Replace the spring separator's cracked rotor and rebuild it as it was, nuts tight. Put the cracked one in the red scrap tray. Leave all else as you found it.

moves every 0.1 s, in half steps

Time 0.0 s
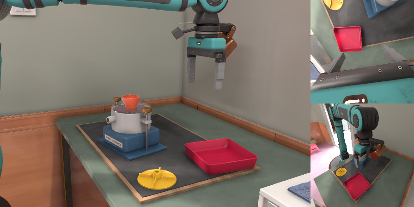C514 R531541458500600500452500588110

R497498501
E490496
E468487
E443477
E431473
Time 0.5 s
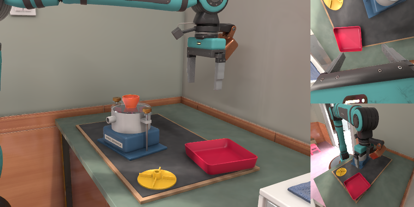C514 R531541458500600500452500588110

E442477
hold
hold
hold
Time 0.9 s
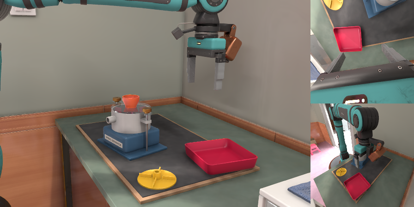C514 R531541458500600500452500588110

hold
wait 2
R496494500500502500500
R491486500500516500500
R483478498500534500500
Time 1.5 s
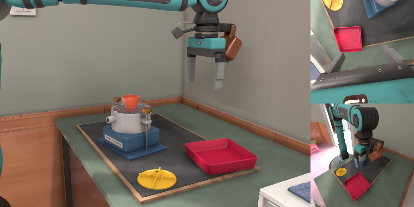C514 R531541458500600500453500588110

R471482496500562500500
R460490495500586500500
R452500493500608500500
R446504494500620500460
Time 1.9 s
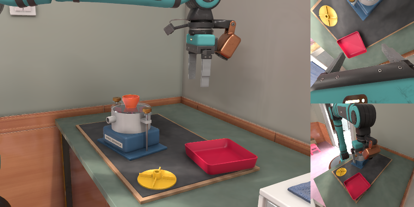C514 R526539457500600500492500600110

R442506492500626500460
R441506493498630500460
R442508493498630501464
R441508493498630501500
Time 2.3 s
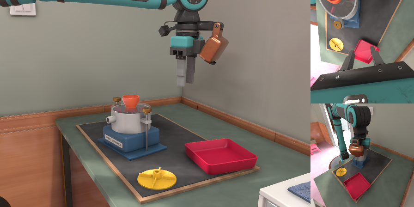C514 R518540456500600500551500586047

R443506492500630500500
R439506492500630500500
R441506492500630500500
R440506492500630500500
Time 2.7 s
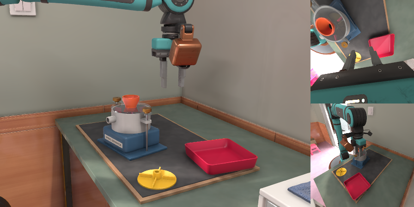C514 R509542455500600500595500531040

R443506491500630500500
R442506492500630500500
R444508492500626500500
R448506494500618500500
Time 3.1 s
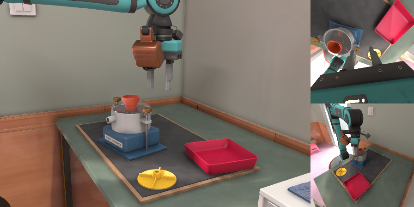C514 R499543454501600500588500452040

R453508493500604500500
R461510495500586500500
R472516495500564503500
R480520497500544503500
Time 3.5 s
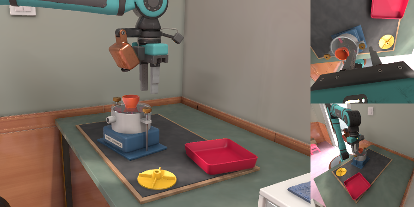C514 R492545453501600500553500415040

R488516497500526500500
R492510498500512500500
hold
hold
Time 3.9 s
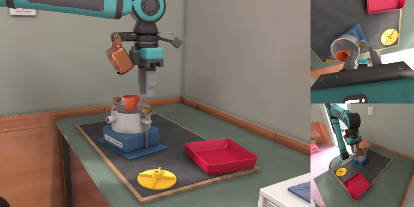C514 R491547453500600500543500410040

hold
hold
hold
R498496499
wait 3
R498520499
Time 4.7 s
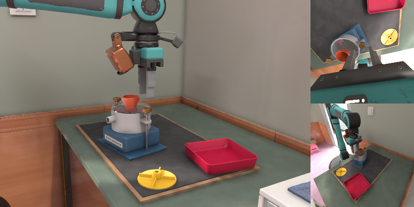C514 R491547453500600500543500410040

R500540500
R500556500
R500554500
R498542499
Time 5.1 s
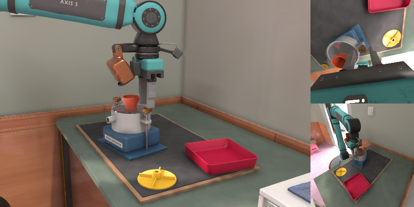C514 R491554453500600500543500410040

R498530499
R498516499
hold
hold
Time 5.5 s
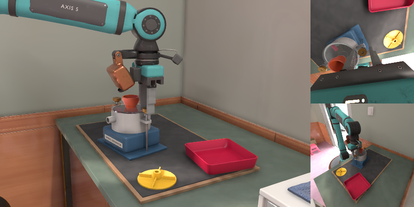C514 R491559453500600500543500410040

hold
R498498499500500500473
hold
hold
hold
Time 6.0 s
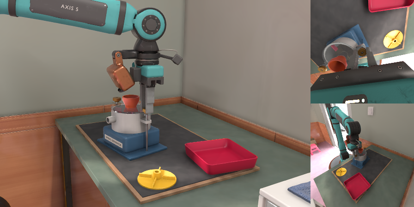C514 R491559453500600500543500410023

R498498499500492500500
R498498499500454500500
R498498499500408500500
R497498501500372500500
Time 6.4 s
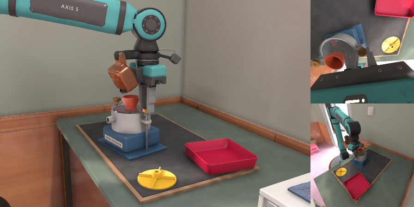C514 R491559453500600500566500425023

R497498500500354500500
R497498500500350500500
R497498499500348500500
R498498501500348500500
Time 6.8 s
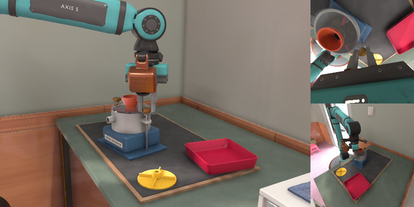C514 R491559452500600500599500487023

R498498500500348500500
R498498500500348500500
R498498501500348500500
R497498501500348500500
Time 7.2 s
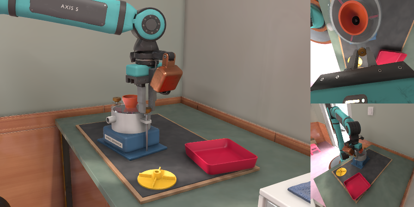C514 R492559453500600500568500573023

R497498500500348500500
R497498500500350500500
R497498499500350500500
R498498500500350500500
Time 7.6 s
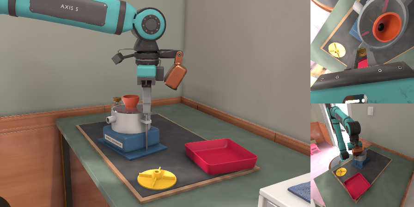C514 R492559453500600500492500600023

R496498500500348500500
R496498499500348500500
R496498498500348500500
R497498501500348500500
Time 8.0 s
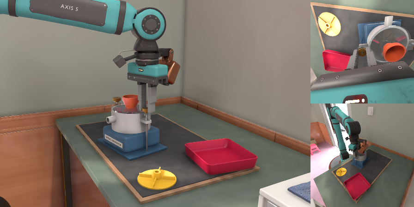C514 R492558453500600500421500561023

R497498500500348500500
R497498499500348500500
R497498499500348500500
R498498498500348500500
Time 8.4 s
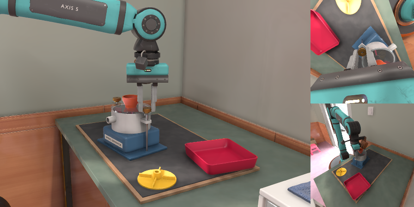C514 R491558453500600500402500481023

R498498500500348500500
R498498499500348500500
R498498499500348500500
R498498499500348500500
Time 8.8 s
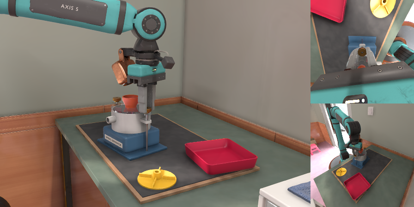C514 R491558453500600500440500420023

R497498500500356500500
R497498499500396500500
R498498500500440500500
hold
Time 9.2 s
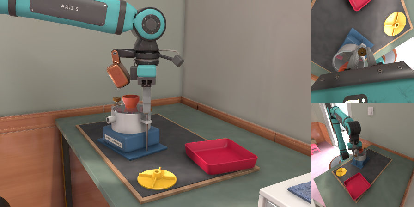C514 R491558453500600500501500400023

hold
hold
hold
R498498500500548500516
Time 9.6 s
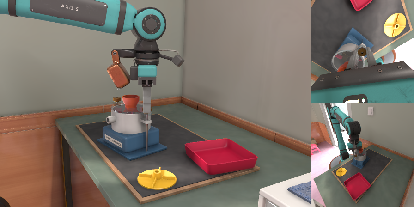C514 R491558453500600500502500400023

R498498500500594500500
R498498500500634500500
R498498498500646500500
R497498499500650500500
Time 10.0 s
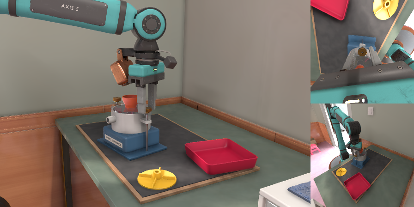C514 R491558453500600500438500421039

R499498498500652500500
R499498499500652500500
R498498499500652500500
R498498499501652498500
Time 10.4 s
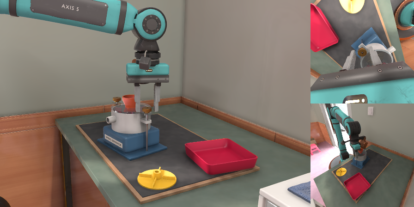C514 R491558453499600500401499483039

R498498500500652498500
R498498500500652498500
R498498500500650500500
R497498499500650500500
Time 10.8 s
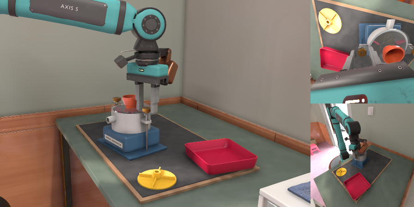C514 R491558453500600500428500570039

R497498500500650500500
R498498499500652500500
R498498499500652500500
R498498499500652500500
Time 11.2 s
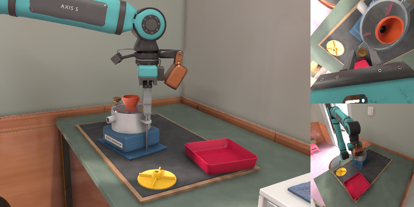C514 R491559452500600500504500600039

R498498500498652500500
R498498500498652500500
R498498501500652500500
R498498501500652500500
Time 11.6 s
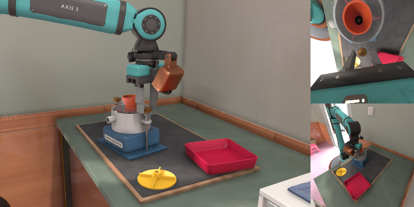C514 R491559453500600500570500572039

R497498500500650500500
R498498499500650500500
R498498499500644500500
R498498500500606500500
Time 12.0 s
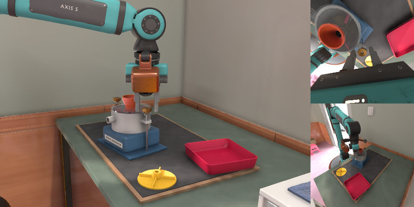C514 R491559453500600500599500488039

hold
hold
R499498498500506500473
hold
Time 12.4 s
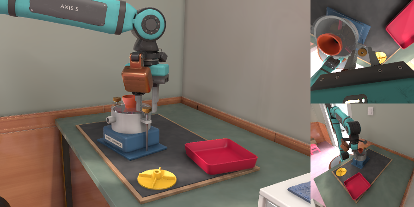C514 R491559453500600500596500471033

hold
R498498501
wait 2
R498498501500452500500
R498498501500406500500
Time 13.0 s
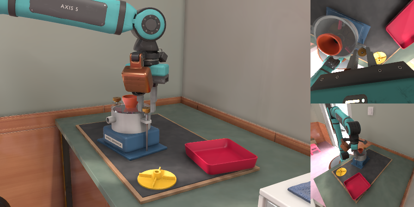C514 R491559453500600500597500474023

R498498501500366500500
R498498500500354500500
R498498500500350500500
R498498499500350500500
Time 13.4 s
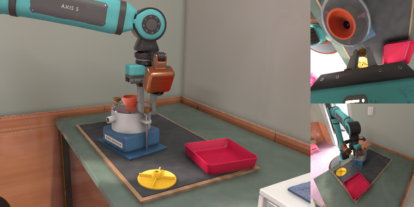C514 R491559453500600500592500539023

R498498499500348500500
R498498499500348500500
R499498498500348500500
R497498499500348500500
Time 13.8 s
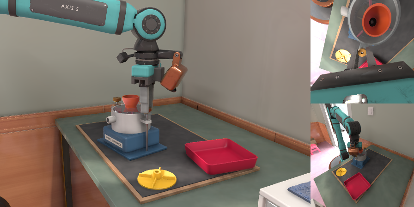C514 R491558453500600500533500594022

R498498500500348500500
R498498500500348500500
R498498500500348500500
R498498499500348500500
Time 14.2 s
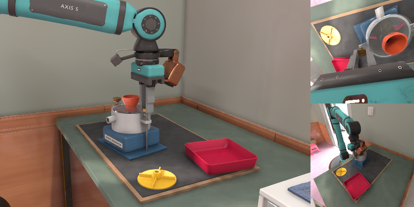C514 R491558453500600500443500582022

R498498499500350500500
R497498500500350500500
R497498499500348500500
R498498501500348500500
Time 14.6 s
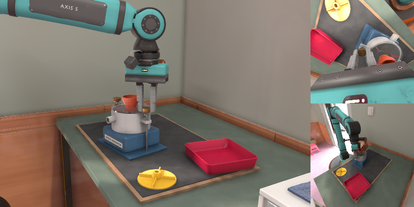C514 R491558453500600500401500513022

R498498500500348502500
R498498500500348502500
R498498499500348500500
R497498501500348500500
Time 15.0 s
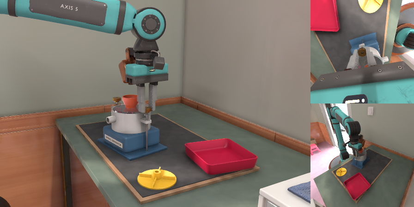C514 R492558453500600500418500443022

R497498500500348500500
R497498500500356500500
R497498499498396501500
R498498499498440500500
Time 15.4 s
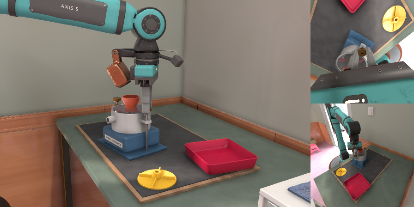C514 R492558453500600500492500400022

hold
hold
hold
hold
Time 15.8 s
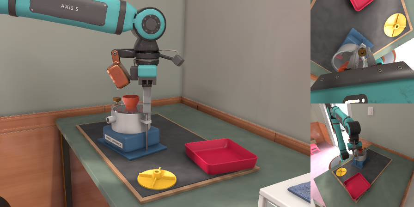C514 R492558453500600500503500400022

R498498500500548500517
R498498500500594500500
R498498500500634500500
R498498500500646500500
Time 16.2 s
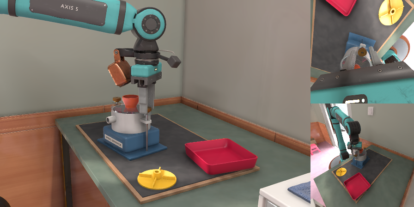C514 R491558453500600500465500406039

R497498499500650500500
R497498499500652500500
R499498499500652500500
R498498499500652500500
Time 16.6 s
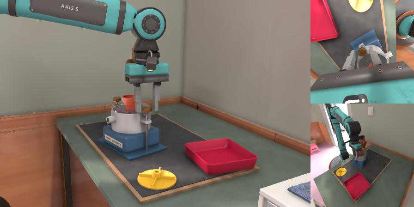C514 R491558453500600500404500473039

R498498499500650500500
R498498500500652500500
R498498500500652500500
R498498500500652498500
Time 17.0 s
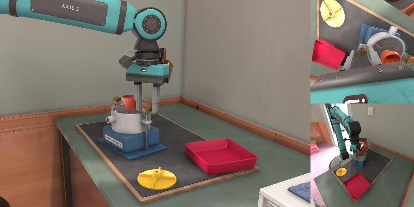C514 R492558453499600500415500553039

R497498499499650498500
R497498500499650498500
R498498499500652500500
R498498499500652500500
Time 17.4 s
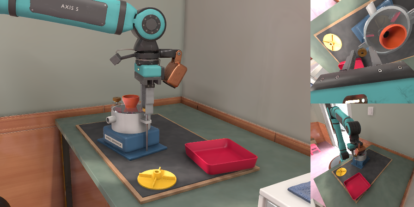C514 R491558453500600500483500598039

R498498499500652500500
R498498500500652500500
R498498500500652498500
R498498501499652498500
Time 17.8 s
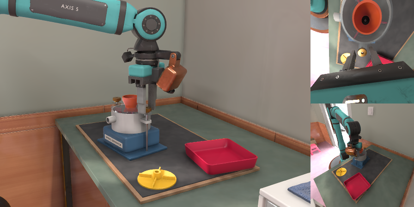C514 R492559453500600500562500579039

R497498499500650500500
R497498500500650500500
R498498499500650500500
R498498499500636500473
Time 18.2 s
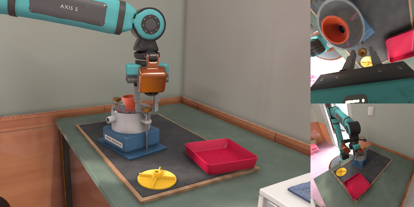C514 R491558453500600500600500507039

R498498500500560500500
R498498500500468500500
R498498500500394500500
R498498500500360500500
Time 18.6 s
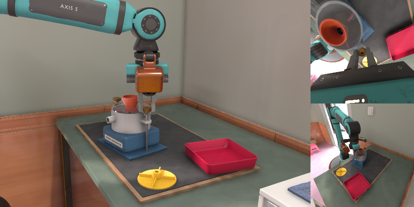C514 R491558453500600500598500519022

R498498500500350500500
R498498499500348500500
R498498499500348500500
R497498500500350500500
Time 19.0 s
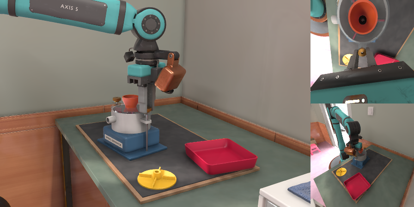C514 R492558453500600500552500586022

R497498500500350500500
R497498499500348500500
R498498499500348500500
R498498500500348500500
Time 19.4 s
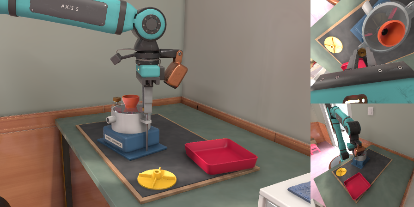C514 R492558453500600500471500596022

R498498500500348500500
R498498499500348500500
R498498499500348500500
R497498500500348500500
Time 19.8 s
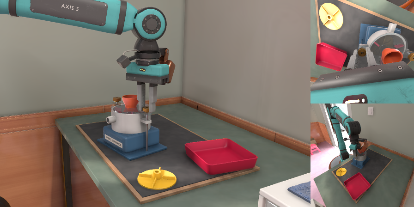C514 R491558453500600500410500543022

R497498499500348500500
R497498499500348500500
R498498498500350500500
R498498500500350500500
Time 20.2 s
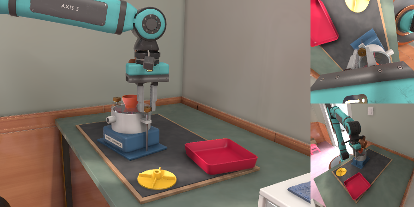C514 R491558453500600500408500462022

R498498499500350500500
R498498499500348500500
R498498499500348500500
R497498500500356500500
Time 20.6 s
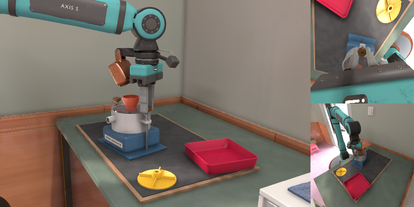C514 R491558453500600500467500406022

R497498499500394500500
hold
hold
hold
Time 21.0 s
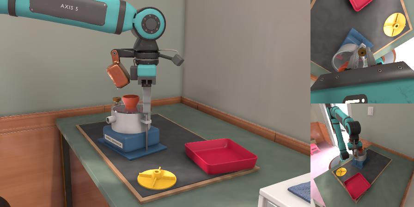C514 R491558453500600500502500400022

R498498500
hold
R498498500500524500517
R498498500502568500500
R498498500502612500500
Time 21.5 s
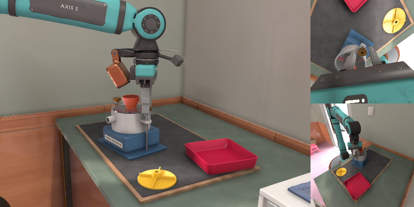C514 R491558453500600500483500401039

R498498498500638500500
R498498499500648500500
R497498499500650500500
R498498501500652500500
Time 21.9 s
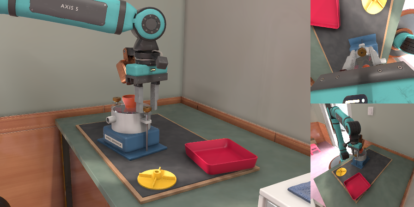C514 R491558453500600500417500444039

R498498499500652500500
R500498500500652500500
R498498499501652498500
R498496500500652498500
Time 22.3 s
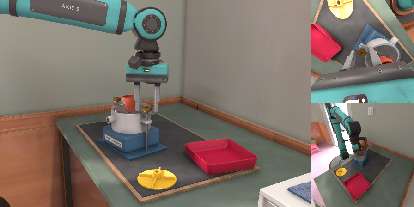C514 R492558453500600500403500524039

R498496500500652498500
R497498499500652500500
R497498499500652500500
R499498499500652500500
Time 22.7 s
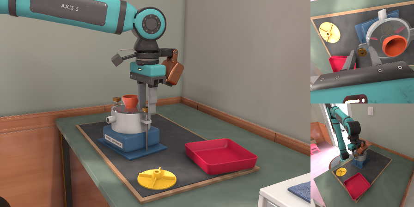C514 R491558453500600500444500583039

R498498499500650500500
R498498499500650500500
R498498500500650500500
R498498500498652500500
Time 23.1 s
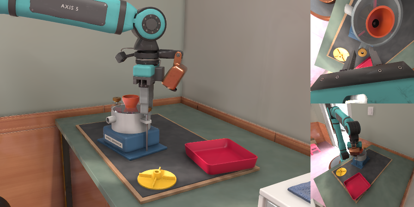C514 R491558452500600500534500594039

R498498500498652499500
R498498501499652498500
R497498500500652500500
R498498499500652500500
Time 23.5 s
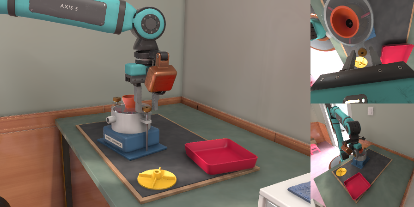C514 R491558453500600500588500547039

R498498499500652500500
R500498500500602500473
R498498500500512500500
R498498500500426500500
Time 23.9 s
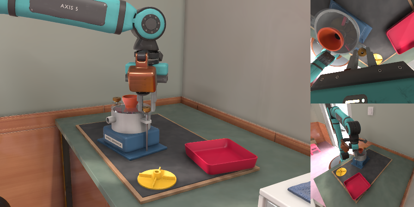C514 R491558453500600500599500487023

R498498500500372500500
R498496500500354500500
R498496500500348500500
R498496499500348500500
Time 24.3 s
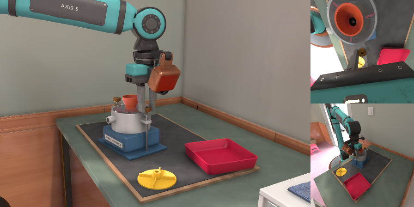C514 R491558453500600500576500565022

R498496499500348500500
R497496500500348500500
R497496499500348500500
R498496501500348500500
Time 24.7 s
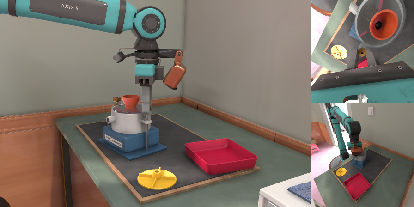C514 R491558453500600500502500600022

R498496500500350500500
R498496500500350500500
R498496499500350500500
R498498499502348501500
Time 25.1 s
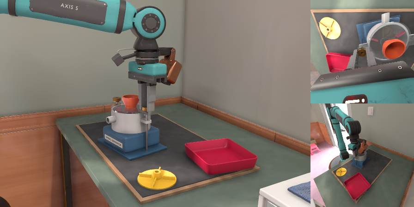C514 R491558453500600499427501569022

R498498499502348501500
R499498498501348502500
R497496499500348500500
R498496500500348500500
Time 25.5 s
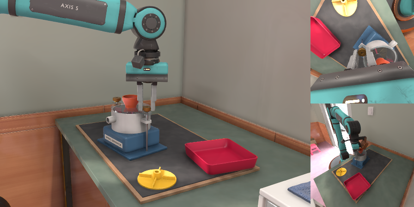C514 R491558453500600500400500502022

R498496500500348500500
R498498500500348500500
R498498499500350500500
R498496499500350500500
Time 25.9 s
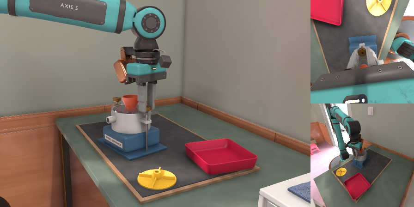C514 R491558453500600500432500427022

R499496499500350500500
R499496498500374500500
R498498501500418500500
R498498500500460500500
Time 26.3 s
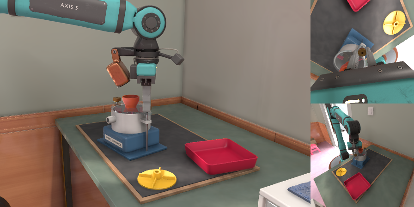C514 R491557453500600500499500400022

hold
hold
hold
R498492500
R498484500
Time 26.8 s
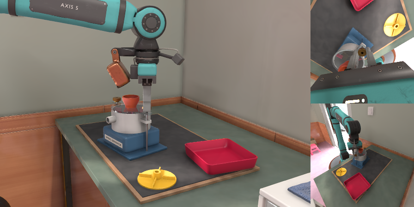C514 R491557453500600500503500400022

R498476500
R498470498500504500500
R500464498500518500500
R502464496500540500500
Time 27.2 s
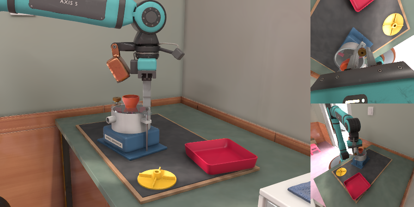C514 R491553452500600500500500400022

R504472492500568500500
R505484490500594500500
R506494487500614500500
R509498487500624500500
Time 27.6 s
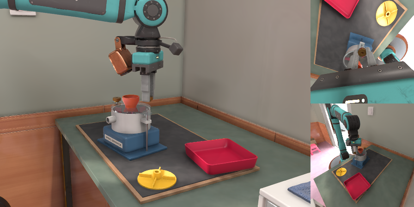C514 R492550451500600500465500406022

R509498487500628500500
R509498489500630500500
R510498487500632500500
R509498487498632499500
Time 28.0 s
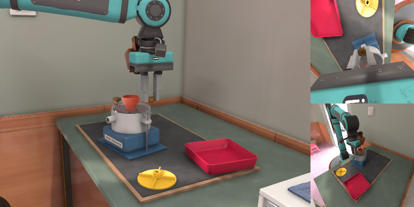C514 R494550450500600500412500452022

R508498486498632499500
R507498487500632498500
R509498486500632498500
R508500487500632498500
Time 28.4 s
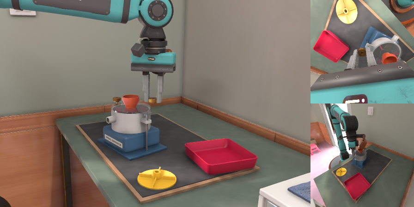C514 R496550447500600500403500523022

R510500486500632500500
R509502488500632500500
R510502487500632500500
R509506486500632500500
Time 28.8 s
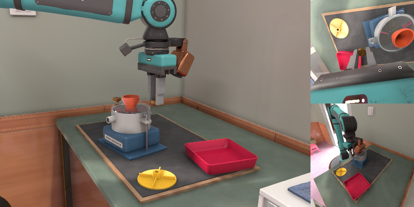C514 R498551445500600500451500587022

R508518486500630500500
R508536488500630500500
R508558487500630500500
R508576488498628500500
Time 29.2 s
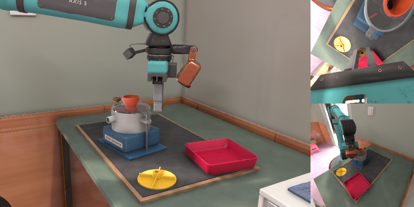C514 R500556443500600501520500598022

R507586486498622500500
R506588489499614498500
R508582490499606498500
R505576490499598498500
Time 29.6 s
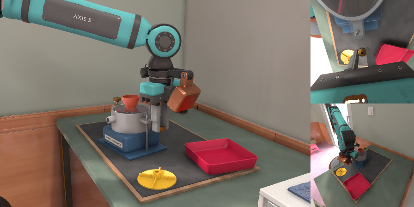C514 R501570441500600500576500565022

R505568491500588500500
R503562492500576500500
R503558495500562500500
R501554496500546500500
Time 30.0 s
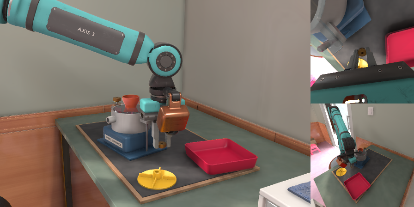C514 R502581440500600500597500526022

R501548498500530500500
R500540498500518500500
R500528498
R498520500
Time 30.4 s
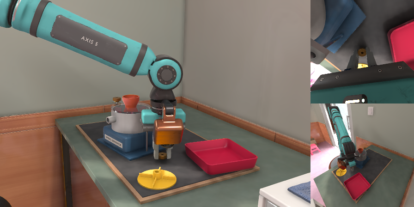C514 R502588440500600500599500512022

hold
R498504500
hold
hold
R498500500500502500517
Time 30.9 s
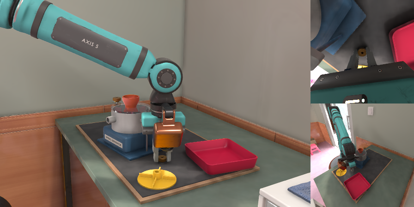C514 R502590440500600500599500511022

hold
hold
hold
R498488500
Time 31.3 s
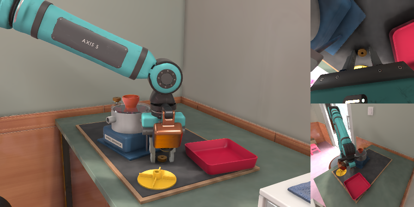C514 R502590440500600500599500511039

R498470500
R498442502
R493412505500502500500
R489388511500506500500
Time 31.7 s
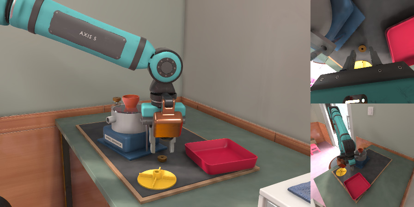C514 R502583440500600500599500510039

R484370516500510500500
R480362522500514500500
R476360528500516500500
R465372542500524500500
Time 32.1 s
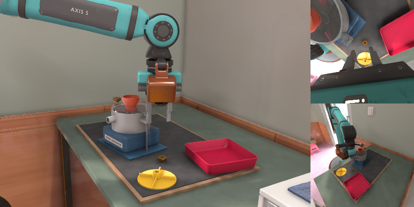C514 R499560443500600500600500503039

R450390560500534500500
R431416581500546500500
R420442595500556500500
R413466606502562500500
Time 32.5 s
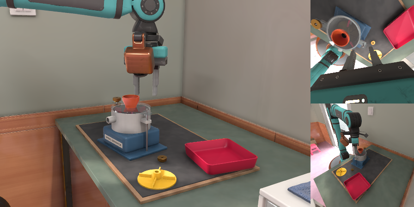C514 R489546456500600499597499478039

R408482609502564500500
R410494608502564501500
R412498606501562502500
R422506595501556502500
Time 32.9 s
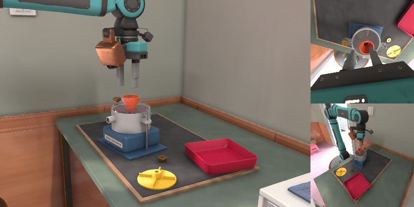C514 R475545473500600499584499445039

R433516579501546502500
R448524559503534500500
R466530538503522500500
R482528522
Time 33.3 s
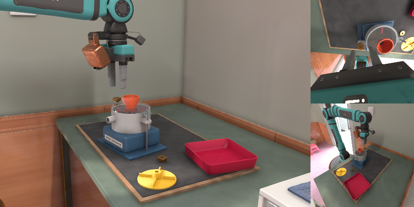C514 R467549483500600500572499431039

hold
R497508503501502501500
hold
hold
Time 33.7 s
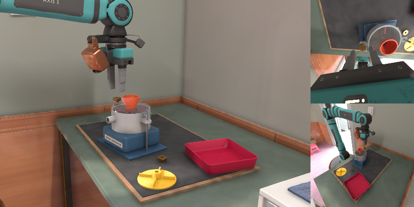C514 R467550483500600500571500430039

R499498499
R499500499
R499514499
R499530499
R499540499
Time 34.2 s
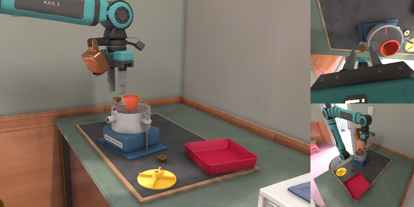C514 R467553483500600500571500430039

R497538497
R497530497
R499522499
R499512499
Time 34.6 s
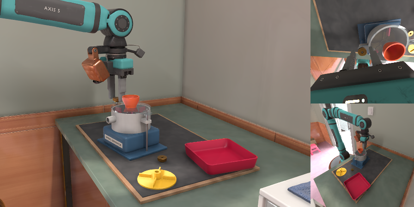C514 R467558483500600500571500430039

hold
hold
R499498499499500499473
hold
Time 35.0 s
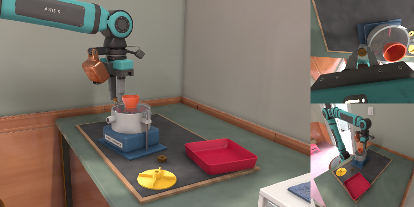C514 R467559483500600500571500430024

hold
R499498499500500500500
R499498499500492500500
R499498499500454500500
R499498499500408500500
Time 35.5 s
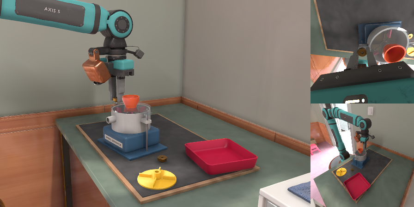C514 R467559483500600500579500438024

R497498500500372500500
R497498499500356500500
R498498501500350500500
R498498500500348500500
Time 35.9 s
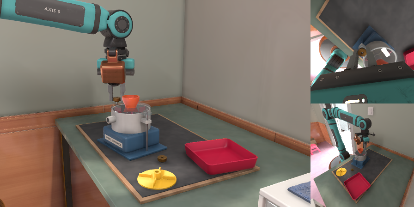C514 R467559483500600500599500511024

R498498500500348500500
R498498500500348500500
R498498499500348500500
R498498499500348500500
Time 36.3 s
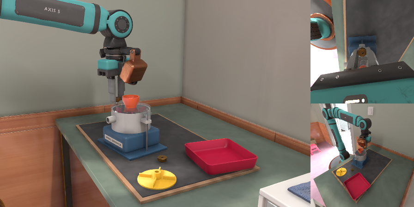C514 R467559483500600500558500582024

R499498498500348500500
R497498499500350500500
R498498501500350500500
R498498500500348500500
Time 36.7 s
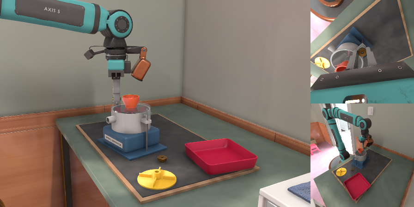C514 R467559483500600500479500598024

R498498500500348500500
R498498499500348500500
R498498499500348500500
R499498499500348500500
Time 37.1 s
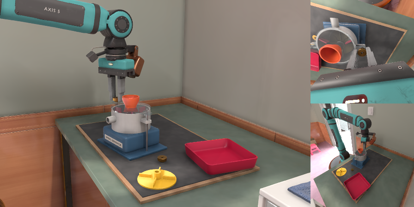C514 R467559483500600500413500549024

R497498500500348500500
R497498499500348500500
R498498500500348500500
R498498500500348500500
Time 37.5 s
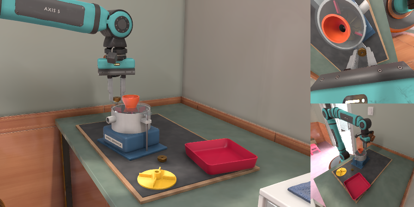C514 R467559483500600500402500478024

R498498500500350500500
R498498499500350500500
R498498499500350500500
R499498499500348500500
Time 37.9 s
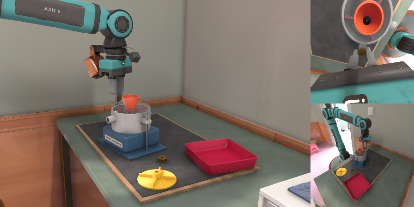C514 R467559483500600500450500413024

R497498499500348500500
R498498501500356500500
R498498500500394500500
R498498500500440500500
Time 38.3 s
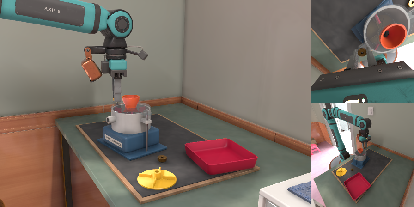C514 R467559483500600500531500405024

hold
hold
hold
hold
R498498499500546500515
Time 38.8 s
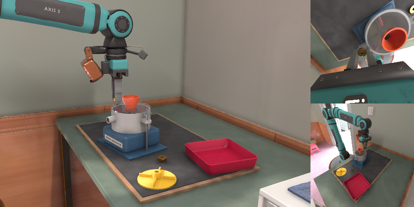C514 R467559483500600500536500407024

R498498499500592500500
R498498499500632500500
R498498500500646500500
R498498500500650500500
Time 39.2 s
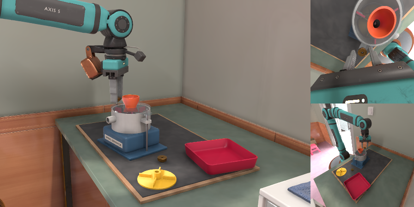C514 R467559483500600500469500405039

R500498498500652500500
R499498498500652500500
R499498498500652500500
R499498499500652500500
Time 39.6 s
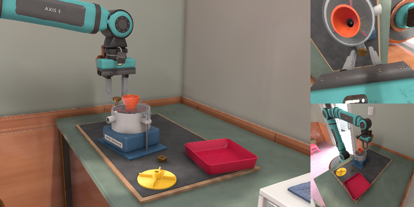C514 R467559483499600500409499459039

R498498499501652498500
R498498499501652498500
R498498500500652498500
R498498498500652500500
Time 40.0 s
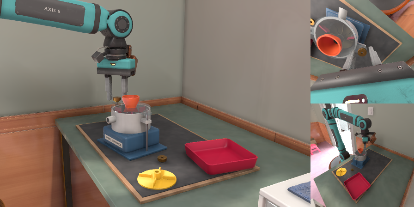C514 R467559483500600500409500541039

R497498499500652500500
R499498498500652500500
R499498499500650500500
R498498499500650500500
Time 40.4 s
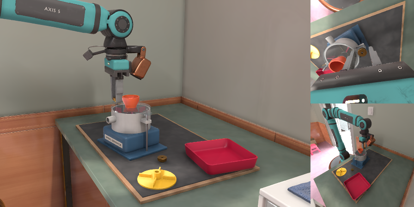C514 R467559483500600500469500595039

R498498499500650500500
R498498500498652500500
R498498500498652500500
R498498500500652500500
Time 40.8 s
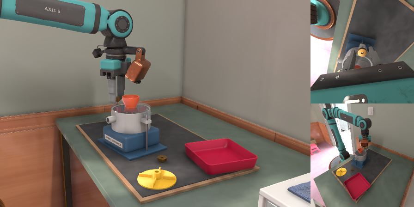C514 R467559483500600500550500586039

R497498499500652500500
R499498498500652500500
R499498499500636500473
R500498500500558500500
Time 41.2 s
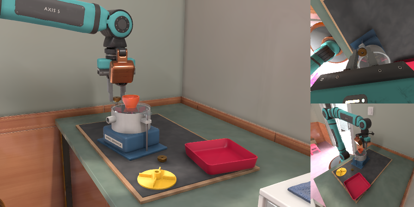C514 R467559483500600500595500532026

R498498499500468500500
R498498500500394500500
R498498499500360500500
R498498499500350500500
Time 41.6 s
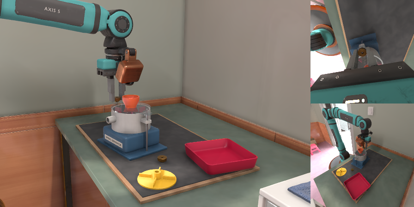C514 R467559483500600500574500568024

R498498499500348500500
R499498499500348500500
R497498499500348500500
R498498501500348500500
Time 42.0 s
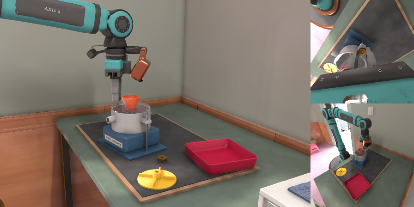C514 R467559483500600500499500600024

R498498500500350500500
R498498500500350500500
R498498499500350500500
R498498499500348500500
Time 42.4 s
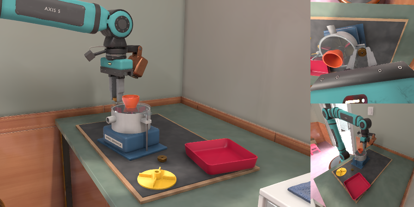C514 R467559483500600500425500567024

R499498499500348500500
R497498500500348500500
R498498501500348500500
R498498500500348500500
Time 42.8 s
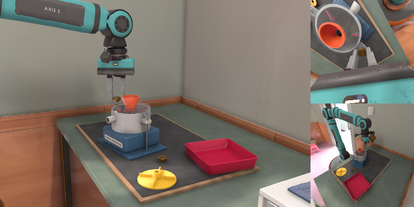C514 R467558483500600500400500499024

R498498500500348500500
R498498500500348500500
R498498499500348500500
R498498499500348500500
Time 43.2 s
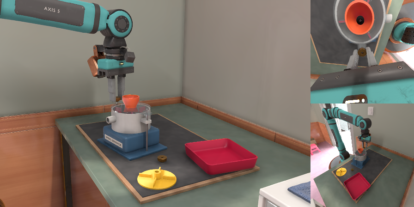C514 R467558483500600500434500425024

R499498499500348500500
R497498499500348500500
R498498501500356500500
R498498500500396500500
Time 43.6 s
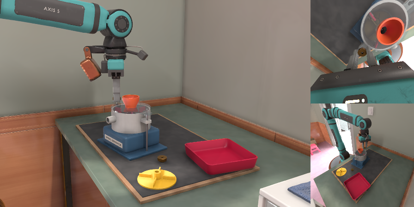C514 R467558483500600500520500402024

R498498500500440500500
hold
hold
hold
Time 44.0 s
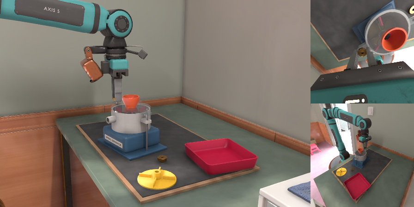C514 R467558483500600500536500407024

hold
R498498499500548500515
R498498499500594500500
R498498499500634500500
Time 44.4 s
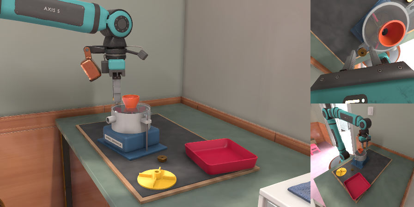C514 R467558483500600500509500400039

R498498500500646500500
R498498498500650500500
R500498498500652500500
R499498498500652500500
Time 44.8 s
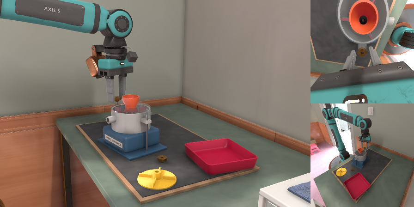C514 R467558483500600499433500426039

R499498498500652500500
R497498500501650499500
R498498499501652498500
R498498499501652498500
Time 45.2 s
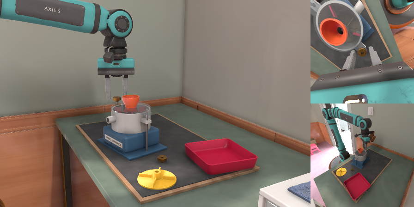C514 R467558483500600500400500500039

R498498500500652500500
R498498500500650500500
R497498499500650500500
R499498498502652499500
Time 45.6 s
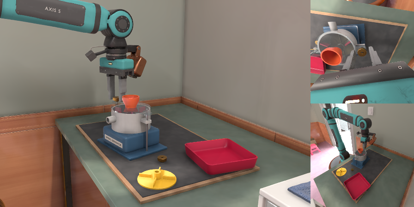C514 R467558483500600500433500574039

R499498499501652499500
R498498499500652500500
R498498499500652500500
R498498500498652500500
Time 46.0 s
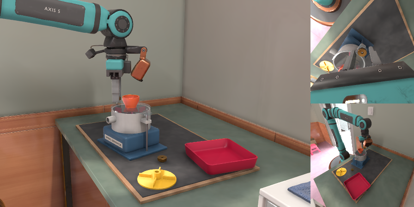C514 R467558483500600500511500599039

R498498500498652500500
R498498498500650500500
R499498498500650500500
R499498498500652500500
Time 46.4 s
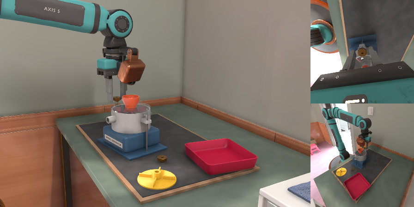C514 R467558483500600500574500567039

R499498499500636500473
R498498499500560500500
R498498499500468500500
R498498500500394500500
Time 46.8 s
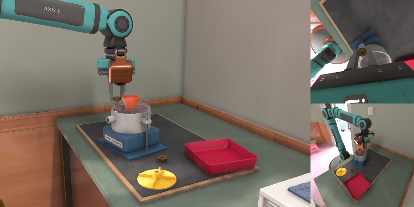C514 R467558483500600500594500534024

R498498499500360500500
R498498499500350500500
R498498499500348500500
R499498499500348500500
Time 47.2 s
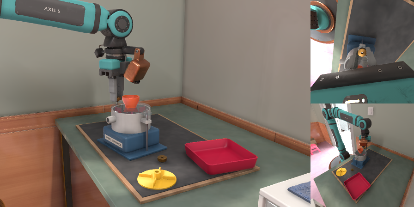C514 R467558483500600500540500592024

R497498499500348500500
R498498501500348500500
R498498500500348500500
R498498500500348500500
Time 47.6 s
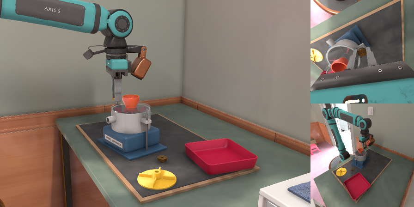C514 R467558483500600500458500591024

R498498499500350500500
R498498499500350500500
R499498499500348500500
R499498498500348500500
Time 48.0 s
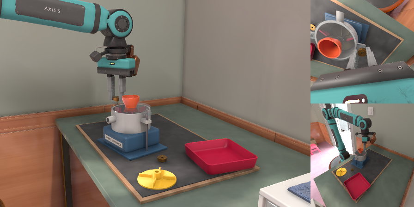C514 R467558483500600500405500530024

R497498499500348500500
R498498500500348500500
R498498500500348500500
R498498500500348500500
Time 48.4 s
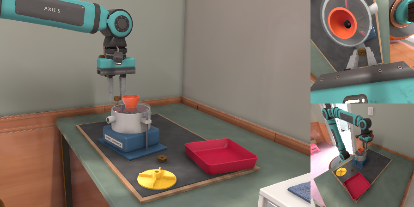C514 R467558483500600500414500449024

R498498499500348500500
R498498499500348500500
R499498499500348500500
R497498499500350500500
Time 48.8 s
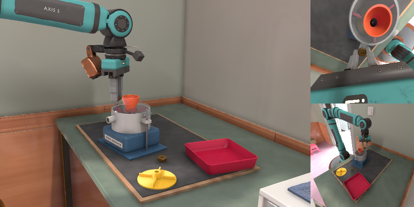C514 R467558483500600500480500402024

R498498501500356500500
R498498500500396500500
R498498500500440500500
hold
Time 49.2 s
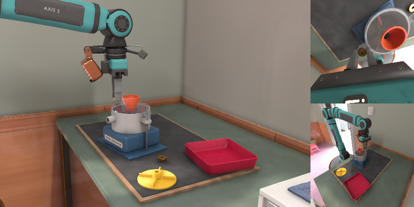C514 R467558483500600500535500406024

hold
hold
hold
R498498499500546500515
R498498499500592500500
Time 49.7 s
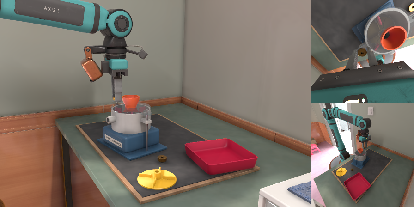C514 R467558483500600500527500404038

R498498499500632500500
R498498500500648500500
R498498500500652500500
R500498498500652500500
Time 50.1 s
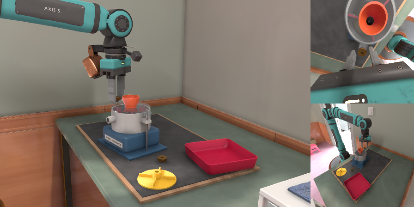C514 R467558483500600499450500414039

R499498498502652499500
R499498498502650499500
R499498499501652499500
R498498499500652500500
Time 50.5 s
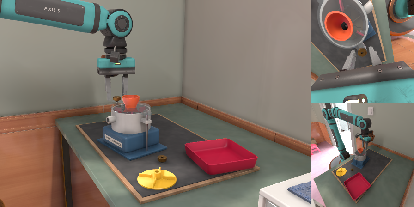C514 R467558483500600500402500480039

R498498499500652500500
R498498500500652500500
R498498498500650500500
R497498499500650500500
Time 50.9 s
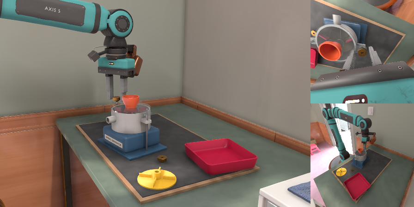C514 R467558483500600500414500550039

R499498498500650500500
R499498499499652499500
R498498499500652497500
R498498499501652498500
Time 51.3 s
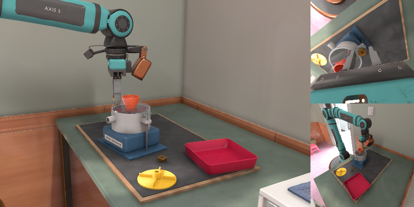C514 R467558483500600500490500599039

R498498500500652498500
R498498500500652500500
R498498500500652500500
R498498501500652500500
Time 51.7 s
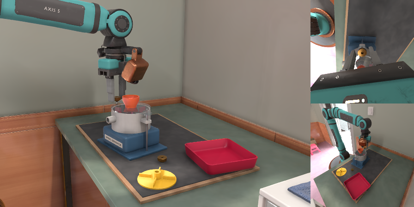C514 R467558483500600500567500574039

R499498498500652500500
R499498499500636500473
R498498499500558500500
R498498499500468500500
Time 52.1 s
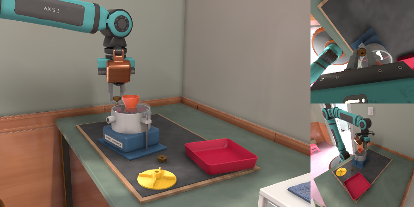C514 R467558483500600500598500522024

R498498500500394500500
R498496499500360500500
R498496499500350500500
R498496499500348500500
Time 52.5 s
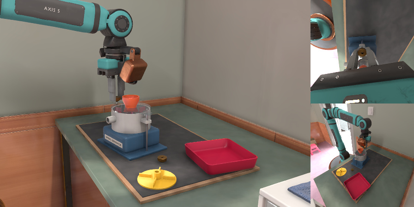C514 R467558483500600500566500575024

R499496499500348500500
R499496498500348500500
R498496501500348500500
R498496500500348500500
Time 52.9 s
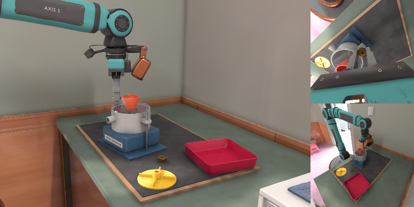C514 R467558483500600500489500599024

R498496500500348500500
R498496499500350500500
R498496499500350500500
R499498499500350500500
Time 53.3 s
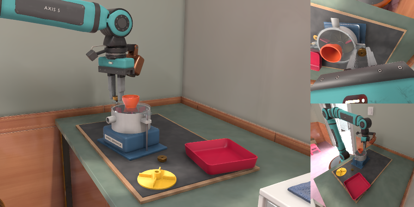C514 R467558483500600500413500549024

R499498498501348502500
R499498498501348502500
R498496498500348500500
R498496500500348500500
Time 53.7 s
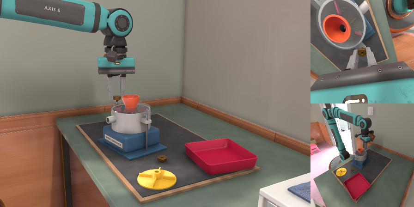C514 R467558483500600500405500468024

R498496500500348500500
R498498499500348500500
R498498499500348500500
R499498499500348500500
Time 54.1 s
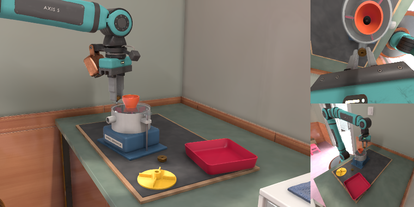C514 R467558483500600500451500413024

R499496498500350500500
R500496500500356500500
R498496500500396500500
R498498500500440500500
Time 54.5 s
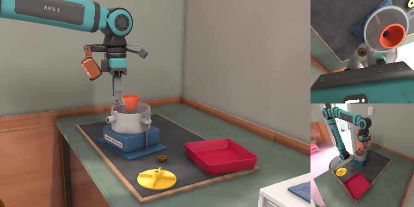C514 R467557483500600500531500405024

hold
hold
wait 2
R498492499
R498484499
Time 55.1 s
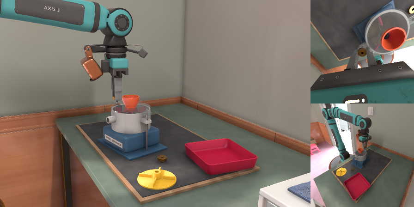C514 R467557483500600500536500407024

R498476499
R498470499500502500500
R495466502500518500500
R489464506500538500500
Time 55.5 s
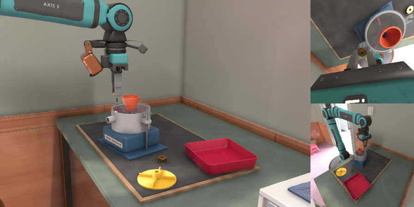C514 R467553483500600500534500406024

R480472514500566500500
R473484521500590500500
R468500526500610500500
R466514528500622500500
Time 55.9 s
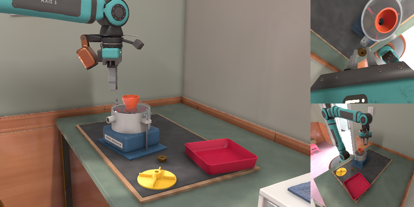C514 R463550486500600500492500400024

R466540527500624500500
R467566525500620500500
R470590525502608499500
R473600521502596499500
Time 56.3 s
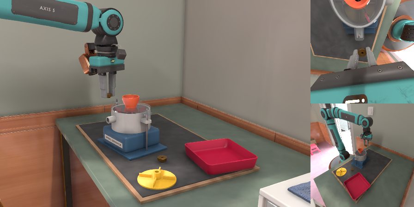C514 R459557490500600499438499422024

R475600517501584499500
R477594515502576501500
R480584513502566501500
R483576511502558501500
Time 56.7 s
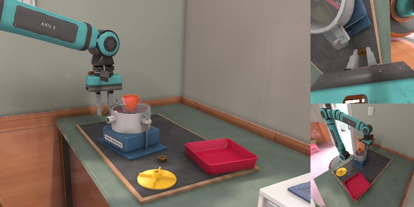C514 R455575494500600500407500463024

R487566510500544500500
R489558507500532500500
R493548504500518500500
R496538501500510498500
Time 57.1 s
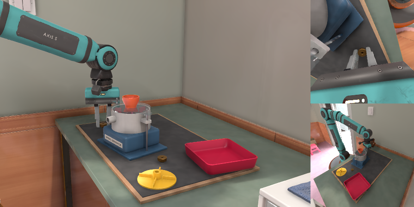C514 R453585495499600500401499483024

R498528500
R498520498500502500500
hold
hold
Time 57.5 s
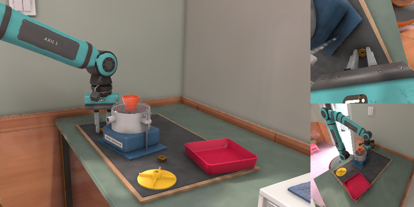C514 R453589495500600500401500485024

R498500500
hold
hold
R498500500500500500515
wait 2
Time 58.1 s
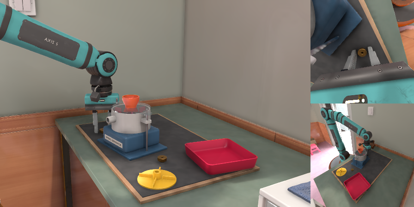C514 R453590495500600500401500486039

hold
R498488498
R500472498
R500444498500504500500
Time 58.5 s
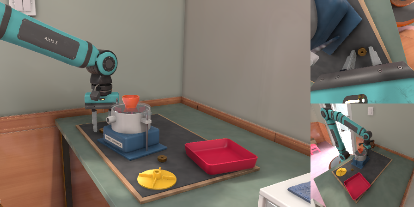C514 R453588495500600500401500486039

R503416496500508498500
R505390493500514500500
R508374487500520500500
R512366483500526500500
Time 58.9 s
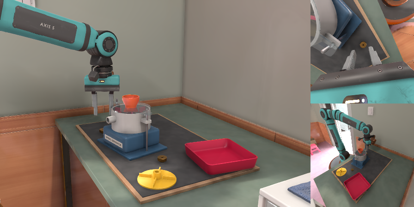C514 R454571494500600500400500493039

R516362479500534500500
R528372467500554500500
R542394452500582500500
R554420438500608500500
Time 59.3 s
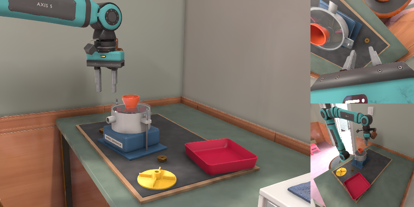C514 R459552489500600500403500525039

R560440430500622500500
R564460427498628501500
R564476426497630499500
R566488426497632500500
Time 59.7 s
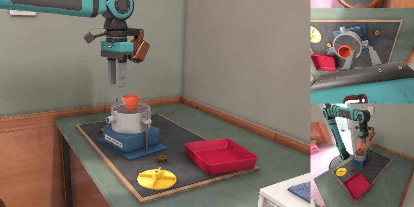C514 R468545479499600501435499576039

R565496424498632499500
R565500424498632499500
R566500424498630499500
R565502426498628500500
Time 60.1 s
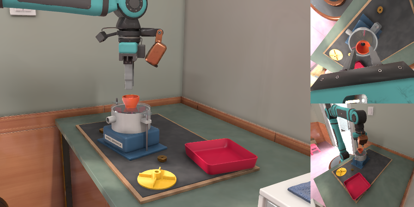C514 R480545466499600501511500599039

R561504429498622500500
R555510436498610498500
R548518445497596499500
R536524459499574498500
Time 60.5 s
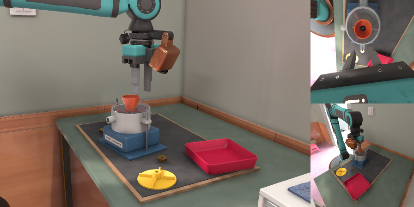C514 R488546457500600500561500580039

R524528469499552498500
R513524482500530500500
hold
R501506496500506500500
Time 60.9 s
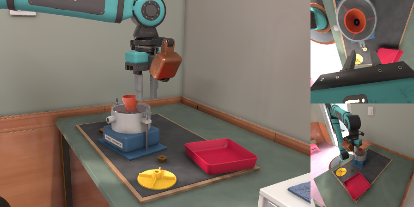C514 R491550453500600500578500563039

hold
hold
hold
R499518502
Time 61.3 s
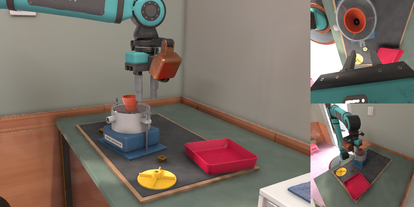C514 R491550453500600500578500562039

R499538502
R499550502
R498548499
R498538499
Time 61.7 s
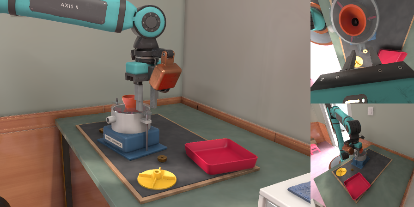C514 R491558453500600500578500563039

R498528499
hold
hold
hold
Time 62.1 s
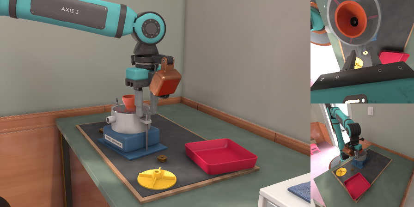C514 R491561453500600500578500563039

R498498499500500500474
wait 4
R497498500
hold
hold
R498492499
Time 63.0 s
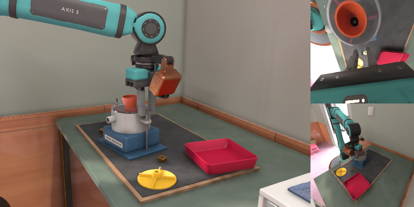C514 R491561453500600500578500563025

R498486499
R498478499
R497470500
R497466500
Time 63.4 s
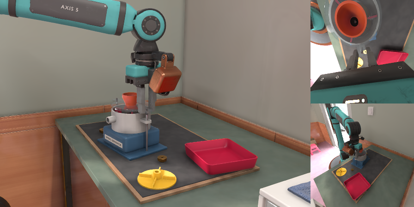C514 R491559453500600500578500563025

R500460500
R513460506
R527462511
R543474519
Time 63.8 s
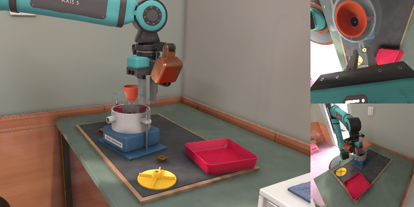C514 R493553454500600500578500563025

R554484523
R558496523
R560502525
R560506525
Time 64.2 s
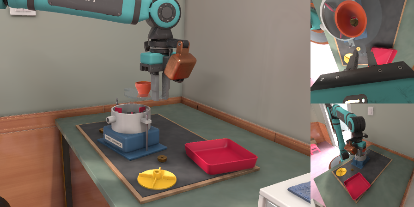C514 R502551457500600500578500563025

R560508525
R561510526
R560512525
R560516525
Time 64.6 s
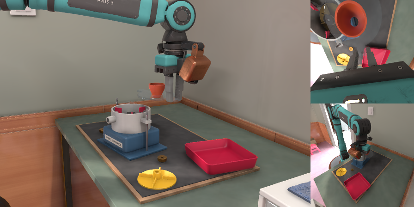C514 R512553461500600500578500563025

R557518522
R551528520
R542538518
R530550514
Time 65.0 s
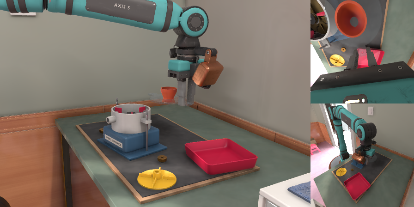C514 R520557464499600500578500563025

R521558509
R515562507
R513562506
R513564506
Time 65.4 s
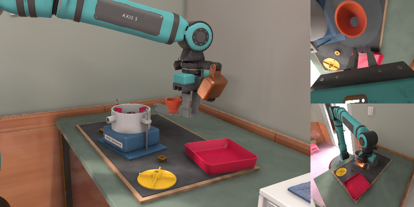C514 R524567466500600500578500563025

R513564506
R512564507
R511562506
R509560505
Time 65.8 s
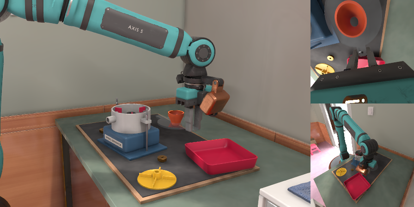C514 R527578467500600500578500563025

R507558503
R503552503
R502542501
R499532502
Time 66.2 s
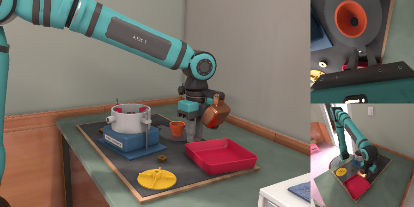C514 R528587468500600500578500563025

R499522502
R499512502
hold
hold
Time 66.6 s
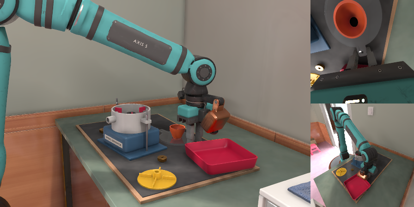C514 R528590468500600500578500563025

R498500499500500500514
hold
hold
hold
R497498500
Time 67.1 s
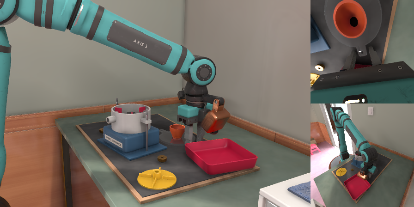C514 R528590468500600500578500563038

R497484500
R494466498
R482438493
R469416488
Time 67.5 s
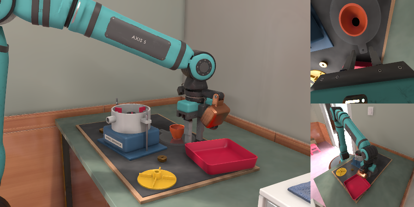C514 R527585467500600500578500563039

R448402482
R433396475
R423396471
R420396469
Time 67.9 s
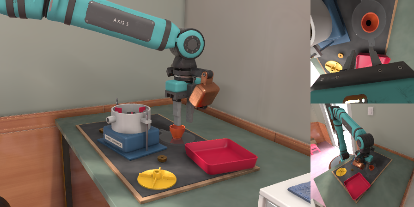C514 R517569463500600500578500563039

R418396468
R418398468
R414412467
R413432468
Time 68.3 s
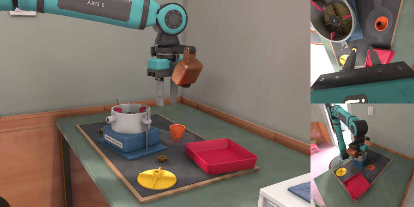C514 R504554458500600500578500562039

R417460469
R426482471
R443500478
R460510486
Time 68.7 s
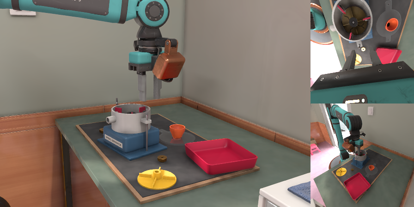C514 R493551454500600500578500562039

R478510492
hold
hold
hold
R498520499
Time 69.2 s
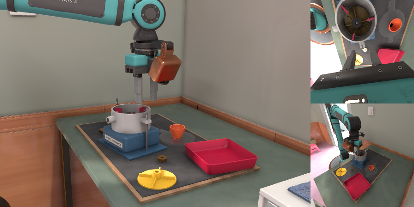C514 R491552453500600500578500563039

R498544499
R498560499
R498562499
R497554500
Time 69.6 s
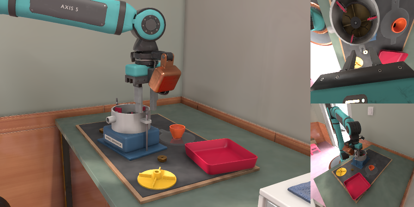C514 R491560453500600500578500563039

R497546500
R497534500
R498524499
R498512499
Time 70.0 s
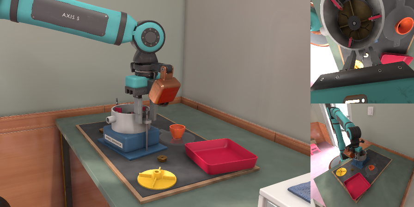C514 R491567453500600500578500563039

hold
hold
R497500500500500500469
hold
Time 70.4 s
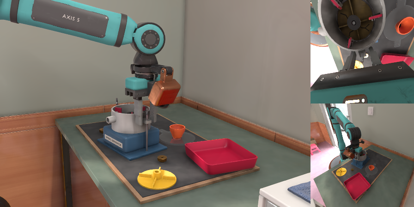C514 R491568453500600500578500563032

hold
R498498499
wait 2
R498488499
R498478499
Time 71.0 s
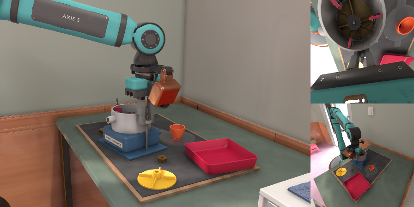C514 R491567453500600500578500563019

R497462500
R497452500
R497438500
R499428502
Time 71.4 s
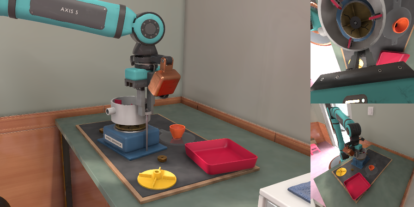C514 R491560453500600500578500563019

R499412507
R499404517
R499416546
R501436578
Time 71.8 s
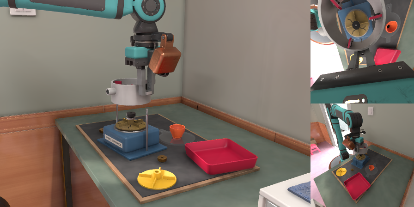C514 R491546457500600500578500563019

R503464605
R502484619
R500504621
R500522618
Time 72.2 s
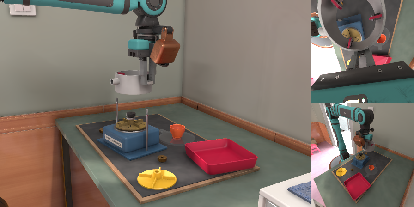C514 R492543473500600499578500563019

R502548607
R502570597
R501588585
R502592581
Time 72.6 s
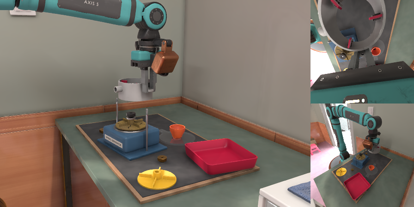C514 R492555491500600499578500562019

R500592577
R501586572
R499578566
R499572558
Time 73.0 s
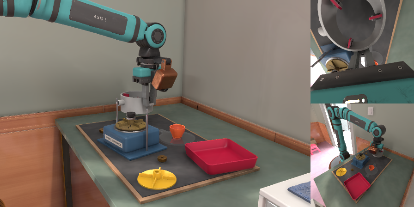C514 R493569503500600500578500562019

R499564546
R500558536
R498550522
R498542512
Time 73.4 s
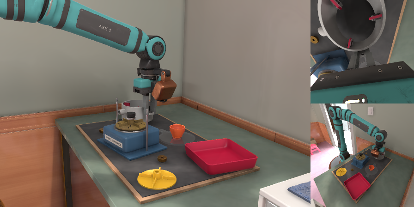C514 R493579508500600500578500563019

R498530506
R499520502
R498510499
R498504499
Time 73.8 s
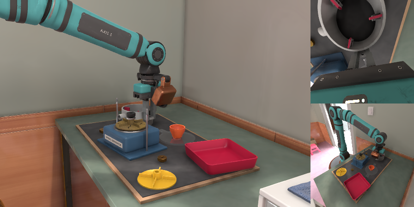C514 R493582509500600500578500563019

hold
hold
R498500499500498500520
hold
hold
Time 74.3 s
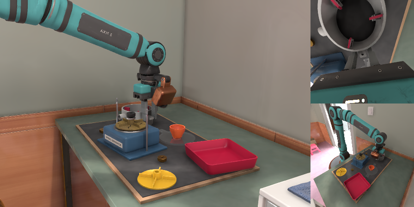C514 R493583509500600500578500563039

hold
R498488499
R498472499
R498448496500506500500
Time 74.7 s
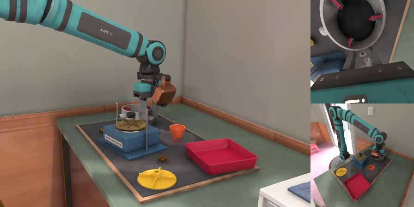C514 R493581509500600500578500563039

R496424486500514500500
R489418466500538500500
R478424437500570500500
R469440412500598500500
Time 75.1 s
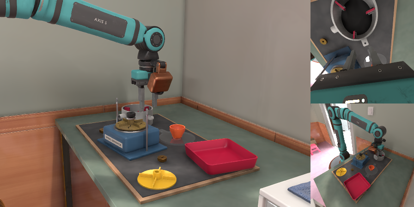C514 R491569503500600500590500543039

R464452397500616500500
R464458394498622499500
R463460392498624500500
R464460397498620500500
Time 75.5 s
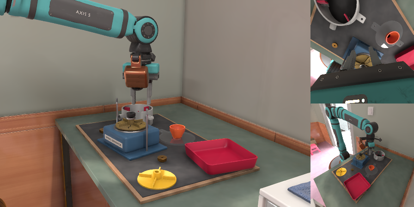C514 R485562486500600500598500478039

R466462400500614500500
R470468411500602500500
R473476424498586501500
R479488442498568501500
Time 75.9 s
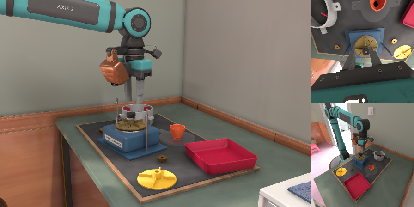C514 R481557472500600500571500430039

R485500457499550501500
R490506472500532500500
R494506485
hold
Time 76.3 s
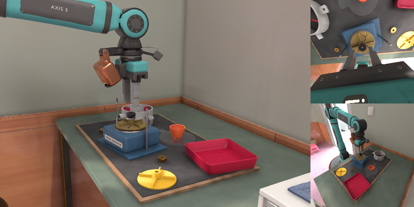C514 R479558468500600500557500418039

R497500498
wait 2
R498514499
R498530499
R498542499
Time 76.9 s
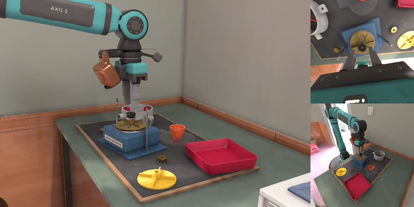C514 R479560468500600500557500418039

R498540499
R498532499
R498522499
hold
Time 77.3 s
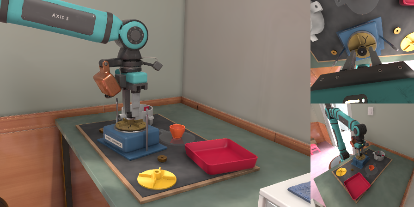C514 R479566468500600500557500418039

hold
hold
R498500499500500500476
hold
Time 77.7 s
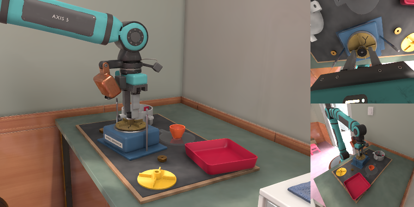C514 R479567468500600500557500418027

hold
hold
R498498499500492500500
R498498499500454500500
R498498499500408500500
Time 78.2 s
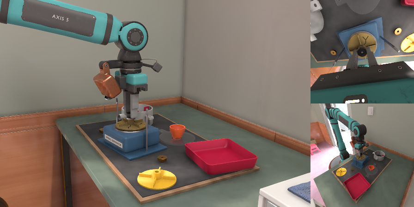C514 R479567468500600500561500421026

R498498499500370500500
R499498499500354500500
R499498498500348500500
R497498499500348500500
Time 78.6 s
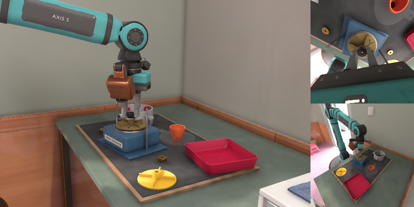C514 R479567468500600500598500483026

R498498500500348500500
R498498500500348500500
R498498500500348500500
R498498499500348500500
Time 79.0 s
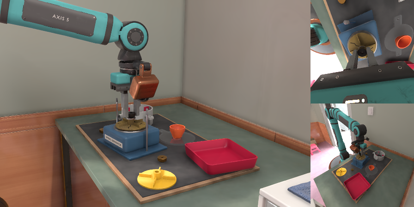C514 R479567468500600500579500562026

R498498499500348500500
R499498498500348500500
R497498499500348500500
R498498499500348500500
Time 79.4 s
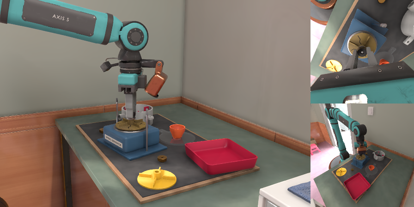C514 R479567468500600500517500599026

R498498498500348500500
R498498500500350500500
R498498499500350500500
R498498499500348500500
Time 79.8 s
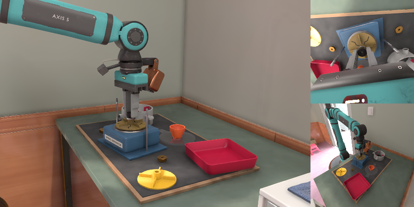C514 R479567468500600500430500572026

R499498499500348500500
R499498498500348500500
R497498499500348500500
R498498498500348500500
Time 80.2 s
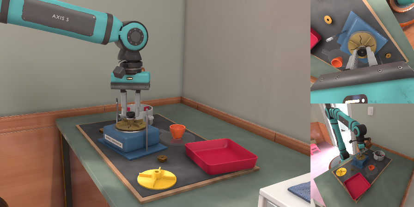C514 R479567468500600500400500496026

R498498498500348500500
R499498498500348500500
R498498499500348500500
R498498499500348500500
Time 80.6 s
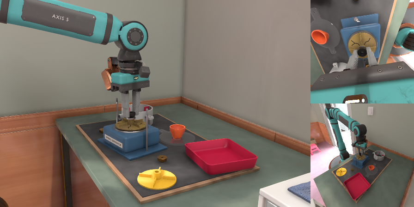C514 R479567468500600500428500430026

R499498498500350500500
R499498498500356500500
R499498498500396500500
R500498498500440500500
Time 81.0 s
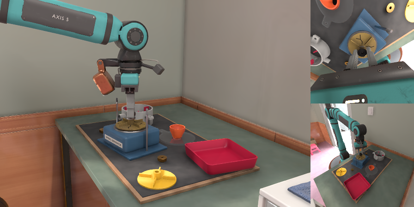C514 R479567468500600500509500400026

hold
hold
hold
hold
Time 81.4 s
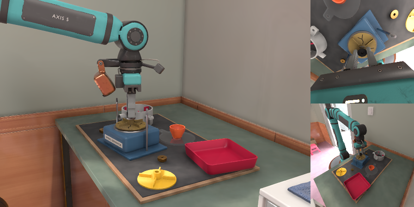C514 R479567468500600500519500402026

R498498500500548500513
R498498500500594500500
R498498500500634500500
R498498500500648500500
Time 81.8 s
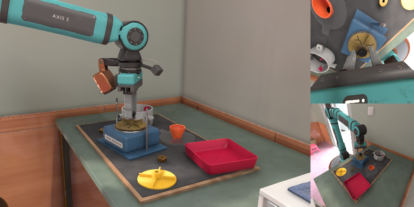C514 R479567468500600500471500404039

R500498498500650500500
R499498498500652500500
R499498498500652500500
R497498500500652500500
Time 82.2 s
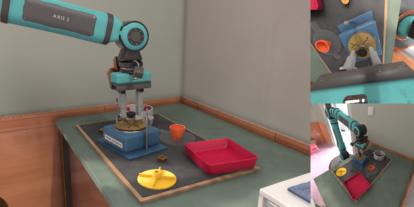C514 R479567468500600500410500457039

R497498501500652500500
R498498499501650498500
R498498500500650498500
R498498498500650498500
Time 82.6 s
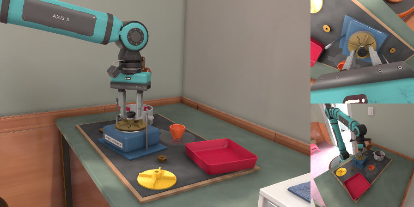C514 R479567468500600500408500538039

R498498499500652500500
R499498498500652500500
R500498500500652500500
R500498500500652500500
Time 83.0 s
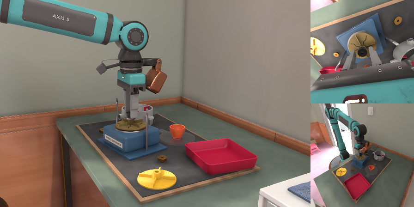C514 R479567468500600500457500590039

R498498499500652500500
R498498500500652500500
R498498500500652500500
R498498500498652500500
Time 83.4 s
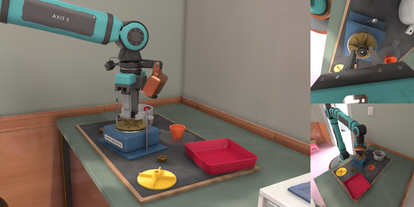C514 R479567468500600501548500588039

R498498501498650501500
R497498499499650498500
R499498499499650499500
R498498499500636500475
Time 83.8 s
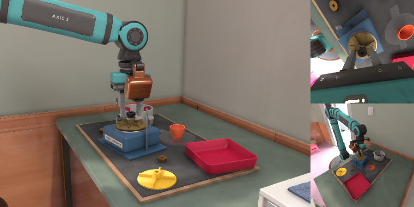C514 R479567468500600500597500524039

R498498499500560500500
R498498500500468500500
R498498500500394500500
R498498500500360500500
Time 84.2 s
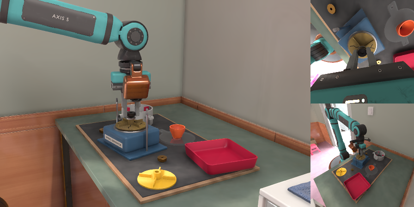C514 R479567468500600500594500535025

R498498499500350500500
R498498499500348500500
R498498499500348500500
R499498498500350500500
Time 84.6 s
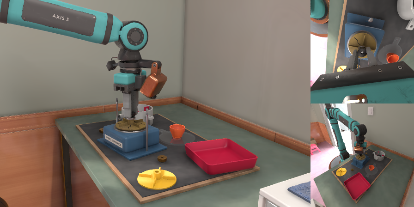C514 R479566468500600500537500593025

R499498498500350500500
R498498501500348500500
R498498500500348500500
R498498500500348500500
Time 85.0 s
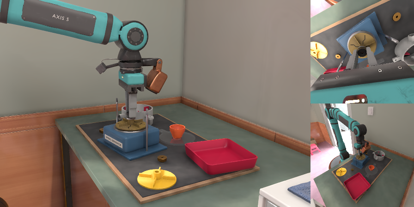C514 R479566468500600500465500594025

R498498499500348500500
R498498499500348500500
R499498499500348500500
R499498498500348500500
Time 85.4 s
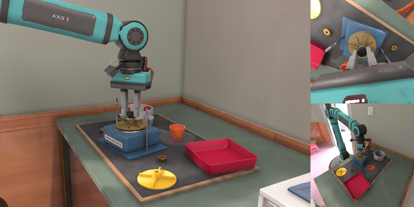C514 R479566468500600500404500527025

R499498498500348500500
R498498500500348500500
R498498500500350500500
R498498500500350500500
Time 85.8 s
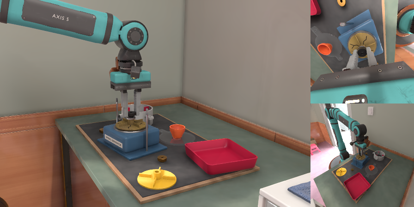C514 R479566468500600500415500447025

R498498499500348500500
R498498499500348500500
R499498498500348500500
R499498498500356500500
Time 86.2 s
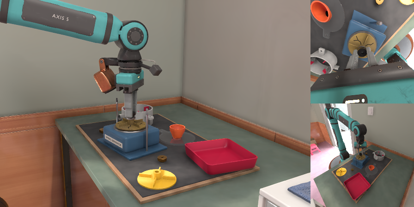C514 R479566468500600500473500404025

R498498501500394500500
hold
R498498500
hold
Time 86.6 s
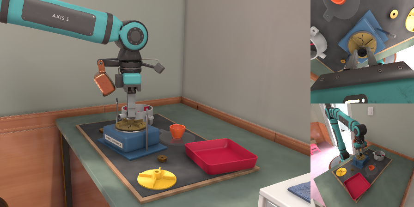C514 R479566468500600500518500402025

hold
hold
R498498500500546500514
R498498500500592500500
R498498500500632500500
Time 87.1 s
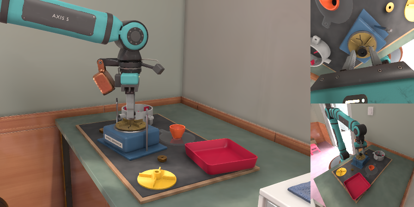C514 R479566468500600500491500400039

R500498500500646500500
R500498498500650500500
R499498498500652500500
R499498498502652499500
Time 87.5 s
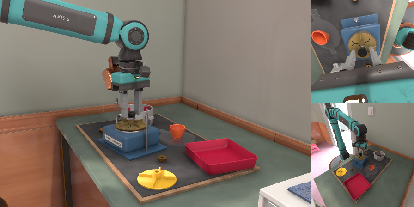C514 R479566468500600500421499439039

R497498500501652499500
R498498499501652498500
R498498499500652500500
R498498500500652500500
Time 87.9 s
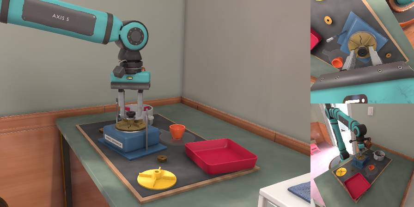C514 R479566468500600500400500508039

R498498500500652500500
R498498499500650500500
R497498499500650500500
R499498498500652500500
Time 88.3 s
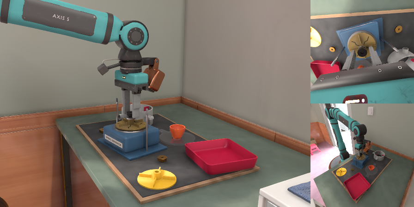C514 R479566468500600500439500579039

R498498499498652499500
R498498499498652499500
R498498500500652500500
R498498500500652500500
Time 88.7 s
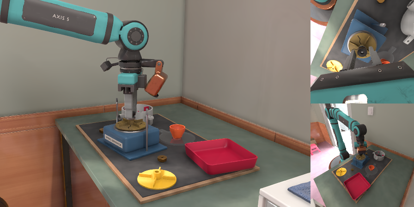C514 R479566468500600500518500598039

R498498500500652500500
R497498499500650500500
R499498498499650498500
R499498499500650500500
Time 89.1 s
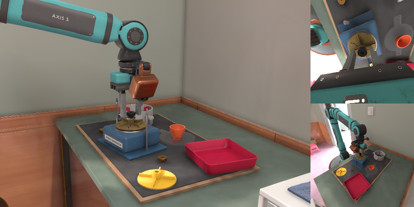C514 R479566468500600500590500543039

R498498499500636500475
R498498499500560500500
R498498500500468500500
R498498500500394500500
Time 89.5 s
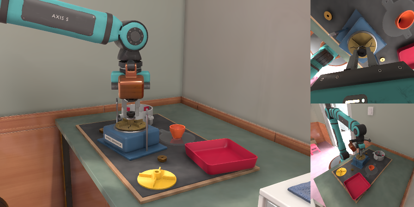C514 R479566468500600500599500517024

R498498500500360500500
R498498499500350500500
R498498499500348500500
R498498499500348500500
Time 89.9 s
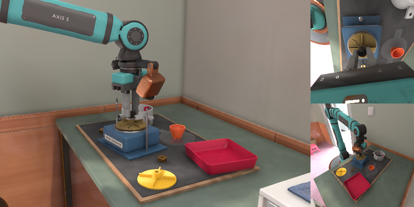C514 R479566468500600500555500583024

R497498500500350500500
R497498499500350500500
R498498499499348498500
R498498500500348498500
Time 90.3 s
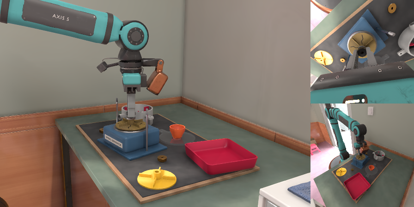C514 R479566468500600500486500599024

R498498500500348498500
R498498499500348500500
R498498499500348500500
R499498499499348499500
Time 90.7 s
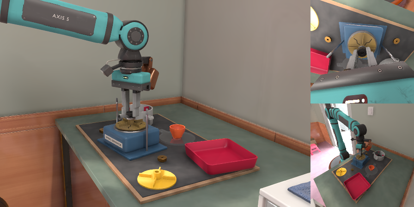C514 R479566468500600500412500547024

R499498498499348498500
R497498499500348500500
R498498498500348500500
R498498500500348500500
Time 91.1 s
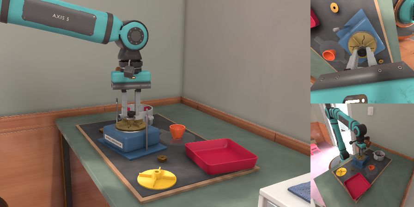C514 R479566468500600500406500465024

R498498500500348500500
R498498499500350500500
R498498499500350500500
R499498498500350500500
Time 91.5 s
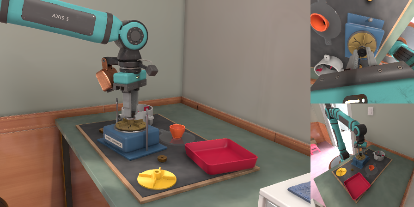C514 R479566468500600500463500407024

R499498498500356500500
R500498500500394500500
hold
hold
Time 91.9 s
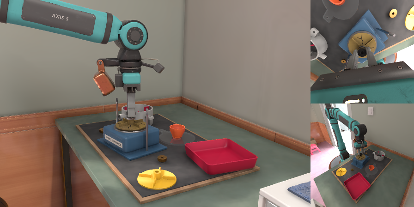C514 R479566468500600500517499402024

R498498500502494500500
hold
hold
hold
R498498500502546500515
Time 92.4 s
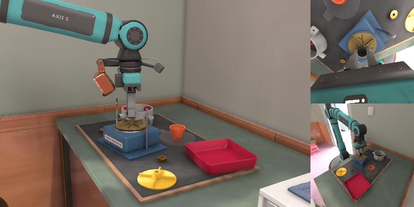C514 R479566468501600500519500402024

R498498500502594500500
R498498500502634500500
R500498500500646500500
R500498498500650500500
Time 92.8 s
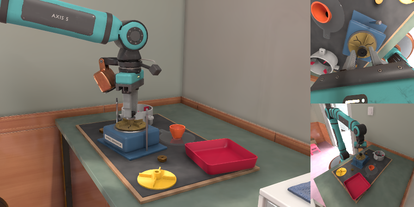C514 R479566468500600500461500408039

R499498498500650500500
R497498499500652500500
R497498500500652500500
R498498499500652500500
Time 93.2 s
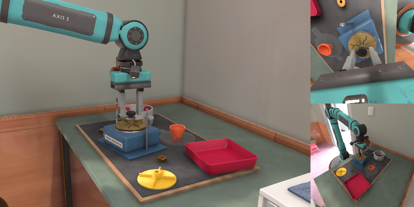C514 R479566468500600499406500467039

R498498499501652498500
R498498500500652498500
R498498500500652498500
R498498499502650499500
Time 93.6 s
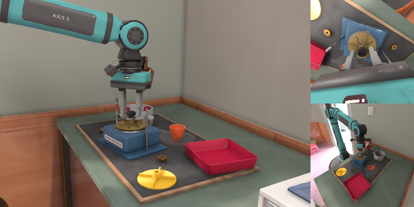C514 R479566468500600500412500548039

R499498498502650499500
R499498498500652500500
R498498499500652500500
R498498499500652500500
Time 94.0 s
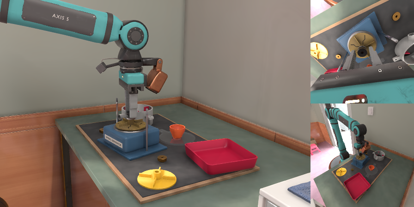C514 R479566468500600500467500594039

R498498500500652500500
R498498500500652500500
R498498500500652500500
R498498501498650501500
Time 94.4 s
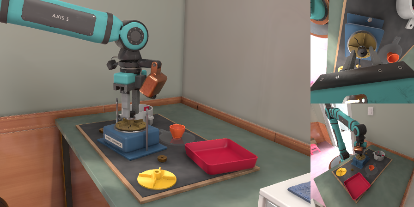C514 R479566468500600501557500582039

R499498498498650501500
R499498499500650500500
R498498499500636500475
R498498499500560500500
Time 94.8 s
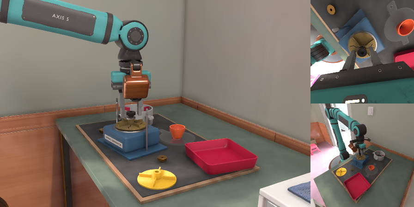C514 R479566468500600500599500514033

R498498500500468500500
R498498500500394500500
R498498500500360500500
R498498499500350500500
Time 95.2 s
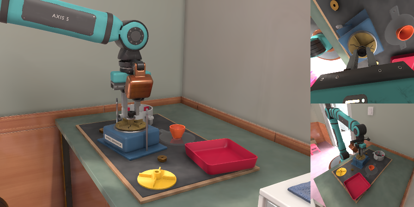C514 R479566468500600500590500544024

R498496499500348500500
R498496499500348500500
R497496500500350500500
R497496499500350500500
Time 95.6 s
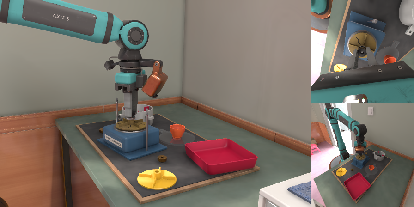C514 R479566468500600500527500596024

R498496499500348500500
R498496500500348500500
R498496500500348500500
R498496499500348500500
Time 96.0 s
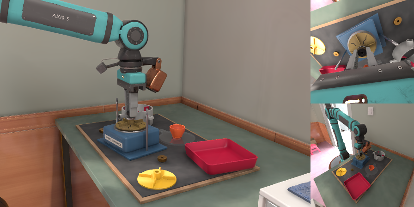C514 R479566468500600500447500585024

R498496499500348500500
R499494499500348500500
R499494498500348500500
R497494499500348500500
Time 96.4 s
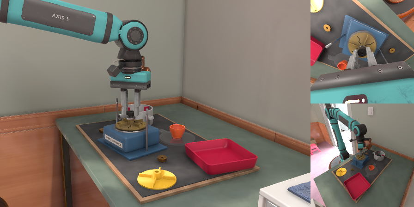C514 R479566468500600500404500527024

R498494498500348500500
R498494498500348500500
R498494500500350500500
R498494499500350500500
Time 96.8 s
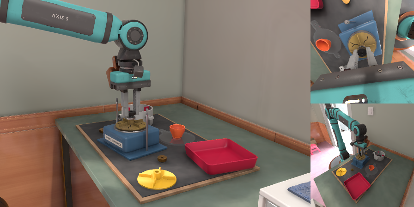C514 R479566468500600500416500447024

R498494499500348500500
R499494498500348500500
R499494498500356500500
R500496500498396501500
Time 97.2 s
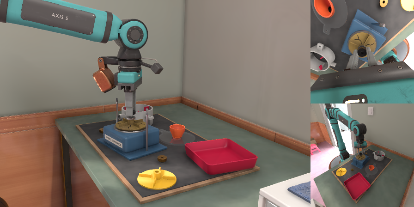C514 R479565468500600501493501400024

R500498500498440500500
R498498500
hold
hold
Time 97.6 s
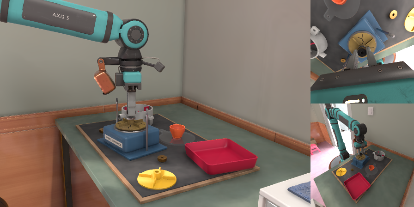C514 R479565468500600500519500402024

hold
R498492500
R498488500
R498480500
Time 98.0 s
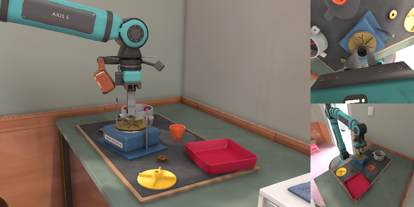C514 R479564468500600500519500402024

R498474498500502500500
R500464492500516500500
R499458484500534500500
R499460471500562500500
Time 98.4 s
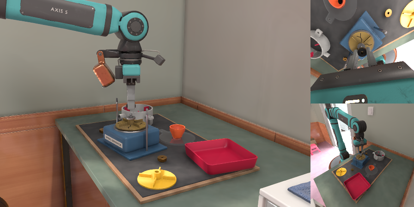C514 R479560467500600500512500401024

R499464458500588500500
R498470448500610500500
R497470442500622500500
R498472441500626498500
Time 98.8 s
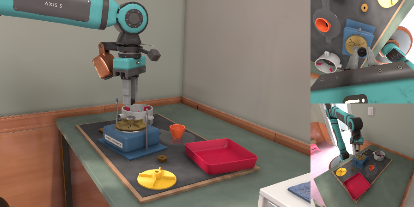C514 R479554459499600500452500412024

R499474439499628498500
R499484441499630498500
R500498439500630500500
R499516440500630500500
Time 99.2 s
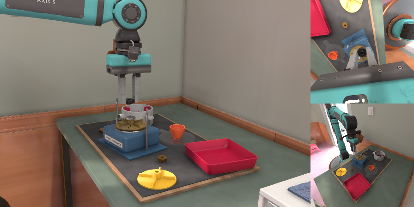C514 R479552449500600500406500466024

R499530440500630500500
R498538439498630499500
R499542440498630500500
R498542440498630498500
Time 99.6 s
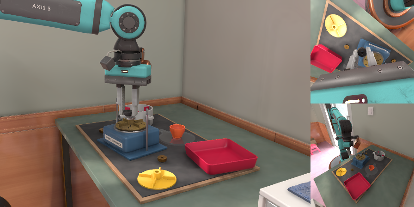C514 R479559440500600500407500536024

R498542442499626498500
R497546445499620498500
R497554450500608500500
R499566460500584500500
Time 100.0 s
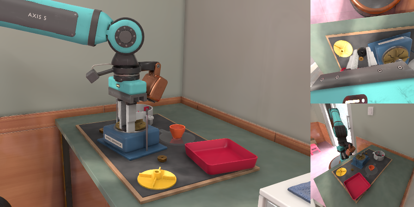C514 R479565432500600500443500582024

R500578473500560500500
R498580483498538499500
R498578488498526499500
R498568493498516499500
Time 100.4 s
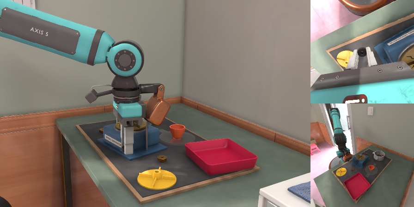C514 R480579428500600500469500595024

R497560495500510500500
R497550497
R499540498
R499530498
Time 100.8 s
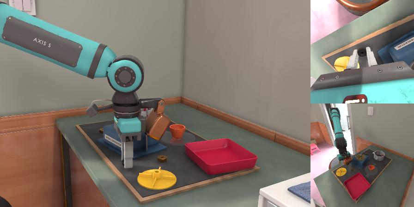C514 R479588428500600500472500596024

R498520499
R498510499
hold
hold
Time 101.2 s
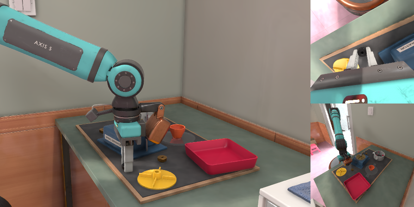C514 R479590427500600500472500596024

R498500499500500500515
hold
hold
hold
R498494499
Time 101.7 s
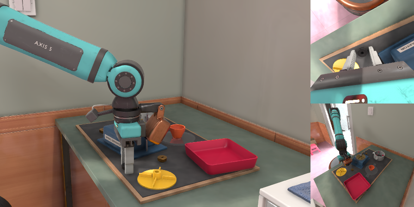C514 R479590427500600500472500596039

R498478499
R499456502
R500422508
R499394518
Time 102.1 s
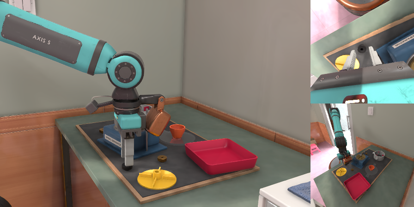C514 R480585428500600500472500596039

R497380539
R497380562
R498402593
R497426618
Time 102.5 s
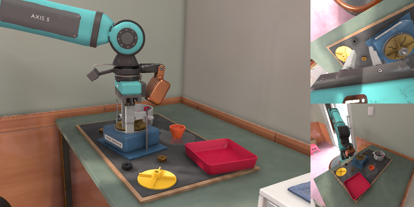C514 R479565438500600500472500596039

R497446632
R497458634
R496466622
R497476605
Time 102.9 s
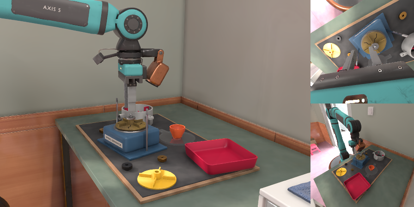C514 R479558459500600499472501596039

R498492579
R499504554
R498508529
R498506514
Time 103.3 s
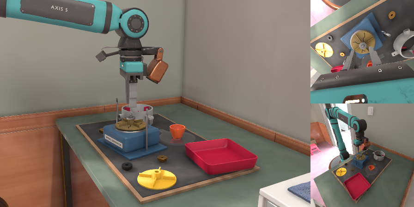C514 R479558467500600499472500596039

hold
hold
hold
hold
R498518499
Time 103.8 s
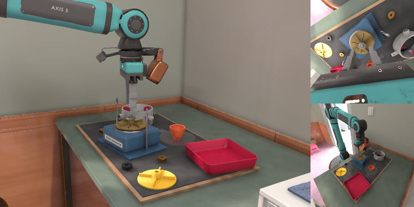C514 R479559468500600500472500596039

R499536498
R499550498
R499548498
R498538499
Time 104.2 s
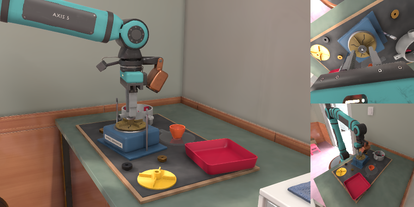C514 R479566468499600500472500596039

R498526499
R498514499
hold
hold
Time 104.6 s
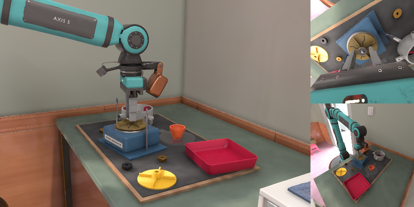C514 R479569468500600500472500596039

R498498499501500498475
hold
hold
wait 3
R498490499
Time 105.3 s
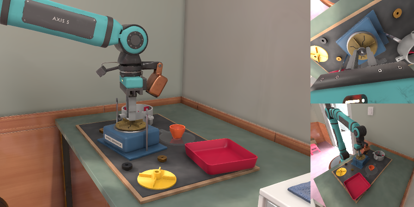C514 R479569468500600500472500596024

R498478499
R498464499
R499452498
R507442492
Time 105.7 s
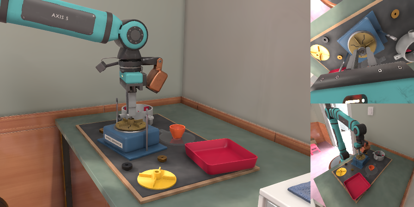C514 R479565468500600500472500596024

R516432482
R536430461500498500500
R555434439500494500500
R573452419500492500500
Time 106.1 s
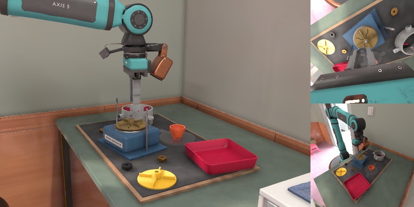C514 R484554463500600500471500596024

R584476408500490500500
R589502404498490499500
R587526407498492499500
R575556418498492499500
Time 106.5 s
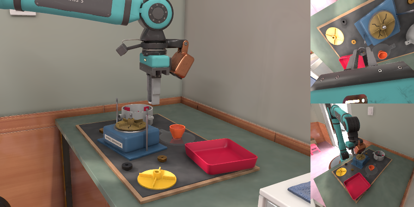C514 R498552449500600501466499594024

R561580430498494499500
R548594445498494499500
R541598454
R537592461498496499500
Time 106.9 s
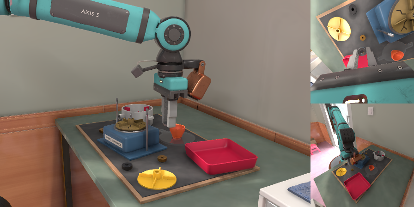C514 R507566439500600500463500593024

R532584463
R528574468501496498500
R521568474
R514562482
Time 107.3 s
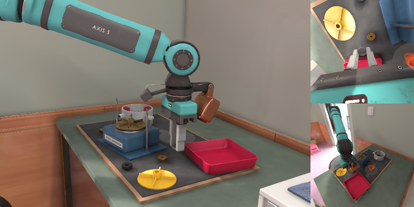C514 R512579433500600500462500592024

R508554490
R504546495
R499538497
R498528499
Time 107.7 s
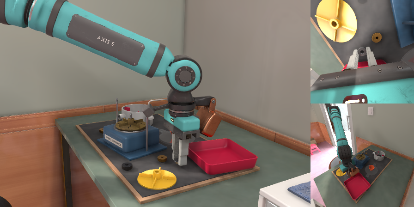C514 R513587432500600500461500592024

R498520499
hold
hold
hold
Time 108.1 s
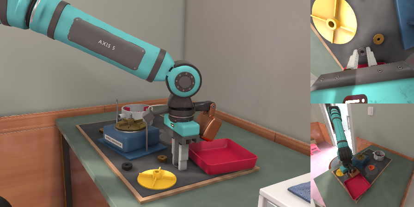C514 R514590432500600500461500592024

R497500501500500500515
hold
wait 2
R498498499
R498482499
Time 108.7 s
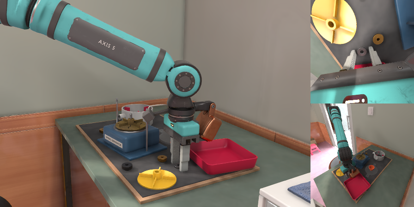C514 R513590432500600500461500592039

R497462501
R490430509
R482406518
R467388532
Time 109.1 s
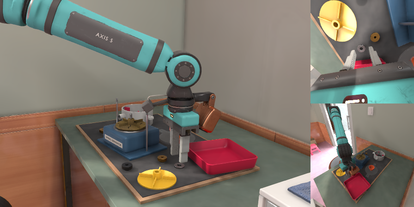C514 R513582433500600500461500592039

R456380542
R451378551
R446378556
R440390561
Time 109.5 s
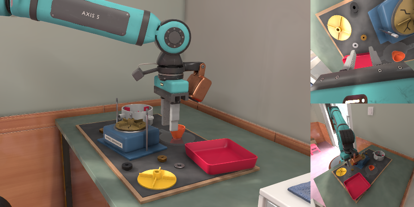C514 R506563440500600500461500592039

R431406571
R420438583
R412468591
R409494594
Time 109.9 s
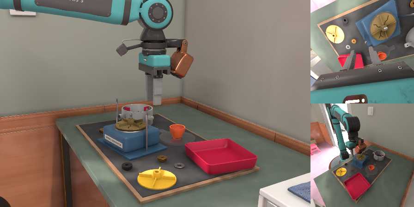C514 R494551452500600500461500592039

R413512589
R426528573
R444540557
R463544537
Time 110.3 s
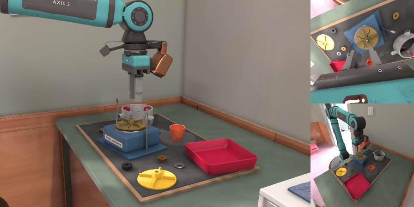C514 R482554465500600500461501592039

R478538521
R487524510
hold
hold
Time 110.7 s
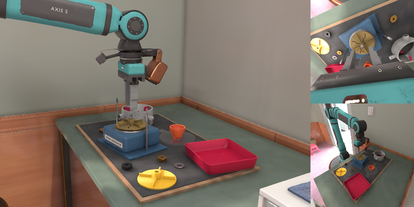C514 R479560468500600500461500592039

hold
hold
R498520499
R498540499
R498552499
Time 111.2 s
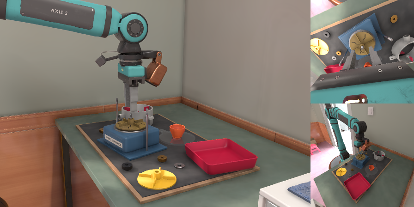C514 R479562468500600500461500592039

R498550499
R498540499
R498530499
hold
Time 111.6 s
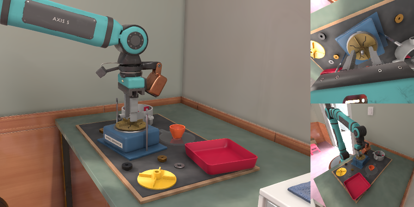C514 R479570468500600500461500592039

hold
hold
R498498499500500500469
hold
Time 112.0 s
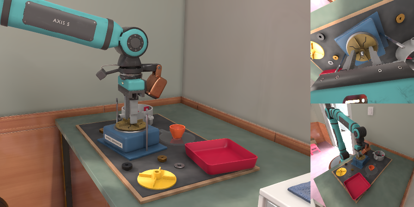C514 R479571468500600500461500592033

hold
hold
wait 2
R498490499
R498480499
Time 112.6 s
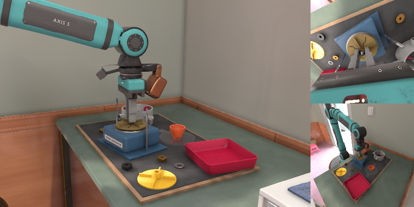C514 R479570468500600500461500592017

R498466499
R498456499
R498444499
R501434498
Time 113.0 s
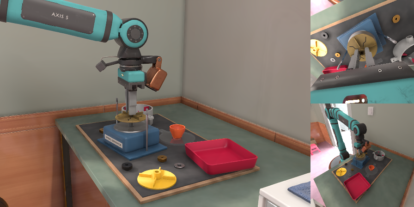C514 R479563468500600500461500592017

R509420495
R524414488500502500500
R553422477500506500500
R583438463500510500500
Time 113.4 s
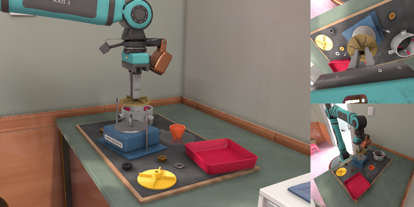C514 R484551466500600500463500593017

R606462452500512500500
R620482446498512499500
R623502443498512499500
R621520445498512499500
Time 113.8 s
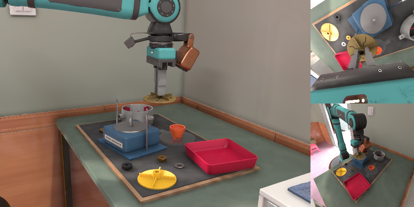C514 R503548458499600500469500595017

R617540446498512499500
R612556449501512498500
R610566451501510498500
R606570453501510498500
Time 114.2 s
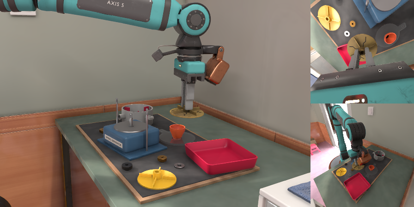C514 R521557450500600501475499597017

R601570454498510499500
R595566458498510500500
R580560463498508500500
R563554473500506498500
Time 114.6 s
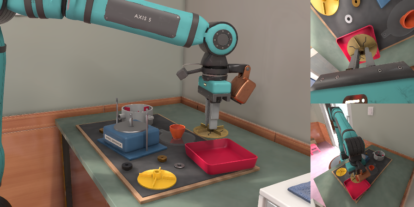C514 R535567443499600500480500598017

R542542482500504498500
R525532489
R511520494
hold
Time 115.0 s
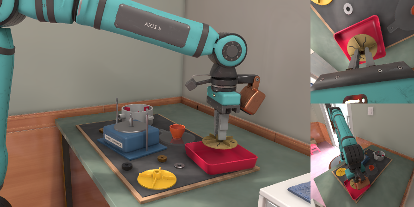C514 R541573441500600500482500598017

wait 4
R498496502
hold
R497496504
hold
hold
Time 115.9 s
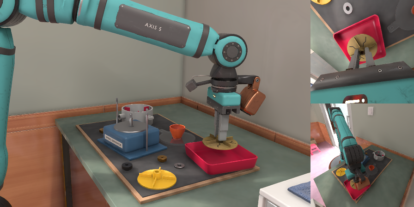C514 R541574441500600500482500598017

hold
hold
R498516500
R498534500
R498548500
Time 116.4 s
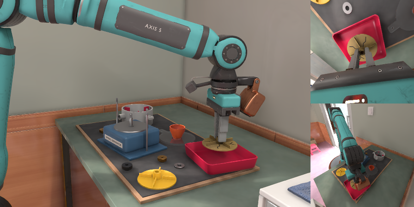C514 R541576441500600500482500598017

R498550500
R498542500
R498536500
R498526500
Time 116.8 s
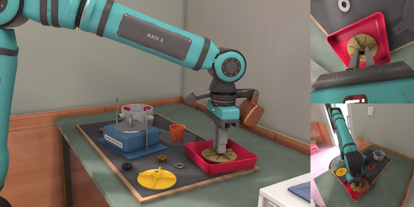C514 R541584441500600500482500598017

R498518500
hold
R498502502
R498500502
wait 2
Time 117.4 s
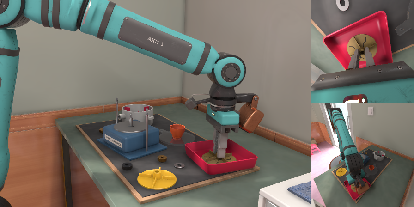C514 R541586441500600500482500598017

R498500502500502500522
hold
hold
hold
R496488499
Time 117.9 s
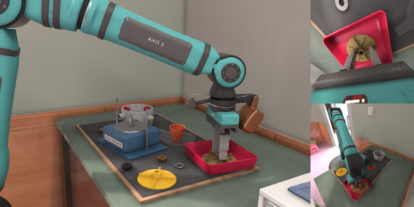C514 R541586441500600500483500598039

R494470499
R479452490
R456438474
R427442455
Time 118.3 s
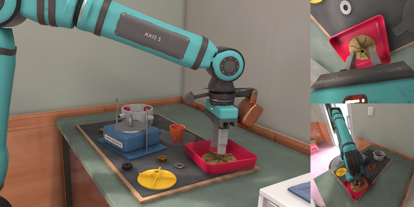C514 R539581440500600500483500598039

R401456440
R384474431
R377490426
R377496425
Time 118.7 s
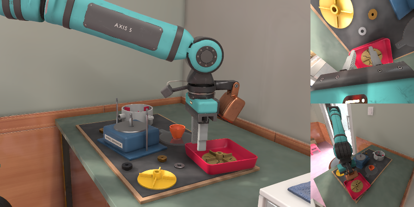C514 R523575429500600501483499598039

R381500428
R392502434
R407506443
R426512457
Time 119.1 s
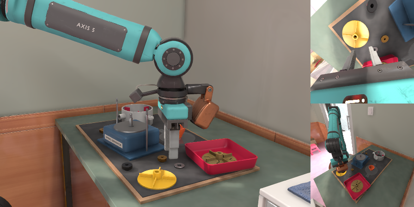C514 R507576419500600501483499598039

R448516471
R469516482
R483510491
hold
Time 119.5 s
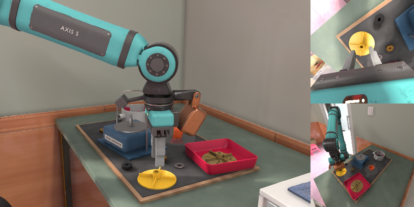C514 R499579414500600500483500598039

hold
hold
hold
R500518500
R500538500
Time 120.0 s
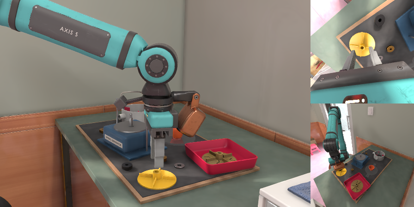C514 R498579414500600500483500598039

R498548500
R498540500
R496524501
R498510502
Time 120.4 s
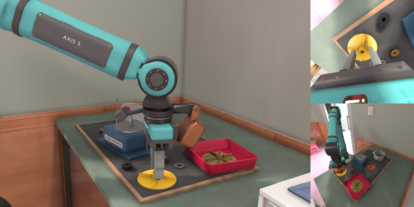C514 R498586414500600500483500598039

hold
R498498500500500500469
hold
hold
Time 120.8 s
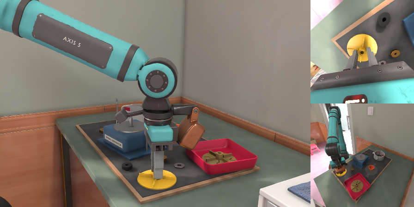C514 R498587414500600500483500598018

hold
hold
hold
R497480504
R497458508500498500500
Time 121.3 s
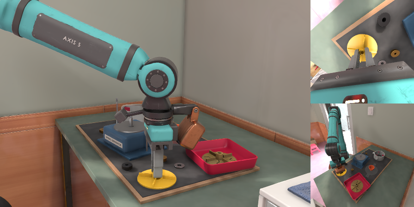C514 R498586414499600500483500598017

R492430523500496498500
R485408540500494500500
R477394559500494500500
R472386570500492500500
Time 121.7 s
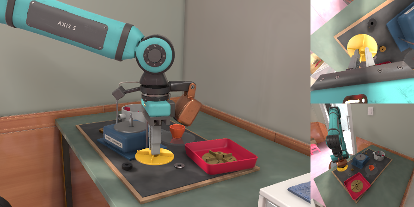C514 R496572421500600500480500598017

R468382577500492500500
R469384579500490500500
R466390585500490500500
R465402594502488500500
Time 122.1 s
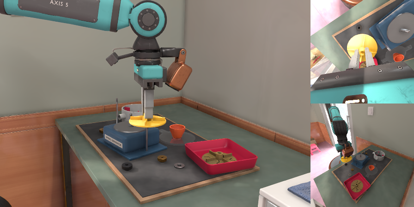C514 R492554433500600499474501597017

R458432607502488500500
R455460620502486501500
R453488626502486501500
R453502624502486501500
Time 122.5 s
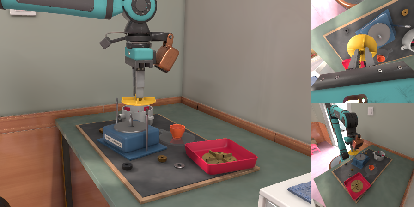C514 R486547450500600499468501595017

R460522607502488501500
R467538586502490501500
R475552561502492501500
R484554541
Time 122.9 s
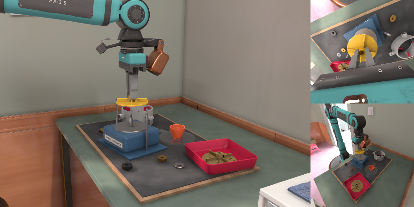C514 R480552465500600500462500593017

R489546521
R494536510
R496520505
hold
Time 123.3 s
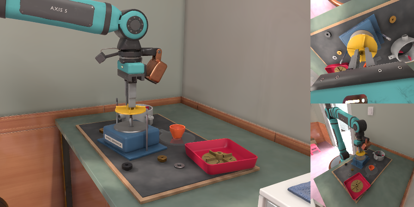C514 R479559468500600500461500592017

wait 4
R499498497
hold
R499500497
hold
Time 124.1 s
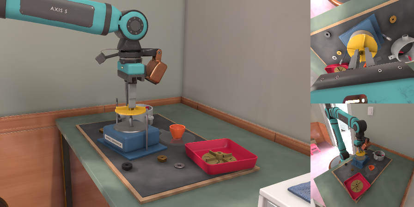C514 R479559468500600500461500592017

hold
hold
R500502500
R500508500
R498514499
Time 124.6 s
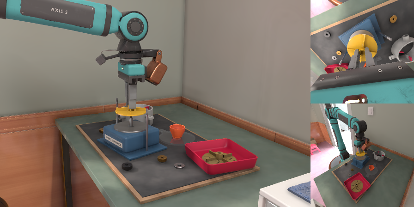C514 R479560468500600500461500592017

R498520499
R498528499
R498538499
R498542499
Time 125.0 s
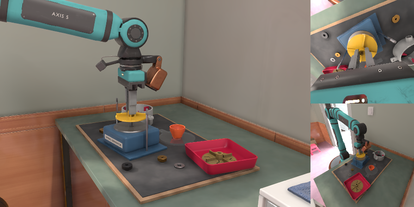C514 R479565468500600500461500592017

R498538499
R498530499
R498520499
R498510499
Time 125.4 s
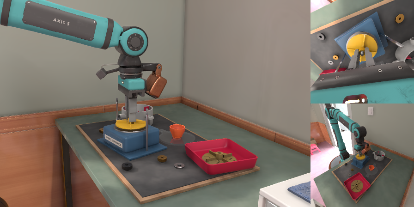C514 R479570468500600500461500592017

hold
R498500499
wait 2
R498500499500500500522
hold
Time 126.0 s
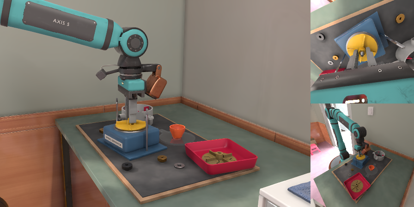C514 R479571468500600500461500592034

hold
hold
R498488499
R498470499
R502442494
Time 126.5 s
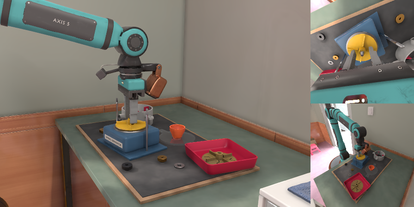C514 R479570468500600500461500592039

R510412487
R528402470
R548406447
R571430424
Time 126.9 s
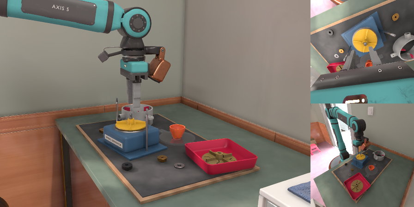C514 R482556464500600500461500592039

R587458406
R593490398
R592522400
R582554408
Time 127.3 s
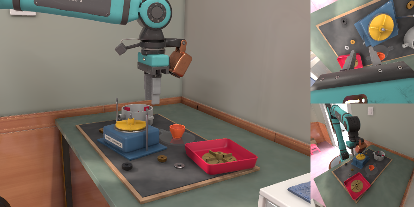C514 R495551451500600501461499592039

R572584422
R561604432
R553612442
R545608449
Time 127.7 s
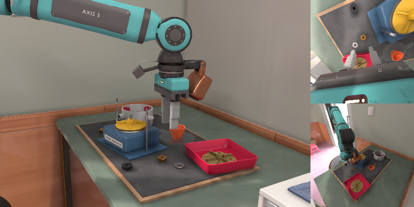C514 R507564439499600501461499592039

R535594458
R526576470
R515556480
R508536490
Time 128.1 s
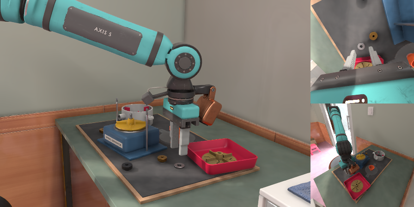C514 R513581432500600500461499592039

R502518494
hold
hold
R497498501
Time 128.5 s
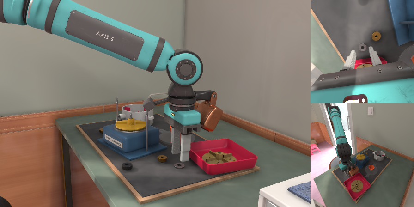C514 R514583431500600500461500592039

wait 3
R497498501
hold
hold
R497516501
R496534500
R496544500
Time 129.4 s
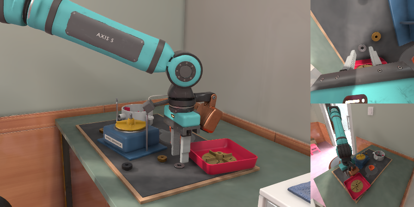C514 R513585432500600500461500592039

R497536501
R497522501
hold
hold
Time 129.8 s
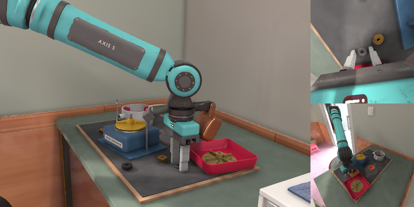C514 R513590432500600500461500592039

R498498499500500500475
hold
hold
hold
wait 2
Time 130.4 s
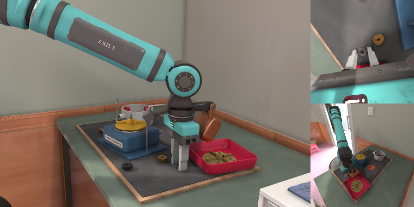C514 R513590432500600500461500592024

hold
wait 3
R497482501
R497462503
R490432509
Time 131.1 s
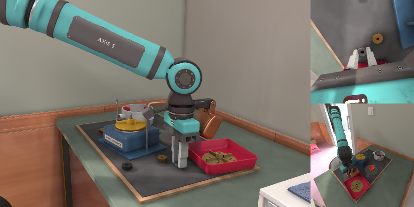C514 R513589432500600500461500592024

R482408516
R470392531
R459384541
R453382550
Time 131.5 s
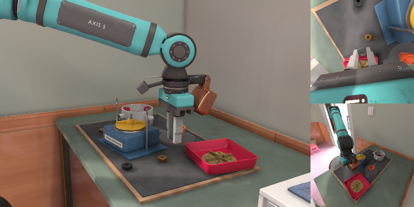C514 R509571436500600500461500592024

R448382552
R443388559
R435402566
R424430579
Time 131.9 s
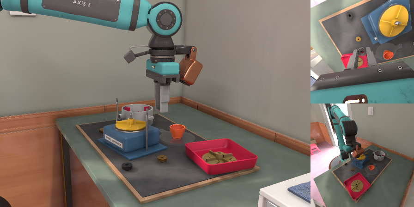C514 R500554446500600500461500592024

R415462588
R412488591
R414506586
R426526573
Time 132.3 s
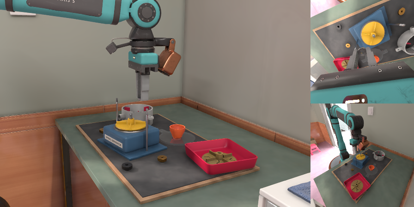C514 R487552460500600500461500592024

R440540560
R458550543
R471550529
R482542516
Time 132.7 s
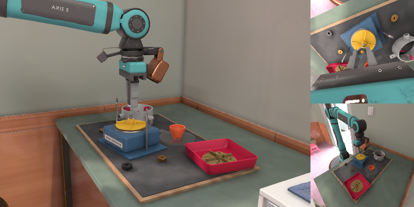C514 R480559467500600500461500592024

R487532510
R494518504
hold
hold
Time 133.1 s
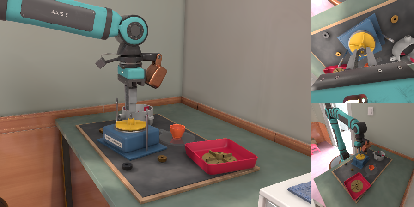C514 R479563468500600500461500592024

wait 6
R499504497
R499510497
R498516499
R498520499
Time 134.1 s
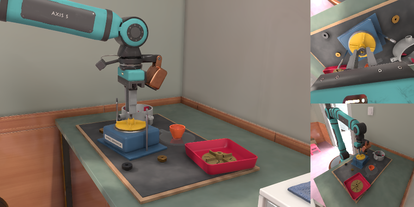C514 R479564468500600500461500592024

R498524499
R498526499
R498520499
hold
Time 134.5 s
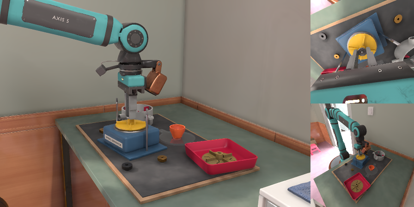C514 R479568468500600500461500592024

hold
hold
R498500499500500500515
hold
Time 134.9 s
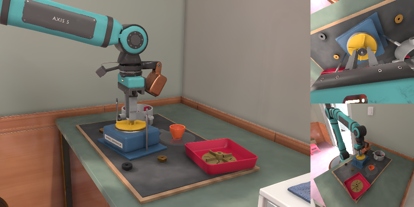C514 R479569468500600500461500592038

hold
hold
R498488499
R498468499
R499452482
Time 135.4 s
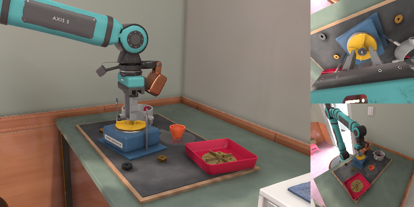C514 R479568468500600500461500592039

R500442454500504500500
R500454418500506500500
R500476385500510500500
R500504366498512499500
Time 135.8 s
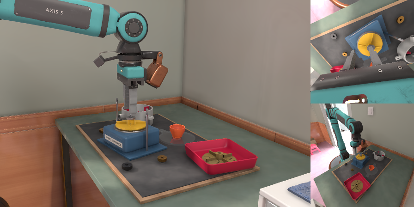C514 R479560458500600501464499593039

R500524356498512499500
R501542364498512499500
R500562379498510499500
R499576407498508499500
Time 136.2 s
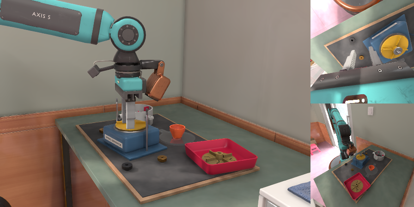C514 R480566436500600501470499595039

R499584435
R497576461
R498562479498502499500
R496540491
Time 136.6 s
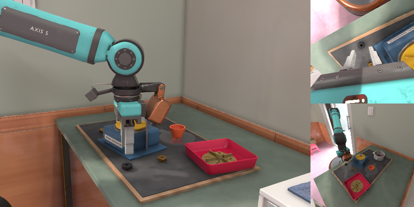C514 R479578428500600500472500596039

R499520496
hold
hold
R498500499
hold
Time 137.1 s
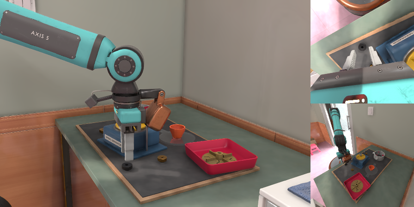C514 R480581427500600500473500596039

hold
hold
R498514499
R498530499
R498540499
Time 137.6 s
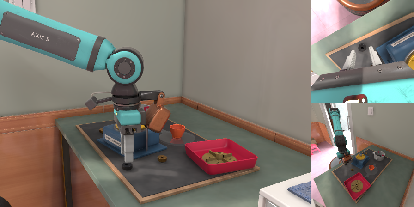C514 R479582427500600500473500596039

R498538499
R498530499
R498522499
R498512499
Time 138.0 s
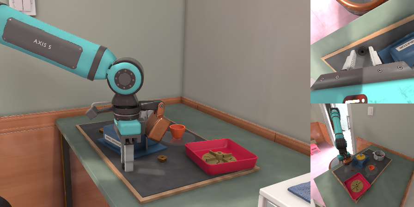C514 R479589427500600500473500596039

hold
hold
R498498499500500500475
hold
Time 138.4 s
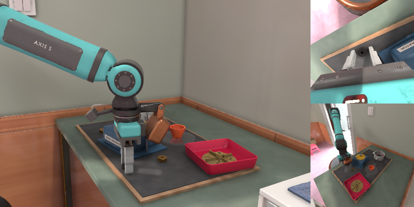C514 R479590427500600500473500596033

hold
hold
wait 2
R498480499
R498456499500498500500
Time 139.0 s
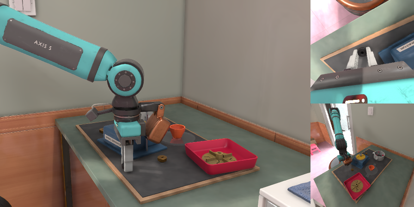C514 R479589427500600500473500596024

R499422504500490500500
R498394508500480500500
R498378520500458500500
R498376531500434500500
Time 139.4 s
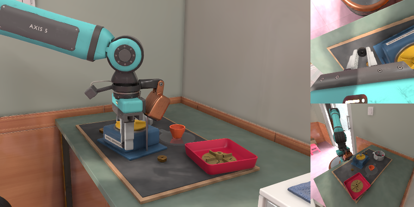C514 R479575428500600499464500593024

R498396544502404501500
R498422553502382501500
R498442559502370501500
R498450562500364500500
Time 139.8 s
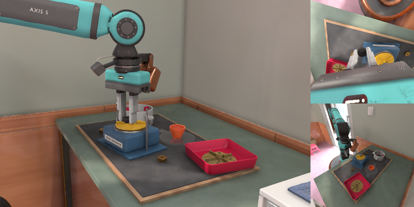C514 R479560437500600500414500550024

R498452563500364500500
R498452563501362502500
R497460563500362502500
R497470562502362502500
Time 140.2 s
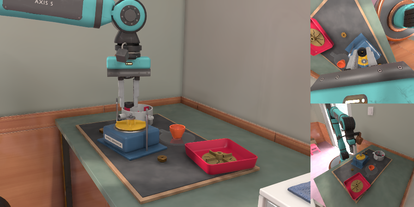C514 R479553448500600499403500476024

R497490562502362500500
R497506563502364501500
R499520562500366500500
R499524560500370500500
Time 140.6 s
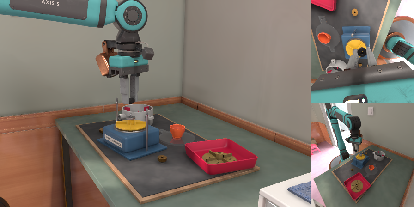C514 R479554458500600500445500416024

R498524555500380500500
R499522548501394502500
R498524539500412500500
R497526531502430500500
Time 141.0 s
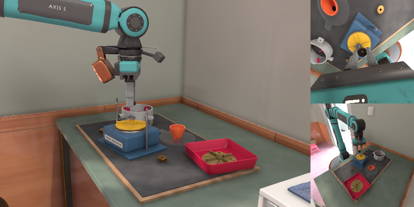C514 R479558465500600499500499400024

R497528522502450500500
R497524514502468500500
R499518506
R498508502
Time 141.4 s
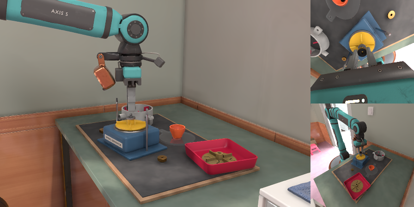C514 R479562468500600500518500402024

R498502500500498500500
hold
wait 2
R498504500
R498510500
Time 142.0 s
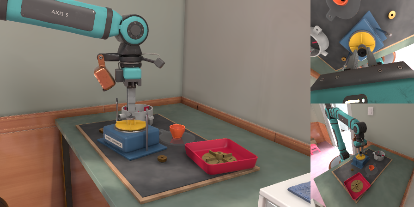C514 R479563468500600500519500402024

R498516500
R498516500
hold
R498504500
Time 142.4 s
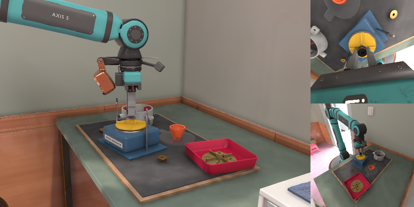C514 R479565468500600500519500402024

hold
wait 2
R498502500
R498506500500508500500
R498506500500546500500
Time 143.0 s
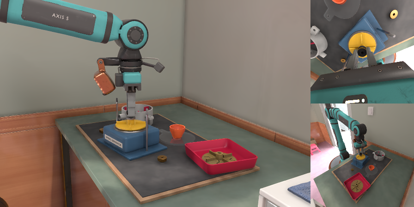C514 R479566468500600500518500402024

R498502500500592500500
R498502498500628500500
R498502498500646500500
R498502498500650500500
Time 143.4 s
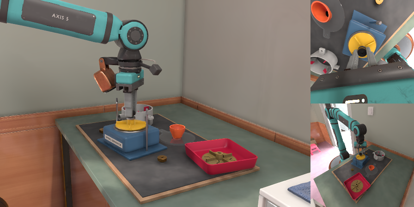C514 R479566468500600500462500407024

R499502498500652500500
R499502498500652500500
R499502499500654500500
R498502499500654500500
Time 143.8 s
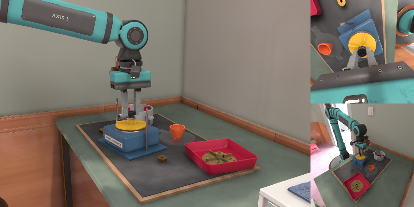C514 R479566468500600500410500456024

R498502499500654500500
R498502498500652500500
R498502498500652500500
R498502499500652500500
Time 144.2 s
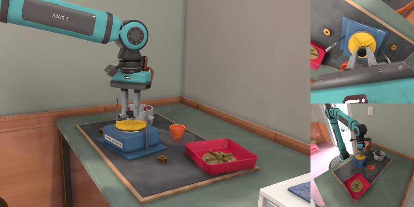C514 R479566468500600500412500547024

R499502498500654500500
R499502498500654500500
R498502499500654500500
R498502499500652500500
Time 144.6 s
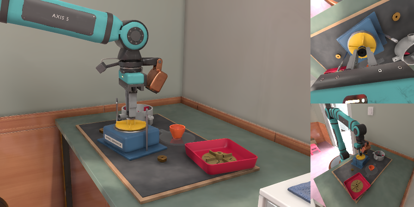C514 R479566468500600500476500597024

R498500500500652500500
R498500498500652500500
R498500498500654500500
R497500499498654501500
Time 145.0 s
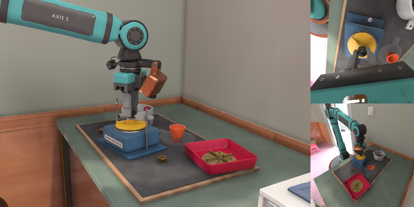C514 R479566468500600501547499588024

R499500498498652501500
R499500499499652501500
R498500499500652500500
R498500499500652500500
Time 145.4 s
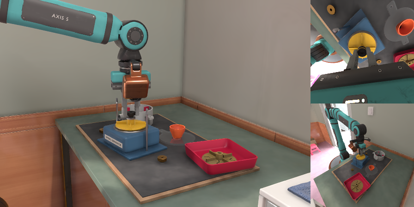C514 R479566468500600500597500524024

R498500500500652500500
R498500500500652500500
R498500499500644500500
R499500498500604500500
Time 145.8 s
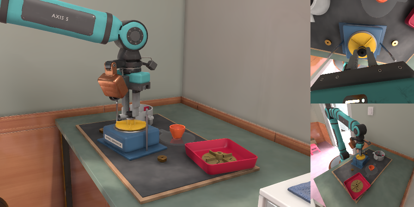C514 R479566468500600500576500435024

R499500498501560502500
hold
hold
R498500499500500500500
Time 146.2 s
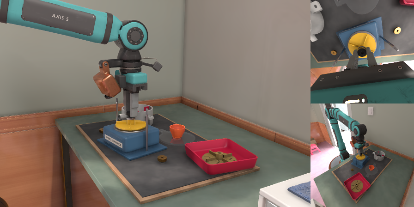C514 R479566468500600500557500418024

hold
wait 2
R498500499500452500515
R498500499500406500500
R498500499500366500500
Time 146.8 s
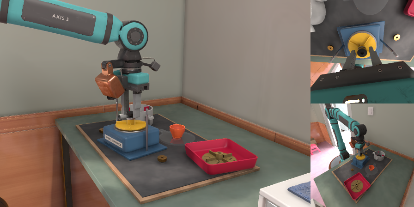C514 R479566468500600500577500437039

R499498499500352500500
R497498499500348500500
R498498501500348500500
R498498500500348500500
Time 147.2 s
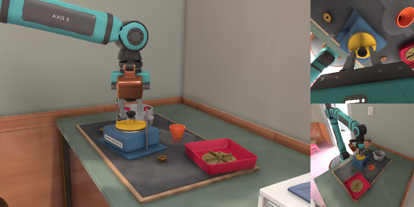C514 R479566468500600500599500515039

R498496500500350500500
R498496500500348500500
R498496499501348498500
R498498499501348498500
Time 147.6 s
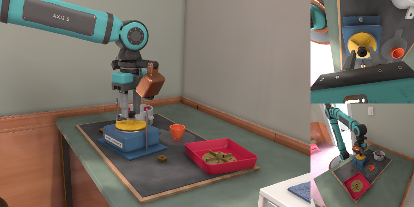C514 R479566468500600500555500583039

R499498498502350499500
R499498498500350500500
R498498499500348500500
R498498500500348500500
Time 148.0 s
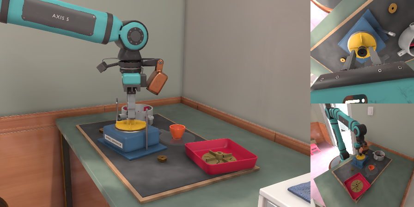C514 R479566468500600500475500597039

R498498500500348500500
R498498499500348500500
R498498499500364500475
R499498499500442500500
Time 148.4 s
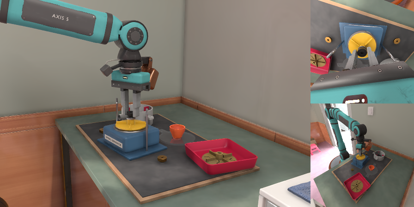C514 R479566468500600500413500550026

R499498498500532500500
R497498499500606500500
R497498499500640500500
R499498498500650500500
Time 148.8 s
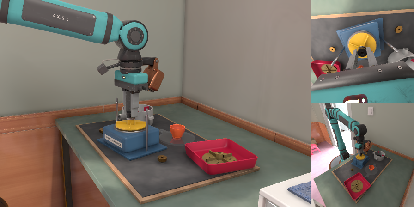C514 R479566468500600500448500585026

R498498499500652500500
R498498499500652500500
R498498500500652500500
R498498500500652500500
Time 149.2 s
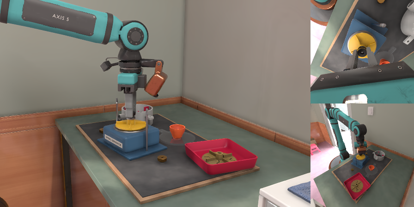C514 R479566468500600500518500598026

R498498498500652500500
R497498499500652500500
R499498498500650500500
R499498499500650500500
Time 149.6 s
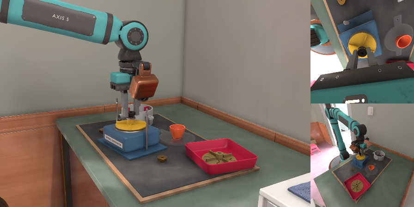C514 R479566468500600500590500543026

R498498499500652500500
R498498499500652500500
R498498500500652500500
R498498498500652500500
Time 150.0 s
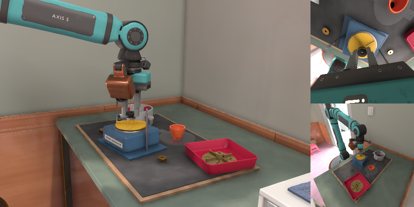C514 R479566468500600500592500462026

R498498499500644500500
R497498499500606500500
hold
hold
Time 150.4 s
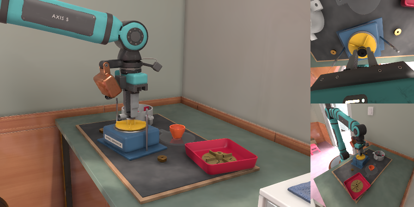C514 R479566468500600500558500419026

hold
hold
hold
R498498499500454500513
R498498499500406500500
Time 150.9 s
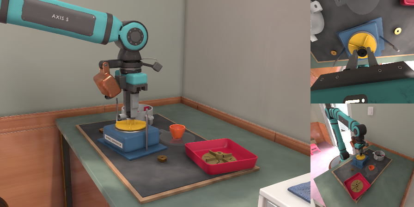C514 R479566468500600500560500420036

R498498499500366500500
R499498499500352500500
R497498499500350500500
R497498499499348498500
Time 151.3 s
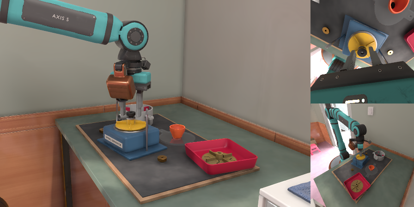C514 R479566468500600500599500483039

R498498500500348498500
R498498500500348498500
R498498500500348500500
R498498499500350500500
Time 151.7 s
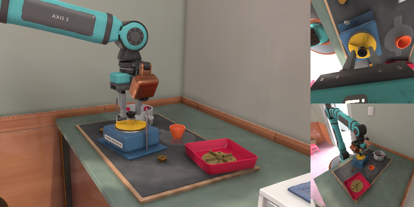C514 R479566468500600500578500562039

R498498499500350500500
R499498498500350500500
R499498498500348500500
R498498499500348500500
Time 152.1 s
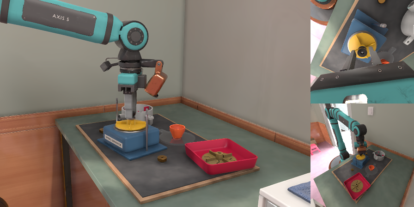C514 R479566468500600500517500599039

R498498500502348500500
R498498500502364500475
R498498499500442500500
R498498499500532500500
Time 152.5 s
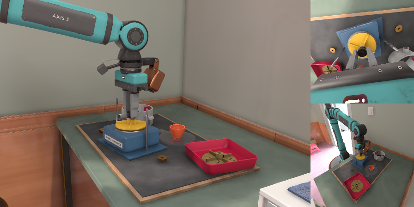C514 R479566468500600500441500581026

R498498499500606500500
R498498499500640500500
R498498499500650500500
R498498500500650500500
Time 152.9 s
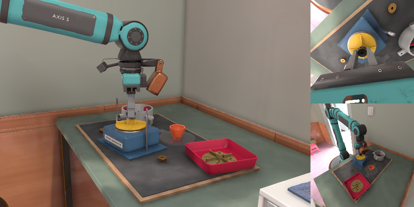C514 R479566468500600500497500600026

R498498500500650500500
R498498498500652500500
R499498498500652500500
R499498498500652500500
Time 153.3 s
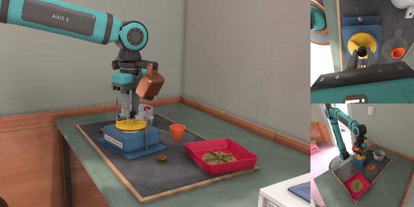C514 R479567468500600500572500569026

R499498499500652500500
R498498499500652500500
R498498499500652500500
R498498498500652500500
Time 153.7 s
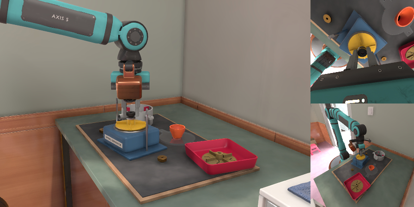C514 R479567468500600500600500492026

R498498498500652500500
R498498499500644500500
R497498499498604501500
R499498498498560501500
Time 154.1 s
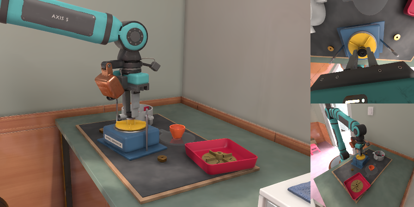C514 R479567468500600500565500424026

hold
R498498499500506500500
hold
hold
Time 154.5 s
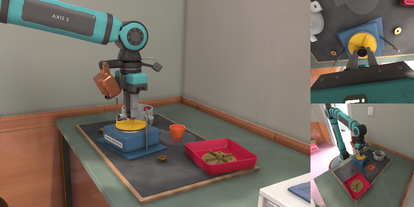C514 R479567468500600500557500418026

R498498499500454500513
R498498499500406500500
R498498499500366500500
R497498500500352500500
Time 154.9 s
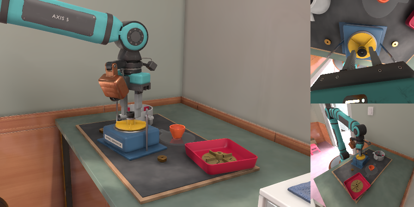C514 R479567468500600500589500454039

R497498499500350500500
R497498499500350500500
R498498498500348500500
R498498500500348500500
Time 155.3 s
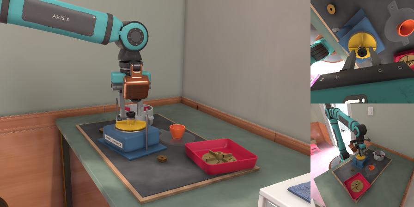C514 R479567468500600500594500535039

R498498500500348500500
R498498499500348500500
R498498499501348498500
R499498498502348499500
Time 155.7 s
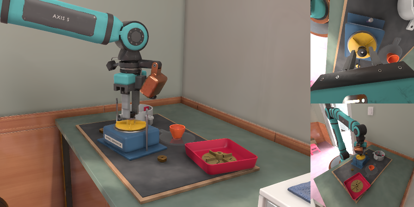C514 R479567468500600500537500593039

R497498499502350499500
R498498499500350500500
R498498500500350500500
R498498500500364500476
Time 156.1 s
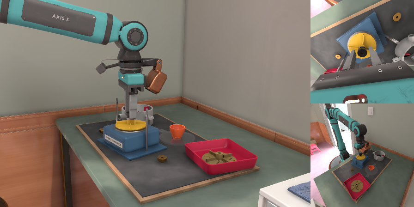C514 R479567468500600500456500590039

R498498499500440500500
R498498499500532500500
R498498499500606500500
R498498499500640500500
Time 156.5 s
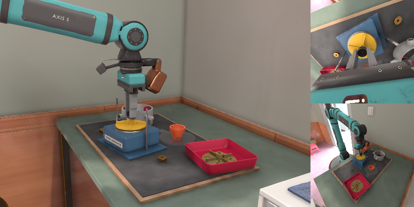C514 R479567468500600500467500594026

R498498499500650500500
R498498500500652500500
R498498500500652500500
R498498498500650500500
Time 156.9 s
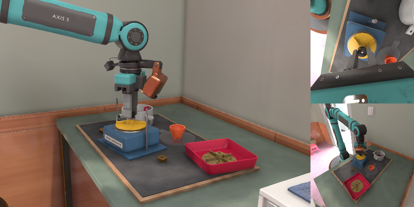C514 R479567468500600500548500588026

R497498499500650500500
R499498498500652500500
R499498499500652500500
R498498499500652500500
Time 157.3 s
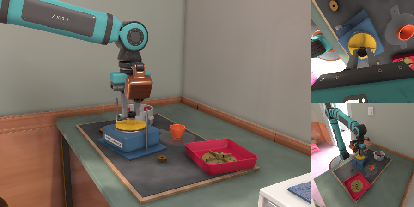C514 R479567468500600500597500524026

R498498499500652500500
R498498500500652500500
R498498498500652500500
R498498499500644500500
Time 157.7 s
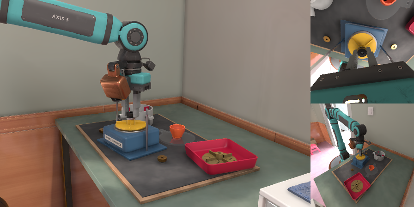C514 R479567468500600500583500444026

R497498499500604500500
R499498498500560500500
hold
hold
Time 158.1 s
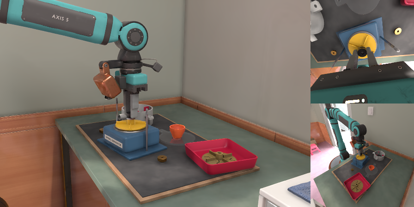C514 R479567468500600500558500418026

hold
hold
R498498499500454500513
R498498499500406500500
R498498499500366500500
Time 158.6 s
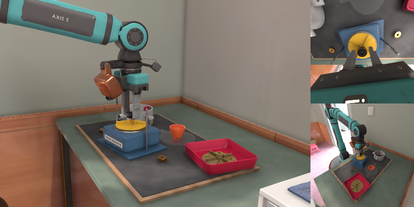C514 R479567468500600500571500430039

R497498500500352500500
R497498499500350500500
R497498499499350498500
R498498498500348498500
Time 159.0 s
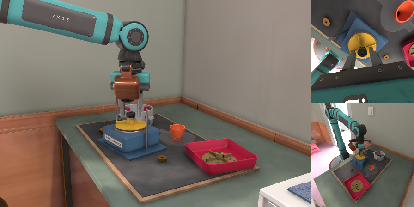C514 R479567468500600500600500494039

R498498500500348498500
R498498500500348500500
R498498499500348500500
R498498499500348500500
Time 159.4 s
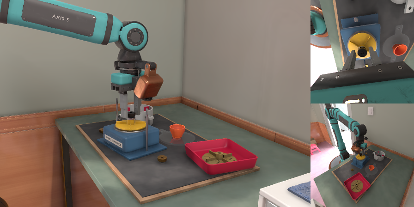C514 R479567468500600500564500577039

R499498498500348500500
R497498499500350500500
R498498501500350500500
R498498500502350500500
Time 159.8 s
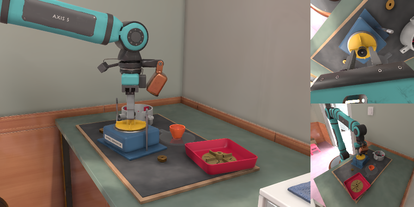C514 R479567468500600500496500600039

R498498500502348500500
R498498499502348501500
R498498499500348500500
R499498499500348500500
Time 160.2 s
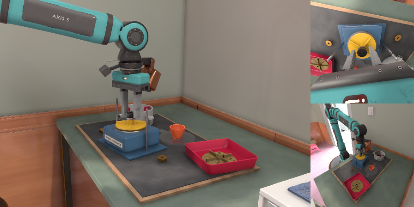C514 R479567468500600500417500555039

R499498498500348500500
R499498498500348500500
R500498498500350500500
R498498500500350500500
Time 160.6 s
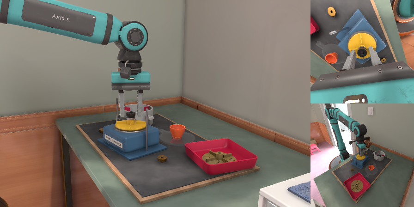C514 R479567468500600500403500475039

R498498500500348500500
R498498499502348501500
R498498499500348500500
R500498500500348500500
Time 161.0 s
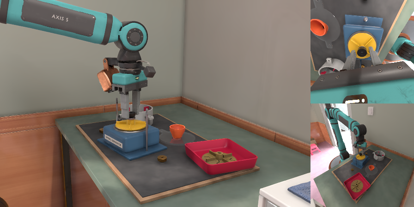C514 R479567468500600500445500417039

R498498501500356500500
R498498501500396500500
R498498500500440500500
hold
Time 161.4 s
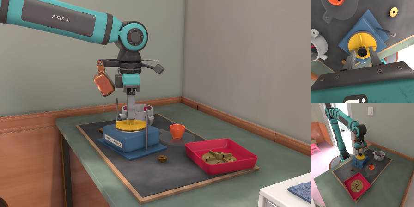C514 R479567468500600500516500401039

R498498498500494500476
hold
hold
hold
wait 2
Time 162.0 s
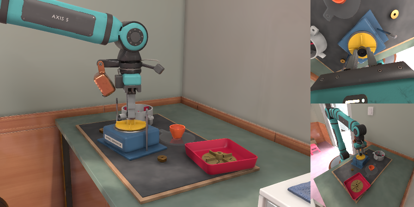C514 R479567468500600500519500402025

R498498500500546500500
R498496500500594500500
R498496500500634500500
R498496500500646500500
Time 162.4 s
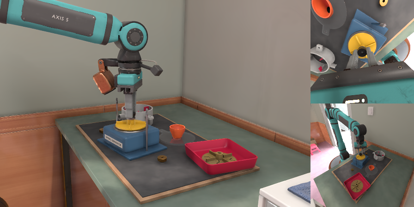C514 R479567468500600500471500404025

R498496498500650500500
R499496498500652500500
R499496498500652500500
R499494499500652500500
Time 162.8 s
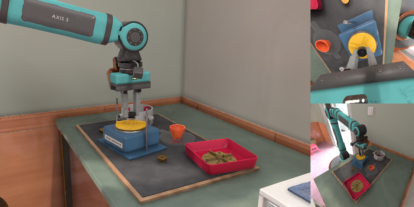C514 R479567468500600500410500457025

R498494499500652500500
R498494499500652500500
R498494498500652500500
R498494498500650500500
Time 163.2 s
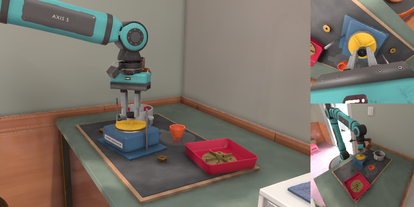C514 R479567468500600500408500538025

R498494499500650500500
R497494499500652500500
R497494500500652500500
R498494499500652500500
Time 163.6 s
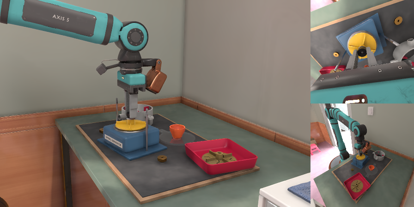C514 R479567468500600500466500594025

R498494499500652500500
R498492500500652500500
R498492500500652500500
R498492498500652500500
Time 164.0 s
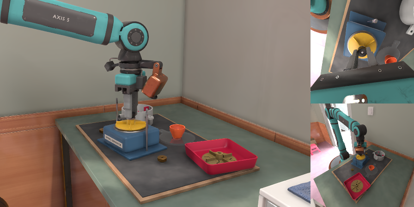C514 R479567468500600500538500592025

R497492499500652500500
R497492499500652500500
R497492500500654500500
R498494499498654499500
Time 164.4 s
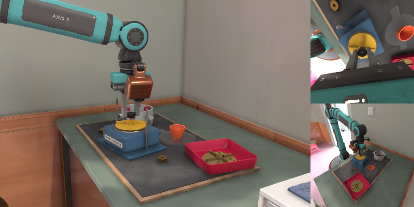C514 R479567468500600500597500525026

R498496499498654499500
R498496498500654500500
R498496498500656500500
R498496499500648500500
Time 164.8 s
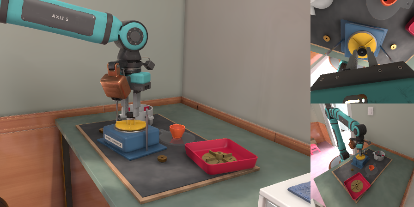C514 R479566468500600500589500454026

R497498499500608500500
R498498501500562500500
hold
R498498499
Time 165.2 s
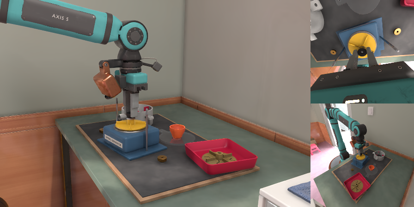C514 R479566468500600500559500419026

hold
hold
R498498499500504500513
hold
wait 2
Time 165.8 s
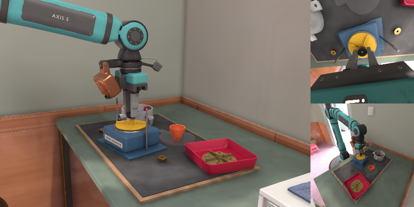C514 R479566468500600500558500418037

hold
hold
R497488500500500500500
R499470502500498500500
R505458518500478500500
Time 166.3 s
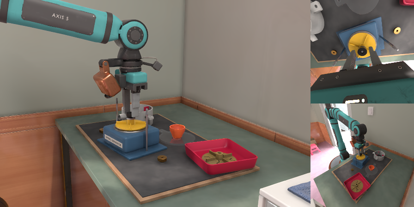C514 R479565468500600500557500418039

R513456544500448500500
R525470575500414500500
R531490597500390500500
R534508610501376501500
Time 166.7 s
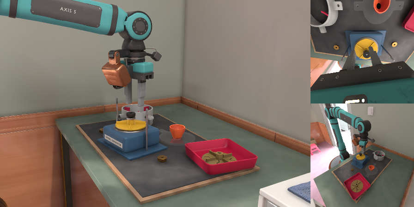C514 R482560477500600499583500445039

R535520614501370502500
R534524614502370499500
R534524609502374500500
R531524599502386500500
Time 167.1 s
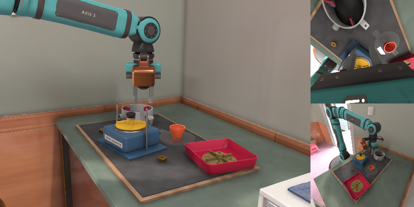C514 R488563495500600500599500513039

R525524584502402500500
R520526565502424501500
R513526543501446498500
R506522525501468498500
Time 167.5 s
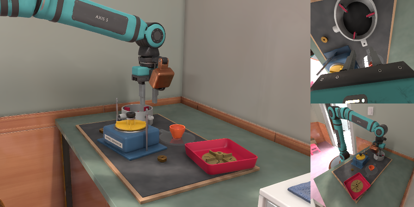C514 R492568507499600500582501557039

R502514511
hold
hold
hold
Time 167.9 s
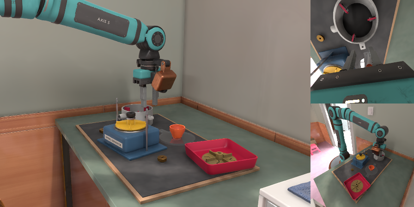C514 R493570509500600500578500563039

hold
R498522499
R498544499
R498560499
R498558499
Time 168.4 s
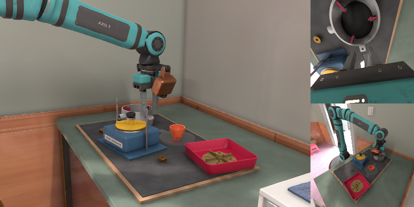C514 R493574509500600500578500562039

R498546499
R500532497
hold
hold
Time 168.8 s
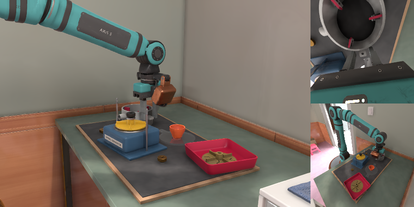C514 R493582509500600500578500562039

R498500499
R498498499500502500469
hold
hold
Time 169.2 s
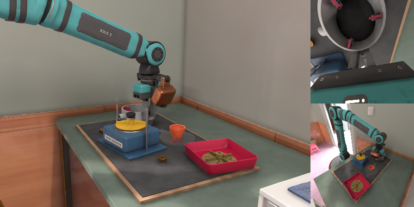C514 R493582509500600500578500562019

hold
hold
hold
R500480497
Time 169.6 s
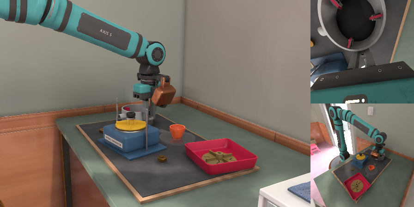C514 R493582509500600500579500562019

R499460492
R497432475
R496416456
R495406438
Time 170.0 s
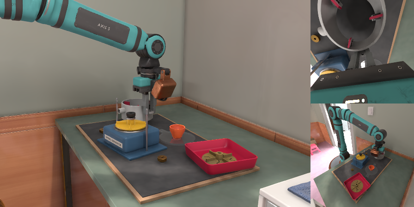C514 R493574506500600500579500562019

R497402429500498500500
R497402424
R497404423
R496404422
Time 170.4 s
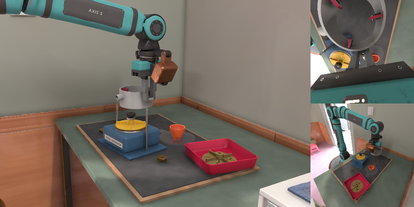C514 R492559494500600500578500563019

R496406422
R495416414
R495432404
R495456394
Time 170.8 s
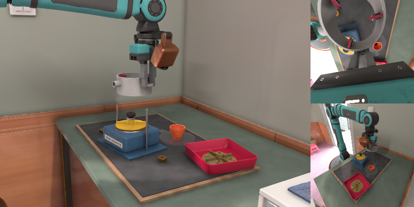C514 R492546481500600500578500563019

R495474388
R495490388500498500500
R494496395
R495506411
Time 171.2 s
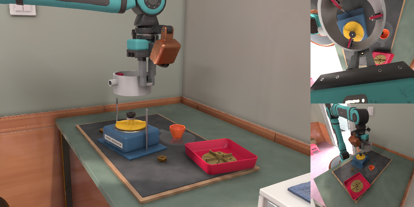C514 R491543464500600500578500563019

R496512429
R496518451
R497518469
R497514485
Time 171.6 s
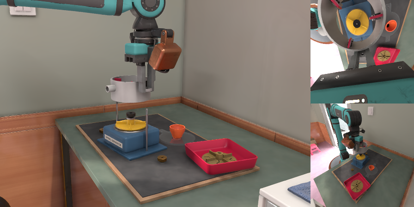C514 R491545454500600500578500563019

hold
hold
hold
R498498499502500501500
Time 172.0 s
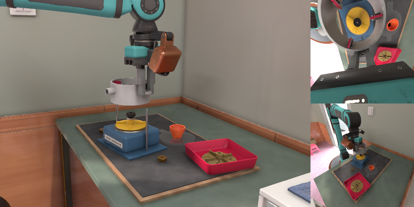C514 R491547453501600500577500563019

hold
hold
R498512499
R497528500
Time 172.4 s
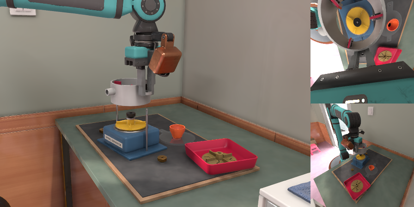C514 R491547453500600500577500563019

R497542500
R499546502
R498542499
R498534499
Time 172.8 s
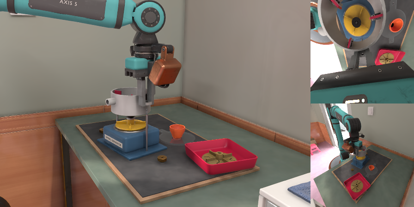C514 R491555453500600500577500563019

R498526499
R497520500
hold
hold
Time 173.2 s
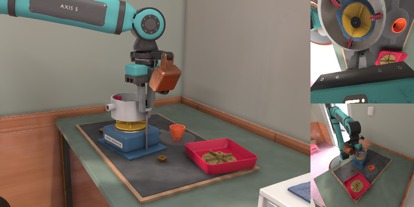C514 R491558453500600500578500563019

hold
hold
R498516499
R498532499
R498544499
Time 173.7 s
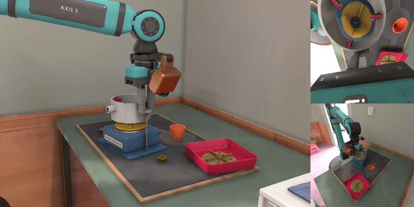C514 R491561453500600500578500563019

R497540500
R498532499
R498526499
hold
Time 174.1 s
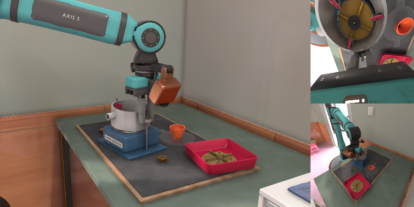C514 R491567453500600500578500563019

hold
hold
R498496499497500497500
R497490500494500495500
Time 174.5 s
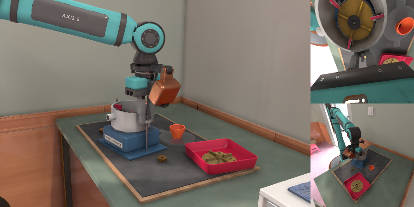C514 R491567453500600500578500563019

R498494499491500492500
R498498499491500492500
R498504499
R498506499
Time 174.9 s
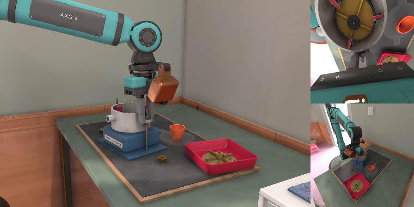C514 R491567453504600495578500563019

hold
hold
hold
R500500500498500499520
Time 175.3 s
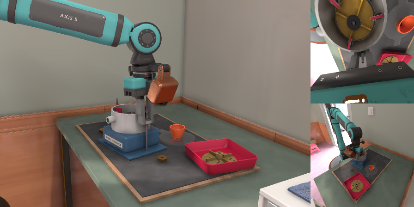C514 R491568453504600495578500563019

hold
hold
hold
R497488500502500501500
R496472502505500504500
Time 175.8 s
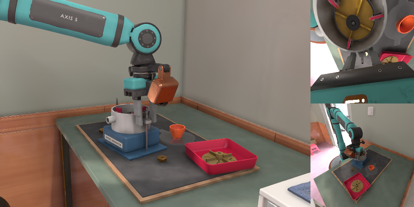C514 R491568453504600494578500563039

R496446502508500506500
R497418503509500508500
R519410508509500508500
R552424522
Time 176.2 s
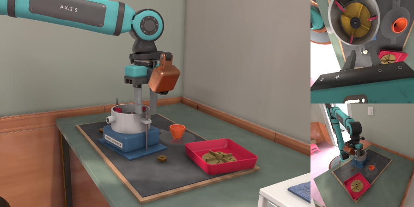C514 R491557454501600499578500563039

R586464534503500503500
R604508540
R607548543
R602572539
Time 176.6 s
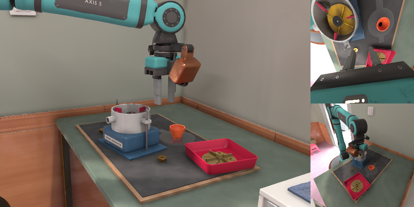C514 R506555459500600500578500563039

R596582537
R590582535
R579576530
R562568525
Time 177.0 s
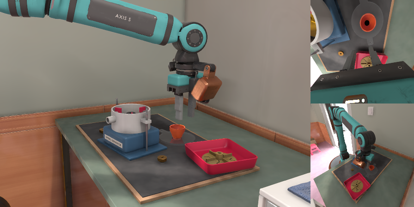C514 R521568465499600500578501563039

R545558518
R528546513
R515530507
hold
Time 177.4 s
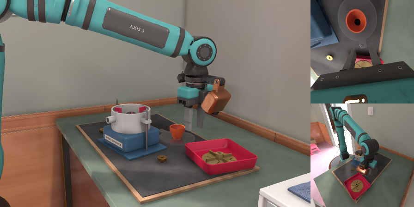C514 R528577468500600500578500563039

R502504501
hold
hold
R497522500
R497544500
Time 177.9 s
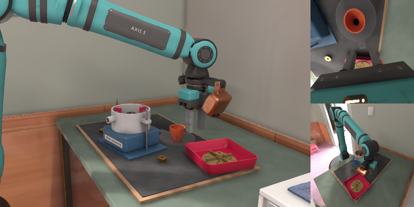C514 R528578468500600500578500563039

R497560500
R497558500
R497546500
R497532500
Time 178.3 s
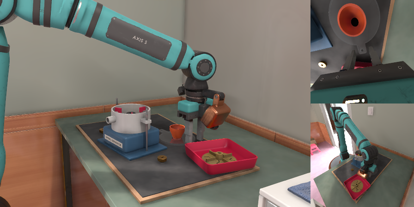C514 R528588468500600500578500563039

R498518499
hold
hold
R497498500500500500474
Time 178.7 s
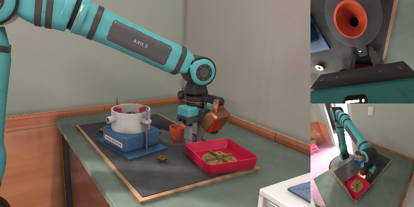C514 R528590468500600500578500563039

hold
hold
hold
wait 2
R498482499
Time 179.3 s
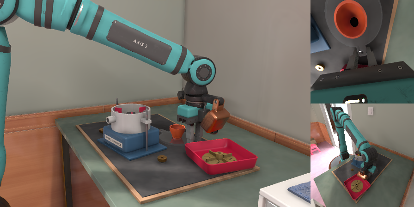C514 R528590468500600500578500563025

R497464500
R494446498
R491436498
R488434496
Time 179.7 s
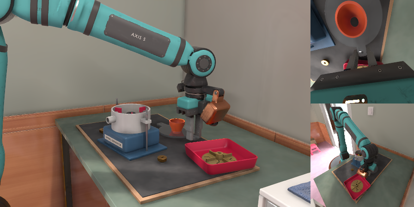C514 R527583467500600500578500563025

R487432494
R485432496
R484432495
R484432495
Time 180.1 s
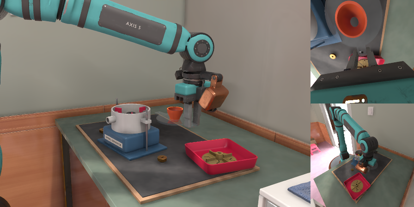C514 R525572467500600500578500563025

R484432495
R484434495
R484434495
R479436491
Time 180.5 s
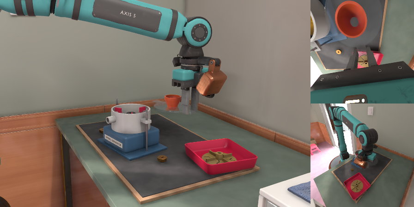C514 R523562466500600500578500563025

R470440489
R461450484
R451462481
R445472479
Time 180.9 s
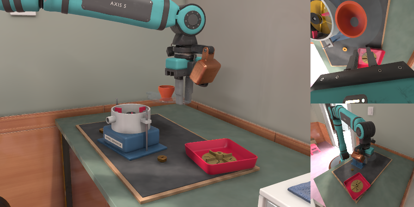C514 R517555463500600500578500563025

R439478477
R438482475
R438484475
R438486475
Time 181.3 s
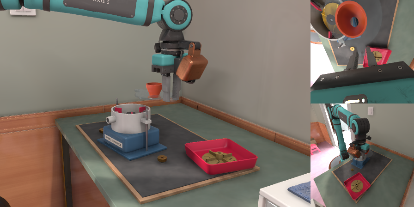C514 R507552459500600500578500563025

R438488475
R438490475
R438494475
R441502478
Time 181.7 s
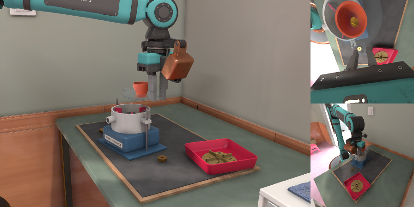C514 R498551456500600500578500563025

R447510480
R459516484
R473518489
R485512493
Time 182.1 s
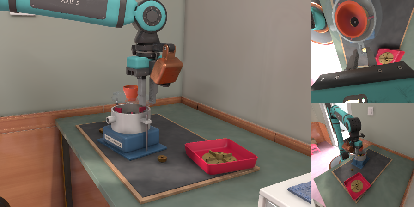C514 R492554453500600500578500563025

hold
R496500499
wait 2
R497504500
R498510499
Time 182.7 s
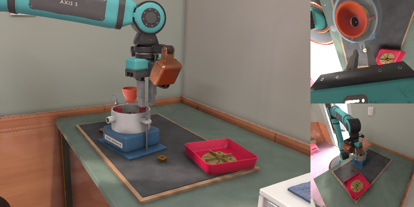C514 R491555453500600500578500563025

R498516499
R498516499
R497512500
hold
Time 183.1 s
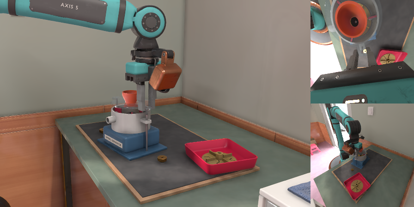C514 R491558453500600500578500563025

hold
hold
hold
R498506499
R498514499
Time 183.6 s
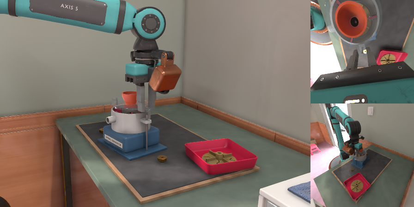C514 R491558453500600500578500563025

R498518499
R497514500
hold
hold
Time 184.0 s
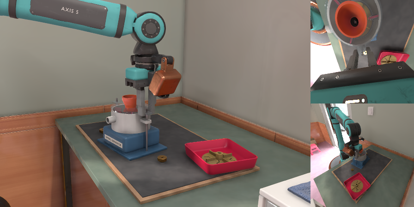C514 R491561453500600500578500563025

R498498499
hold
hold
R500500500500498500514
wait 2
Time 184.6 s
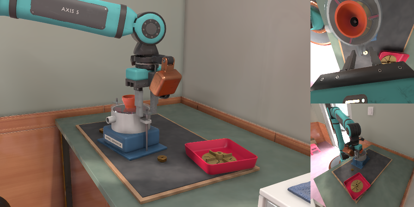C514 R491561453500600500577500564039

hold
R497488500
R497472500
R492446504500492500500
R483422514500474500500
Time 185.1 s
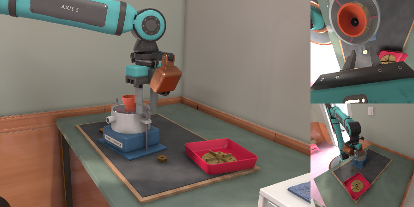C514 R491558453500600500577500564039

R469416531500444500500
R453428549500412500500
R441452563500390500500
R434474569500376500500
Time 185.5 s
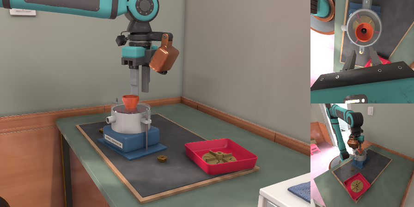C514 R487547458500600500554500584039

R433488571502372499500
R433496572502370499500
R433500571502372502500
R432500573500372502500
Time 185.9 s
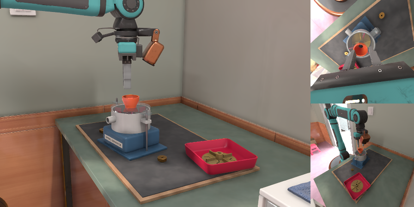C514 R475545471500600500477501597039

R432506572500372502500
R432514573502370501500
R431528572502370501500
R432542571501370501500
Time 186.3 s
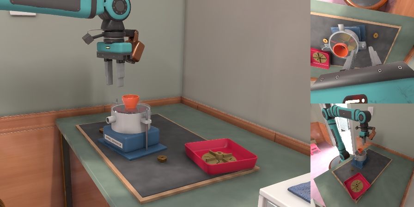C514 R466546481500600499425501566039

R438564565501382502500
R450590553503404501500
R461610540502428501500
R474620528502450502500
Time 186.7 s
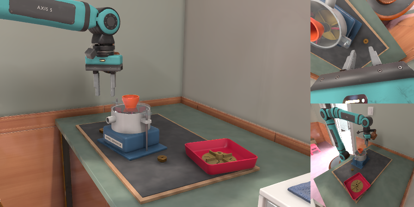C514 R456559492500600500400500504039

R481614519500466500500
R486598512500478500500
R489578507502486500500
R492558503502490500500
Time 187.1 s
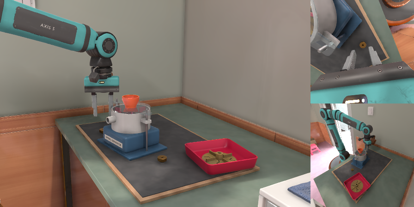C514 R453576495500600499401500488039

R496538502
hold
hold
hold
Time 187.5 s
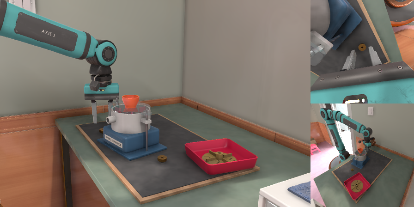C514 R453581495500600500401500485039

hold
R498514498
R498530498
R498542498
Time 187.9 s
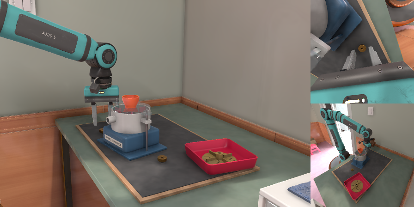C514 R453584495500600500401500486039

R498540500
R498530500
R498522500
hold
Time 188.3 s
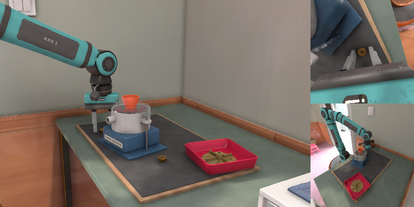C514 R453589495500600500401500486039

hold
hold
R498498498500500500474
hold
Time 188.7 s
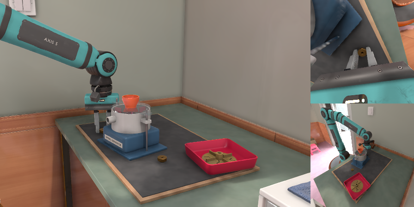C514 R453590495500600500401500486024

hold
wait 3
R500482498500498500500
R500462498500492500500
R505432493500476500500
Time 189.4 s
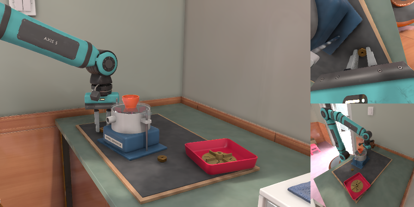C514 R453588495500600500401500484024

R510408489500456500500
R517390483500434500500
R521376481500416500500
R525370477500406500500
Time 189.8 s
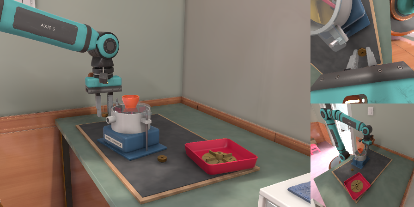C514 R455572493500600500410500455024

R526372475500400500500
R528390473498392499500
R528414472499384499500
R530446473499384498500
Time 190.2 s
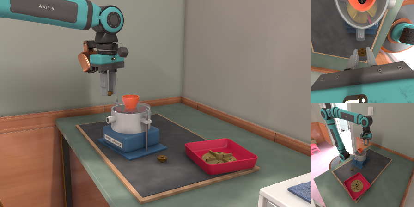C514 R460554489500600500450500414024

R529470474500388500500
R525488476500400500500
R522496479500410500500
R517504483498426498500
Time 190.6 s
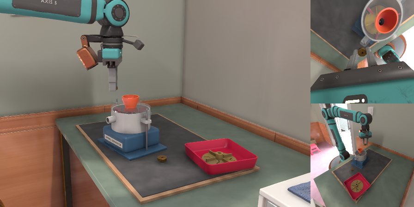C514 R464551485500600501506501400024

R515510485498440498500
R510516489498458500500
R506518493500472500500
R501514496
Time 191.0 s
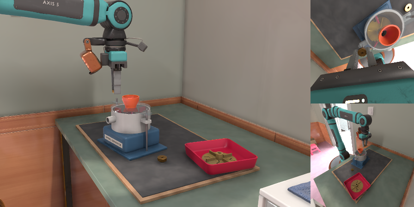C514 R467553483500600500533500406024

hold
hold
hold
R498504499
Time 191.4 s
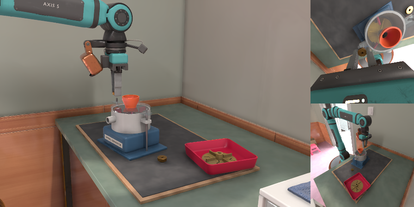C514 R467554483500600500536500407024

R498510499
R498514499
R499516497
hold
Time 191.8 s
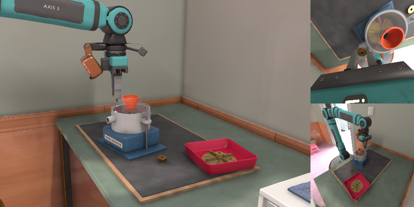C514 R467557483500600500536500407024

hold
hold
R498498499
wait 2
R500504500
R500508500500506500500
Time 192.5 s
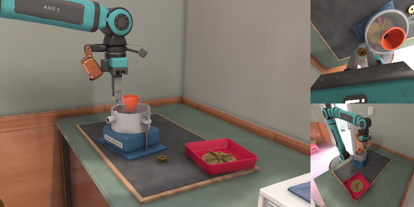C514 R467557483500600500536500407024

R498508499500546500500
R498504499500592500500
R498500499500628500500
R498500500500644500500
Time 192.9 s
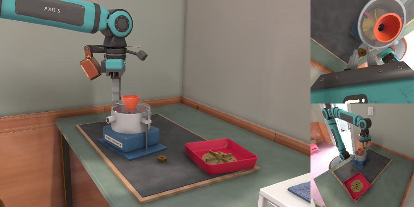C514 R467558483500600500489500401024

R498500498500650500500
R498500498500652500500
R499500498500652500500
R499500498500652500500
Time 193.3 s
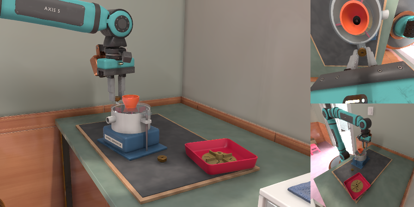C514 R467558483500600500419500441024

R499500499500652500500
R498500499500652500500
R498500499500650500500
R498500498500650500500
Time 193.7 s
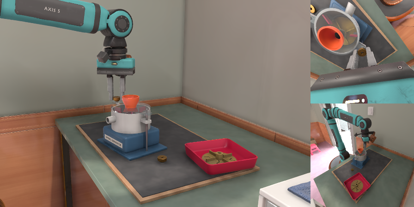C514 R467558483500600500402500521024

R498500498500652500500
R497500499500652500500
R497500499500652500500
R499500499500652500500
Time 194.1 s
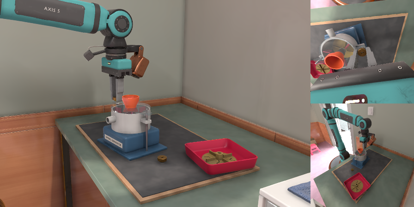C514 R467558483500600500450500587024

R498500499500652500500
R498500499500652500500
R498500500500652500500
R498500498500652500500
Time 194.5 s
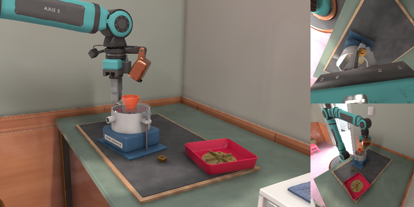C514 R467558483500600500531500595024

R498500498500652500500
R497500499500650500500
R497500500500650500500
R497500500500652500500
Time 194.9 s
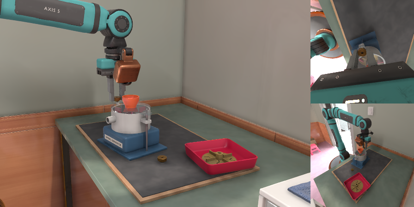C514 R467558483500600500591500541024

R498500499500652500500
R498500499500652500500
R498500500500652500500
R498498500500644500500
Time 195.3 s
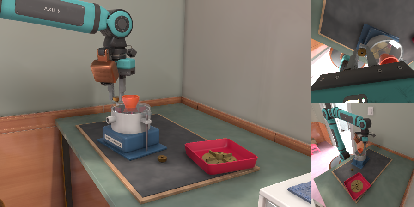C514 R467558483500600500591500459024

R497498499500606500500
hold
hold
hold
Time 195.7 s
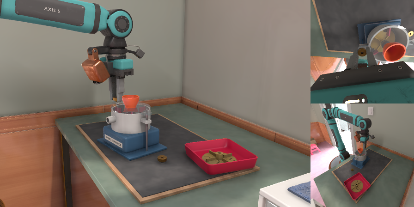C514 R467558483500600500571500430024

hold
hold
R499498499500454500515
R499498499500408500500
R499498499500368500500
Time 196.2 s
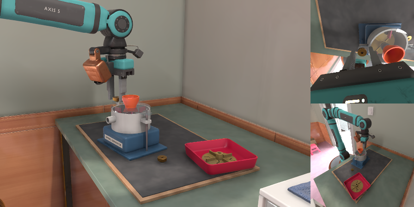C514 R467558483500600500583500444039

R498498501500354500500
R498498501500350500500
R498498500500348500500
R498498498500348500500
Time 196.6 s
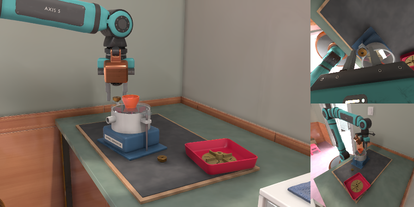C514 R467558483500600500598500521039

R498498498500348500500
R498498499500348500500
R498498499501348498500
R499498499501348499500
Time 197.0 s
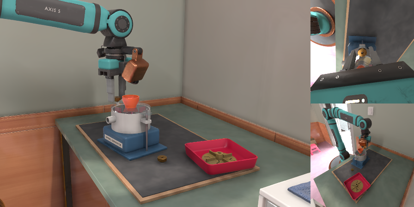C514 R467558483500600499549501587039

R499498498502348499500
R497498499500348500500
R498498500500350500500
R498498500500350500500
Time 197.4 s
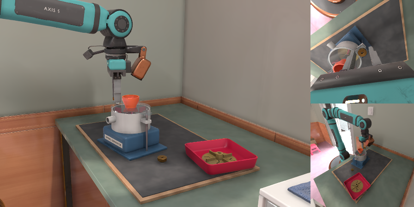C514 R467558483500600500478500598039

R498498499500350500500
R498498499500348500500
R499498499500348500500
R499498498500348500500
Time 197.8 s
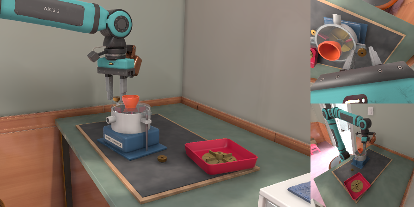C514 R467558483500600500408500540039

R499498498501348502500
R500498498500348502500
R500498500500364500474
R498498500500442500500
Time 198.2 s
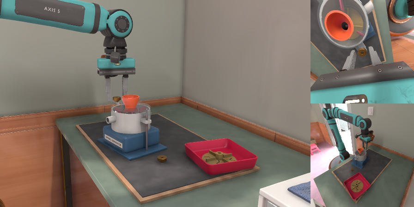C514 R467558483500600500409500459030

R498498499500532500500
R498498499500606500500
R498498499500640500500
R498498499500650500500
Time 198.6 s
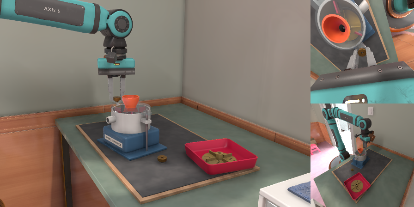C514 R467558483500600500401500490022

R498498500500652500500
R498498500500652500500
R497498499500652500500
R497498499500652500500
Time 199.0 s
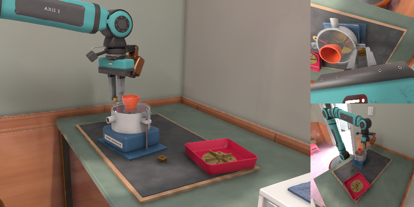C514 R467558483500600500426500567022

R499498499500650500500
R498498499500650500500
R498498499500652500500
R498498500500652500500
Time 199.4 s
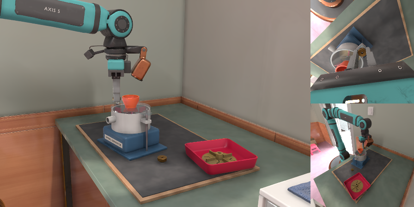C514 R467559483500600500489500599022

R498498500500652500500
R498498500500652500500
R497498499500652500500
R497498500500652500500
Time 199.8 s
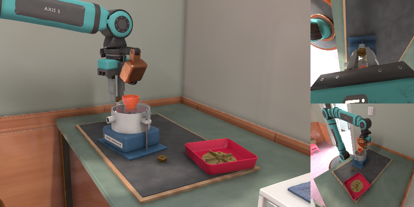C514 R467559483500600500574500567022

R499498499500652500500
R498498499500652500500
R498498499500652500500
R498498500500650500500
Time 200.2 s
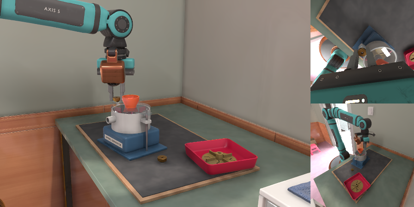C514 R467559483500600500599500489022

R498498500500644500500
R498498501500604500500
R497498499500560500500
hold
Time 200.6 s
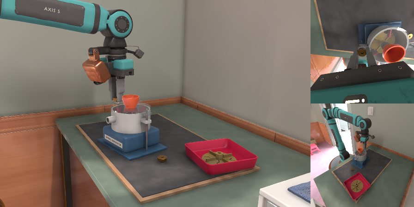C514 R467559483500600500573500432022

hold
hold
hold
R499498499500454500517
R499498499500406500500
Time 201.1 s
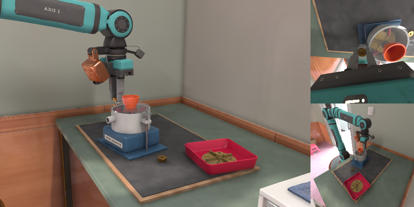C514 R467559483500600500571500430022

R499498499500368500500
R498498501500354500500
R498498501500350500500
R498498500500348500500
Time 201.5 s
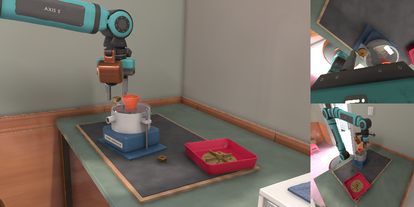C514 R467559483500600500600500501039

R498498498500348500500
R498498498500348498500
R498498499501348498500
R498498499501348498500
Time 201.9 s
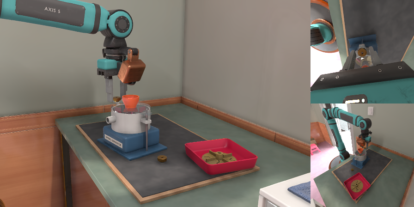C514 R467559483500600500566500575039

R499498498500348500500
R499498498500348500500
R497498499500350500500
R498498500500350500500
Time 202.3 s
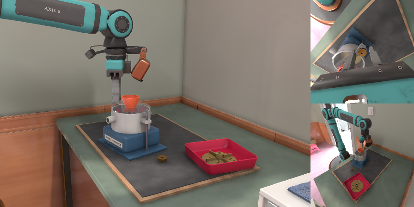C514 R467559483500600500488500599039

R498498500500350500500
R498498499500348500500
R498498499502348501500
R499498499501348501500
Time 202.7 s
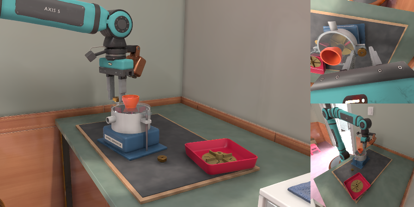C514 R467559483500600500419500558039

R499498498500348500500
R499498498500348500500
R500498498500348500500
R498498498500364500473
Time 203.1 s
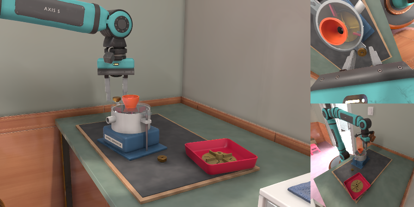C514 R467559483500600500402500478039

R498498500500442500500
R498498499500532500500
R498498499500606500500
R498498499500640500500
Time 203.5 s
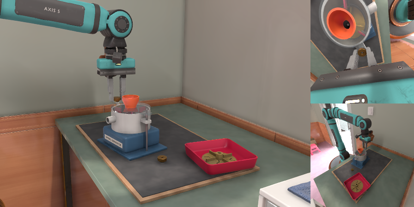C514 R467559483500600500405500470024

R498498499500650500500
R498498500500652500500
R498498500500652500500
R497498499500652500500
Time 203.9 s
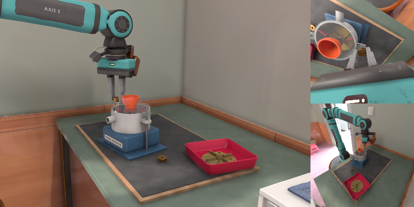C514 R467559483500600500413500550024

R497498499500652500500
R499498499500652500500
R498498499500652500500
R498498499500652500500
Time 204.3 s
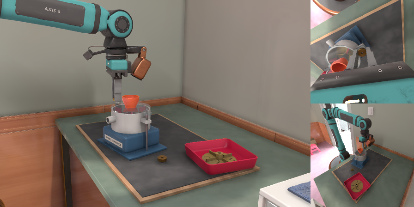C514 R467559483500600500469500595024

R498498500500650500500
R498498500500650500500
R498498500500652500500
R497498499500652500500
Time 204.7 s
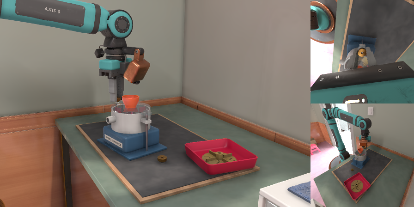C514 R467559483500600500559500581024

R497498500500652500500
R499498499500652500500
R498498499500652500500
R498498499500652500500
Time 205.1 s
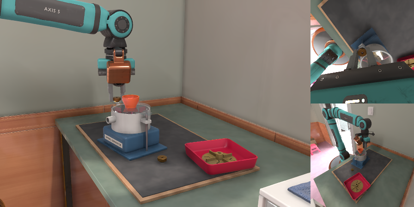C514 R467559483500600500599500510024

R498498500500652500500
R498498500500644500500
R497498499500604500500
R497498499500560500500
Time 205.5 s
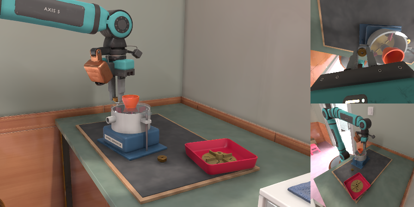C514 R467559483500600500582500442024

hold
hold
hold
hold
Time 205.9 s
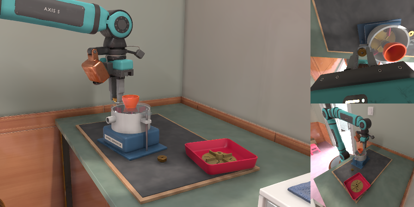C514 R467559483500600500571500429024

R499498499500500500515
hold
hold
hold
R499488499
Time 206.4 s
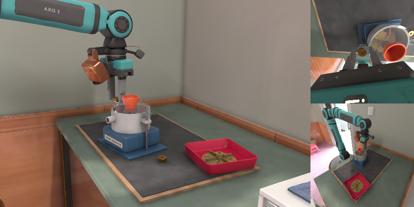C514 R467559483500600500571500429039

R499470499
R504446493500496500500
R513422482500488500500
R531422461500476500500
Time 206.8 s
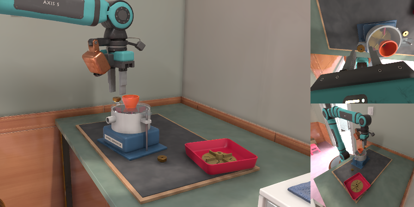C514 R468550482500600500573500432039

R554442432500460500500
R573470408500446500500
R586488393500438500500
R590498387499434498500
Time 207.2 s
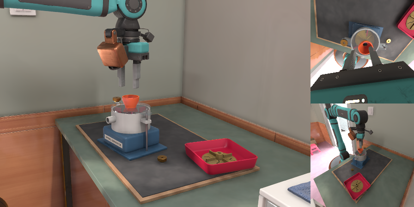C514 R479545468499600501589501455039

R589504386499434498500
R586520389497436499500
R584540393497440499500
R572566406498446499500
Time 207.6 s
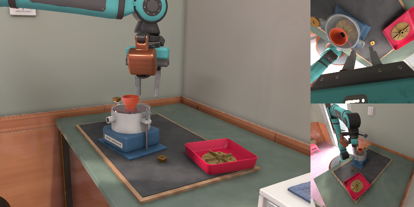C514 R493549451499600501599501488039

R559594424498456498500
R542612444498468498500
R529622461498478498500
R519616474500484498500
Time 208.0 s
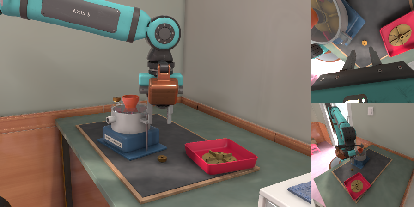C514 R500564442499600500600501506039

R513602481500490498500
R507582486
R503560492498496500500
R500538496
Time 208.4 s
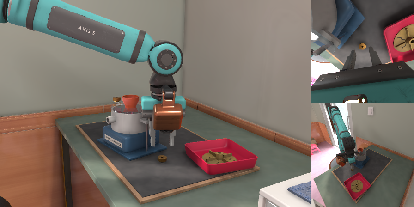C514 R502579440500600500599500510039

hold
hold
hold
hold
R498514500
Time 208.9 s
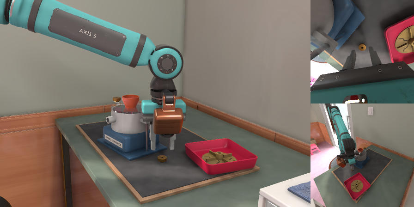C514 R502581440500600500599500511039

R498530500
R498542500
R498540500
R498530500
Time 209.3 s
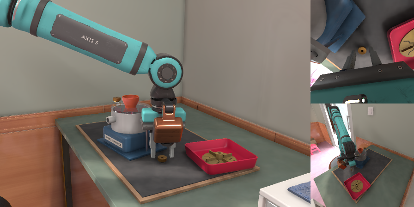C514 R502587440499600500599501511039

R498520500
R498512500
hold
hold
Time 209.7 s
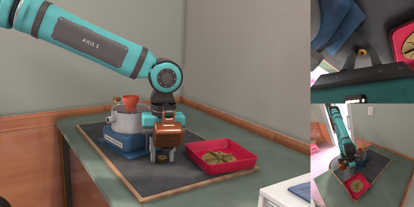C514 R502590440499600500599501511039

R498498500500500498473
hold
hold
hold
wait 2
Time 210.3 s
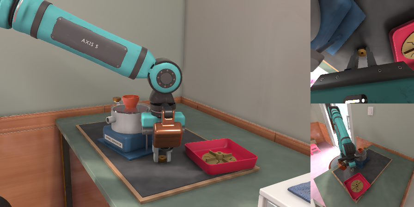C514 R502590440500600500599500511022

R498478500500496500500
R498456502500486500500
R496424504500456500500
R491404507500426500500
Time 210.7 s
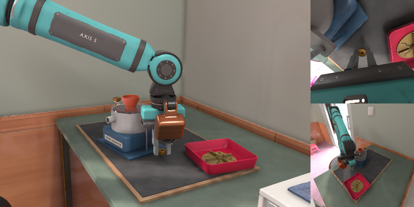C514 R502583440500600500597500523022

R490390510500394500500
R488386513500376500500
R487386514502366501500
R486388512502364501500
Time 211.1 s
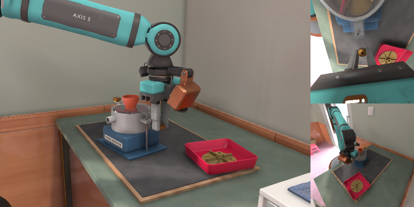C514 R501565442500600500562500578022

R487398512501362501500
R487412513500362500500
R486438514500362500500
R486462513500362500500
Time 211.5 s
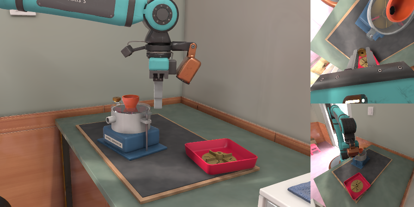C514 R499552444500600500491500600022

R486482514500362500500
R487492514500362500500
R486494514500362500500
R487496513502362501500
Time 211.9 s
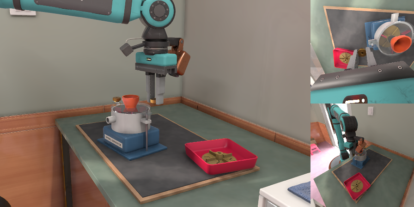C514 R497551446500600500424501565022

R488496513501362501500
R486498512501362502500
R488498512500362500500
R487498513500362500500
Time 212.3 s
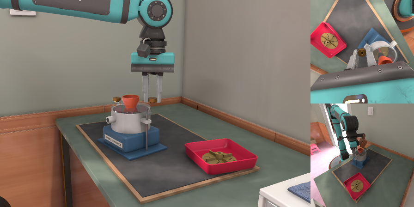C514 R495551448500600500400500504022

R487498513500362500500
R488498512500362500500
R487498512500366500500
R488498512500370500500
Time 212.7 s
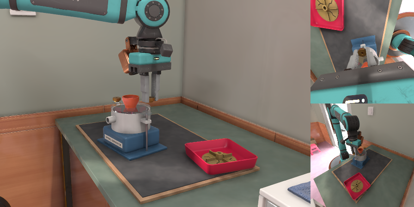C514 R493551450500600500431500428022

R488498511500382500500
R489498509500394500500
R490502508500412500500
R492508507500426500500
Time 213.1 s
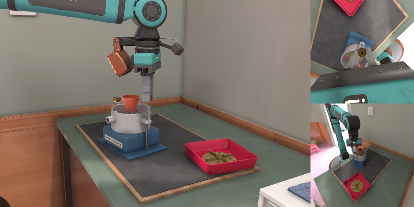C514 R492551452500600500482500402022

R493516506500448500500
R494518503500464500500
R496514502
hold
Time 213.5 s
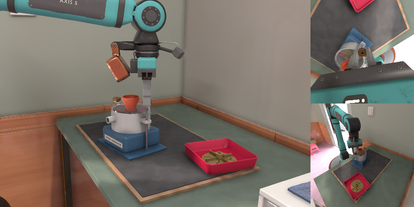C514 R491554453500600500501500400022

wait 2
R498498498500500500500
hold
R498502498
R498508500
R498512500
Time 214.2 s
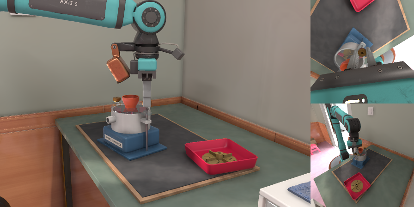C514 R491554452500600500502500400022

R498516500
R498512500
R498508500
hold
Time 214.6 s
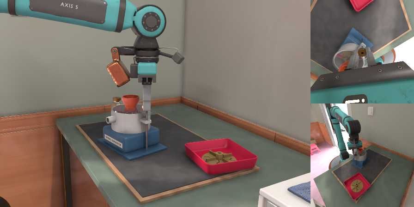C514 R491557453500600500502500400022

hold
hold
R500504498
R500508498500506500500
R498508498500546500500
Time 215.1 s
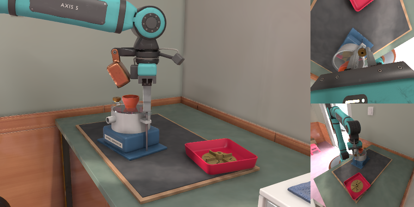C514 R492558453500600500502500400022

R498504500500592500500
R498500500500628500500
R498500500500644500500
R498500501500650500500
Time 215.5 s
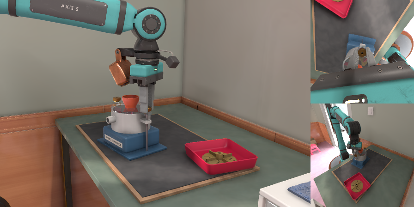C514 R491558453500600500447500415022

R500500500500652500500
R500500500500652500500
R500500500500652500500
R500500500500652500500
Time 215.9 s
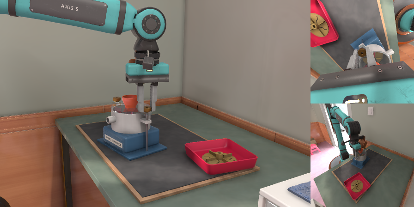C514 R491558452500600500402500483022

R500500500500652500500
R500500500500652500500
R500500500500652500500
R500500500500652500500
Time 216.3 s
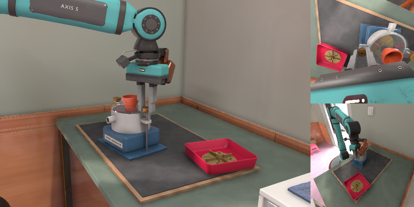C514 R491558452500600500421500562022

R500500500500650500500
R500500500500650500500
R500500500500652500500
R500500500500652500500
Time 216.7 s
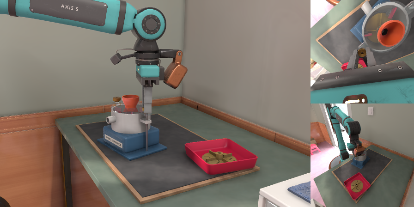C514 R491558453500600500493500600022

R500500500500652500500
R500500500500652500500
R500500500498652501500
R500500500498652501500
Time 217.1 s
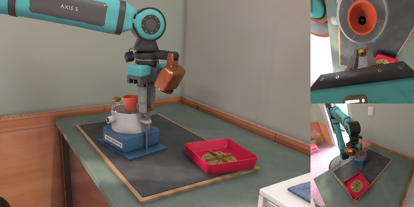C514 R491558453500600500569500572022

R499500499500652500500
R498500499500652500500
R501500498500652500500
R500500498500650500500
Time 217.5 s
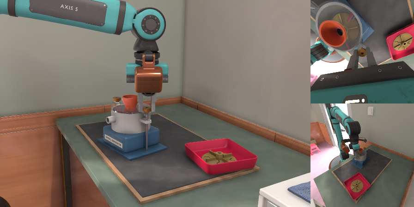C514 R491559453500600500600500496022

R500500498500650500500
R500500498500652500500
R499500498500644500500
R499500498500606500500
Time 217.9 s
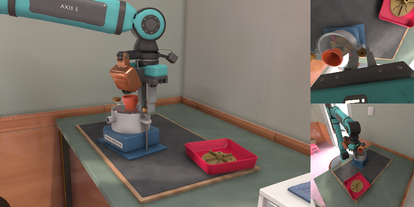C514 R491559453500600500572500431022

hold
hold
R498498499500506500500
hold
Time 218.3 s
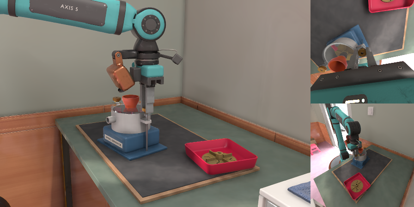C514 R492559453500600500543500410022

hold
hold
R498500499500454500517
R498498499500406500500
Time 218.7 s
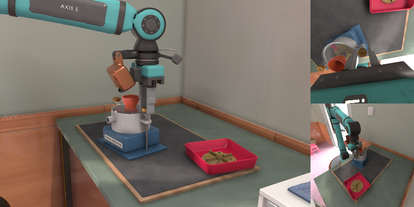C514 R492559453500600500552500414039

R498498499500366500500
R498498499500354500500
R497498500500350500500
R497498499500350500500
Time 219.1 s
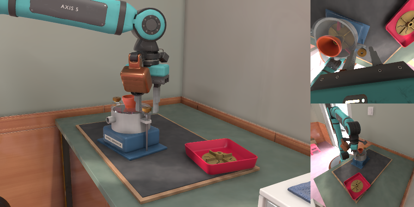C514 R492559453500600500597500477039

R498498501500348500500
R498498500500348500500
R498498500500348500500
R498496499501348498500
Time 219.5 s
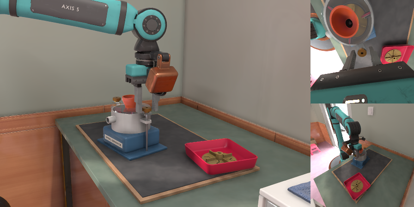C514 R492559453499600500582501557039

R498496499501348498500
R498496499501348498500
R499498498500348500500
R497498499500350500500
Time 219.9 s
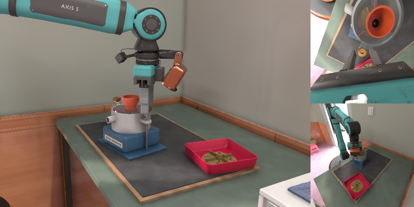C514 R492558453500600500523500597039

R498498499500350500500
R498498500500350500500
R498498500500348500500
R498498499500348500500
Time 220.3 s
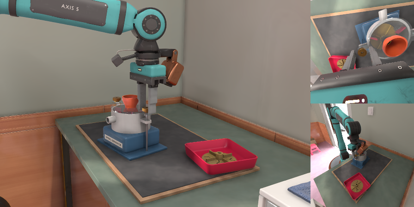C514 R492559453500600499435500576039

R498498499502348501500
R497496500503364500473
R497498499502442499500
R498498501500532500500
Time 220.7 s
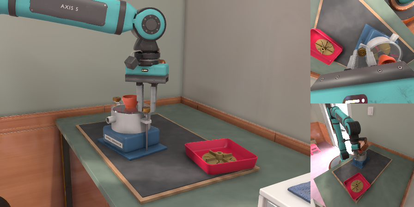C514 R491558453500600500403500525023

R498498500500606500500
R498498499500638500500
R497498499500650500500
R499498498500652500500
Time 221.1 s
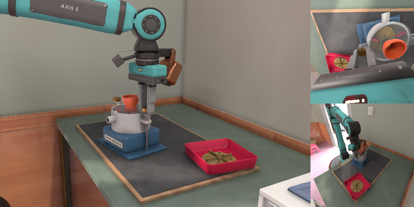C514 R491559453500600500444500583022

R498498499500652500500
R498498499500652500500
R498498499500652500500
R498498500500652500500
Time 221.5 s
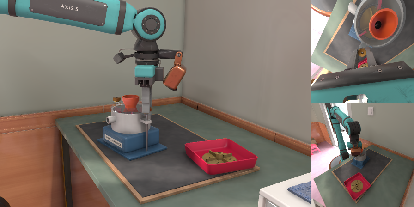C514 R491559453500600500514500599022

R498498500500650500500
R497498499500650500500
R497498499500652500500
R499498499500652500500
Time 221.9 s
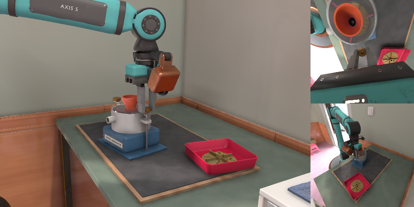C514 R491559453500600500588500547022

R498498499500652500500
R498498499500652500500
R498498500500652500500
R498498500500652500500
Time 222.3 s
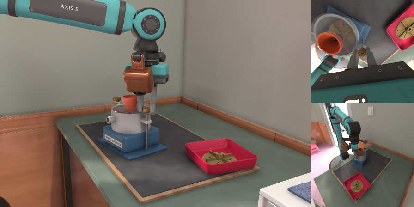C514 R491559453500600500594500466022

R498498499500652500500
R497498499500644500500
R499498498500604500500
R498498499500560500500
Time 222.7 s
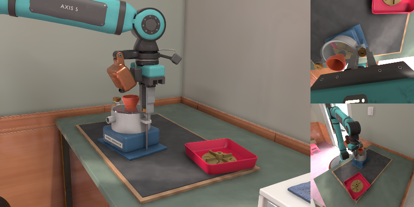C514 R491559453500600500548500412022

hold
hold
hold
hold
R498498499500454500517
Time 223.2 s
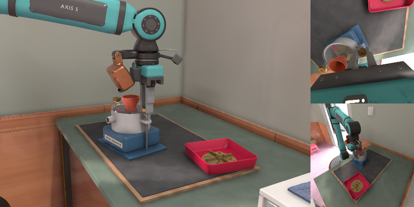C514 R491559453500600500543500410022

R498498499500406500500
R498498499500366500500
R497498500500352500500
R497498500500350500500
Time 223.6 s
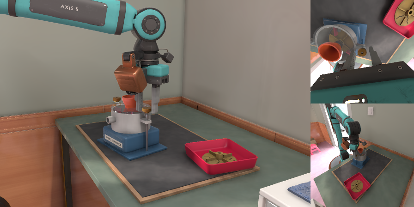C514 R491559452500600500590500457039

R498498501500348500500
R498498501500348500500
R498498500500348500500
R498498498500350500500
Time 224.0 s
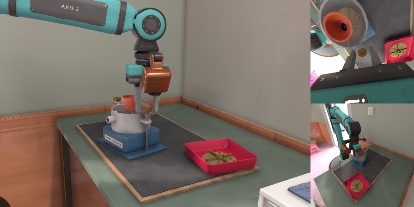C514 R491559453500600500592500539039

R498498499500350500500
R498498499500348500500
R498498499501348498500
R499496498502348499500
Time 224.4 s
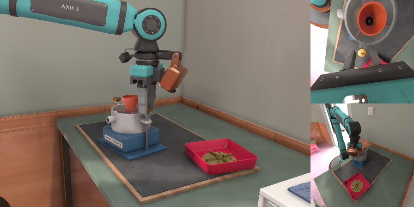C514 R491559453500600500533500594039

R497496499502348499500
R498498500500348500500
R498498500500348500500
R498498500500350500500
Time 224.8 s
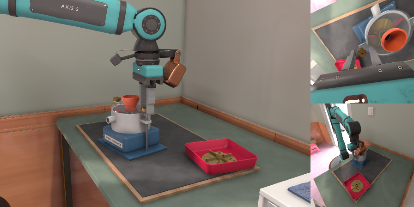C514 R491559453500600500452500588039

R498498499500350500500
R498498499500350500500
R499498499500348500500
R499498498500348500500
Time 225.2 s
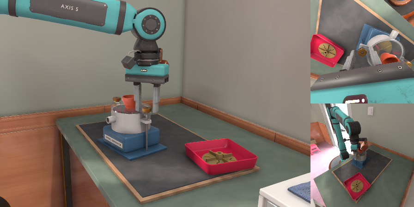C514 R491559453500600500403500523039

R497498499500364500473
R498498500500442500500
R498498500500532500500
R498498500500606500500
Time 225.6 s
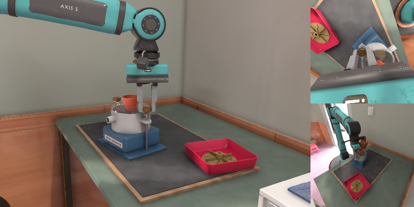C514 R491559452500600500400500495024

R498498500502638500500
R498498500502650500500
R498498500500652500500
R498498501500652500500
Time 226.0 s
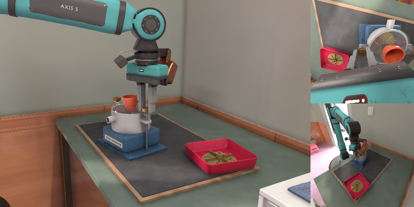C514 R491559452500600500421500562024

R500498500500652500500
R500498500500652500500
R498498499500652500500
R498498499500650500500
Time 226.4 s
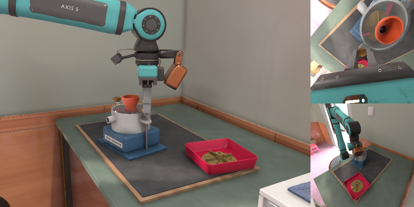C514 R491559453500600500504500600024

R500498500500650500500
R500498500500652500500
R499498498500652500500
R499498498499652498500
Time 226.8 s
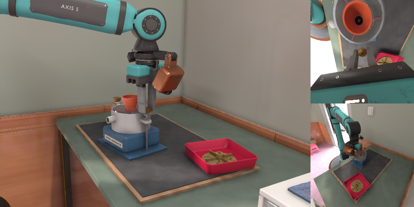C514 R491559453500600500577500564024

R499498499499652499500
R498498499500652500500
R498498499500652500500
R498498500500652500500
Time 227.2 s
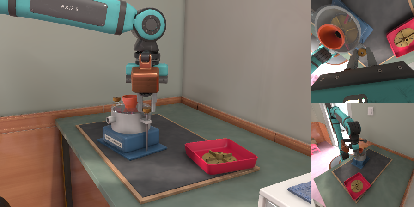C514 R491559453500600500600500497024

R498498498500652500500
R498498499500652500500
R497498499500644500500
R499498498500604500500
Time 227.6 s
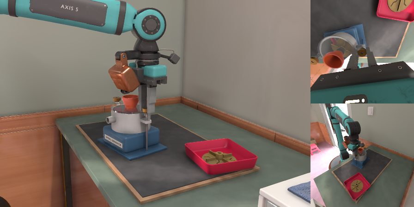C514 R492559453500600500557500418024

R498498499500560500500
hold
hold
hold
hold
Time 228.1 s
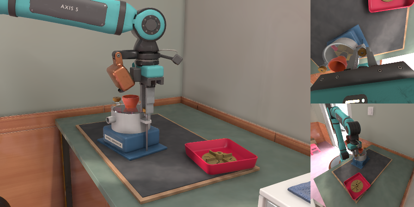C514 R492559453500600500543500410024

R498498499500452500515
R498498499500406500500
R498498499500366500500
R498498499500354500500
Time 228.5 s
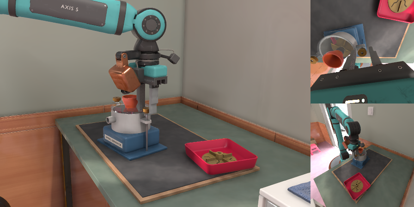C514 R492559453500600500573500432039

R497498500499350499500
R497498499499348498500
R498498501499348498500
R498498500500348500500
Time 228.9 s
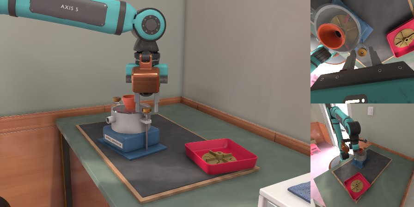C514 R491559453500600500600500508039

R498498500500348500500
R498498499500348500500
R498498499500350500500
R498498499500350500500
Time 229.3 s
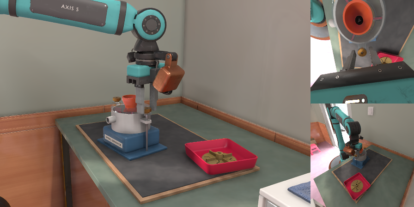C514 R491559453500600500568500573039

R497498500500350500500
R497498499502348499500
R498498499502348500500
R498498500502348500500
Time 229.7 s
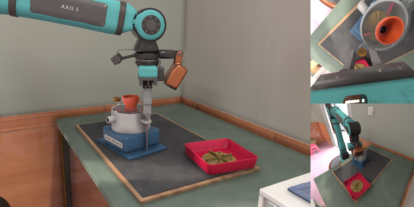C514 R491559453500600500481500598039

R498498500500348500500
R498498499500348500500
R498498499500348500500
R499498499500348500500
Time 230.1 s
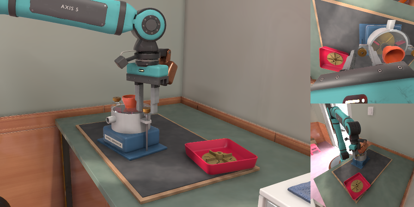C514 R491559453500600500414500552039

R497498499500350500500
R498498501500350500500
R498498500500350500500
R498498500500348500500
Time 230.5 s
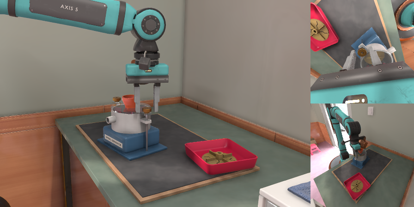C514 R491559453500600500404500472039

R498498499500348500500
R498498499500348500500
R498498499500348500500
R499498498500356500500
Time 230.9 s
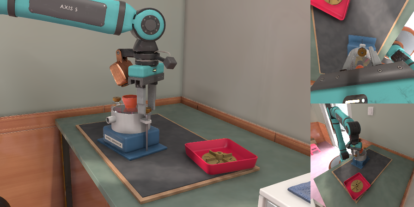C514 R491559453500600500448500415039

R499498498498394501500
R498498500
hold
R498498500500494500473
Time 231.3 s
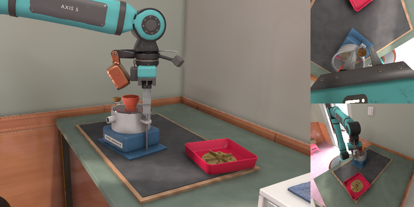C514 R491559453500600500502500400039

hold
hold
hold
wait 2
R498496500500548500500
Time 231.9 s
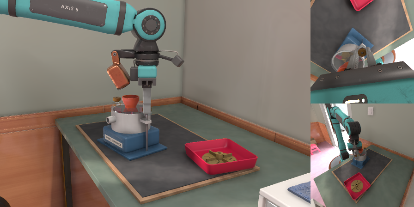C514 R491559453500600500503500400022

R498496500500594500500
R498496500500634500500
R498496500500646500500
R497496499500650500500
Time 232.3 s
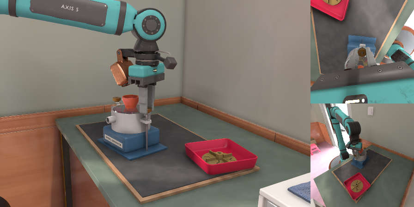C514 R491559453500600500439500421022

R497496499500652500500
R499494499500652500500
R498494499500652500500
R498494499500652500500
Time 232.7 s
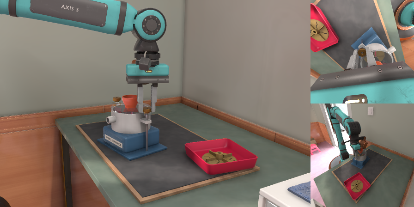C514 R491559453500600500402500483022

R498494500500652500500
R498494500500652500500
R498494500500650500500
R497494499500650500500
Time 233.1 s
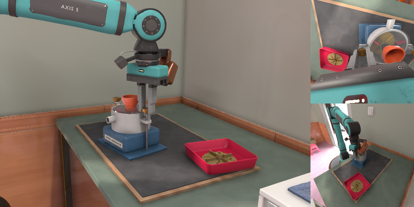C514 R491559453500600500421500562022

R499494498500652500500
R498494499500652500500
R498492499498652499500
R498492499498652499500
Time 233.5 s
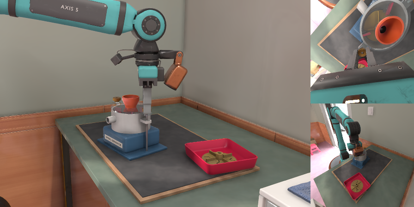C514 R491559453500600500503500600022

R498492500498652500500
R498494500500654500500
R497494499500654500500
R497494499500656500500
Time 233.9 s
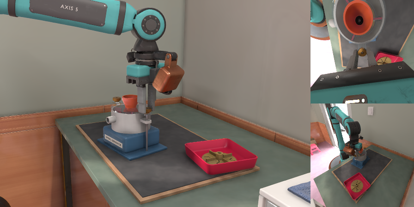C514 R491559453500600500575500566025

R499494499500656500500
R498496499500654500500
R498496499500654500500
R498496500500654502500
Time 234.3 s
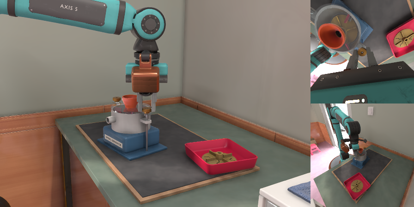C514 R491558453501600500599500487025

R498498500500654502500
R498498500500654502500
R497498499500646500500
R499498498500610500500
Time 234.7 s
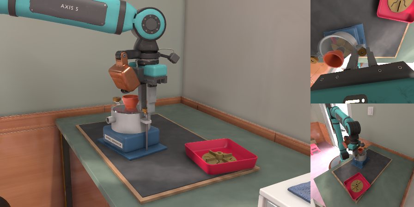C514 R491558453500600500559500419024

R498498499
hold
hold
hold
hold
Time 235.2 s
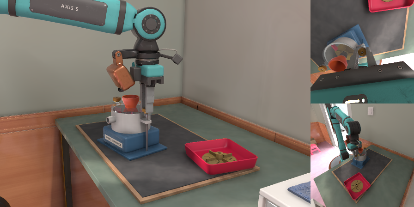C514 R491558453500600500543500410022

R498498499500500500517
hold
hold
hold
R497488501
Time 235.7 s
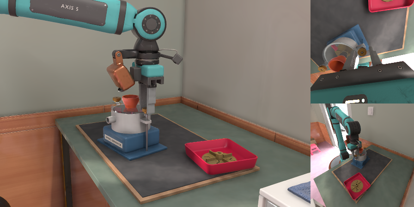C514 R491558452500600500543500410039

R497470501500498500500
R496446505500482500500
R491426509500454500500
R486426515500420500500
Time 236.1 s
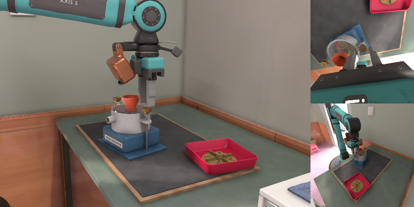C514 R491552453500600500550500413039

R482446519500394500500
R478470523500376500500
R477488525500370500500
R477494526502366499500
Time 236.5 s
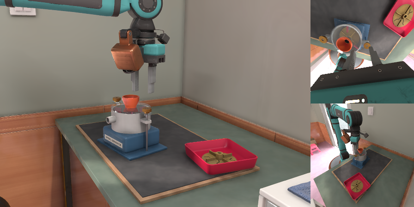C514 R489545456500600500587500451039

R477496526502366499500
R476498526502366500500
R477498525500366500500
R476498527500366500500
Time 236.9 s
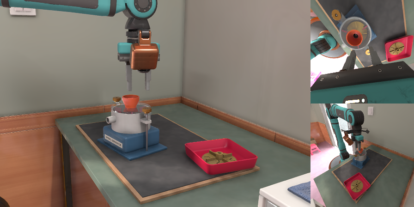C514 R485545461500600500595500531039

R477498526500364500500
R476498526500364500500
R477498525501364498500
R478498526502366499500
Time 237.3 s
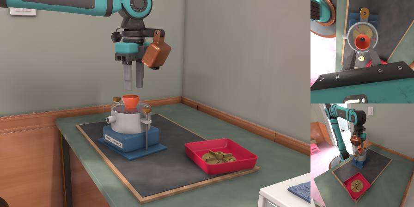C514 R481545465500600499548501588039

R478498526502366499500
R477498526500366500500
R477498525500366500500
R477498525500366500500
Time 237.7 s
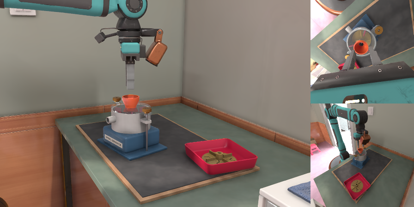C514 R478545469500600500476501597039

R475498525502366500500
R476498524502366501500
R477498525502366501500
R477498525500366500500
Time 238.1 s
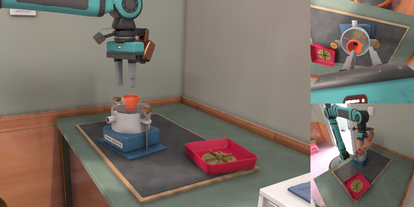C514 R475545473500600500422500563039

R477498527500366500500
R477500527500366500500
R477502525500366500500
R479504525500368502500
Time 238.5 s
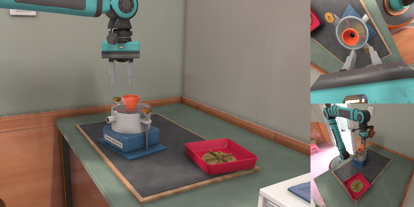C514 R471545478500600500401500484039

R478506523500372500500
R479508522500384500500
R482510520500398500500
R486514514500420500500
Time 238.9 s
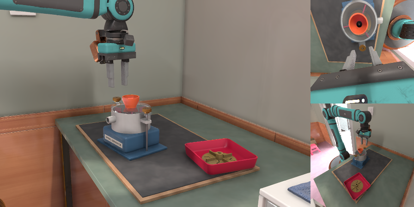C514 R468547482501600500432500426039

R491520511501442501500
R492520506501464502500
R495514503
R496506500500492500500
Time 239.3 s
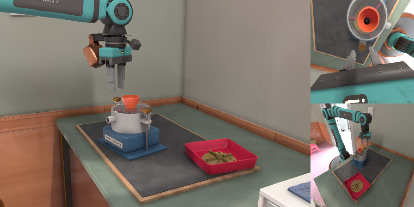C514 R467550483500600500454500411039

hold
R499498498
hold
R499500498
R499514498
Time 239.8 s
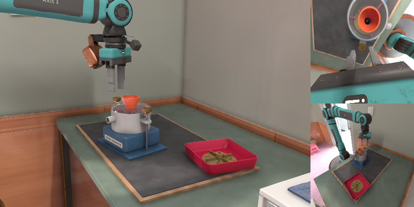C514 R467550483500600500455500411039

R499530498
R500540500
R500538500
R497530499
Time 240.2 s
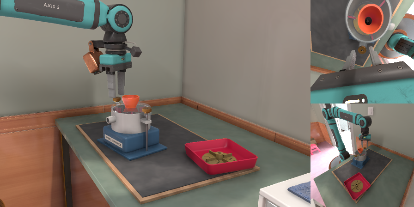C514 R467556483500600500455500411039

R497522499
R497512499
hold
hold
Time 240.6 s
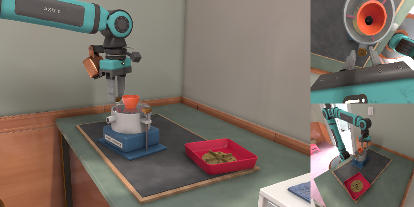C514 R467559483500600500455500411039

R499498498500500500473
hold
hold
hold
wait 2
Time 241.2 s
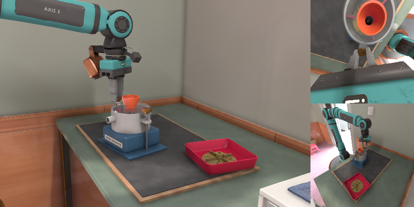C514 R467559483500600500455500411022

R499498498500546500500
R499498498500594500500
R499498498500634500500
R499498498500648500500
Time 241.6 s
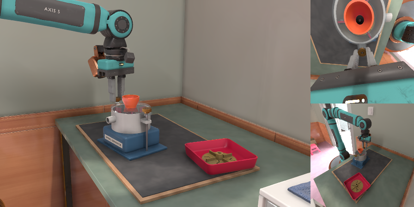C514 R467559483500600500425500433022

R499496499500650500500
R498496499500652500500
R499496497500652500500
R498496498500652500500
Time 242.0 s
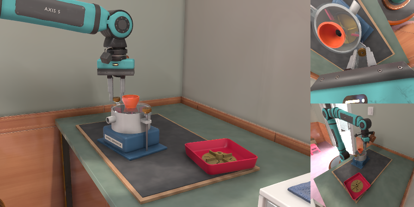C514 R467559483500600500400500510022

R498496498500652500500
R499496498500654500500
R499494498500654500500
R499494499499654499500
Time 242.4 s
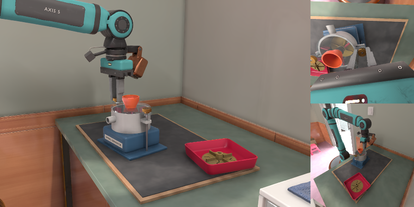C514 R467559483500600500441500580022

R498494499498654499500
R498494499498654499500
R498494500500654500500
R498494498500656500500
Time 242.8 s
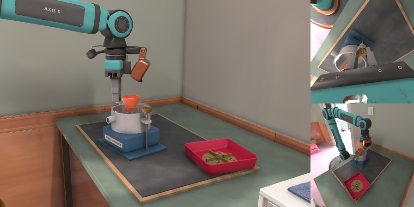C514 R467559483500600500519500598025

R500496498500656500500
R499496498500654500500
R499496498500654500500
R499498499500654500500
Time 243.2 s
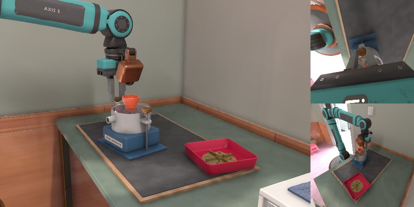C514 R467558483500600500580500560025

R498498499500654500500
R498498499500654500500
R498498500500654500500
R498498500500648500500
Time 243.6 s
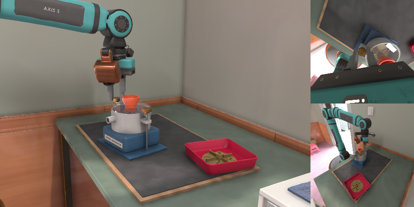C514 R467558483500600500596500470025

R499498498501608502500
R499498498501562502500
hold
R499498499500510500500
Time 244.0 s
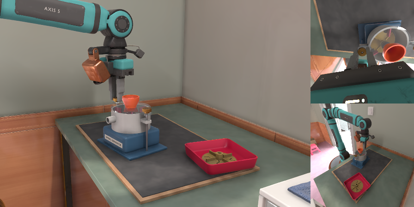C514 R467558483500600500573500431023

hold
hold
R499498499500504500516
hold
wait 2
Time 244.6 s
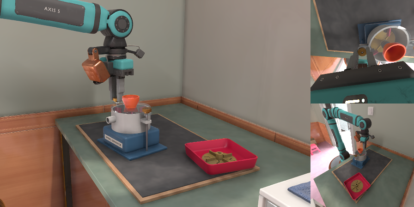C514 R467558483500600500572500430031

hold
hold
R499490499
R499476499
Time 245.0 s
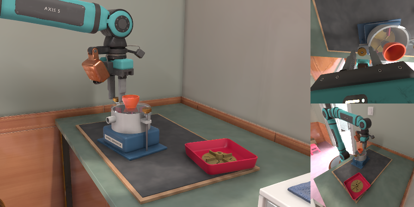C514 R467558483500600500571500430039

R499454499
R499432499
R494414497
R484402490
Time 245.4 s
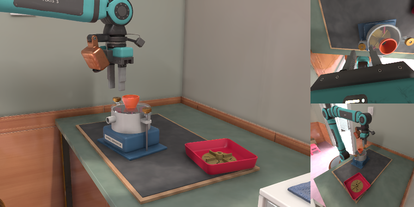C514 R467550483500600500571500430039

R468400479
R448404467
R434420459
R425440453
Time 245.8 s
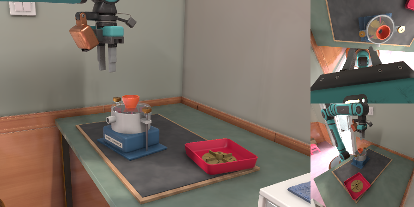C514 R460535479500600500571500430039

R429458454
R442474462
R461484474
R480492486
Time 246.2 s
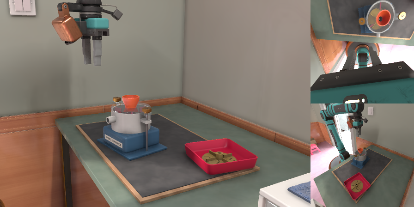C514 R451529473500600500571500430039

hold
hold
hold
hold
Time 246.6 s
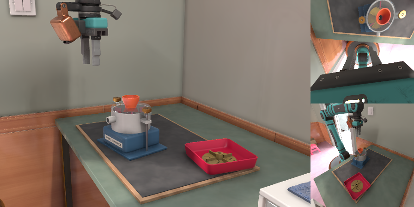C514 R450529472500600500571500430039

hold
hold
hold
hold
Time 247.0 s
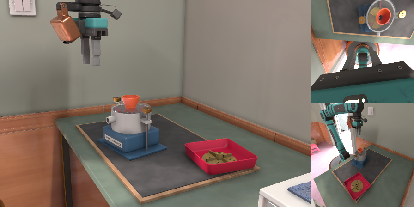C514 R450529472500600500571500430039

done
